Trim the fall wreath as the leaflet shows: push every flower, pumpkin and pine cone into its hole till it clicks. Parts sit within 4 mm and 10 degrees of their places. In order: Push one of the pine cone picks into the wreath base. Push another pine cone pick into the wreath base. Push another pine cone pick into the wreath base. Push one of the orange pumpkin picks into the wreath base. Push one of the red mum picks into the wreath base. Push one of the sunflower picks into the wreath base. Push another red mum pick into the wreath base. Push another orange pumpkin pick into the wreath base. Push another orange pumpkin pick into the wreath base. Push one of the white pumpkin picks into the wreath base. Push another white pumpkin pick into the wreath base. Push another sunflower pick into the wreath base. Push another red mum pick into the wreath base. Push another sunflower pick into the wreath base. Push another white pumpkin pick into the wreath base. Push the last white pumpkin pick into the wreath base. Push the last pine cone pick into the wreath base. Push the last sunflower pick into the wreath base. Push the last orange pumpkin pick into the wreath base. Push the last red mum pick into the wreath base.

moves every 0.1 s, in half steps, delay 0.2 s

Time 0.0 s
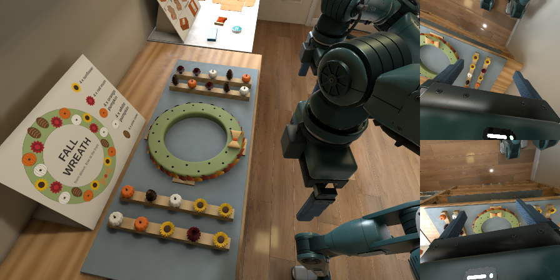C552 R567607374500600499497499400110e625576414 L538590296500600500496500400110e572527229

hold
B500499500
B502496499
B503492498
B505488497
B506484496
B508481494
B510477493
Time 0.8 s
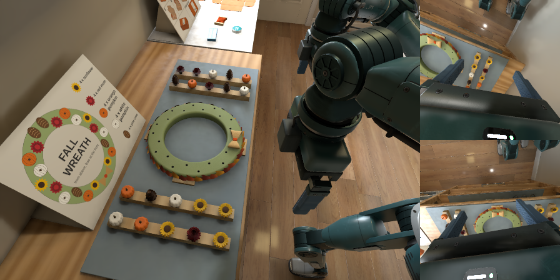C552 R566607377500600499497499400110e624576418 L537590299500600500496500400110e570527233

B511474493
B511471493
B512469492
B514467490
B515465490
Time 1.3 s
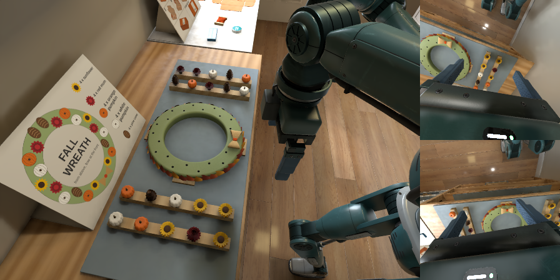C552 R564607392500600499495499400110e623576431 L533590315500600500493500400110e564527247

B515463490
B515462490
B515462489
B515462489
B516462490
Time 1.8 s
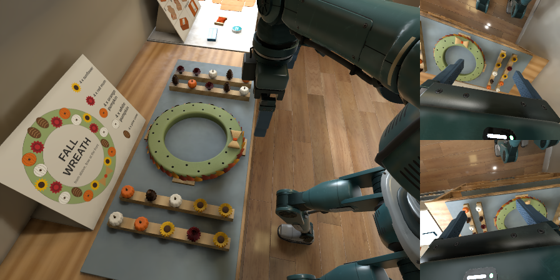C552 R561607415500600499491499400110e621576451 L527590339500600500490500401110e556527270

B516462490
B515463490
B514464490
B513466491
B513468491
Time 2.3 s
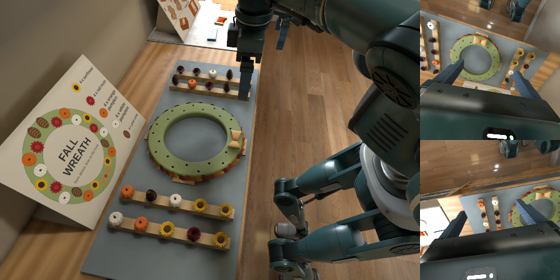C552 R559607439500600499487499401110e621576473 L522590364500600500486500401110e548527294

B512471492
B511474493
B509477494
B508480494
B507484495
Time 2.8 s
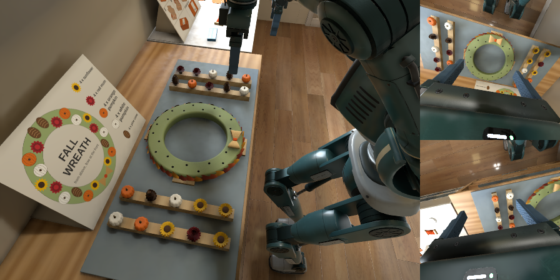C552 R558607458500600499484499401110e621576490 L518590385500600500483500402110e543527314

B505487496
B503491498
B502495499
hold
hold
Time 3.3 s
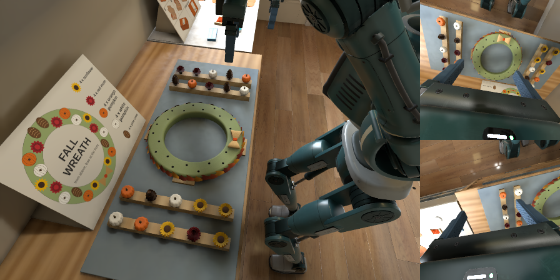C552 R558607468500600499482499402110e621576499 L517590395500600500481500402110e540527324

hold
hold
hold
hold
hold
R499500499
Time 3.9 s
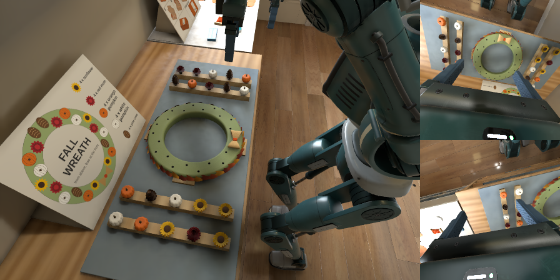C552 R558607468500600499482499402110e621576499 L517590395500600500481500402110e540527324

R496502493497502500500
R493506485492504500500
R491508475487506502500
R488510466483508503500
R483512458479510502500
R478512448473514502500
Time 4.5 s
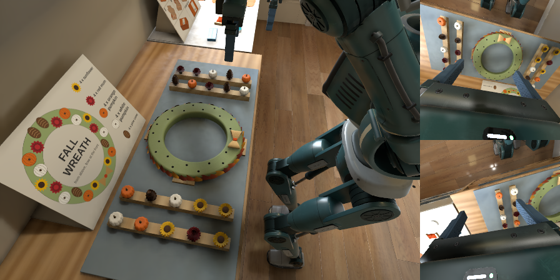C552 R556609464499600493479493403110e621575499 L517590396500600500481500402110e540527324

R478512439470518502500
R477510432466520500500
R474506427460524498500
R470502422456530493500
R467498417452536489500
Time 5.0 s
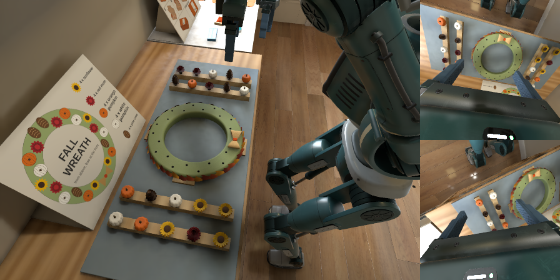C552 R550612448496594466464467413110e618574499 L517590395500600500481500402110e540527324

R462494415450542485500
R457488418446546481500
R451484424445550476500
R444482434443556472500
R436482445442560465500
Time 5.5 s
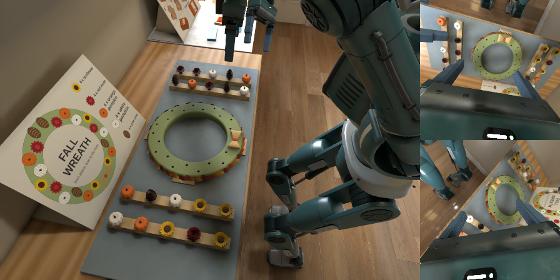C552 R540610427487571431432443454110e613572499 L517590395500600500481500402110e540527324

R429486458442564459500
R421494472442568454500
R416504491442572451500
R412512509440576447500
R408510530433582440500
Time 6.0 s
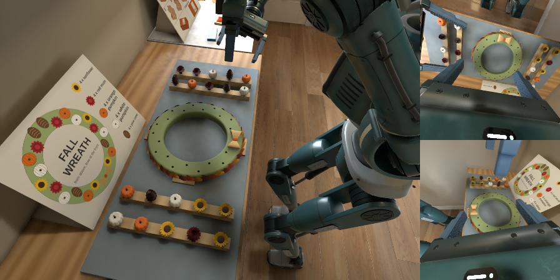C552 R521607415461539417409470529110e606572499 L517590395500600500481500402110e540527324

R410496555422584437500
R419488574416584437500
R431494590413584437500
R448508595415580439500
R465528598415578439500
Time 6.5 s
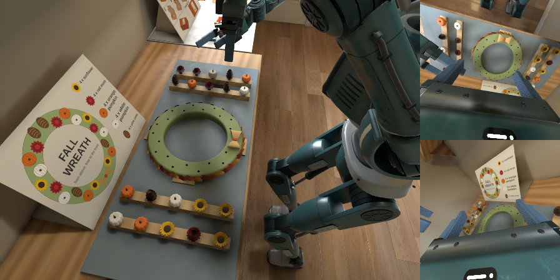C552 R498607428421522442460553575110e602577499 L517590396500600500481500402110e540527324

R482544592419576440500e509518503
R501558582423572441500e509520503
R518566573429568441500e511514503
R530570561434566444500e509510503
R543568545440562447500e508512500 Le500500500
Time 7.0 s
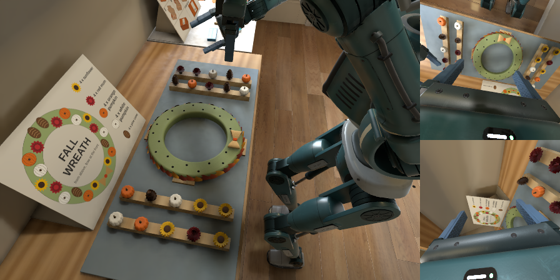C552 R493618452411543481541590512110e605581499 L517590396500600500481500402110e540527324

R553566532446558450500e507512499
R558560524451554450500e508508500
R560552514457550452500e506506500
R559544505461544456500e506504500
R558536498469538461500e506504500
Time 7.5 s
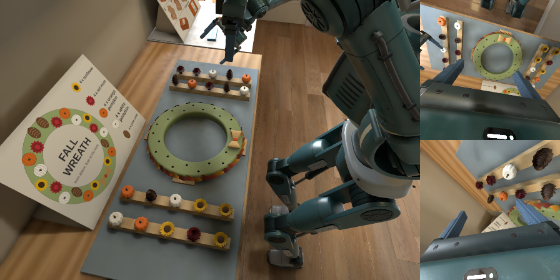C552 R507635462435575494563550441110e608584500 L517590396500600500481500402110e540527324

R554528497474534463500e506506500
R548522494477528469500
R541516493481522473500
R534512494487518479500
R525508494490514485500
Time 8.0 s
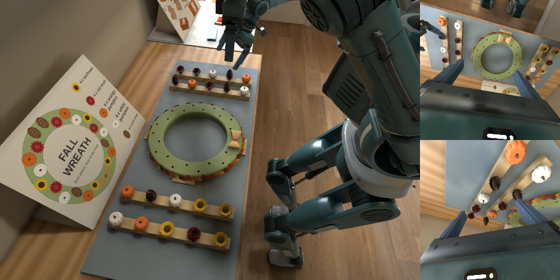C552 R521643461460591489549511413110e610585500 L517590396500600500481500402110e540527324

R518504496494508489500
R507502499497504494500
hold
hold
hold
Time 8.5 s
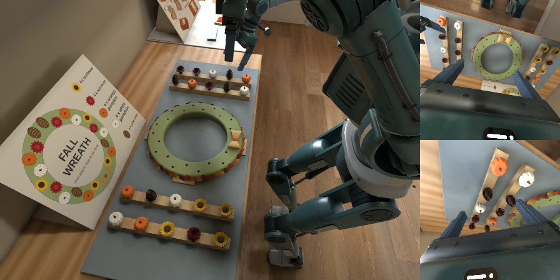C552 R526645460469594486541500409110e610585500 L517590395500600500481500402110e540527324

R500504500500500500460
R499508499500500500460
R496512499500500500460
R493514499500500500460
R492518500500498500462
R490520499
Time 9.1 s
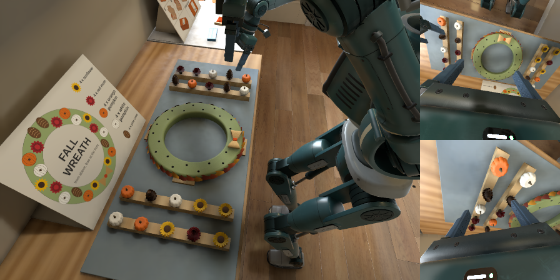C552 R526647460469594486541500409086e609586500 L517590395500600500481500402110e540527324

R493524499
R496526499
R497530500
R499534501
R500536500
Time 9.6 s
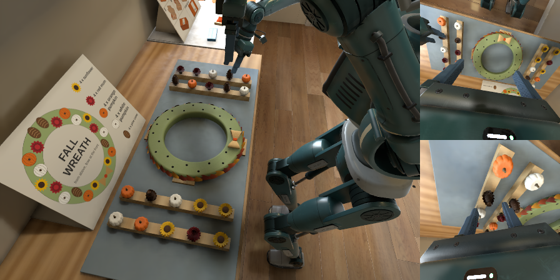C552 R524653460469594485542500409052e607587499 L517590395500600500481500402110e540527324

R500532500
R500528500
R500522500
R500516500
R500508500
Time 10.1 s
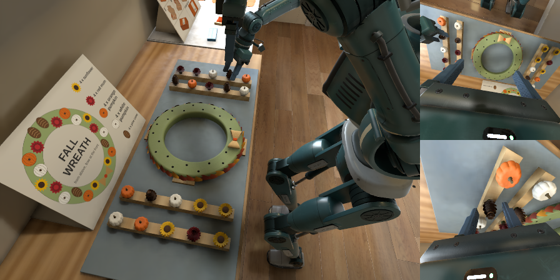C552 R524661460469594485542500409052e605590499 L517590395500600500481500402110e540527324

hold
hold
R500500500500502500460
R500500500500502500460
R501500499500500500460
hold
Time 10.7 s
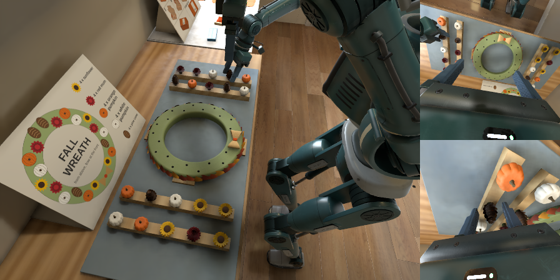C552 R524663460469594486541500409052e605590499 L517590395500600500481500402110e540527324

hold
hold
R499500501500500500460
R499500501500500500460
R500500500
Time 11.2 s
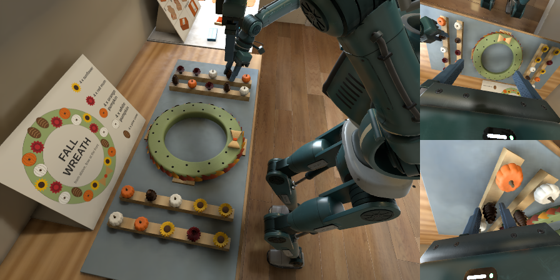C552 R524663460469594486541500409035e605590499 L517590395500600500481500402110e540527324

hold
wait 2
R500488500 L494504492500500500460
R500472500 L486510480500502503460
R500450497 L476518468501502504460
R499436490 L469524458501502504460
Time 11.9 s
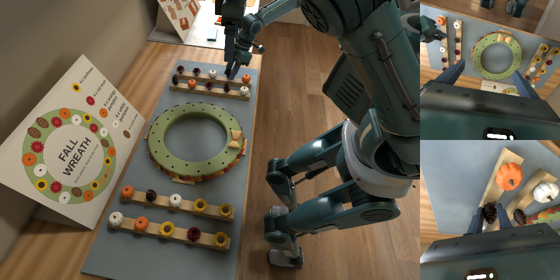C552 R524661460469594486541500409029e605590499 L516591394500600500481500402101e540527324

R494434463 L459532445501504507464
R487440436 L451538435500504508500e490506448
R484454414 L450540431500504508500e491508446
R484470403 L450540431501504507500e491512446
R482482398 L449540433503504508500
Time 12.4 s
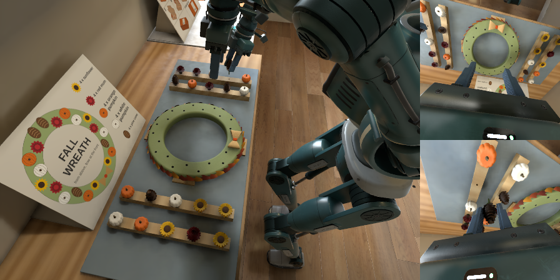C552 R522645450469594486541500409029e602588499 L506599381494600501478500403056e537529313

R482488398 L450540434501504510500
R482492398 L451542433500504508500e484528445
R482496398499500499500 L450542434501504507500e483538441
R481500397 L450544434503504508500e482546438
R482500395 L451546435501504510500e484550439
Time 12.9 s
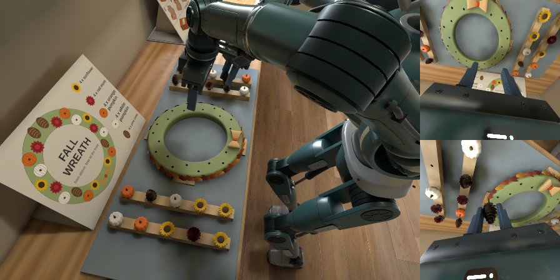C552 R517641423469594486541500409029e580590492 L492610363486599503474500403051e533534298

R484500397 L453546437501504507500e487554442
R484502397e423502424 L453548437501504507500e490556445
R482504398 L453550437501504510500e495550451
R482504398 L454550438501504510500e497554452
R484508400 L456554440503504508500
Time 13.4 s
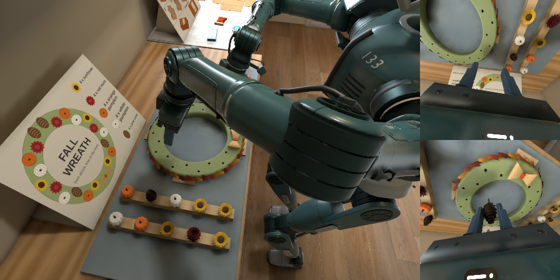C552 R511642395470594486541499409029e557592474 L478622346479598507470500405051e529548282

R482510398 L454558441503504508500
R482514398 L459562445503504508500
R485516401 L463564449503504508500e501554470
R487520411 L470564459501504507500e498552479
R488524427 L477558472501504507500e498540487
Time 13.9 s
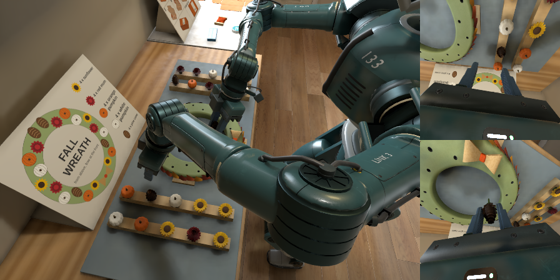C552 R506645368470594486541499409029e543594450 L466638330472595510466500406051e529561272

R491530452 L487548485e499528493
R496532473 L494538492501502504500e499520496
R497526489 L497526497e499512499
R499518496 L499518499e497506503
R500510500 L499508501
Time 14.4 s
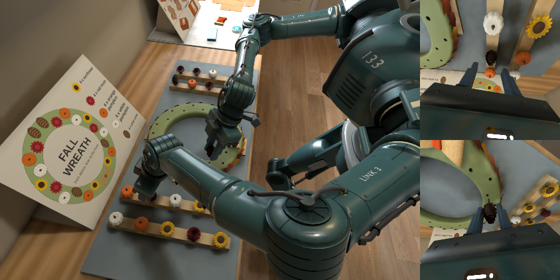C552 R503652354470594486541499409029e539598433 L462652324468594512464500407051e528571268

R501506501 L500504500
hold
R500500500501500499500
hold
hold
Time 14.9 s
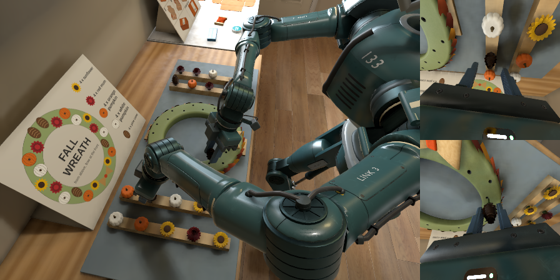C552 R503654354469594486541499409029e539600433 L462653324468594512464500407051e528572268

R494504503 L501508501
R490510504 L500518503
R492516503 L499528501
R497520500 L499530501
R501524499 L500528500
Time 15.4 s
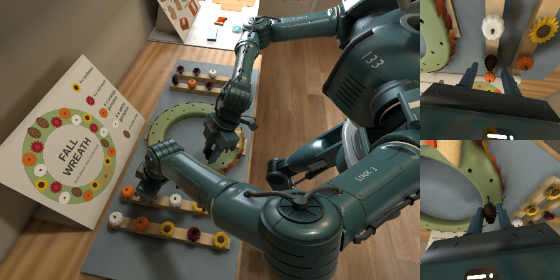C552 R502656354470594486541500409029e539600433 L462656325468594512464500407051e527573269

R500528500 L501524499
R500530500 L500516500
R501526501 L500510500
R501520501
R501524501
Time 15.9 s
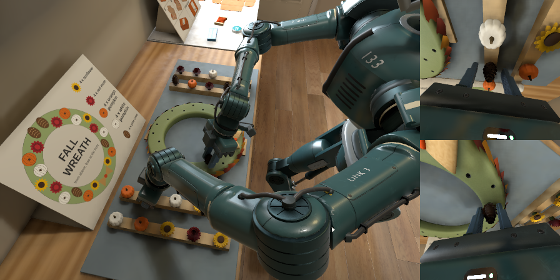C552 R502662354470594486541500409029e540604432 L462662325468594512464500407051e526576270

L497502500500500500460
R501524501 L497502500500500500460
L497502500500500500460
hold
hold
L499502499500500500460
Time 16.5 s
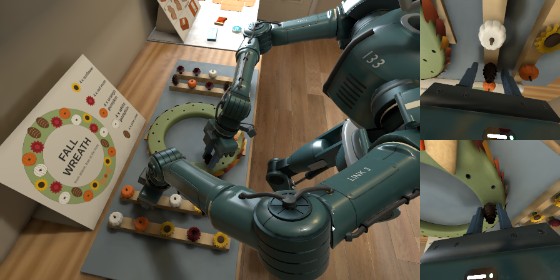C552 R502662354469594486541500409029e540604432 L462662325467594512464500407051e526576270

L499502499500500500461
hold
hold
R501514501e499498496
R501506501
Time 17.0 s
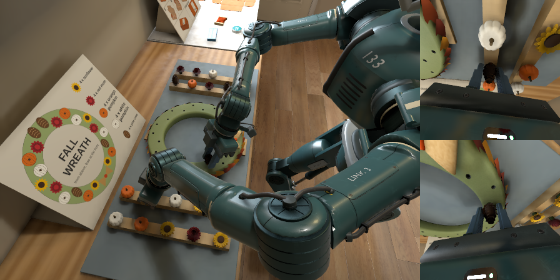C552 R502662354469594486541500409029e540604432 L462662325467594512464499407029e526576270

R501498501
R501494501
R500492500
hold
hold
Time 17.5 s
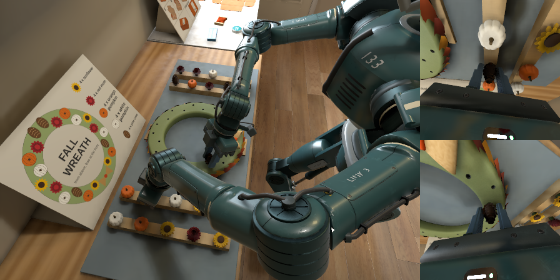C552 R502661354470594486541499409029e540603432 L462662325467594512464500407029e526576270

hold
hold
R499504501
R499506501500500500510
R500506500500500500509
hold
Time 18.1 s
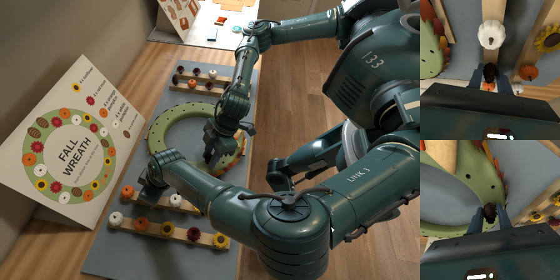C552 R502661354470594486541499409031e540603432 L462662325467594512464500407029e526576270

hold
R500498500500500500514 L500500500
R500486500 L500494500
R499472501 L500484500
R499452504 L499470501
R496438513500498500500 L500462506
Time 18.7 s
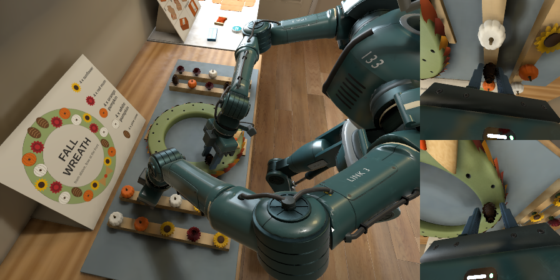C552 R502661354470594486541499409047e540603433 L462662325467594512464499407029e526576270

R485440541499496501500 L497460523
R474452572500492503500e508468566 L495464542
R465468592500490503500e516474580 L492474557
R464480596499490501500 L491484561
R463490598499490501500 L491490561
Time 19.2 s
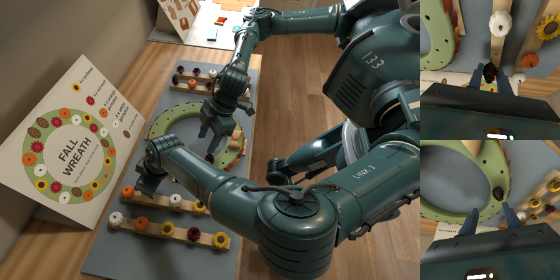C552 R499647363469594485544500410052e540595441 L461653329467594512464500407029e526572271

R463494598497490503500 L492492562e478494551
R464498599499490504500 L492494562e479496553
R464498599499490504500 L491496564e481500554
R463500598499490501500 L491498561
R461502599499490501500 L491498561
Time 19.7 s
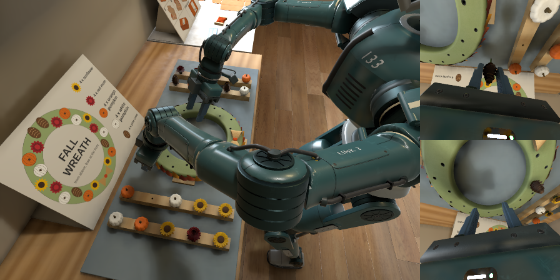C552 R490643389469593480553499415052e548594462 L459650346468594512464499407029e520571284

R461502599499490504500 L492500562
R464504599499490504500e530500535 L491500564
R464506599497490503500e526500528 L491498564
R463508598499490501500e516498518 L492500562
R463510598500490503500 L492502562
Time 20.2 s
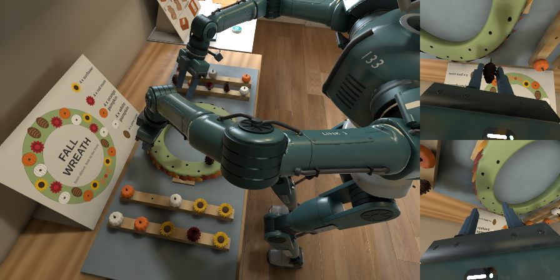C552 R480644416468592475561500420052e557594474 L457649363468594512464500407029e517572299

R464512596499490504500 L491502561
R468518587499492504500 L492502554
R474522572500494503500 L493504547
R482526550500494500500 L495508534
R488526530500496500500 L497514520
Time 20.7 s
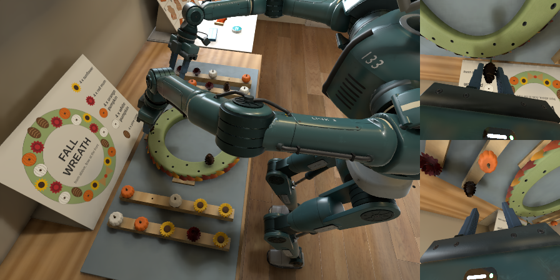C552 R471647442468590471567500426052e560596477 L455650379468594512464499407029e516576315

R493524516 L499512507
R499518504 L499508501
R500510500 L500506500
R499506499 L500504500501498499500
hold
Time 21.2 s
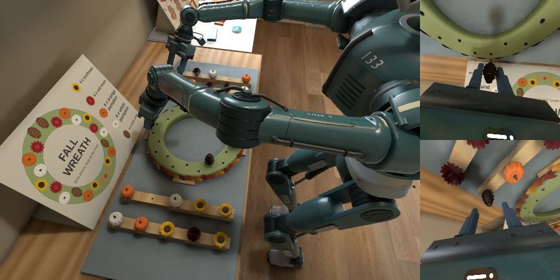C552 R468653450469590470570500428052e559599474 L454652384468594512464500407029e516579320

L500502500500500500500
hold
hold
R501508501 L503506500
R501516501 L503512500
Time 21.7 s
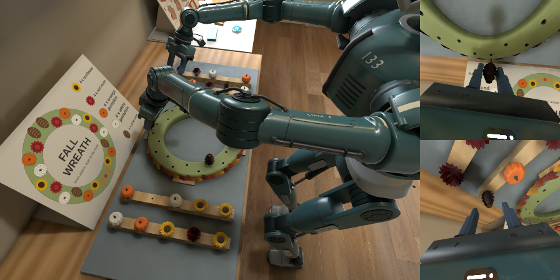C552 R468654450469590470570500428052e559599474 L454653384468594512464500407029e516580321

R501524501 L503516500
R500528500 L500518500
R501528501 L500524500
R500524500 L500530500
R500518500 L500530500
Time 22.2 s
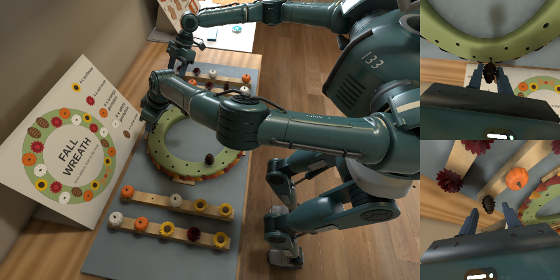C552 R468658450469590470570500428052e559601474 L455656384468594512464500407029e516582321

R500512500 L500528500
L500526500
L501530499
R497504500500500500460 L501530499
R497504500500500500460 L501530499
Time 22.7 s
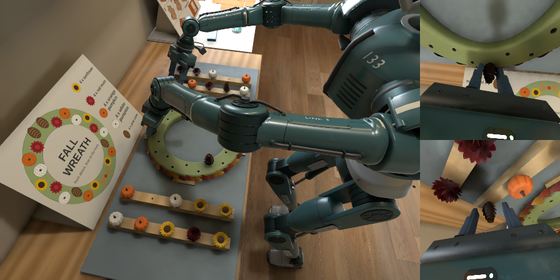C552 R469662451469590470570500428052e559603473 L454661384467593513464500407029e516585322

R496502501500500500460
R496502501500500500460
hold
hold
hold
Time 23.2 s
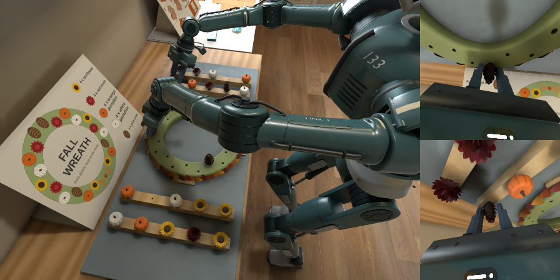C552 R469662450468590470570501428030e559603473 L454661384466593513464500407029e516585322

L501518499
L501506499
L501498499
L501492499
L500492500
hold
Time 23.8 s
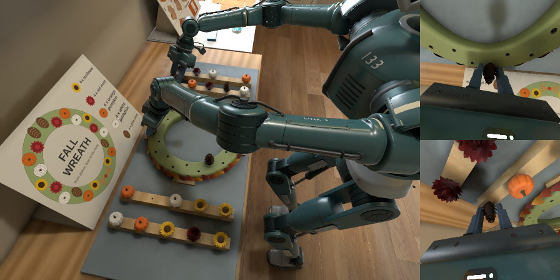C552 R468662451469590470570500428029e559603473 L455661384468594513464500407028e516585321

hold
hold
L501502501
L500506500500500500510
L500506500500500500509
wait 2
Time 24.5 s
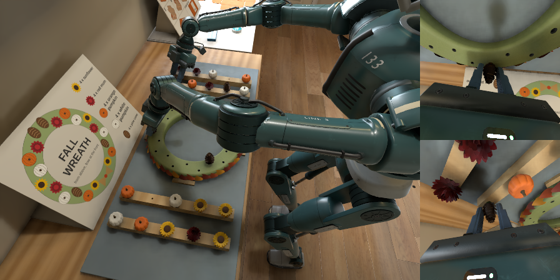C552 R468662451469590470570500428029e559603473 L455661384467594512464500407033e516584322

L500500500499500499514
R500492500 L500488500
R499482499 L500472500
R499464499e499478507 L501452496
R497452492 L501440487
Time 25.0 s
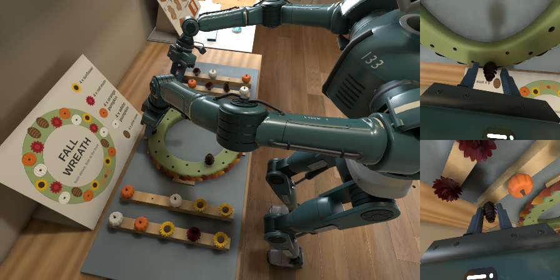C552 R468661451469590470570500428029e559603473 L455659384468594512464500407051e516584322

R494454469 L501448453500496500500e498452453
R491466446 L502466418501494499500
R487476431 L505482398501494499500
R487486425 L506492397500494500500
R487494425 L506498397500494500500
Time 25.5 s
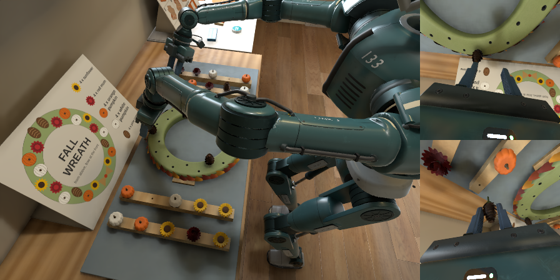C552 R466651443468590470570501428029e557598473 L455647372468594512467500406051e516573311

R485496427 L506500397500494500500
R485498427e474494463 L506502397499494499500
R487500425e471492461 L505502395499494499500
R487500425 L505502395500492500500
R487500425 L506504397500492500500
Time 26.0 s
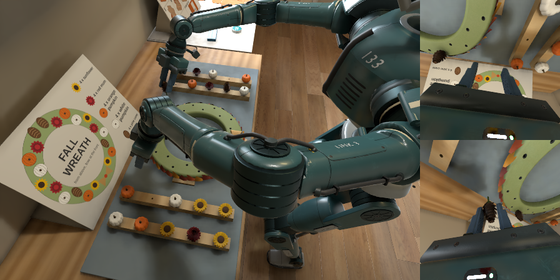C552 R462649422468590470570500428029e550597464 L456646344467594510472500404051e520570287

R485500427 L505504398499494499500e535498436
R487502428 L505508398499494499500e535502442
R488502435 L505512409500494500500e534506449
R490504445 L504514422500496500500
R493506459 L504516442500496500500
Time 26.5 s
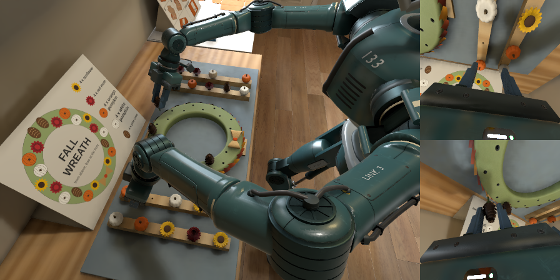C552 R458650403469590470570500428029e543596451 L457648316466594507478500402051e529570268

R496510473 L501520462
R497514486 L501520482
R499512496 L500516494
R500508500 L500510500e499514499
L499506501e501516496
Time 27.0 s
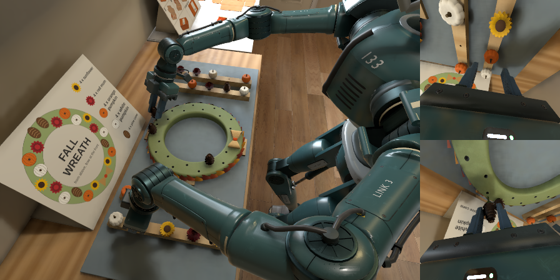C552 R456652395468590470570500428029e541597443 L458652305466594507480500402051e533573261

hold
hold
hold
R499506499 L500508500
R497512497 L500518500
R499518499 L500526500
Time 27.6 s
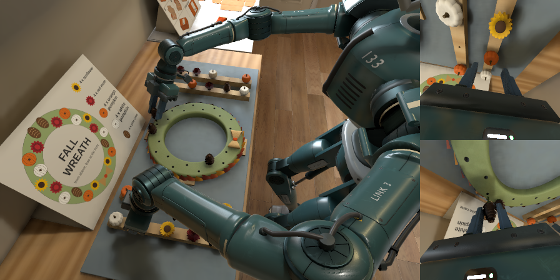C552 R456653395468590470570500428029e541598443 L458654305466594507481500402051e533575260

R499520501 L500528500
R499524501 L500528500
R500528500 L500526500
R501530499 L500518500
R500530500 L500510500
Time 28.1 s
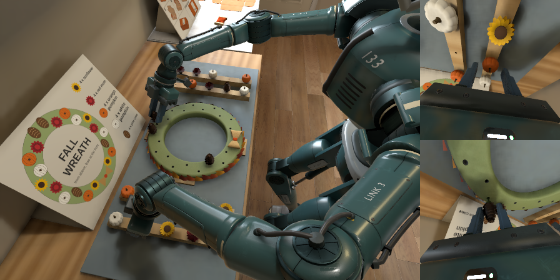C552 R456658395468590470570500428029e541600441 L458660305466594507481500402051e532578261

R501528501 L500504500
R501532501
hold
L497504500499500499460
R501532501 L497502500499500499460
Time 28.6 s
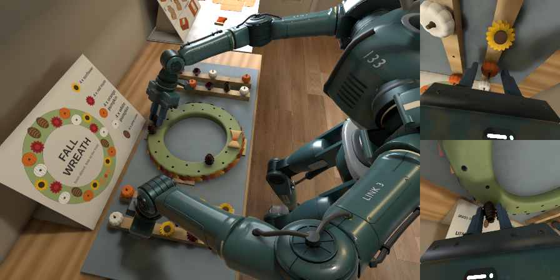C552 R456661394467589469570501428029e541602441 L458662305466594507481500402051e532579262

L497502500500500500460
L497502500501500499460
hold
hold
R503526500
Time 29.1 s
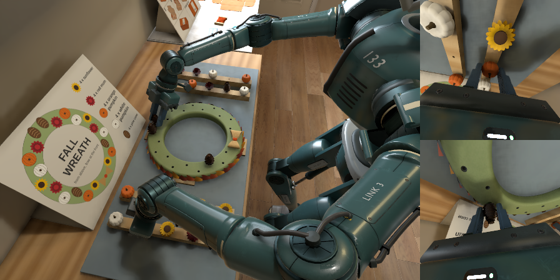C552 R456661394467589469570501428029e541603440 L458662305466594507481500402035e532579262

R501516501
R501504501
R501496501
R503488500
R501488499
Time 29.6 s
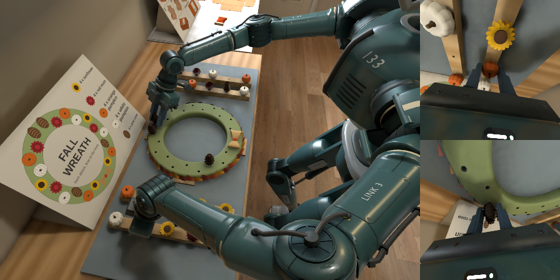C552 R456661394467589469570501428029e541603441 L458662305466594507481500402035e532579262

hold
hold
R499504499
R500510500500500500510
R500510500500500500509
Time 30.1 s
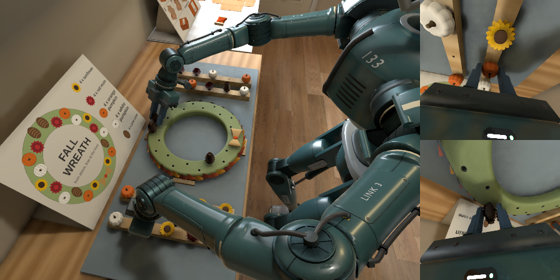C552 R456660395468590470570501428029e541602441 L458662305467594507481500402035e532579262

hold
hold
R500498500499500499514 L499500501
R500488500 L499490501
R503476503500504500500e499482516 L499474501
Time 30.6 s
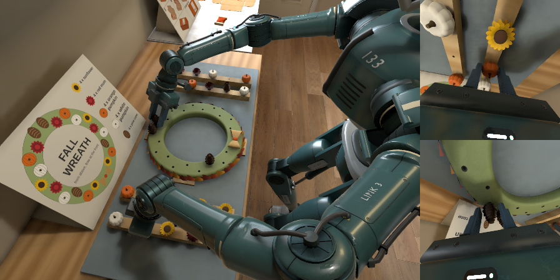C552 R456661394468590470570501428039e541602440 L458662305467594507481500402035e532579262

R514466517501512501500 L501454501
R527464532499520501500 L507440507
R540470548499528501500 L529442528
R549478556497532503500 L551452548
R553486560497534503500 L567466560e508470497
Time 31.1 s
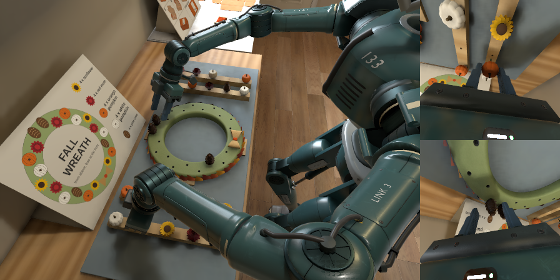C552 R460654399464589473561501421052e543599449 L459652306466594507481500402035e534576260

R554492562499536501500 L573478566e503474503
R553494560499536501500 L574488567e499486504
R553496560497536503500 L573492566
R554500562499536501500 L574496567
R553502563499534501500 L573498569500500500500
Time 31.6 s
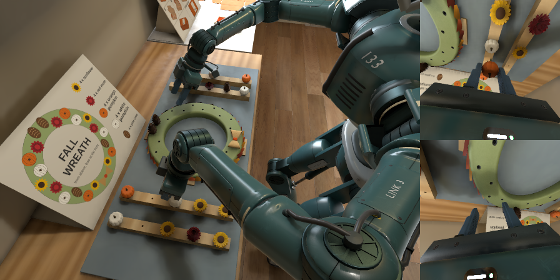C552 R475650415455588485532501405052e554596470 L478645323466594507481500402035e536569259

R551502562500534503500e546492545 L573500569
R553502560500536503500 L574502567
R553500560500536503500 L574504567e468488553
R553504560500534503500 L573508566
R547504555500530503500 L566514559
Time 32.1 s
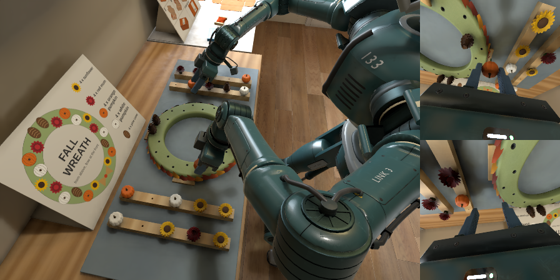C552 R490650431449586500500500400052e567595483 L498644341466594506481500402035e530568266

R541506546501528501500 L553520549
R531508536501522501500 L537526534
R521510527500514500500 L523530520
R511512514500508500500 L510526510500500500500
R504512504 L501518501
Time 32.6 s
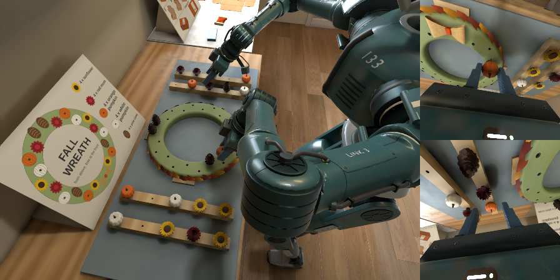C552 R501652444449585514475500403052e579596490 L512649353466594507481500402035e522568280

R500510500 L499510499
R499506499
R500504500 L500502500
hold
hold
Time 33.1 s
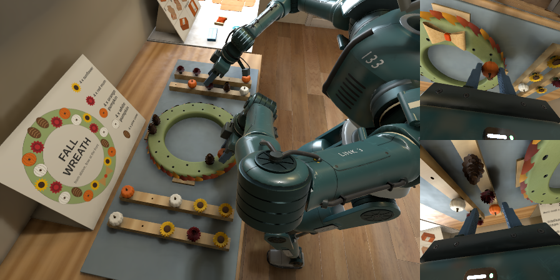C552 R502654445449585515473500404052e580597490 L513653354466594507481500402035e521571282

hold
R501508499 L501506501
R501518499 L503512503
R501526499 L503516503
R500528500 L503518500
R500526500 L501524499
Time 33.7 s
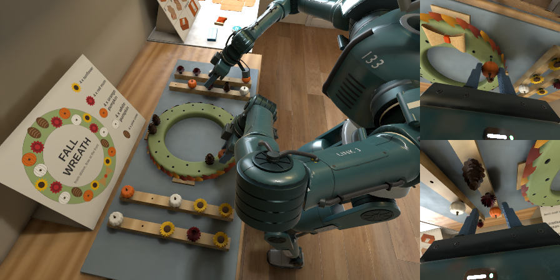C552 R502657445449585515473501404052e580598490 L513655354466594507481500402035e521572283

R500522500 L499530499
R500516500 L500530500
R500512500 L500524500
L501520499
L501522499
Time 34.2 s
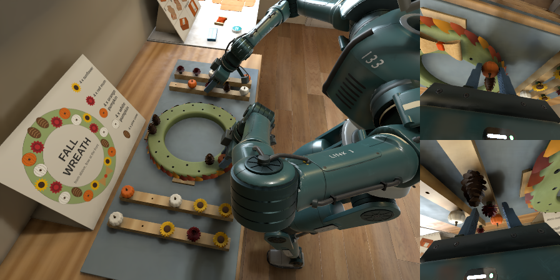C552 R503663445449585515473501404052e580600490 L514660354465594506481500402035e520576284

L500522500
R499500499500500500460
R497500500500500500460 L500524500
R497502500500500500460
R497502500499500499460
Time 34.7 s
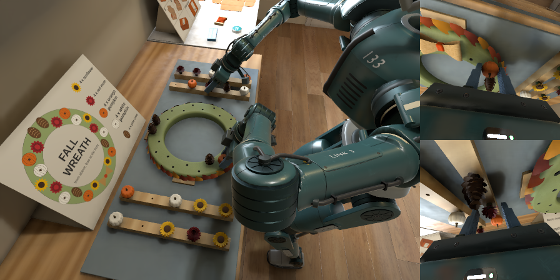C552 R503663445449585515473500404045e580601489 L514661354465593506481500402035e520576285

hold
hold
L500518500
L500510500
L500502500e500492503
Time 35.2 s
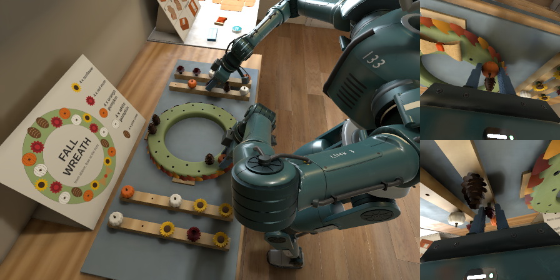C552 R503663445449585514473500404020e580601490 L514661354464593506481500402035e520576285

L500496500
L500492500
hold
hold
hold
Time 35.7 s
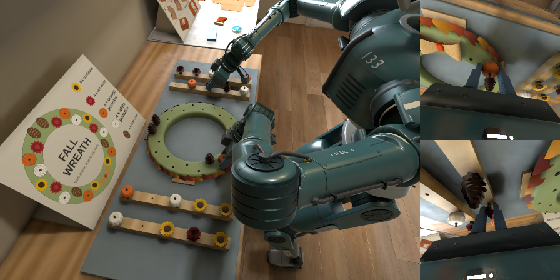C552 R503663445450585514473500404016e580601490 L514660354466594506481500402035e520575285

L500502500
L500506500500500500510
L500506500500500500508
hold
hold
R499500501 L500500500500500500508
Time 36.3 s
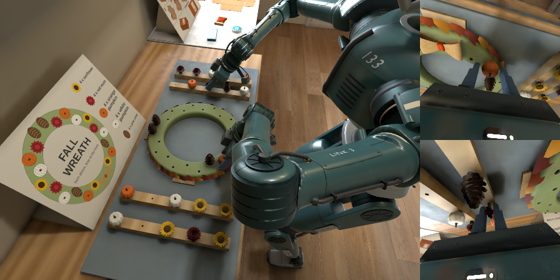C552 R503663445450585514473500404016e580601490 L514661354466594506481500402043e520575285

R500488500 L500492500
R500472500 L500484500
R499452499e499478504 L500472500
R494440494e490470501 L500464500
R477454463 L494460489501500501500
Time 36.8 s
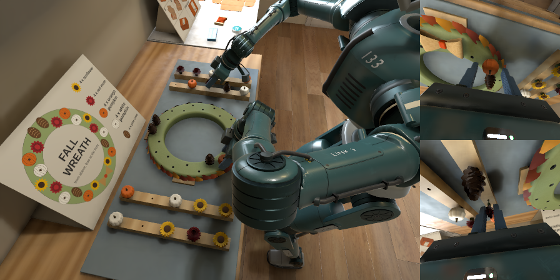C552 R503659445449585514473500404016e580600490 L514658354466594506481500402051e520574284

R458478428 L488464475501502504500
R448490410 L480474461501502507500
R447494409501500501500 L476486451500502508500
R447496409501500501500e423508424 L476494448501504507500
R447498409e429502421 L474496446501504507500
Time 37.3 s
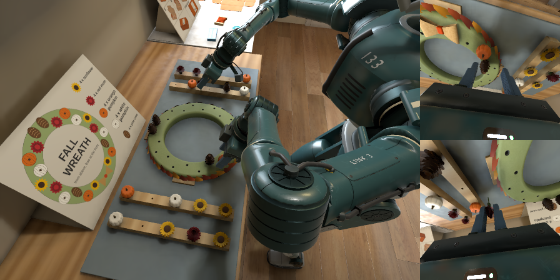C552 R493651430450585515473500404016e567598483 L510649348463592508480500402051e524569276

R448498410e437502419 L474498446501504510500
R448500410e444504414 L476498448501504510500e543518442
R448498410e450502409 L474498446501504507500e549528442
R447498409e455500406 L473502445501504507500
R447498409e462500401 L474504446503502508500
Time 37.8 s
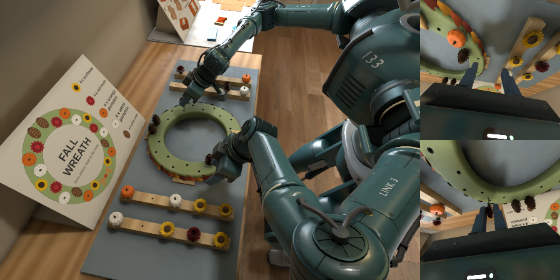C552 R478650406450585515472501404016e549599461 L503648334456589511476500403051e534571260

R450500411e471498398 L474504449503502508500e555528453
R454502421 L477506455501502507500e545530463
R458504431 L483512461500502506500e535518473
R468506447 L488516475500502506500
R477508463 L493518487
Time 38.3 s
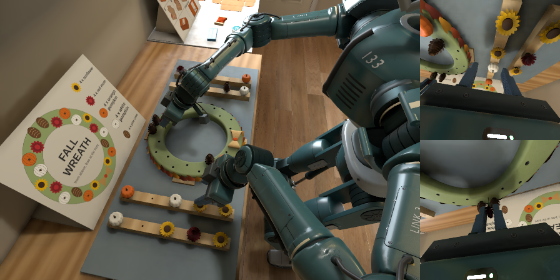C552 R464650383450585515472501404016e539599434 L497649320450586514473500404051e548578247

R487512482 L499516496
R494514494 L500512500
R500512500
R501506501 L499502501
L500502500
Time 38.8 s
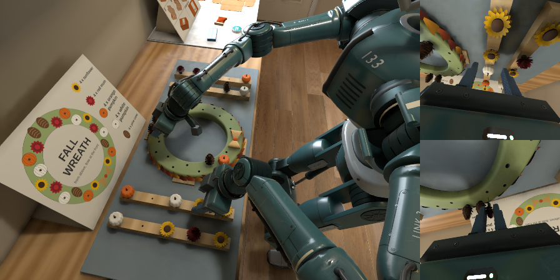C552 R460653376449585515473501404016e538599422 L495653318449585514473500404051e550580245

hold
hold
hold
R500506500 L499508501
R500512500 L499516501
R500518500 L500526500
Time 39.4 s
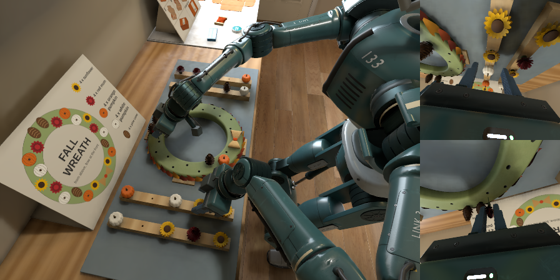C552 R460653376449585515473501404016e538600422 L495654318449585514473500404051e550580245

R500520500 L500530500
R501524499 L500528500
R500530500e503506497 L500522500e499518501
R500532500e503514491 L500516500
R500528500e504516493 L500510500
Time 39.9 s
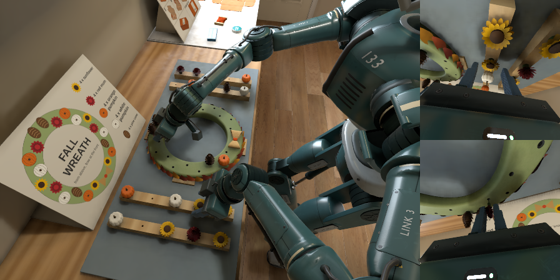C552 R460659376449585515473501404016e539602421 L495661318449585514473500404051e548582246

R501526499 L501506501
R503530500 L500504500
R501530499
L497502500500500500460
L497502500500500500460
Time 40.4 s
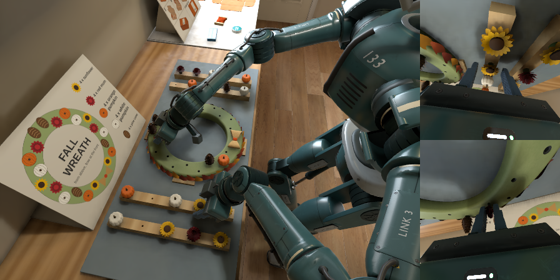C552 R460662376448584516473501404016e539604420 L496662318449585514473500404051e547584247

R501532499 L497502500500500500460
L496502499501500499462
R501530499
R501518499
R501506499
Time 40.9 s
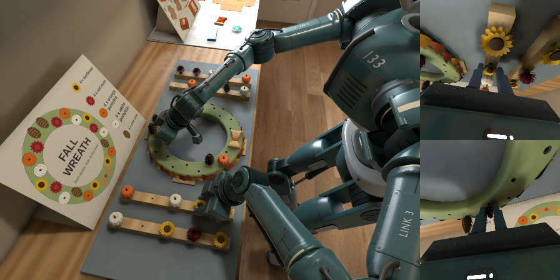C552 R460662376448584516472501404016e539604420 L496662318449584515473500404026e548584247

R501498499
R501492499 L497500500
R500490500
L497500500499500501500
hold
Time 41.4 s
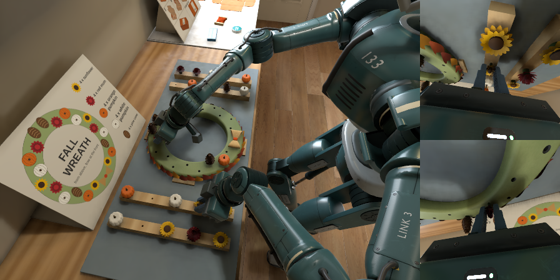C552 R460661376449585515473500404016e539604421 L495662318449585515473500404016e548584246

hold
R500506500
R500508500500500500528
R500506500
hold
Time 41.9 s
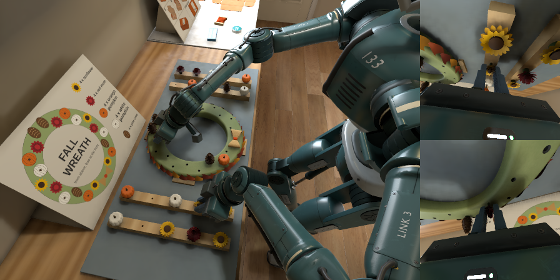C552 R460661376449585515473500404016e539603421 L495662318449585514473500404016e548584246

hold
hold
hold
R500500500500500500508 L499498501
R500490500 L499488501
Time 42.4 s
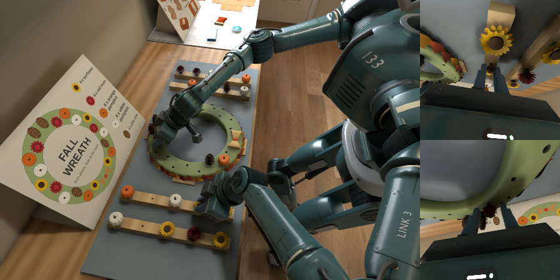C552 R460661376449585515473500404044e539604421 L495662318449585514473500404016e548584247

R500474503 L499472501
R500456506 L497452503
R502450516500498497500 L496440513
R506458545499496496500e495478554 L495446545
R509476579499494496500e504484588 L492460579
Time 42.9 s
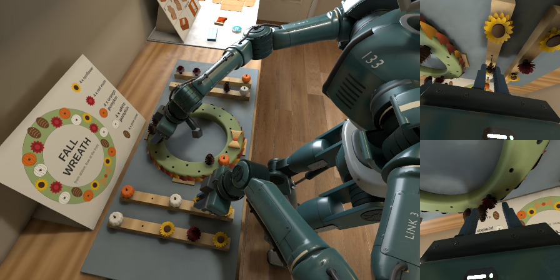C552 R460655377449585515473500404052e539602422 L495655319449585514473500404016e549582246

R508488598500494494500 L490474599
R508494598499492493500 L490484602
R509496593499492493500 L491492600e426490587
R511498595499492493500 L491494603e433492594
R511498597499494493500 L490496605e441496597
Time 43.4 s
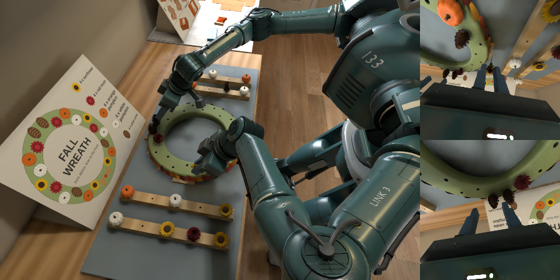C552 R463649399452587511479500402052e541598443 L493646341449585514473500404016e534578260

R509498596499494493500 L490498602e451500598
R509500593500492494500 L488500601
R511502595500492494500 L490502602
R511502597499492493500e537494556 L491502603
R509500596499494493500e537488551 L491500603
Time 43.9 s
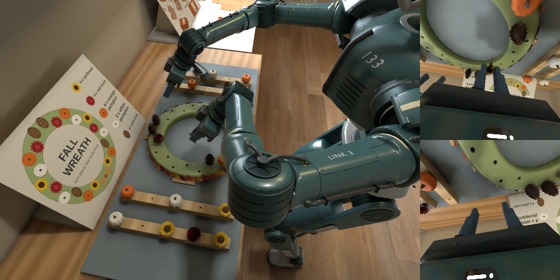C552 R466649424457590507486501401052e549597462 L491646369449585514473500404016e519578286

R509500596500494494500 L490502602
R509502596500492494500 L490502602
R509504596500492494500 L490504602
R511504595500494494500 L491506600
R509506585500494494500 L491508589501502501500
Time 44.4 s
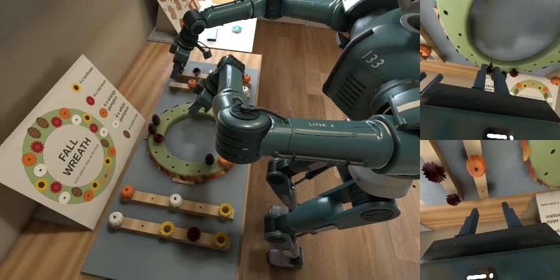C552 R469649450462592503493500400052e559596475 L488647397449585514473500404016e515580314

R508508572500494494500 L492510576
R505512552 L493516555
R503516537500498497500 L495520537
R503516517 L496518518
R501514504 L497516506
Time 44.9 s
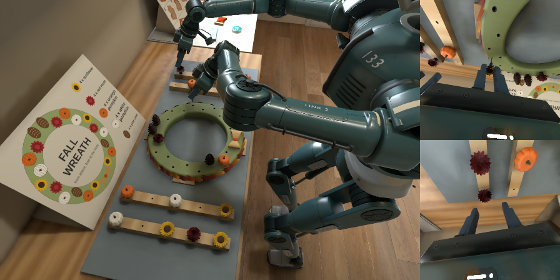C552 R472651470466594501498500400052e564596480 L487650417449585514473500404016e520585336

R500510500 L499510499
L500506500
R500502500 L500502500
Re499494501
hold
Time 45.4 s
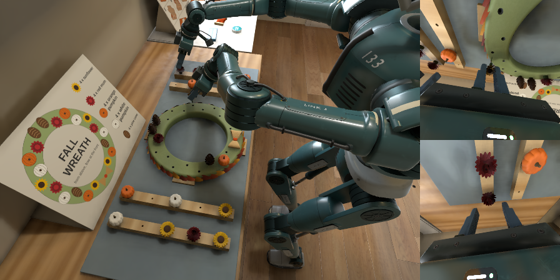C552 R472654471466594501498500400052e564597480 L486653419449585515472500404016e521587338

hold
R500508500 L501506499
R500518500 L504514499
R499526499 L503518500
R500530500 L500520500
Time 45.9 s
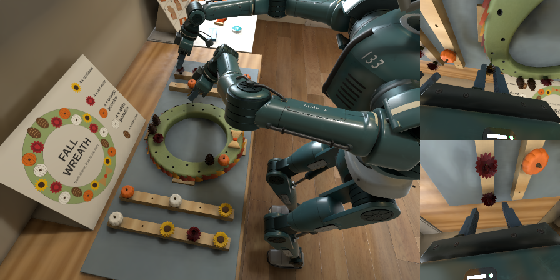C552 R472655471466594501498500400052e564597480 L487654419449585515472500404016e521588338

R500528500 L500524500
R500524500 L500528500
R500516500 L500530500
R501510501 L500530500
R500506500 L500524500
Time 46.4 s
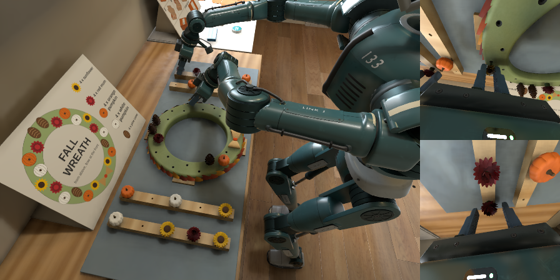C552 R472662471466594501498500400052e564600479 L487660419449585515472500404016e521591339

L501528499
L501528499
R497502500500500500460
R499502501500500500460 L500530500
R497502503500500500460
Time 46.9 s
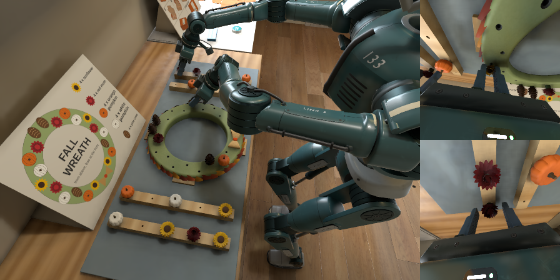C552 R472663471466594501498500400052e564601478 L487661419447584515472500404017e522592339

R497504503500500500460
R496504501500500500490
R497504500499500499490
R497504500499500499490
R496504501500500500490
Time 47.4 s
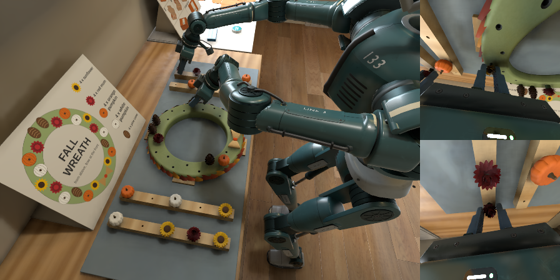C552 R472663471465594501498501400028e564601479 L487661419447584515473500404017e522592340

R496504501500500500490 L500528500
R499504501499500499490 L501518499
R499504501499500499490 L501506499
R499504501500500500490 L500500500
R499504501500500500491 L500494500
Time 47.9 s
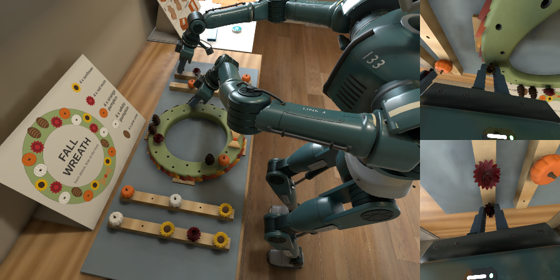C552 R472663471466594501498500400019e564601479 L487661419448584515472500404016e522592339

R499504501500500500491 L500492500
R499504501500500500491
hold
hold
hold
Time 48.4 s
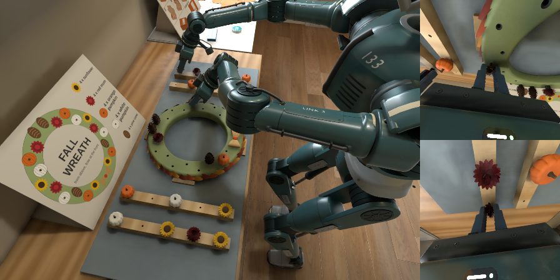C552 R472663471466594500498500400016e564601479 L487660419449585515472501404016e521591339

L500504500
L500508500500500500528
hold
hold
hold
hold
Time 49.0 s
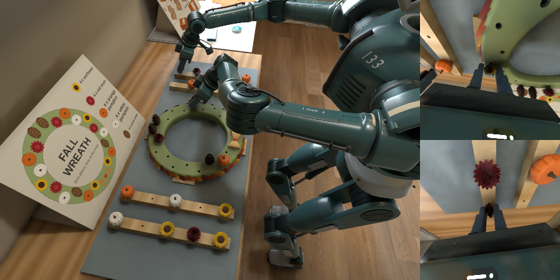C552 R472663471466594501498500400016e564601479 L487661419449585515472501404032e521592339

hold
R499502501 L500500500500500500507
R499494501 L500488500
R499484501 L497474497500498500500
R499466499 L493460487499494499500
R499456493 L488454472499488499500
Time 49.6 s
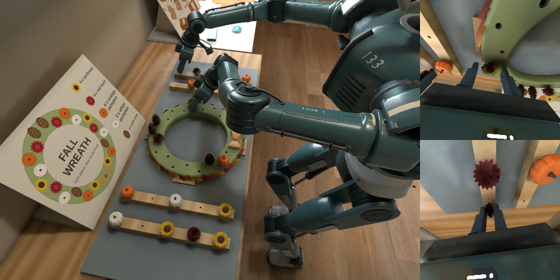C552 R472662471466594500498500400016e564601479 L487660419449585515472501404051e521591339

R497456472 L477460446499480496500
R495464448e489478494 L467472423500472494500
R494476432e482484487 L458482411500470494500
R495486431 L458488408499468493500
R494494429 L460494410499468493500
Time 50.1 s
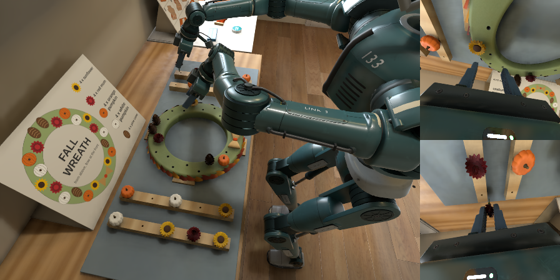C552 R471652465466594501498500400017e563596479 L482650408449586507487500401051e518585331

R494496429 L460498410500468494500
R495496425 L460500407500468494500
R494498427 L461500408501468493500
R495500428 L460500410503468494500
R495500428 L460500410501468496500
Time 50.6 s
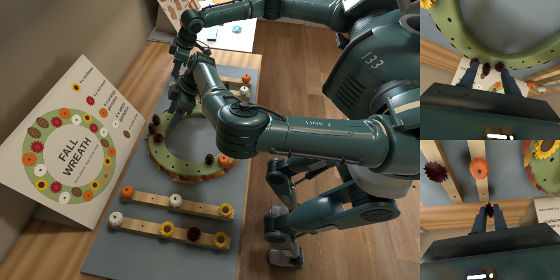C552 R470650446466594501498500400017e557596473 L471648383455589493516500401051e515583317

R494500427 L460502410501468496500
R494500427e471492461 L460502410503468494500
R495502428e473494459 L460502407503468494500
R495500428 L460502407501468496500
R495502428 L461504411503470494500
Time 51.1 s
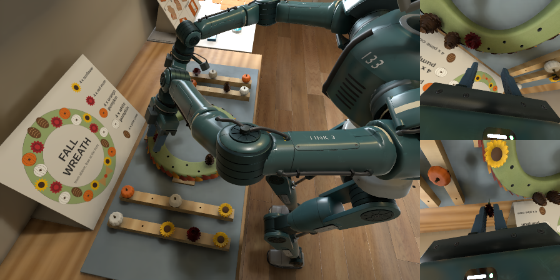C552 R468650426466594501498500400017e550596464 L459648359463591482545501411051e515583304

R494502429 L460506413503470494500
R494502435 L464506420503472497500
R494504446501500501500 L470506431503476497500
R497506460 L477510449503482497500
R500510475 L484514465501486499500
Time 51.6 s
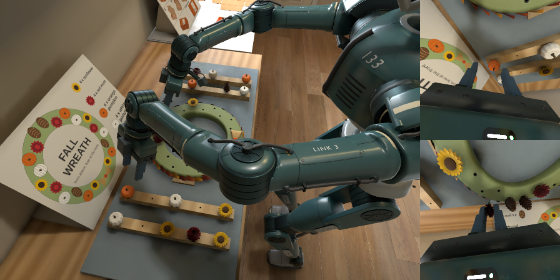C552 R466650407466594501498500400017e544597452 L448650335474593476568500427051e516585297

R500512489 L491516483
R500512497 L499514496
R500508500 L500510500
R500504500 L500506500
hold
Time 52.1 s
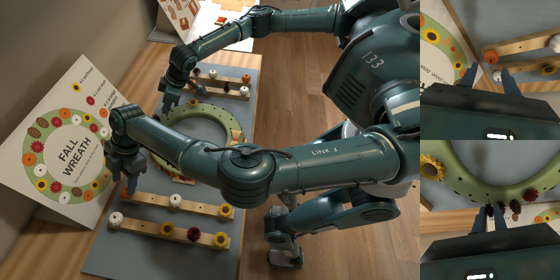C552 R465653401465594501498501400017e542598447 L445653327478594475576500435051e516587297

hold
hold
R500506503 L500508500
R501512504 L500518500
R501518504 L500526500
R500520500 L499528501
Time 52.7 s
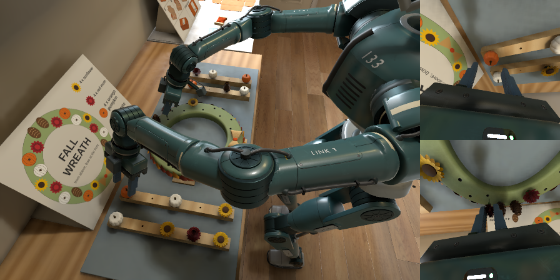C552 R465654401465594501498500400017e542599447 L445654327478594474576500434051e516588297

R500524500 L500526500
R500528500 L500524500
R500532500e500510494 L500518500
R500532500e500508494 L500510500
R500530500
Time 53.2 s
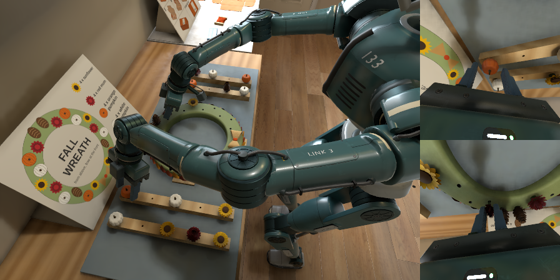C552 R465660402465594501498501400017e543602446 L445661327478594474576500434051e516591299

R501536501
L496506501500500500460
R501536501 L496506501500500500460
L497504500500500500460
L497502500500500500460
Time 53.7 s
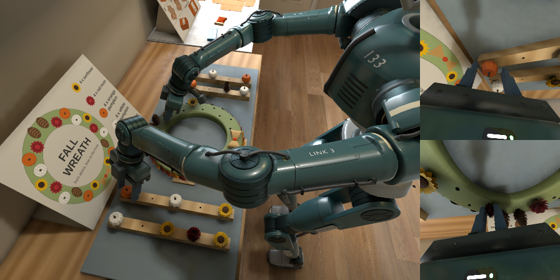C552 R465661402464593501498501400017e543602446 L445662327477594474576500434051e517592299

L497504500499500499463
hold
R501534501
R501522501
R501510501
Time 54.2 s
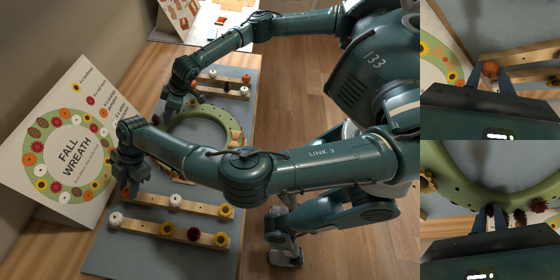C552 R465661402463593501498501400017e543602446 L445662327477594474575500434035e516592299

R500500500
R501494499
R500492500500500497500
hold
R500498500
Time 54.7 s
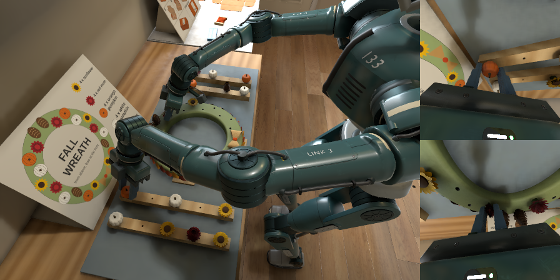C552 R465661402465594501498501400016e543602446 L445662327478594474575500434035e516592299

hold
hold
hold
R500506500
R500510500500500500527
R500508500
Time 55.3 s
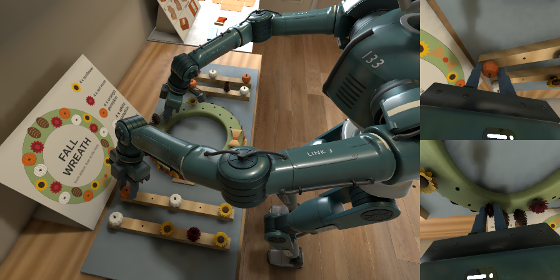C552 R465660402465594501498501400016e543601446 L445662327477594474575500434035e516592299

hold
hold
hold
hold
R499498499499500499508 L499502499
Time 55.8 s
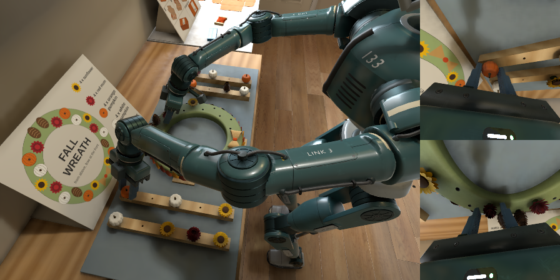C552 R465662402465594501498501400043e543602446 L445662327477594474575500434035e516592299

R499486499 L499494499
R500472500500496500500 L499482499
R504452507501490501500 L500464500
R509440520500484500500 L503454506
R517440542499476499500e515468556 L510456527
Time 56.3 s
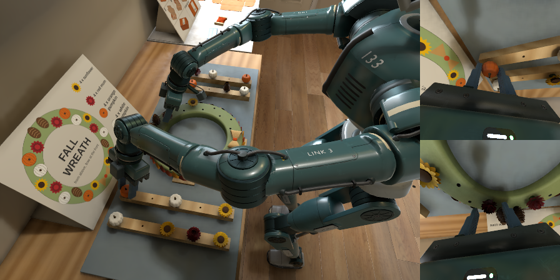C552 R465657402466594500500500400051e543601447 L445660327478594474575500434035e516591299

R526452565501468499500 L519464549
R532472579500464500500 L525474563
R535492582499464499500 L526484568
R536502583499464499500 L527492569
R535504585500462500500 L527496569
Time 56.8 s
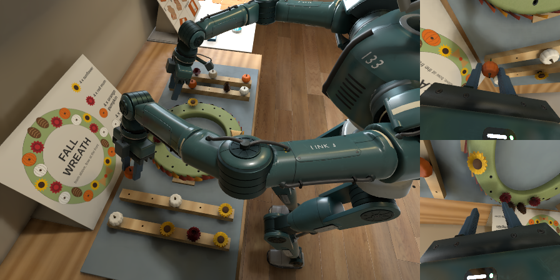C552 R472645417467594491527500404051e549595463 L449650338477594474575500434035e516586301

R535506585500462500500 L527498569
R533510580500464500500e546496548 L527500566
R530514575500466500500 L523504559
R527518563500470500500 L520506551
R520526545501478499500 L516510538
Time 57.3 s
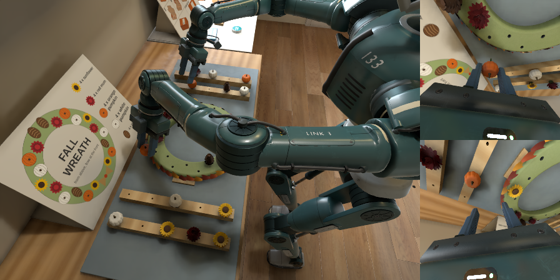C552 R482647439472594480558500418051e563596479 L457649356477594474575500434035e515585311

R510528530501486499500 L510512524
R504526513500492500500 L504514510
R501518504 L500512503
R501512501
R500506500 L499504499
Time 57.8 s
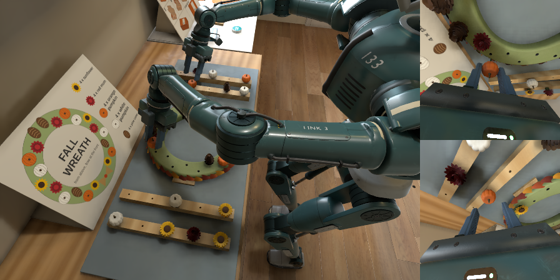C552 R486653447475594476570500428051e569598484 L460652363478594474575500434035e516587318

hold
hold
hold
R500508500 L500506503
R500518500 L499512504
R500526500 L500518503
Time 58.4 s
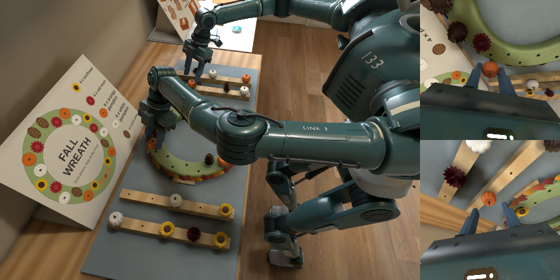C552 R486654447475594476570500428051e569598484 L460653363477594474575500434035e516588318

R499530499 L500518500
R500528500 L500524500
R500524500 L500530500
R500518500 L500532500
R500510500 L500528500
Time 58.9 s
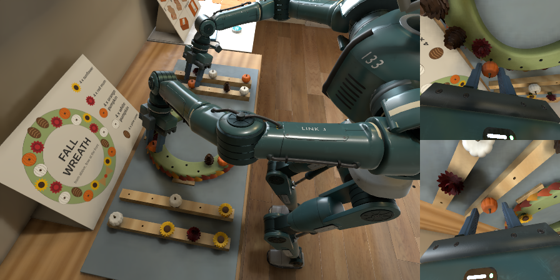C552 R486661447476594476570500428051e569601483 L459658363478594474576500434035e516590319

R500504500 L500526500
L500530500
L500532500
R496502499500500500460
R494502500500500500460
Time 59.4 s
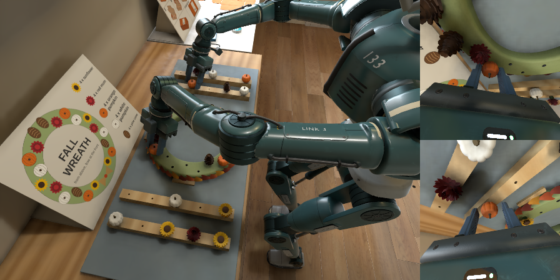C552 R486663447475594476570500428051e569602483 L459661364477594473576500435035e517592321

R496502501501500499460
R496502501500500497461 L500534500
hold
hold
R497504500500500500500 L500530500
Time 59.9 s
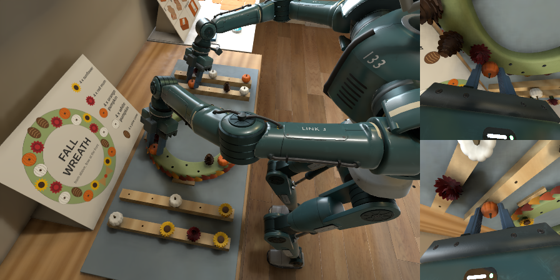C552 R486663447476594477570500428035e569602482 L459661364477593473576500435035e517592321

L500520500
L500508500
L500500500
L500494500
L500492500
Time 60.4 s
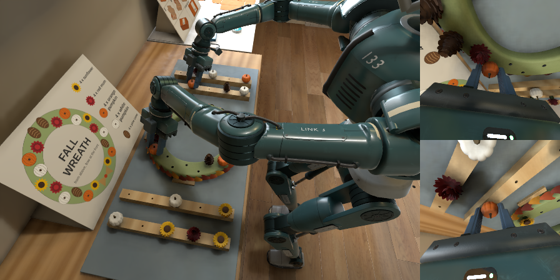C552 R486663447476594476570500428035e569602483 L459661364477594473576500434035e516592320

L500494500
L500498500501500499500
hold
hold
hold
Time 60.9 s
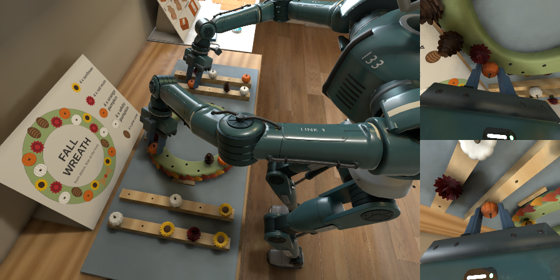C552 R486663447476594476570500428035e569602483 L459660363477594474575500434035e516591320

L501504501
L501508501500500500510
L500506500500500500508
hold
hold
R500500500 L500500500500500500508
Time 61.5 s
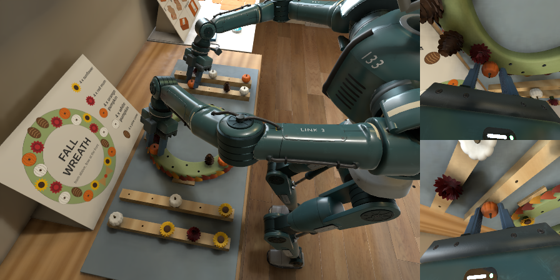C552 R486663447476594476570500428035e569602483 L460661364477594474575500434043e516592320

R500494500 L500488500
R499482499 L499474499
R497464497 L497458492500498500500
R496454493 L494452480
R487456473e484478493 L484462448500492500500
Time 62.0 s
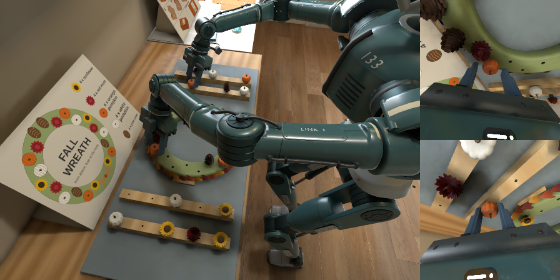C552 R486661447476594477570500428035e569601483 L459658363477594474575500434051e516590319

R478464451 L475482417500488500500
R473476437 L468494401501488499500
R470486434 L468498401501488499500
R470492434 L469498403500486500500
R468496432 L471500401500486500500
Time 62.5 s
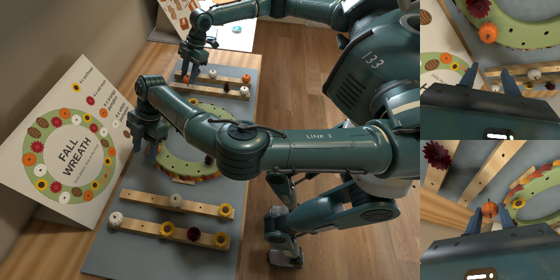C552 R481651438476594476570500428035e563597479 L454650347479594473580500440051e515586308

R468498432 L469500400500486500500
R470500434 L469502403500488500500
R473502439e467494454 L474502413500490500500
R477504449 L477504424499490501500
R483508463 L481506442499492501500
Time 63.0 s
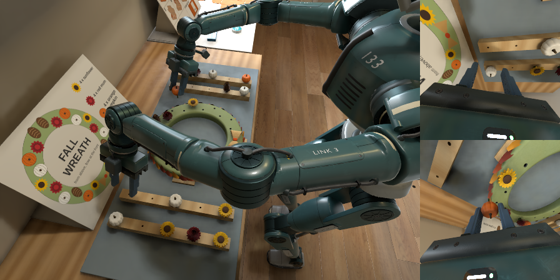C552 R473650420476594476570500428035e552598466 L445650321483594471587500450051e516586296

R488514477 L487510459500494500500
R496514490 L494512480
R500512497 L499514493
R500508500 L500510500
R500504500 L500506500
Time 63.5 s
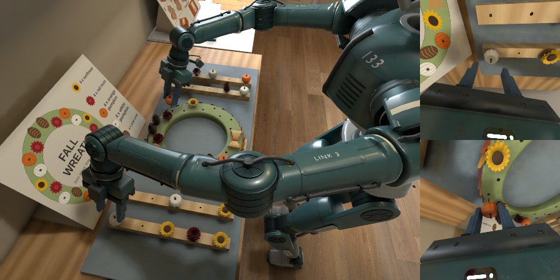C552 R468653412476594476570500428035e547598459 L441652307485594470590500456051e517588294

hold
R500500500
hold
hold
R500506500 L499508501
R500512500 L499518501
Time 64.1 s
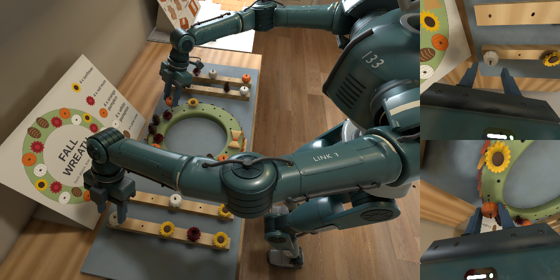C552 R468654412476594476570500428035e547599459 L441654307485594470590500456051e517588294

R500516500 L500526503
R500518500 L501528501
R500524500 L500528500
R500530500 L499524499
R500534500 L500518500
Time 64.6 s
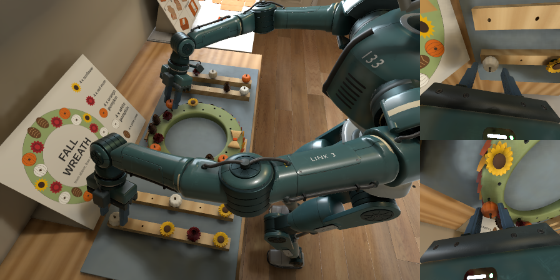C552 R468657411476594476570500428035e548600458 L441659307485594470590500456051e517591295

R500532500 L500510500
R503530500 L500504500
R501536501 L499504501
R501536501 L496504501499500499460
L496504501499500499460
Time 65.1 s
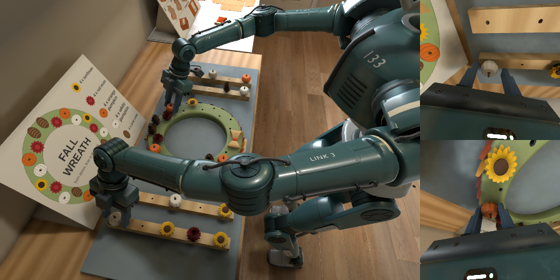C552 R468661411474594476570501428035e548603457 L441662307485594470590501456051e517593297

R501538501 L496504501500500500460
L497504500500500500460
hold
hold
R501536501
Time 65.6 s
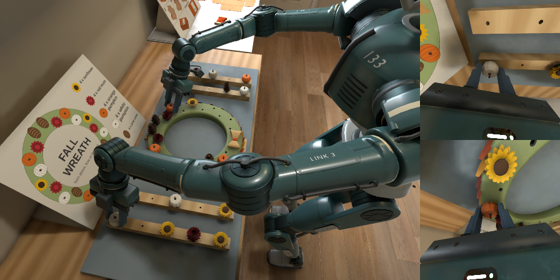C552 R468662411474593475570501428035e548603457 L441662307484594470590501456034e517593297

R501522501
R501510501
R501500501
R501494501
hold
R500494500
hold
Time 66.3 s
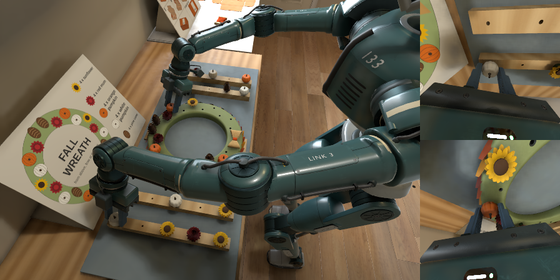C552 R468661412475594476570500428035e548603458 L441662307485594469590500456034e517593297

hold
hold
R499504499
R499506499500500500510
R501504499500500500509
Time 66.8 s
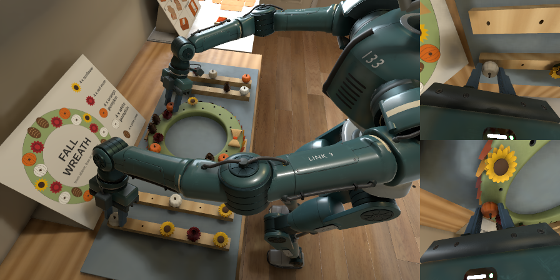C552 R468661412475594477570501428035e548602458 L441662307485594469590500456034e517593297

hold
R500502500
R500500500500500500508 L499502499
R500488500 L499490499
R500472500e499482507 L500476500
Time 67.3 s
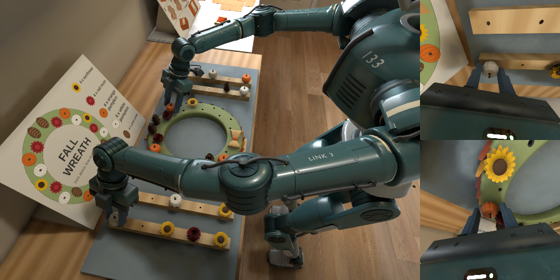C552 R468661411475594477570501428046e548603457 L441662307485594469590500456034e517593297

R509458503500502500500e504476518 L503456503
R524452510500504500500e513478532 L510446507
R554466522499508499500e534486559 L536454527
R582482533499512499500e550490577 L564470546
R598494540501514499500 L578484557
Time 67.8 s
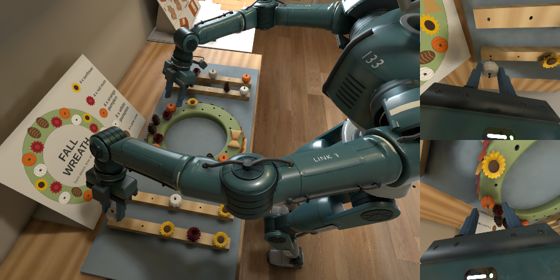C552 R472652413474594477568501427052e549599462 L443653309485594470590501456034e517588293

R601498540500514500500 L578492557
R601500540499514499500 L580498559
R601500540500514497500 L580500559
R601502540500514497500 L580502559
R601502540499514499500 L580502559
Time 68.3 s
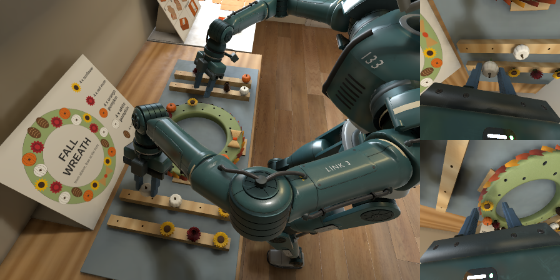C552 R499650423472594481558500418052e566597482 L464649324484594469590501456035e520584284

R601504540499516499500 L581502560
R597504539501516499500 L578502557
R589504535501512499500 L570504552
R577506530499510499500 L560504545
R558508524499508499500 L547506535
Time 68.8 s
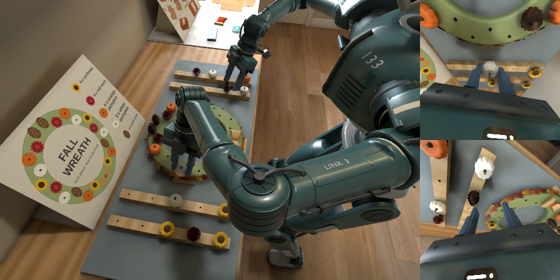C552 R525650432469594485546501411052e590595495 L485650339484594469590501456034e519584285

R543510517501506499500 L531510525
R523514508 L516514513
R506516503 L506514503
R500512500 L501510501
R500506500 L499506501
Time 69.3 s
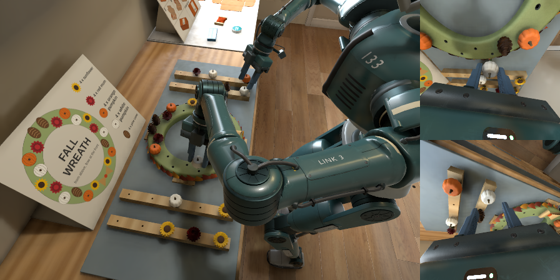C552 R537653437469594487541500409052e604592499 L494652345485594469590500456034e518586290

hold
hold
hold
R500508500 L501506499
R500518500 L503512500
R500526500e497502500 L503516500
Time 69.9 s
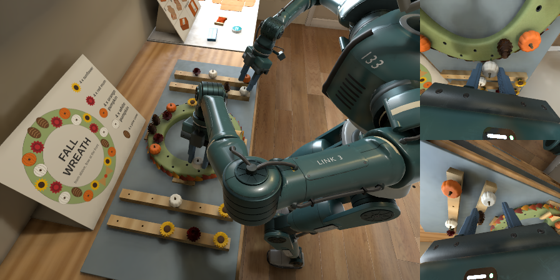C552 R537654437469594487541500409052e604593499 L494653346485594470590501456034e518587290

R500530500e496504499 L500518500
R499526501e496504499 L500524500
R500524500 L500530500
R500516500 L500530500
R501510501 L500526500
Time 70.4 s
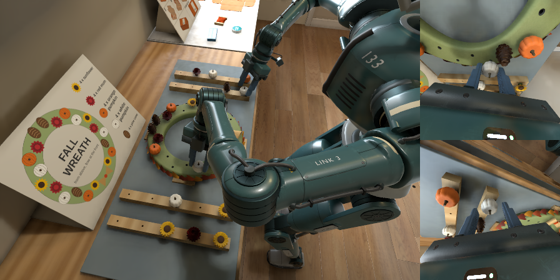C552 R537661437469594486541500409052e603594498 L495658346485594470590500456034e518589291

R499506501 L500524500
L500526500
L500526500
hold
R499500499499500499460
R497500500500500500460 L500528500
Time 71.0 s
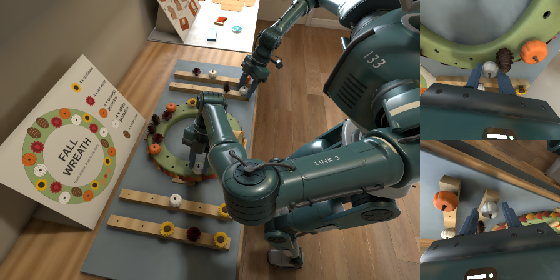C552 R538663437469594486541500409052e603595498 L495661346484594469590501456034e518590292

R497500500500500500460
R499500501500500500461
hold
R497502500
L500522500
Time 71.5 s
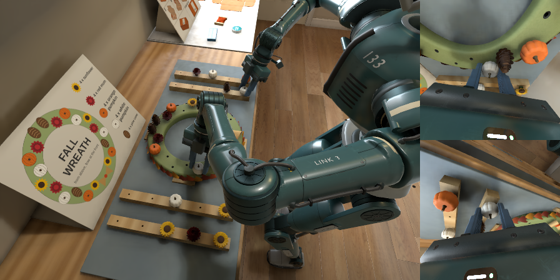C552 R538663437469594486541500409035e603595498 L495661346484594469590501456034e518591292

L500512500
L500504500
L500498500
L500494500
hold
hold
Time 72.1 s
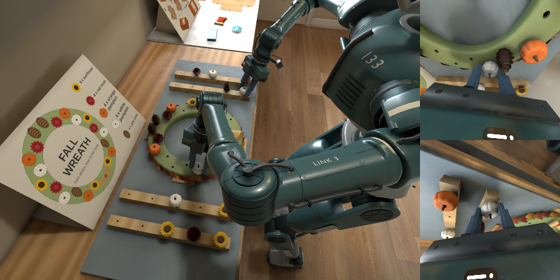C552 R538663437469594486541500409035e603595498 L495661346485594469590500456034e518590291

hold
L500502500
L500504500500500500510
hold
hold
hold
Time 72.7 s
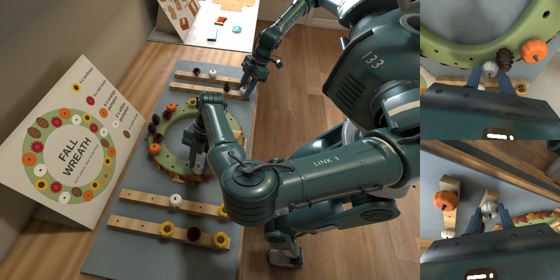C552 R537663437469594486541500409035e603595498 L495660346485594469590500456037e518590291

R500498500 L500500500500500500507
R500488500 L500490500
R500474500 L500478500
R496456499 L500462500
R489446494 L503454494
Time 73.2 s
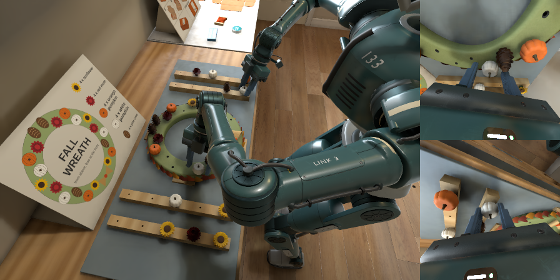C552 R537662437469594486541500409035e603594498 L495660346485594469590500456051e518590291

R462452482 L510464467
R432466467 L519482438
R415478458 L521492422
R412486458 L522496421
R412492461e412506461 L525498421
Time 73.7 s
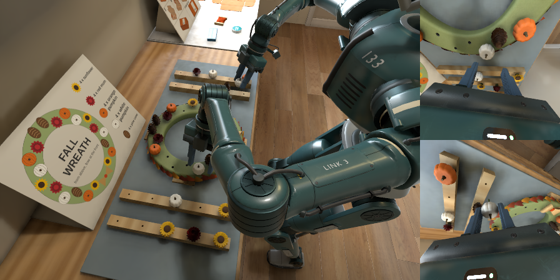C552 R529651434469594486541500409035e595594497 L497651339485594469590500456051e520585283

R412494461 L525500421e543492427
R412498458 L523500422e547490429
R412498458 L523500422e552492433
R412500461 L525502421
R413500463 L523502422
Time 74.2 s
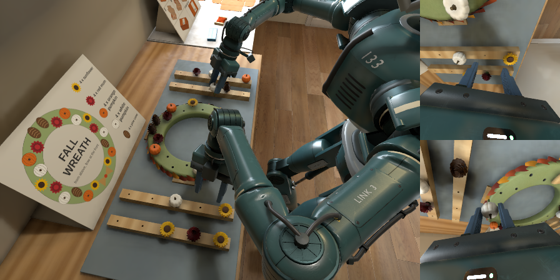C552 R505648423469594486541500409035e571596486 L503650317484594469590501456051e531583263

R422504465 L522504429
R432508469 L516504440
R450514479 L514508457
R470520488 L508512472
R486520494 L506512486
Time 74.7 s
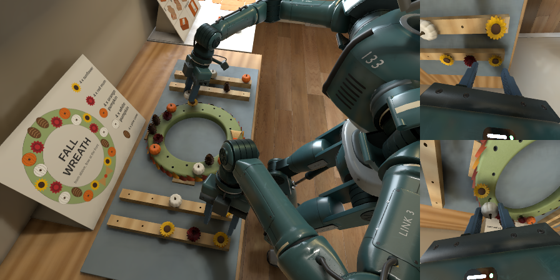C552 R483649414469594486541500409035e555597471 L508651298484594469590500456051e546583247

R496516499 L501512496
R500512500 L500510500
hold
hold
hold
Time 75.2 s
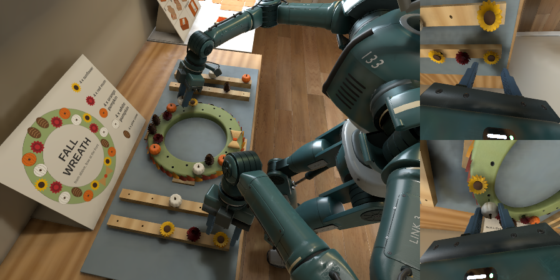C552 R479654412469594486541501409035e553600467 L509654294485594469590500456051e550584245

R501506501 L500508500
R503514500 L501518501
R501518499 L501526501
R501518499 L500530500
R500524500 L499528499
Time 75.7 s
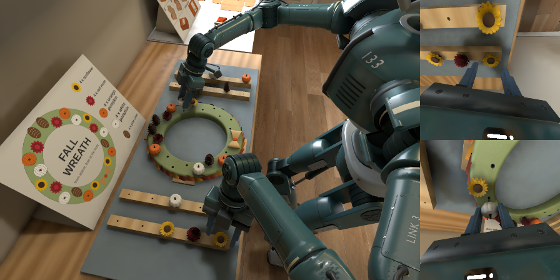C552 R479656412469594486541500409035e553600467 L510656294485594469590500456051e549585245

R500532500 L500524500
R500534500 L500518500
R500530500 L500512500
R501530501
R501536501
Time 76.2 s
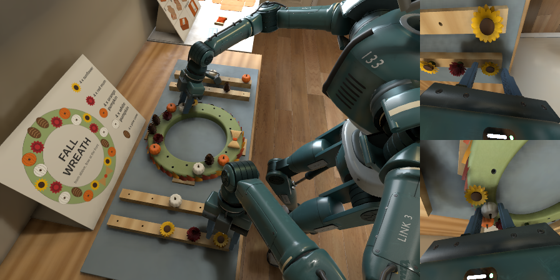C552 R479662412468594486541500409035e553603466 L510662294485594469590500456051e548587246

hold
L496502501500500500460
R501536501 L496502501500500500460
L497500500500500500460
L497500500501500499460
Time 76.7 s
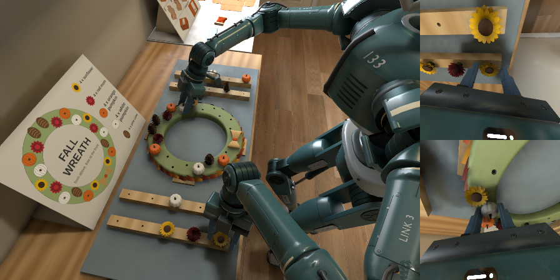C552 R479662412467593486541501409035e554604466 L510663294484594469590501456044e548587247

hold
hold
R501528501
R501514501
R501504501
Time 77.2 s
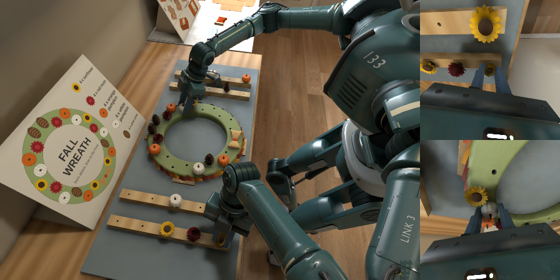C552 R479662412467593486541501409035e554604466 L510663294484594470590501456021e548587246

R501496501
R503492500
hold
R499496499
hold
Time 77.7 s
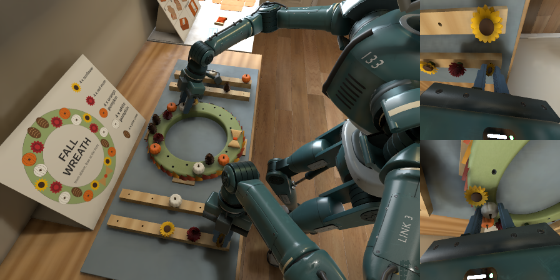C552 R479661412469594487541501409035e554604466 L510663294485594469590500456016e548587246

hold
R500500500
hold
R500504500
R500506500499500499510
R500506500499500499509
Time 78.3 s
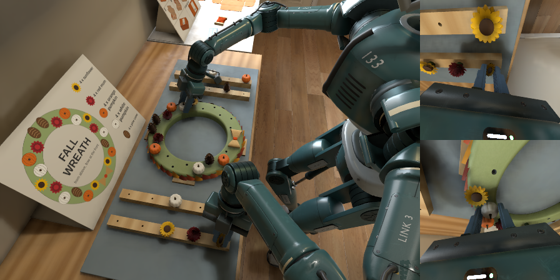C552 R479661412469594487541501409035e553603466 L510663294485594469590500456016e548587246

hold
hold
R500498500500500500508
R500490500e497488503 L499490499
R500480500 L499476501
R500466500 L500454503
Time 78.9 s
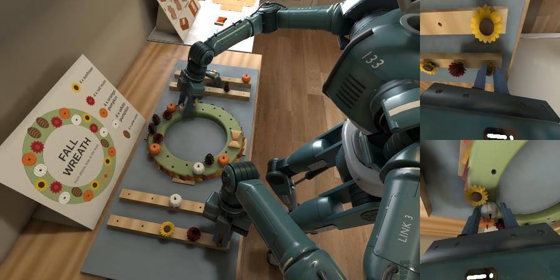C552 R479662412469594486541500409045e554604466 L510663294485594469590500456016e548587246

R501456504500502500500 L502440513e497476500
R504462527500510500500 L503436537
R508474555500518500500 L506440562
R509486571500522500500 L506452582
R512492573500522500500 L506466593
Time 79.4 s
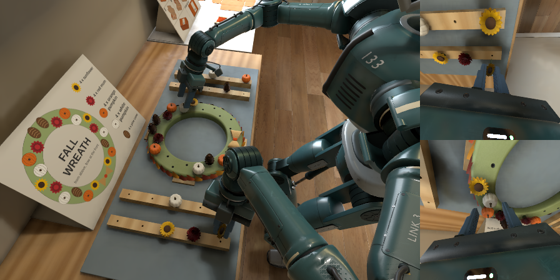C552 R480653414469594487538500408052e554599469 L510650297484594470590501456016e547583247

R513498575500522500500 L508480598
R513500575500524500500 L508488598
R511500575500524500500e533490532 L508492598e437492590
R511500575500522500500 L509496599
R512500573500522500500 L508498598
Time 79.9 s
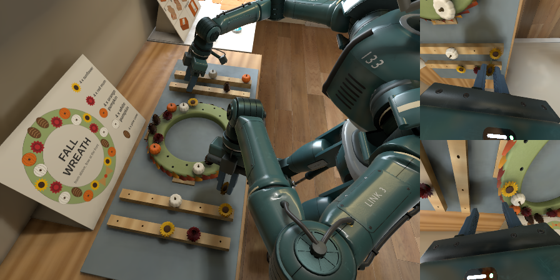C552 R483651434466594494518500402052e563598479 L512642322485594469590500456016e530580265

R513502575501524499500 L508504600e460492598
R512500573500524500500 L508510598e468480601
R512500573500524500500 L508516595
R510502566500520500500 L506524582501500501500
R509506556500518500500 L505534564
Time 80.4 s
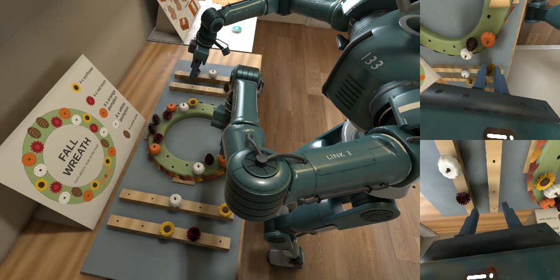C552 R487651454466594502496500400052e572597486 L515642348485594469590500456016e517578292

R507510541500512500500e516494510 L502538538
R504512527500508500500 L500536520
R502512513 L501528507
R501514504 L501520501
R500508500 L500510500
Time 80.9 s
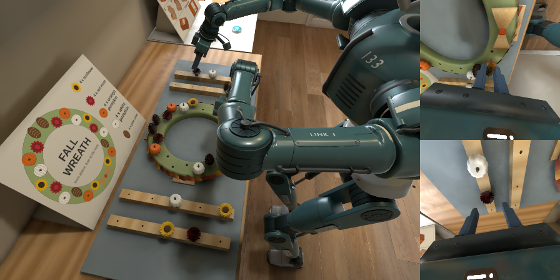C552 R489652467466594506482500402052e577596489 L516650363485594469590500456016e515582307

R500504500 L499506499
hold
hold
hold
R500508500 L500504500
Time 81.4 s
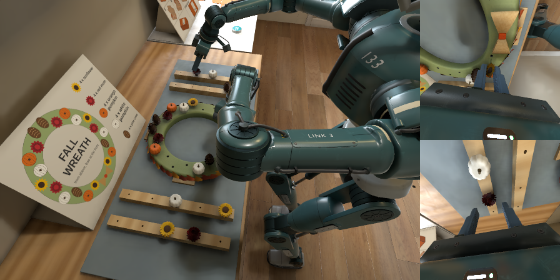C552 R490654468466594507481500402052e577596489 L516654363485594470590501456016e515584308

R499516499 L500510500
R499524499 L500516500
R500528500 L499520499
R500528500 L500524500
R500524500 L500528500
R501518499 L500528500
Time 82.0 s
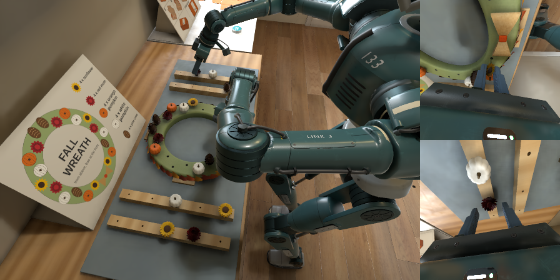C552 R489659468466594506481500402052e577598489 L516657363485594470590501456016e515586308

R501510499 L500524500
R499504499 L500518500
L500522500
hold
R499502501501500499460
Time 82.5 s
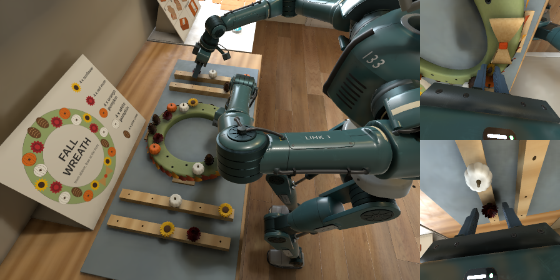C552 R490663467466594506481500402052e577600488 L516661363484594469590501456016e515588309

R499502501501500499460 L501522499
R497500500500500500460
R497500500500502500462
hold
hold
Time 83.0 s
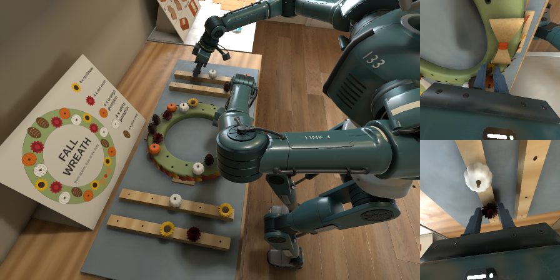C552 R490663467467594507481501402035e577600488 L516661363484594469590501456016e515588309

hold
L500514500
L500506500
L500498500
L500494500
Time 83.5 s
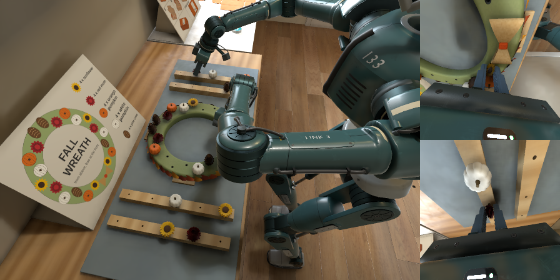C552 R490663467467594507480501402017e577600488 L516661363484594469590501456016e515588309

L500494500
L500496500
hold
hold
L500502500
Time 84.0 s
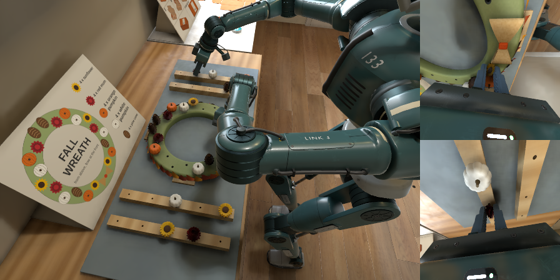C552 R490663467467594507480501402016e577600488 L516660363485594470590500456016e515588308

L500504500500500500528
hold
hold
hold
hold
hold
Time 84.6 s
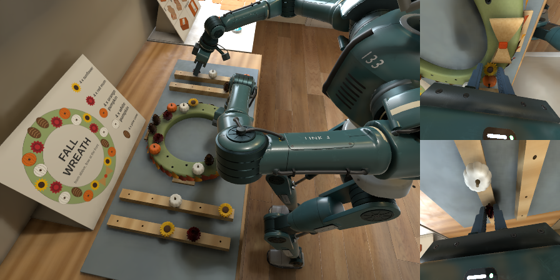C552 R490663467467594507480501402016e577600488 L516661363485594469590500456036e515588309

L499498499500500500507
R500492500 L499488499
R500484500 L499474499500504500500
R499472501 L491460489500512500500
R500466497 L483452475500518500500
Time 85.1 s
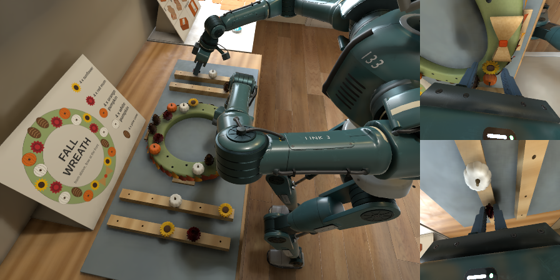C552 R490662467467594507480501402016e577600488 L516659363485594469590500456051e515588308

R501462482 L474458458500526500500
R505464466 L466468447500532500500
R508474452 L461478440500536500500
R508484446e483492492 L460484438500536500500
R508490443 L461490440500536500500
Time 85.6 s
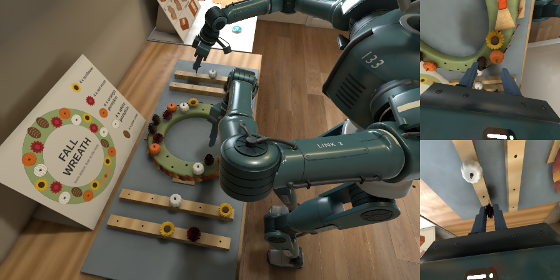C552 R490653463466594507480501402016e576597489 L509648353478594474577501437051e516580297

R509492445 L461494440499534501500
R509496442499498499500 L461498440499534501500
R509496442 L460500441500536500500
R508498441 L460500441500536500500
R508500443 L461502440499534499500
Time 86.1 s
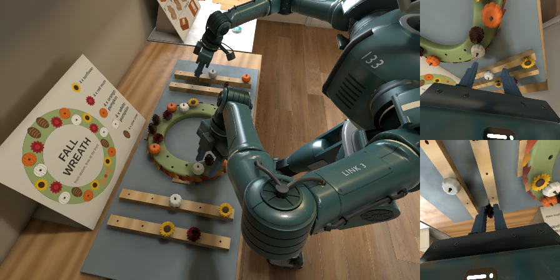C552 R492651447467594507481500402016e572597486 L499646337470594482552501415051e523577276

R509500442 L461502440499534499500
R509500442 L461502440500536500500
R509500442e473500476 L461504440500536500500e545498449
R508502443 L460504438499536501500
R508502443 L460504438499536501500
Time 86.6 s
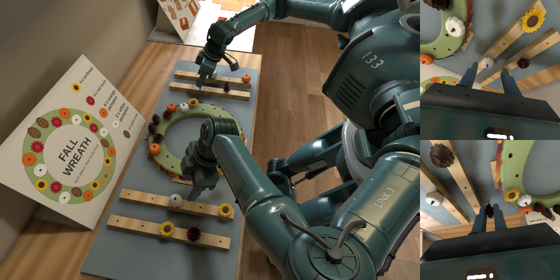C552 R494650431467594507481500402016e565598481 L488647321466594493521500402051e534577259

R508502443 L463508441500534500500
R508504449 L467510445500532500500
R507506456 L471512455500528500500
R505510472 L479516468500520500500
R503514483 L484518476500514500500
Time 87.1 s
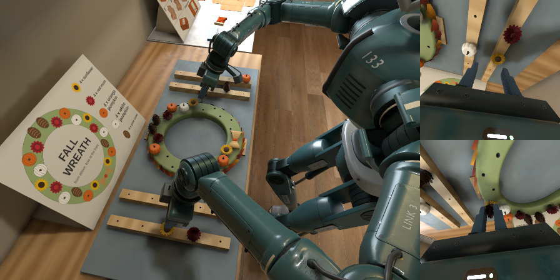C552 R496651417467594507481500402016e558600474 L478649305465594503490500400051e544578249

R501514493 L493518487500508500500
R501510499 L499516496
R500506500 L500510500
L499504501
hold
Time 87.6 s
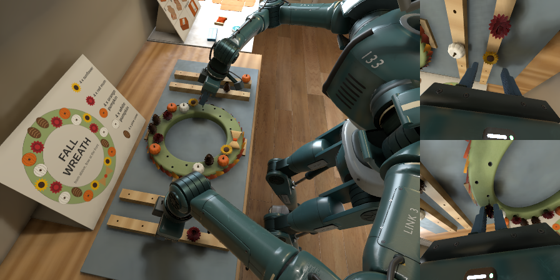C552 R497654414467594507481500402016e557602471 L475653301466594507481500402051e546580248

hold
hold
R501506501 L501510501
R501512501 L500518503
R501516501 L499526501
R500518500 L499530501
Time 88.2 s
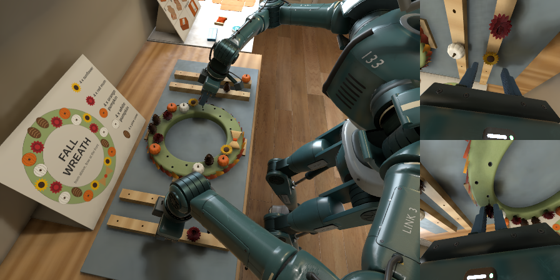C552 R497655414467594507481500402016e557602471 L475654301466594507481500402051e546581248

R500526500 L500528500
R500530500 L501524499
R500530500e500506497 L500516500
R500528500 L500512500
R503528500
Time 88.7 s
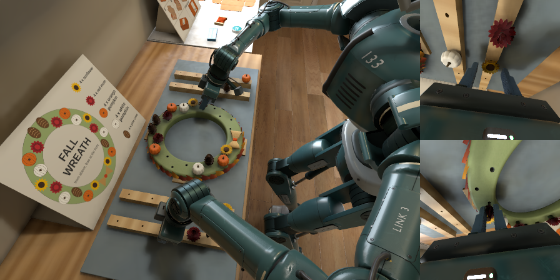C552 R497660414467594507481500402016e558605471 L475661302466594507481500402051e544583249

R501532501
R500532500500500497500
L499502501500500500460
L497502500499500499460
L497502500499500499460
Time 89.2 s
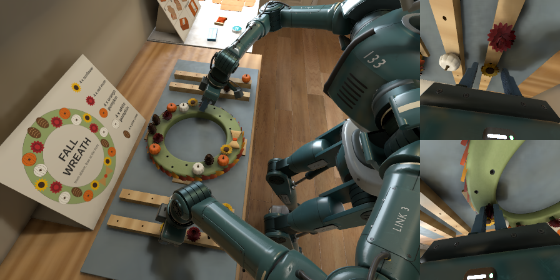C552 R497662414465594507481500402017e558605470 L475663302466594507481500402051e544583250

L496502501500500500460
hold
hold
R500526500
R501514501
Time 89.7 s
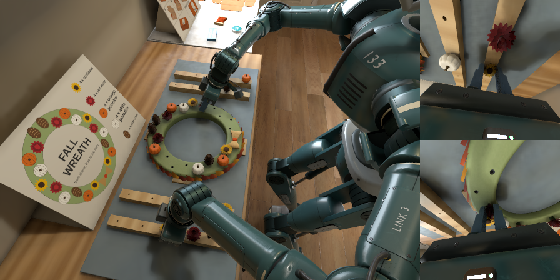C552 R497662414465594507481501402017e557605470 L475663302466594506481500402023e544583250

R500506500
R500498500 L497502500
R501494499
hold
hold
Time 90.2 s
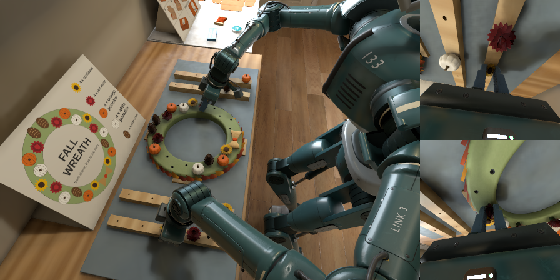C552 R497662414466594507481501402016e557605471 L475663302466594506481500402016e544583249

hold
R500502500
R500502500500500500528
hold
hold
hold
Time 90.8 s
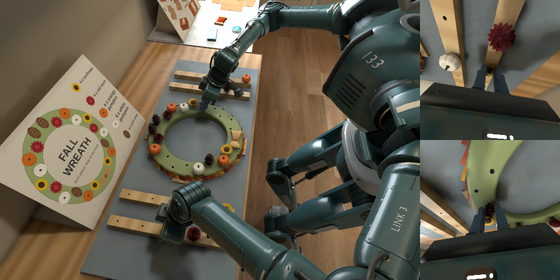C552 R497661414467594507481501402027e557605470 L475663302466594506481500402016e544583250

R499502501
hold
R500500500500500500508 L497500500
R500488500 L497490500e499490499
R500474500 L499476501
R500458503 L497456506
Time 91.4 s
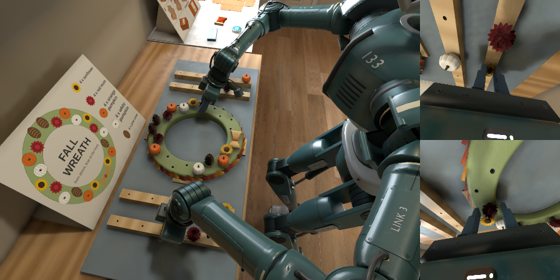C552 R497661414467594507481501402045e557605471 L475663302466594506481500402016e544583250

R501448510 L497442511
R506456540 L497440537
R512472573 L499446564
R515486590 L496460583
R515494593e560482556 L497476592e450482551
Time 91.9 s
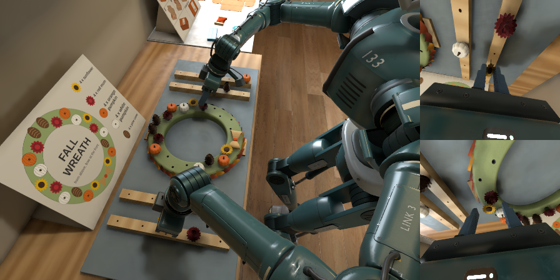C552 R498651417467594507481501402052e559600474 L475651305466594507481500402016e544579249

R516500592 L497488595e448484556
R516500592 L497494595e448488564
R518504593 L497500595
R516506592 L497506592
R513506583 L498514582
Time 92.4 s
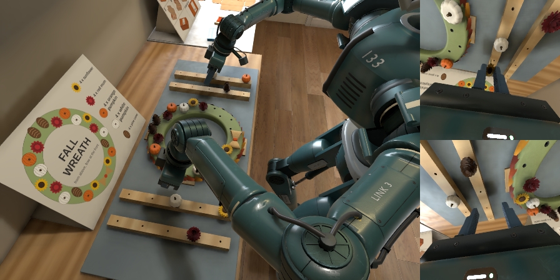C552 R502649442467594507481501402052e575596488 L474645329466594506481500402016e531575264

R512508571 L498522565
R509514551 L498528542
R506518534 L499532524
R503518517 L500526508
R500514506 L500518503
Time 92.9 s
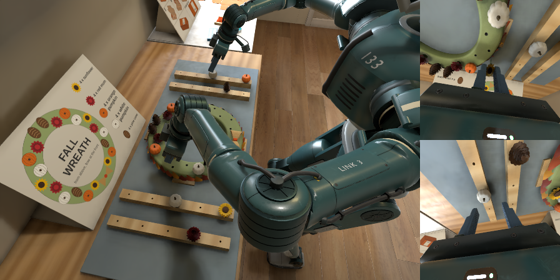C552 R506651462467594507481501402052e589594495 L474649349466594506481500402016e522577279

R500510500 L500510500
hold
hold
hold
R500508500e500498500 L500506500
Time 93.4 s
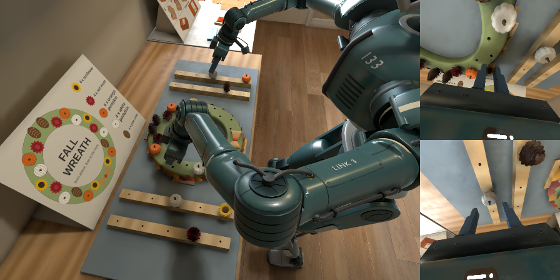C552 R507654464467594507481501402052e590595495 L474653350466594507481500402016e521579281

R500518500e500498500 L503514500
R500526500 L503518500
R500530500 L501520501
R500528500 L500524500
R500524500 L500528500
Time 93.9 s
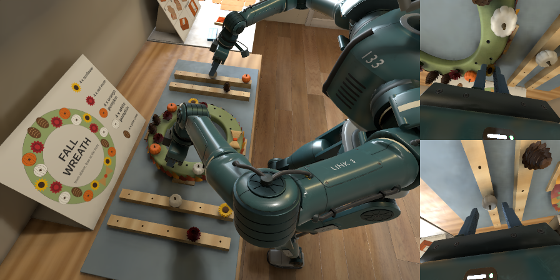C552 R507658464467594507481501402052e590595495 L474656350466594506481500402016e521580281

R501518499 L500530500
R499510499 L500530500
L501528499
L503534497
R499504501499500499460
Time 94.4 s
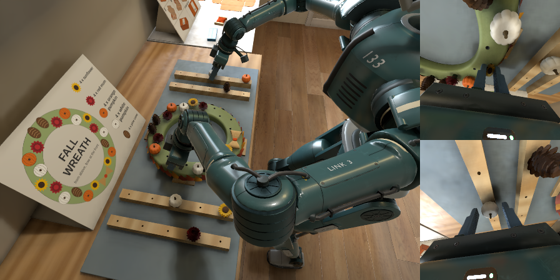C552 R507663464467594507481501402052e589597494 L474661350465593507481500402017e520583282

R499502501499500499460 L501534499
R496502501500502500460
R496502499500502500460
R497502500500500500490
R497502500500500500490
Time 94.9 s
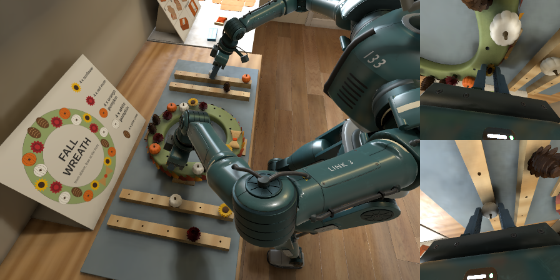C552 R507663464466594507480500402036e589598494 L474661350464593507481500402017e520583282

R496502501501500499490 L501532499
L501522499
L501510499
L501502499
L501496499
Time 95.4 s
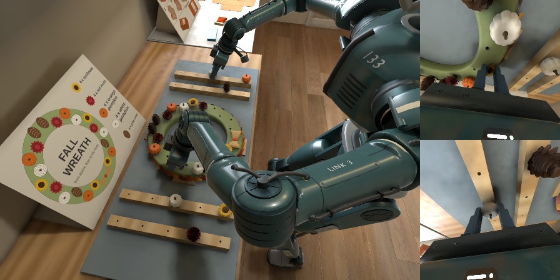C552 R507663464467594508480501402035e589598494 L474661350465593507481500402017e520583282

L501494499
hold
hold
hold
L499500501
L499502501500500500528
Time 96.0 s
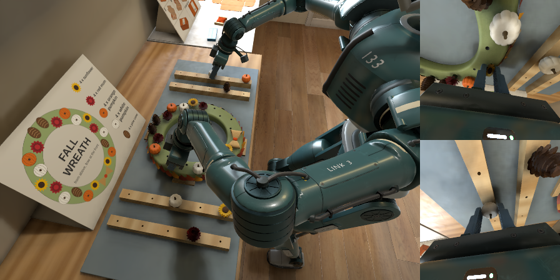C552 R507663464467594507480501402035e589598494 L474661350466594506481500402016e520583282

hold
hold
hold
L500502500
hold
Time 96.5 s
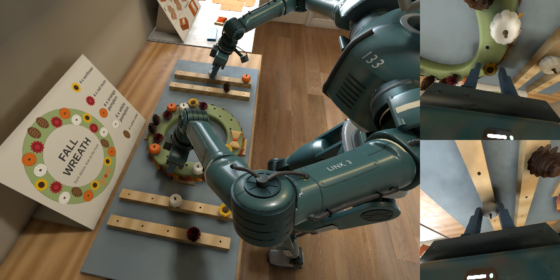C552 R507663464467594508480501402035e589597494 L474661350466594506481500402044e520583282

R497500500 L500500500500500500507
R497488500 L500492500
R497472500499500501500 L500482497500502500500
R499450499 L501472493500504500500
R499438490 L503464486500508500500
R501452453 L505462469500514500500
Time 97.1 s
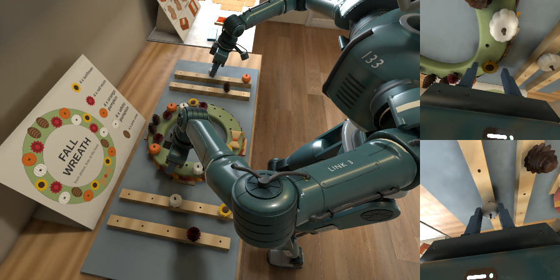C552 R507659464468594507480500402035e589597494 L474658350466594506480500402051e521582281

R502474412 L508468452501518499500
R503490391e442508474 L508480441501520499500
R505496390e435506467 L509490436500520500500
R506500391 L512496436500520500500
R506500394 L511500438500522500500
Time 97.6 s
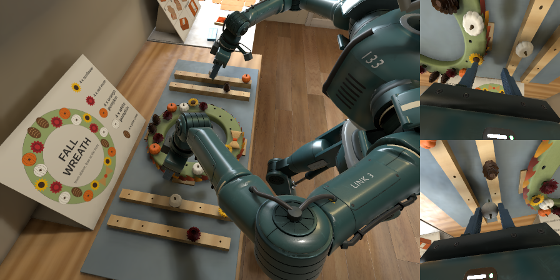C552 R507650445467594507480501402035e582596492 L476650338467594512466500406051e527578269

R503502402 L509504442499520499500
R504504417 L509506450499516499500e534500463
R504506436 L505510466500510500500e521498479
R502510455 L504514479500506500500
R501514476 L501514490
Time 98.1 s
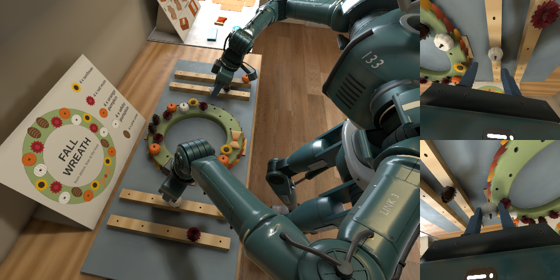C552 R508651420467594507480500402035e565600480 L478651323470594517450500413051e537579256

R500514492500498500500 L500512497
R500512500 L500508500
L500504500
R500502500
hold
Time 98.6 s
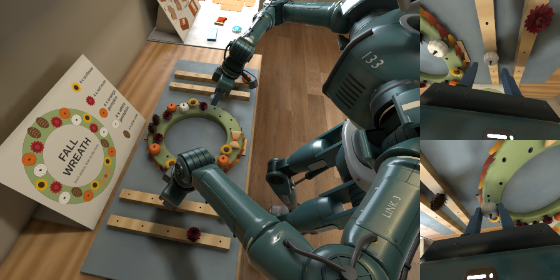C552 R508654415467594507481500402035e562602476 L479654321470594518449500414051e538579255

hold
R501506501 L500510500
R501514501 L499518501
R500518500 L499526501
R500518500 L500528500
R500524500 L501528499
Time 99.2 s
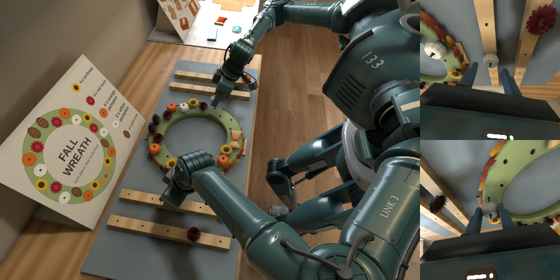C552 R508656415467594507481500402035e562603477 L478656321470594518449500414051e538580255

R500530500 L500524500
R500530500 L500518500
R500528500 L500510500
R503526500e500504497 L500504500
R503530500
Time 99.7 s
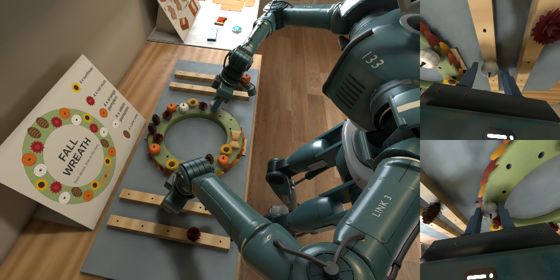C552 R508661415466594507481500402035e563606476 L479662321470594518449500414051e537582256

hold
L497502500500502500460
R501530501 L497502500500502500460
L499502501500500500460
L499502501500500500462
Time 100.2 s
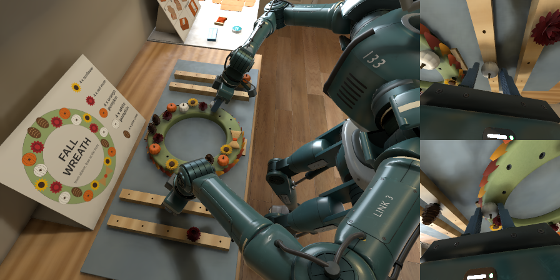C552 R508662415465593507481500402035e563605476 L479663321470594518448500415042e537583256

R501528501
R501518501
R503508500
R503500500
R503496500
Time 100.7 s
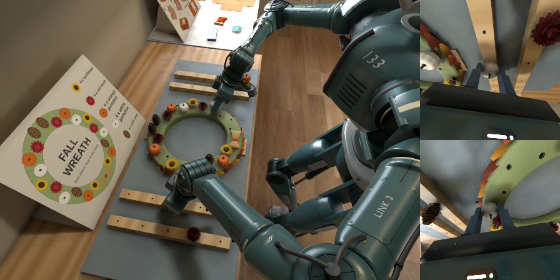C552 R508662415465593507481500402035e563605476 L479663321470594518448500415035e537583256

R500494500
hold
hold
hold
hold
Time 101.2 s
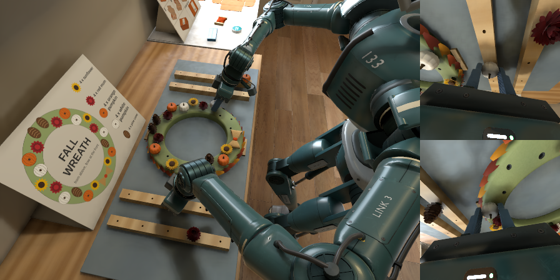C552 R508661415467594507481501402035e563605476 L479663321470594518448500415035e537583256

R500502500
R500504500500500500510
R500504500500500500508
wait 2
R500500500500500500508 L497500500
R500490500500502500500 L497490500
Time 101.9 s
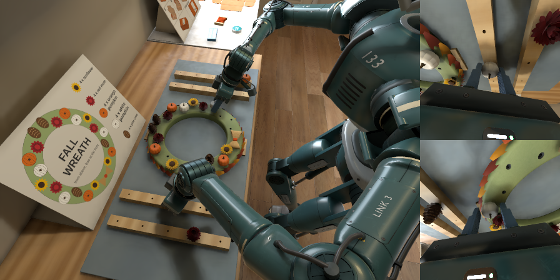C552 R508661415467594507481501402043e563605476 L479663321470594518448500415035e537583256

R500476500 L499476501
R501458504500508500500 L499454501
R503446511500514500500 L497442509
R513442527499520499500 L489448537
R519446544500526500500 L481460568
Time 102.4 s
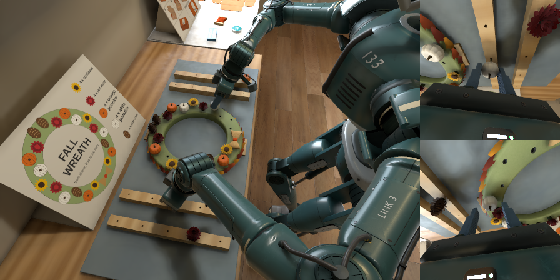C552 R508655416467594509477501403051e562603476 L478656322470594518448500414035e538581255

R523466556500530500500e526476531 L478476585e445482564
R526486562501530499500 L477486589
R527500563501530499500 L475494591
R527508563500530500500 L477500589
R525516558500528500500 L479504581
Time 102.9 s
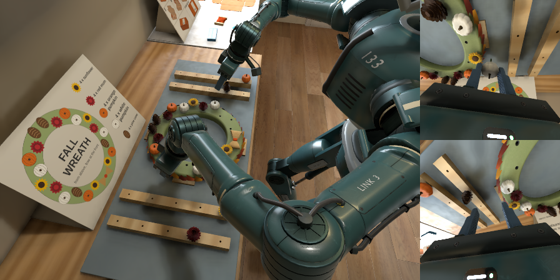C552 R514645429470594517453501412051e568598483 L474648341470594518448500415035e528576267

R520522548500524500500 L482506569
R514530531500518500500 L488514550
R507532515500510500500 L492522528
R503526506501504499500 L494520511
R500516503 L499516504
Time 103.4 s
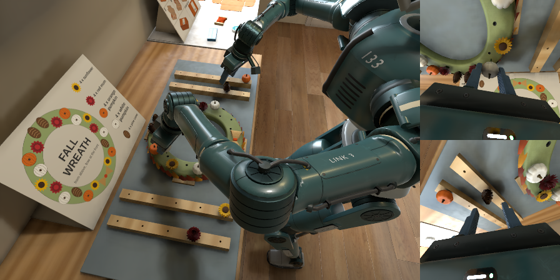C552 R520651441474594522435500424051e578599489 L469650359470594518448500415035e519578285

R500508500 L501510499
R500504500 L501506499
R500502500
hold
hold
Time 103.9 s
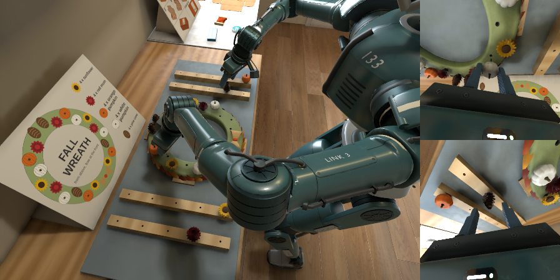C552 R520654442475594523435501424051e578600489 L469653360470594518448500415035e519580286

R500508500 L500504500
R500518500 L501510501
R501526499 L501516501
R500528497 L500518500
R500528500 L500524500
R500524500e500502500 L500530500
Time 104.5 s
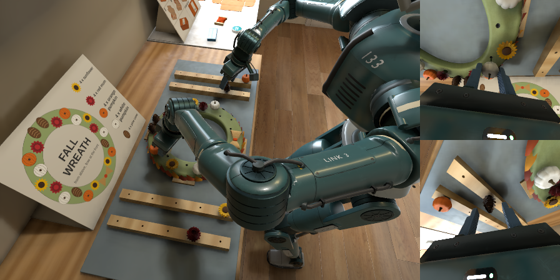C552 R520657442475594523435501424051e578602488 L469655360470594518448500415035e519581287

R500518500 L500534500
R500510500 L501532499
L501528499
L503534497
R497502500500502500460
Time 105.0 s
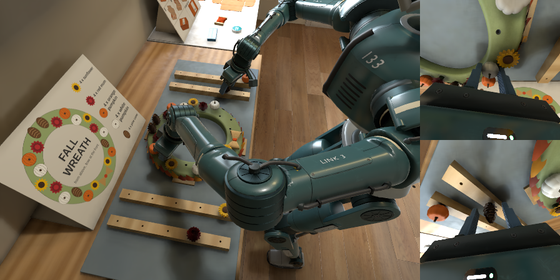C552 R521663442475594523435501424051e578603488 L469661361469593519448500415035e518584288

R497502500500502500460 L503534497
R496502499499500499460
R496502499499498499461
R496502501
hold
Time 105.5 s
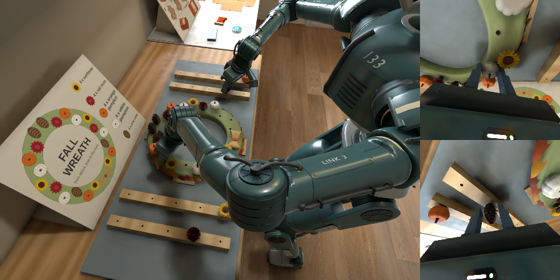C552 R521663441475594523434501425031e578603488 L469661360468593519448500414035e518585288

L501532499
L501520499
L501508499
L501500499
L501494499
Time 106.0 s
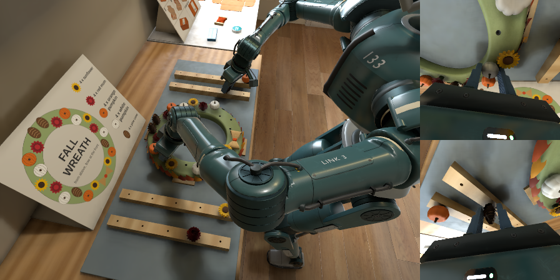C552 R521663441475594522435500424030e578603488 L469661360468593519448500414035e518585288

L503492500
hold
hold
hold
L500502500
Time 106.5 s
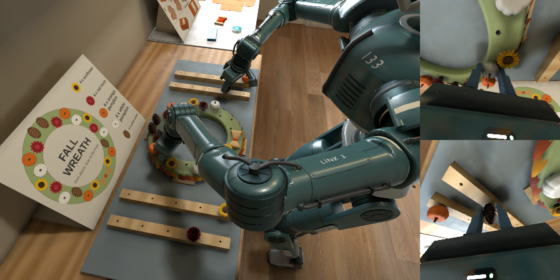C552 R520663442475594522435501424030e578603488 L469660360470594517448499414035e518584288

L500506500501500499510
L500504500501500499509
hold
hold
R499500501 L500500500500500500508
R499492501 L500488500e499488501
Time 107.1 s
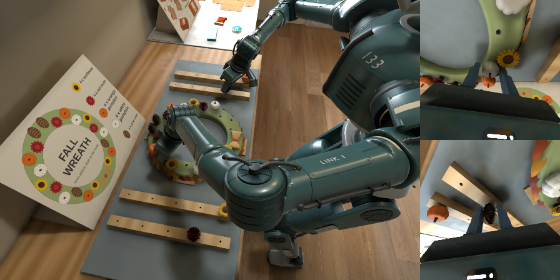C552 R520663442475594522435501424030e578603488 L469661360470594518448500414044e518584288

R499480501e499496499 L501472499e500478497
R499462499e496486501 L510456490
R497450494 L524450476
R496442479 L545458454500502500500
R494442460 L564472434500504500500
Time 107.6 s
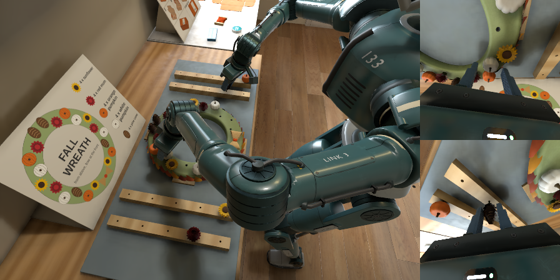C552 R520659442475594523435501424030e578602488 L470655359470594518448500415052e519580286

R491456444 L573488423499504499500
R487470431 L576496423499504499500
R485484424 L576500423499504499500
R487492422 L577502422500504500500
R487500422e444504442 L577504422501504499500
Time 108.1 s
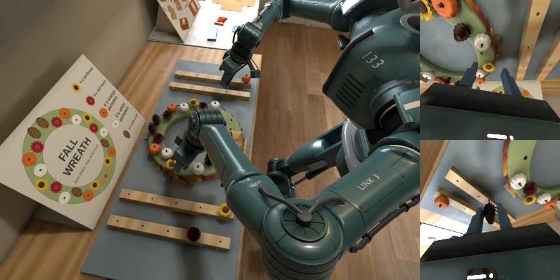C552 R518646430475594523434501424029e568599482 L486648342470594519446499416052e530576265

R485506424e446490441 L574506424500504497500
R488516435e457488449 L567508432499504499500
R491526449e470496459 L557510442499504499500
R496530470e486510475 L545514457
R496530487 L529516470500502500500
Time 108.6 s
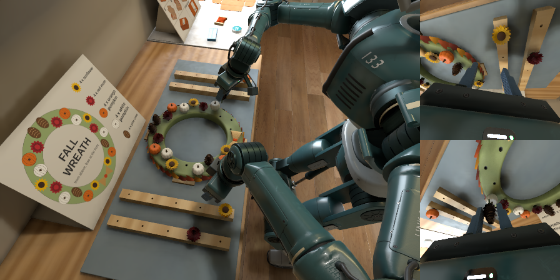C552 R514647410475594523434501425029e553599467 L506649322471594520443500418052e551579244

R499524496 L515518484
R500516500 L506516494
L501512499
R500504500 L500506500
R500502500
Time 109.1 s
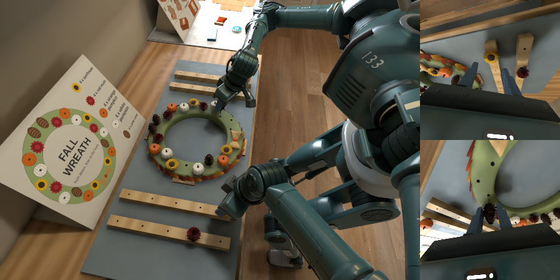C552 R513653406475594523435500424029e551602463 L513653315471594520441499419052e561582239

hold
hold
R501506499 L499510501
R503512497 L499518501
R500516497 L500526500
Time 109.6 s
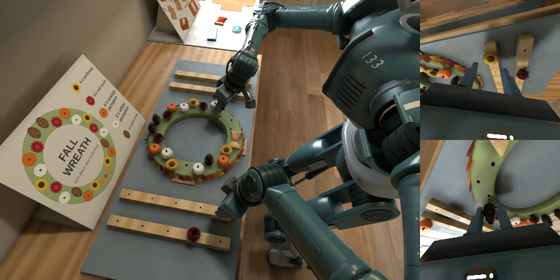C552 R513654406475594522435500424029e551602464 L513654315471594520441499419052e561582239

R499518499501500501500 L501530499
R500524500 L500528500
R500530500 L500524500
R500528500 L500518500
R500524500 L500512500
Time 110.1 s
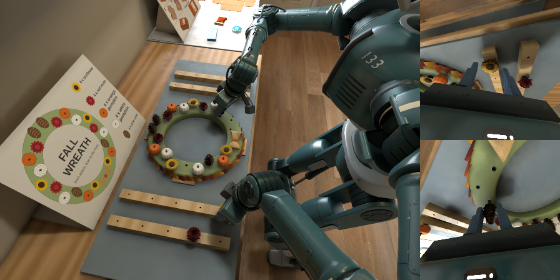C552 R513659406474594523434501424029e552605463 L513661315471594520441499419052e559583240

R500520500
R500522500
hold
R501522501 L499500501499500499460
L499500501499500499460
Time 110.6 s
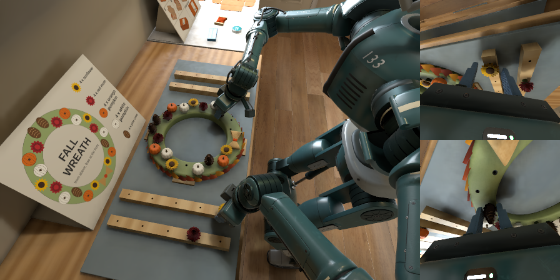C552 R513662406473593524434500424029e552606462 L513663315471594520441499419052e558584240

L497500500500500500460
L499502499500500500460
L499502499500500500490
L499500501500500500490
R501518501 L499500501500500500490
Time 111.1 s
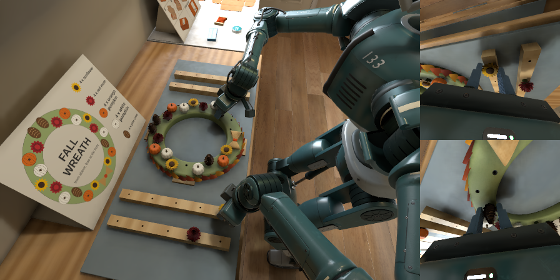C552 R513662406473593524434500424029e552606462 L513663315471594520441499419031e558584240

R501510501 L497500500500500500490
R501502501 L497500500500500500490
R501496501 L497500500500500500490
R500492500 L500500500500500500490
L500500500500500500490
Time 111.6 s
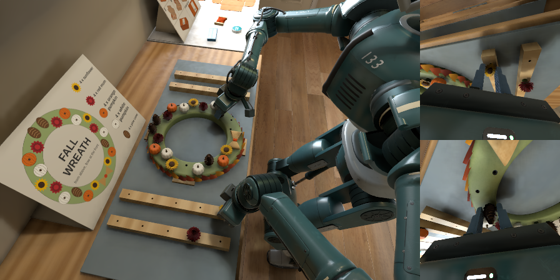C552 R513662406474594523435500424029e552606462 L513663315471594520441499419021e558584240

L500500500500500500491
L500500500500500500491
L500500500500500500491
R500502500
R500504500
R500506500500500500510
R500504500499500499508
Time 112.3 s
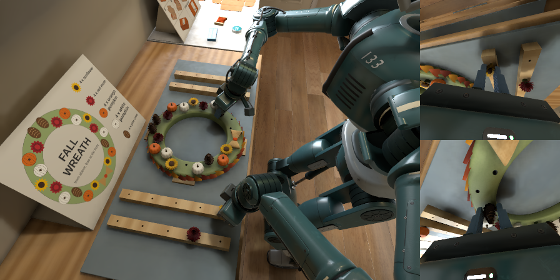C552 R513661406475594523434501424029e552606462 L513663315471594520441499419017e558584240

hold
hold
R500494500500500500514e497490500 L500494500
R500484500 L500482500
R500470500 L500462503
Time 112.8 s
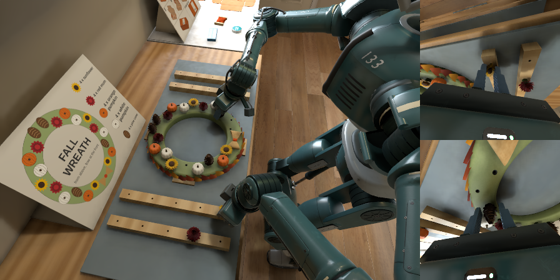C552 R513661406475594523435501424037e552606463 L513663315471594520441499419017e558584240

R501456501 L501444504
R507448513500504500500 L503438523
R519450535500508500500 L505442555e455472523
R527464555500512500500 L505454583
R533480566500512500500 L506468596
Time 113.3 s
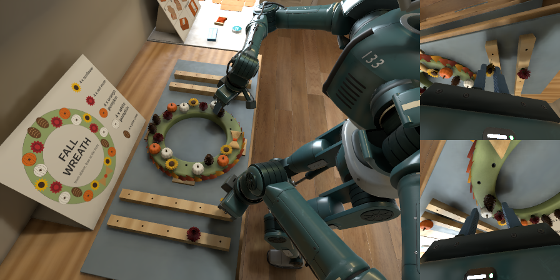C552 R514652406475594523434500425051e551602464 L513652317471594520441499419017e559582240

R537494573501512499500 L509480602
R539498575500514500500e553490560 L509488602e406478587
R537500573500514500500e557488556 L509494602e416480597
R537502573500514500500e561490552 L509496602
R537502573501514499500e565490550 L509498605
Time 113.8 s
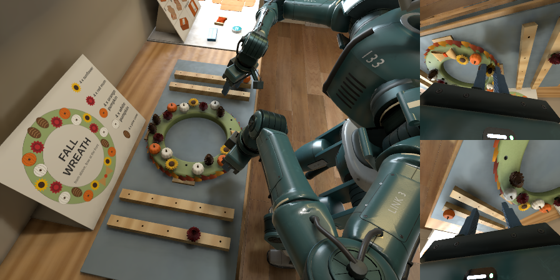C552 R523647424477594526426500433051e563598479 L516644342472594520441499419017e535575258

R539504572501514499500e568486547 L509500605
R539504572500514500500e574488542 L508502603
R537506573500514500500e580490539 L509508602
R536510569500512500500e575484532 L509516593
R530514561500512500500 L508522581
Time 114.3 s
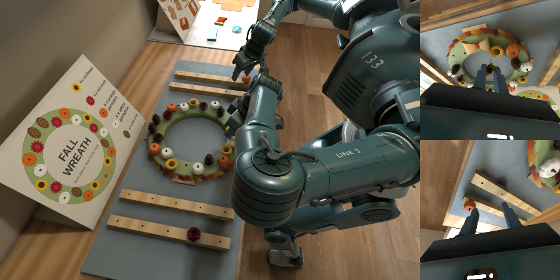C552 R534647443481594528418500443051e582595492 L518643370472594520441499419017e519573288

R523516545500508500500 L505528558
R516520530500506500500 L502532535
R509520514 L500532517
R503518506 L500524506
R501512501 L500514500
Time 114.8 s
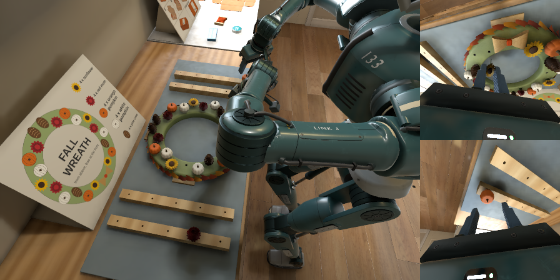C552 R541651457483594530413500451051e598593497 L521650389472594520441500419017e515578308

R500506500 L500508500
hold
L500502500
hold
hold
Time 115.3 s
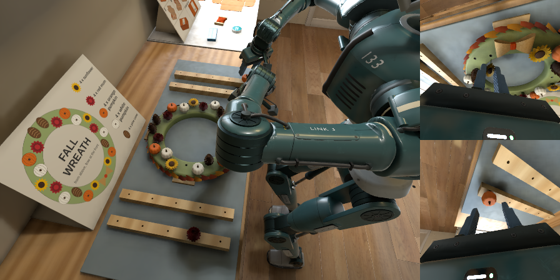C552 R542654458484594530413500452051e598593498 L521654390472594520441500419017e515580310

hold
R500510500 L503504500
R499518501 L504510501
R499526501 L503516503
R499528501 L500520500
R500528500 L500526500
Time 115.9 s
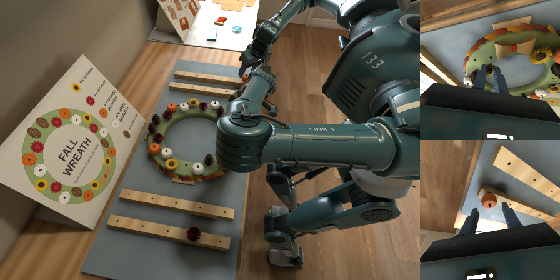C552 R542657458484594530413500451051e598594497 L521655390472594520441500419017e515581310

R501524499 L500528500
R500518500 L500528500
R500512500 L501526499
L501520499
L501524499
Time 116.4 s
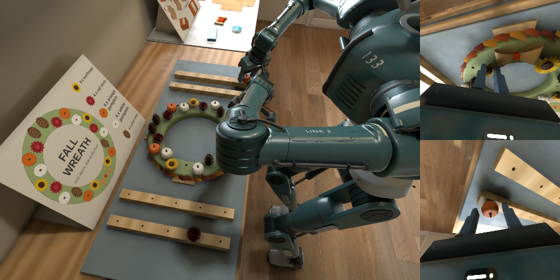C552 R542663458484594530413500452051e598596497 L521661390471594520441500419017e515585311

hold
R497500500501500499460
R497500500501500499460 L501524499
R499500501500500500460
R499500501500500500460
hold
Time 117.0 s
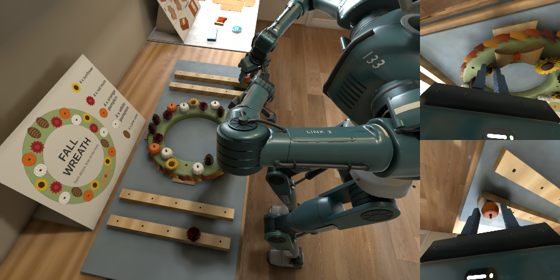C552 R542663458484594531413501451041e597597497 L521661390471593521441500419017e515585311

hold
L501520499
L501510499
L501502499
L500496500
L500492500
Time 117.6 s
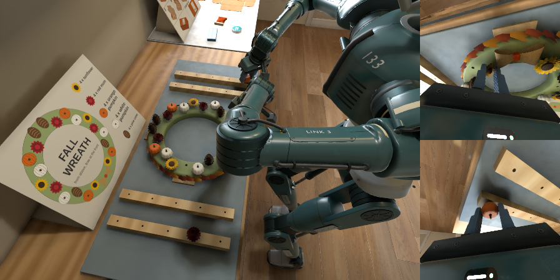C552 R542663458484594531413501451035e597597497 L521661390471593521441500419017e515585311

hold
hold
hold
L500502500
L500504500501500501528
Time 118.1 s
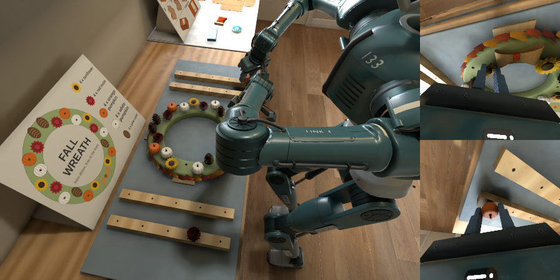C552 R541663458484594531413501451035e597597497 L521661390473594520441500419017e515585311

hold
hold
hold
hold
hold
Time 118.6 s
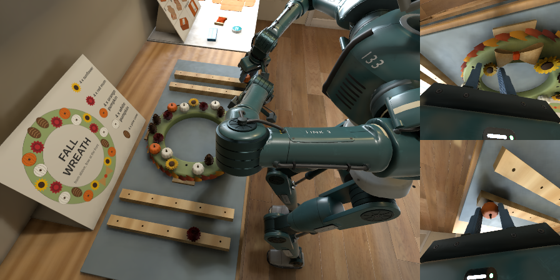C552 R541663458484594531413501451035e597597497 L521661390472594521441501419041e515585310

L500500500500500500507
R500492500 L500488500
R500482500 L499474496
R500468500 L493462479500496500500
R499460493 L488456458499492499500
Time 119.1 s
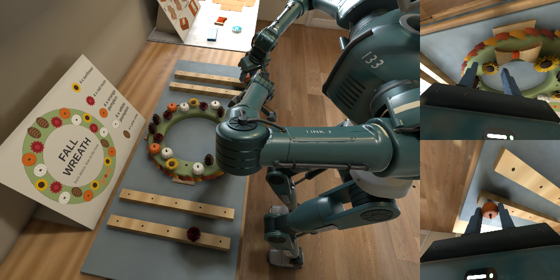C552 R541662458484594531413501452035e597597497 L521659390472594521441501419052e515584310

R493460473 L480460435500490500500
R485466452 L474468415500488500500
R480476441 L471480404499488499500
R478486437e428508471 L471488401499488499500
R480492435 L471494401500486500500
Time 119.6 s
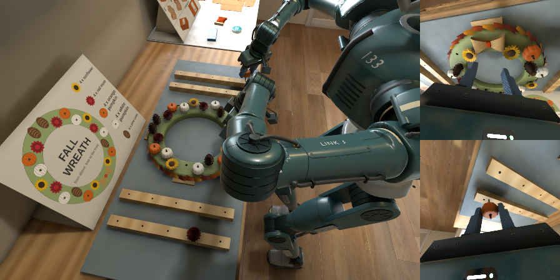C552 R539652451484594531413501451035e592596496 L516649374470594518448500414052e517577296

R480494432 L469496400499486501500
R478496431 L469500400499486501500e549494410
R478498434e435502455 L469502400500486500500e557496416
R478498434e433484454 L469502400500486500500
R480498432e435474452 L469502400499486499500
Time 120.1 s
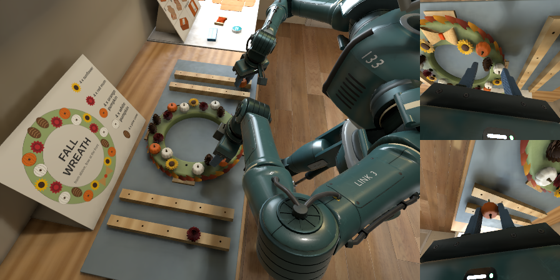C552 R533650433484594531413501452035e573599486 L507648347468594514459500409052e527575269

R480500432e439474448 L469502400499488499500
R480500435e444476445 L469502400500488500500
R480500435e450484442 L469504400500486500500
R480502435 L469504403499486501500
R483504441 L474506413499488501500
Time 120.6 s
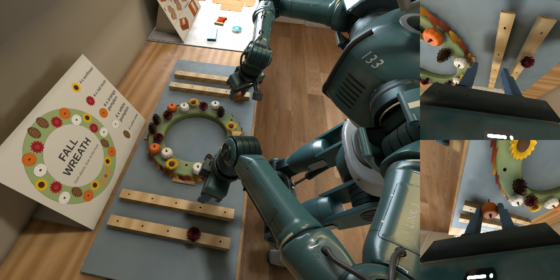C552 R527650416484594531412501452035e555594472 L499649320467594511470501404052e545577249

R485506449 L478510425499490499500
R488510463 L481512442499492499500
R491512477 L487512459500494500500
R496512490 L493514479
R500510497 L499514493
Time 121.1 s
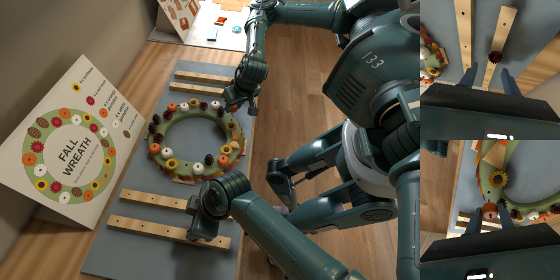C552 R523652402484594531412501452035e546595458 L492651300467594507480500402052e557580241

R500508500 L500512500
R500504500
hold
hold
R503506500 L500508503
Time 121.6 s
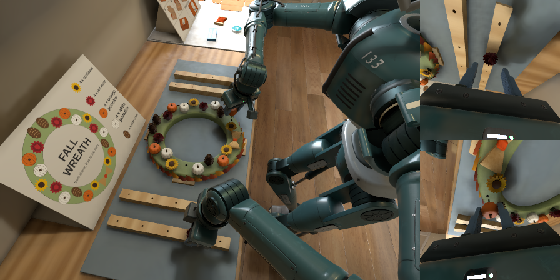C552 R522654402484594531413501452035e546596457 L492654298466594507480500402052e558581240

R506512497 L500518503
R504516499 L501526501
R501518499 L500530500
R500524500 L500528500
R500530500 L501524501
R500530500 L500516500
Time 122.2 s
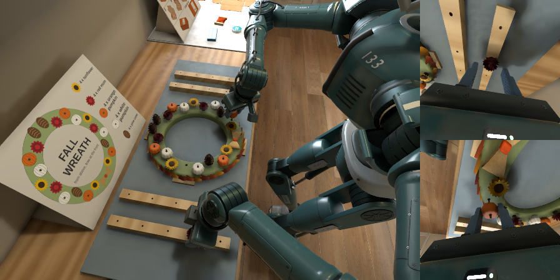C552 R523657401484594531412501452035e546598457 L492659298466594507480500402052e557582241

R500524500 L500510500
R500520500 L500506500
R500524500e500502500
Re500502500
L497502500500500500460
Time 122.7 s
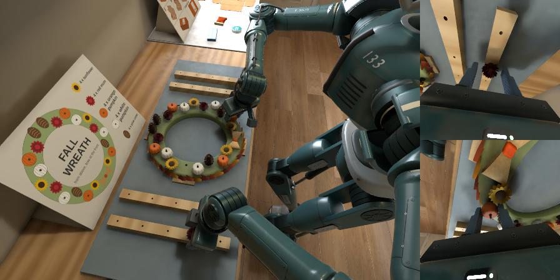C552 R523662401483594531412500452035e547601456 L492662298466594507480500402052e556583242

L497500500500500500460
R500524500 L497500500500500500460
L497500500500498500460
hold
L499502501499500499500
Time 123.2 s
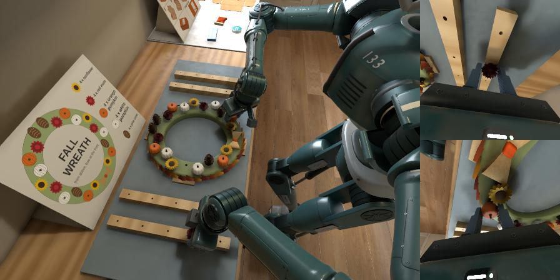C552 R523662401483593531412500452035e546600456 L492662298466594507480500402035e556583242

R500522500
R500514500
R500506500
R500500500
R500494500
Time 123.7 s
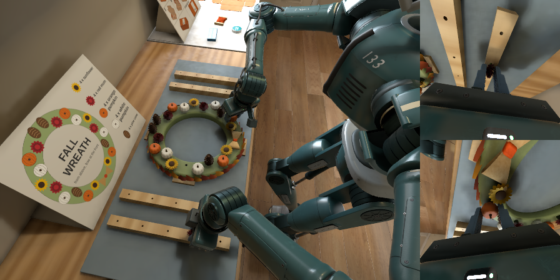C552 R523662401483593531412501452035e546600456 L492663298466594506481500402016e555583242

hold
hold
R500498500
hold
hold
R500502500
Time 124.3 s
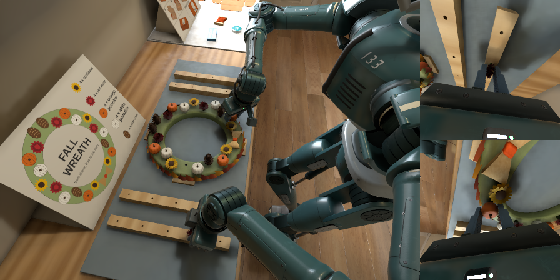C552 R523661401484594531412501452035e546600456 L492663298466594506481500402016e555583242

R500504500499500501510
hold
hold
hold
R500500500500500500507 L499498499
R500492500 L499488499
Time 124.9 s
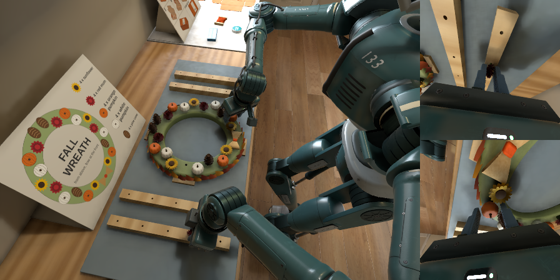C552 R523662401484594530412500452045e547600457 L492663298466594506481500402016e555583242

R500482500 L500474500
R499470501500494500500 L500456506
R499462504500490500500 L497448514e501484501
R499452513500486500500 L493456544e472482514
R499446521501482499500 L488472575500500500500e440480539
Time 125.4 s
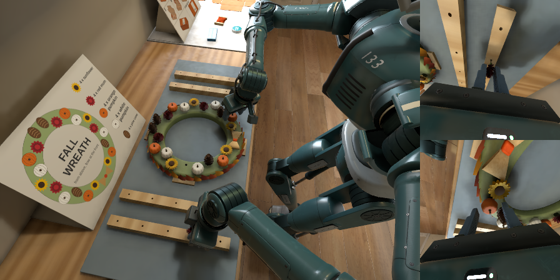C552 R523658402483594530413500450052e546598457 L492657299466594506481500402016e557582241

R499448533500482500500 L485486595
R499456541500482500500e524470546 L484492596
R498460548500482500500e532466551 L485494598
R499470552501482499500e536470552 L485498595
R499478558499482499500 L485502595
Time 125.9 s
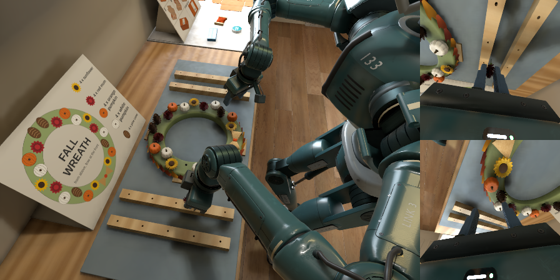C552 R523644408478594527422500437052e550590466 L489650318466594506481500402016e542576251

R498480559500482500500 L485502595
R498484559500482500500 L488500586
R498488562500482500500 L489502574
R498492562500482500500 L492508554
R498494559500482500500 L493510538
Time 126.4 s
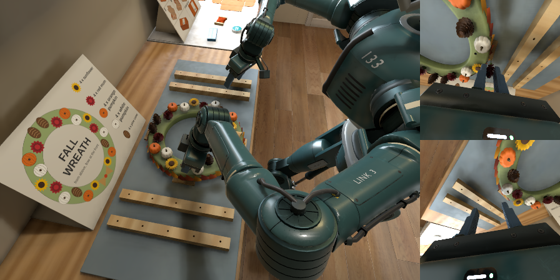C552 R523638423474594523434500425052e563585480 L486650343466594506481500402016e526575272

R499498552500486500500 L495512520
R499500544500488500500 L499514507
R499500533501490499500 L500510500
R499500521 L500504497
R499500510500498500500 L500502497
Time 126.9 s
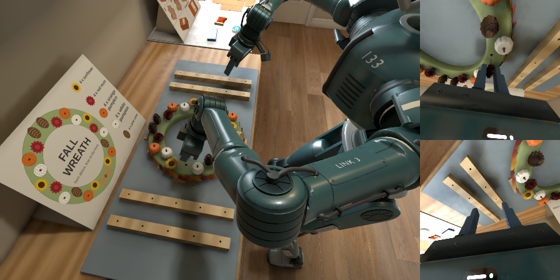C552 R523637438471594518446500416052e578584491 L484653352466594507481500402016e521577280

hold
hold
hold
L500506500
L500512500
L501516501
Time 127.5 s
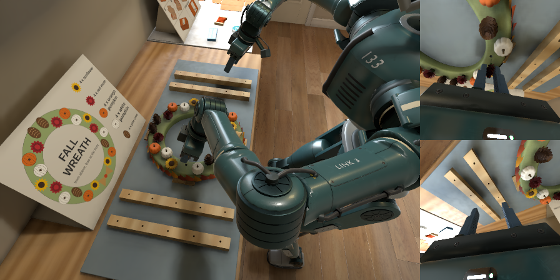C552 R523637441471594518448500414052e581584492 L484653352466594507481500402016e521577280

L501518501
L500524500
L500530500
L500532500
L500528500
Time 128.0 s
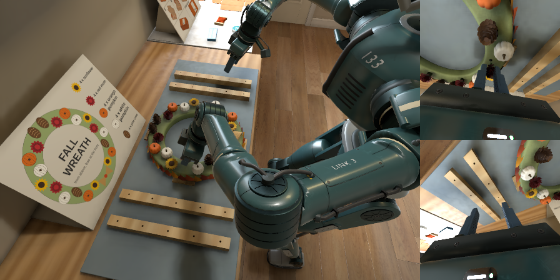C552 R523637441471594518448500414052e580584492 L484658352466594507481500402016e521580280

L501526499500500500500
L501530499
L501530499
hold
L500520497
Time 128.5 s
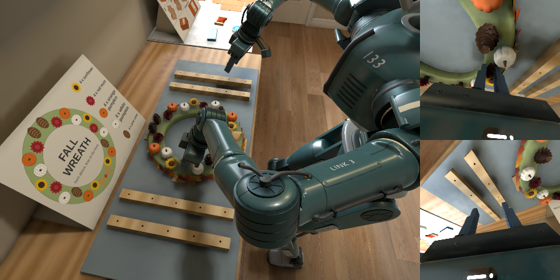C552 R523637441471594518448500414052e580584492 L484661352465593507481500402016e521582281

L500508497
L501500499
L501494499
hold
hold
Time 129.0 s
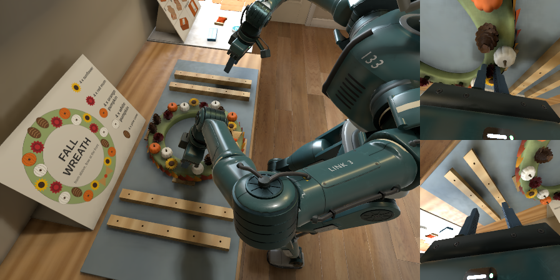C552 R523637441471594518448500414052e580584492 L484661352466594507481500402016e521582281

hold
hold
L500502500500500500528
hold
hold
L500500500
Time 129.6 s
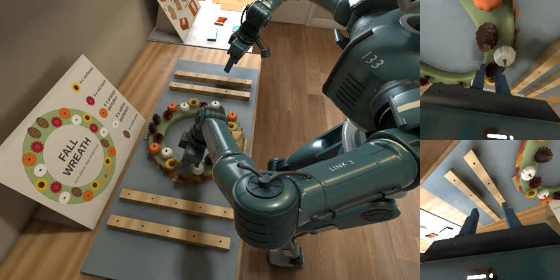C552 R523637441471594518448500414052e580584492 L484661352466594507481500402025e521581281

hold
hold
L500498500500500500508
L500488500
L500474500
L501458496
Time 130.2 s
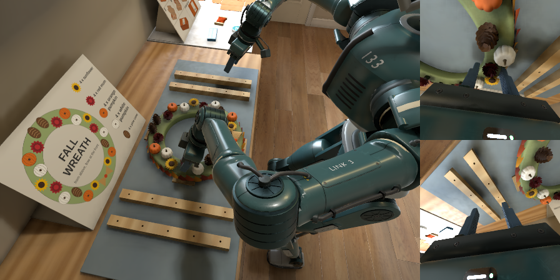C552 R523637441471594518448500414052e580584492 L484660352466594507481500402049e521581281

L507444490
L515430476
L524424462
L529428447
L533438440
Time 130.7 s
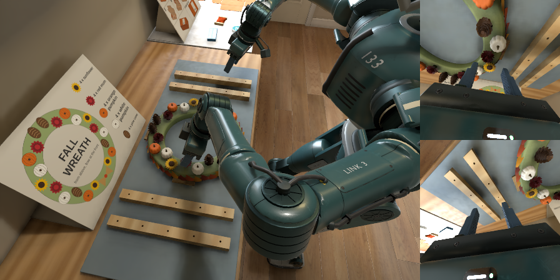C552 R523637441471594518448500414052e580584492 L487646348466594507481500402052e523575276

L532454445e545478443
L529466453
L521478464
L514486474
hold
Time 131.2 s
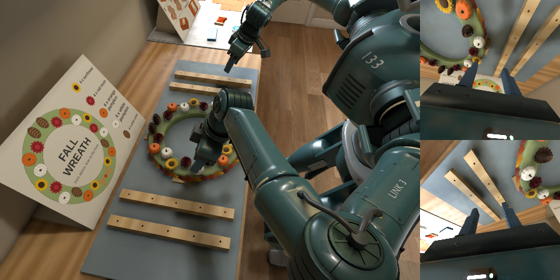C552 R523637441471594518448500414052e580584492 L495632334465594507481500402052e534569260

L503498497
L500500500
hold
hold
hold
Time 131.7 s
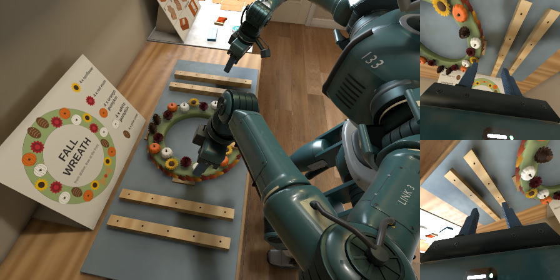C552 R523637441471594518448500414052e580584492 L496631332466594506481500402052e537569257

hold
hold
hold
hold
hold
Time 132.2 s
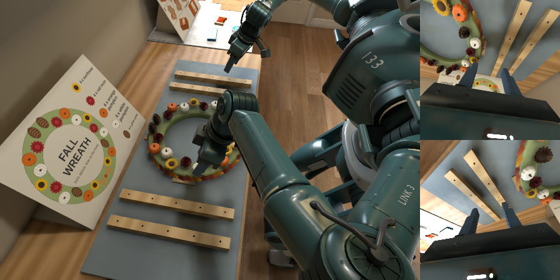C552 R523637441471594518448500414052e580584492 L496631332466594506481500402052e537569257

done
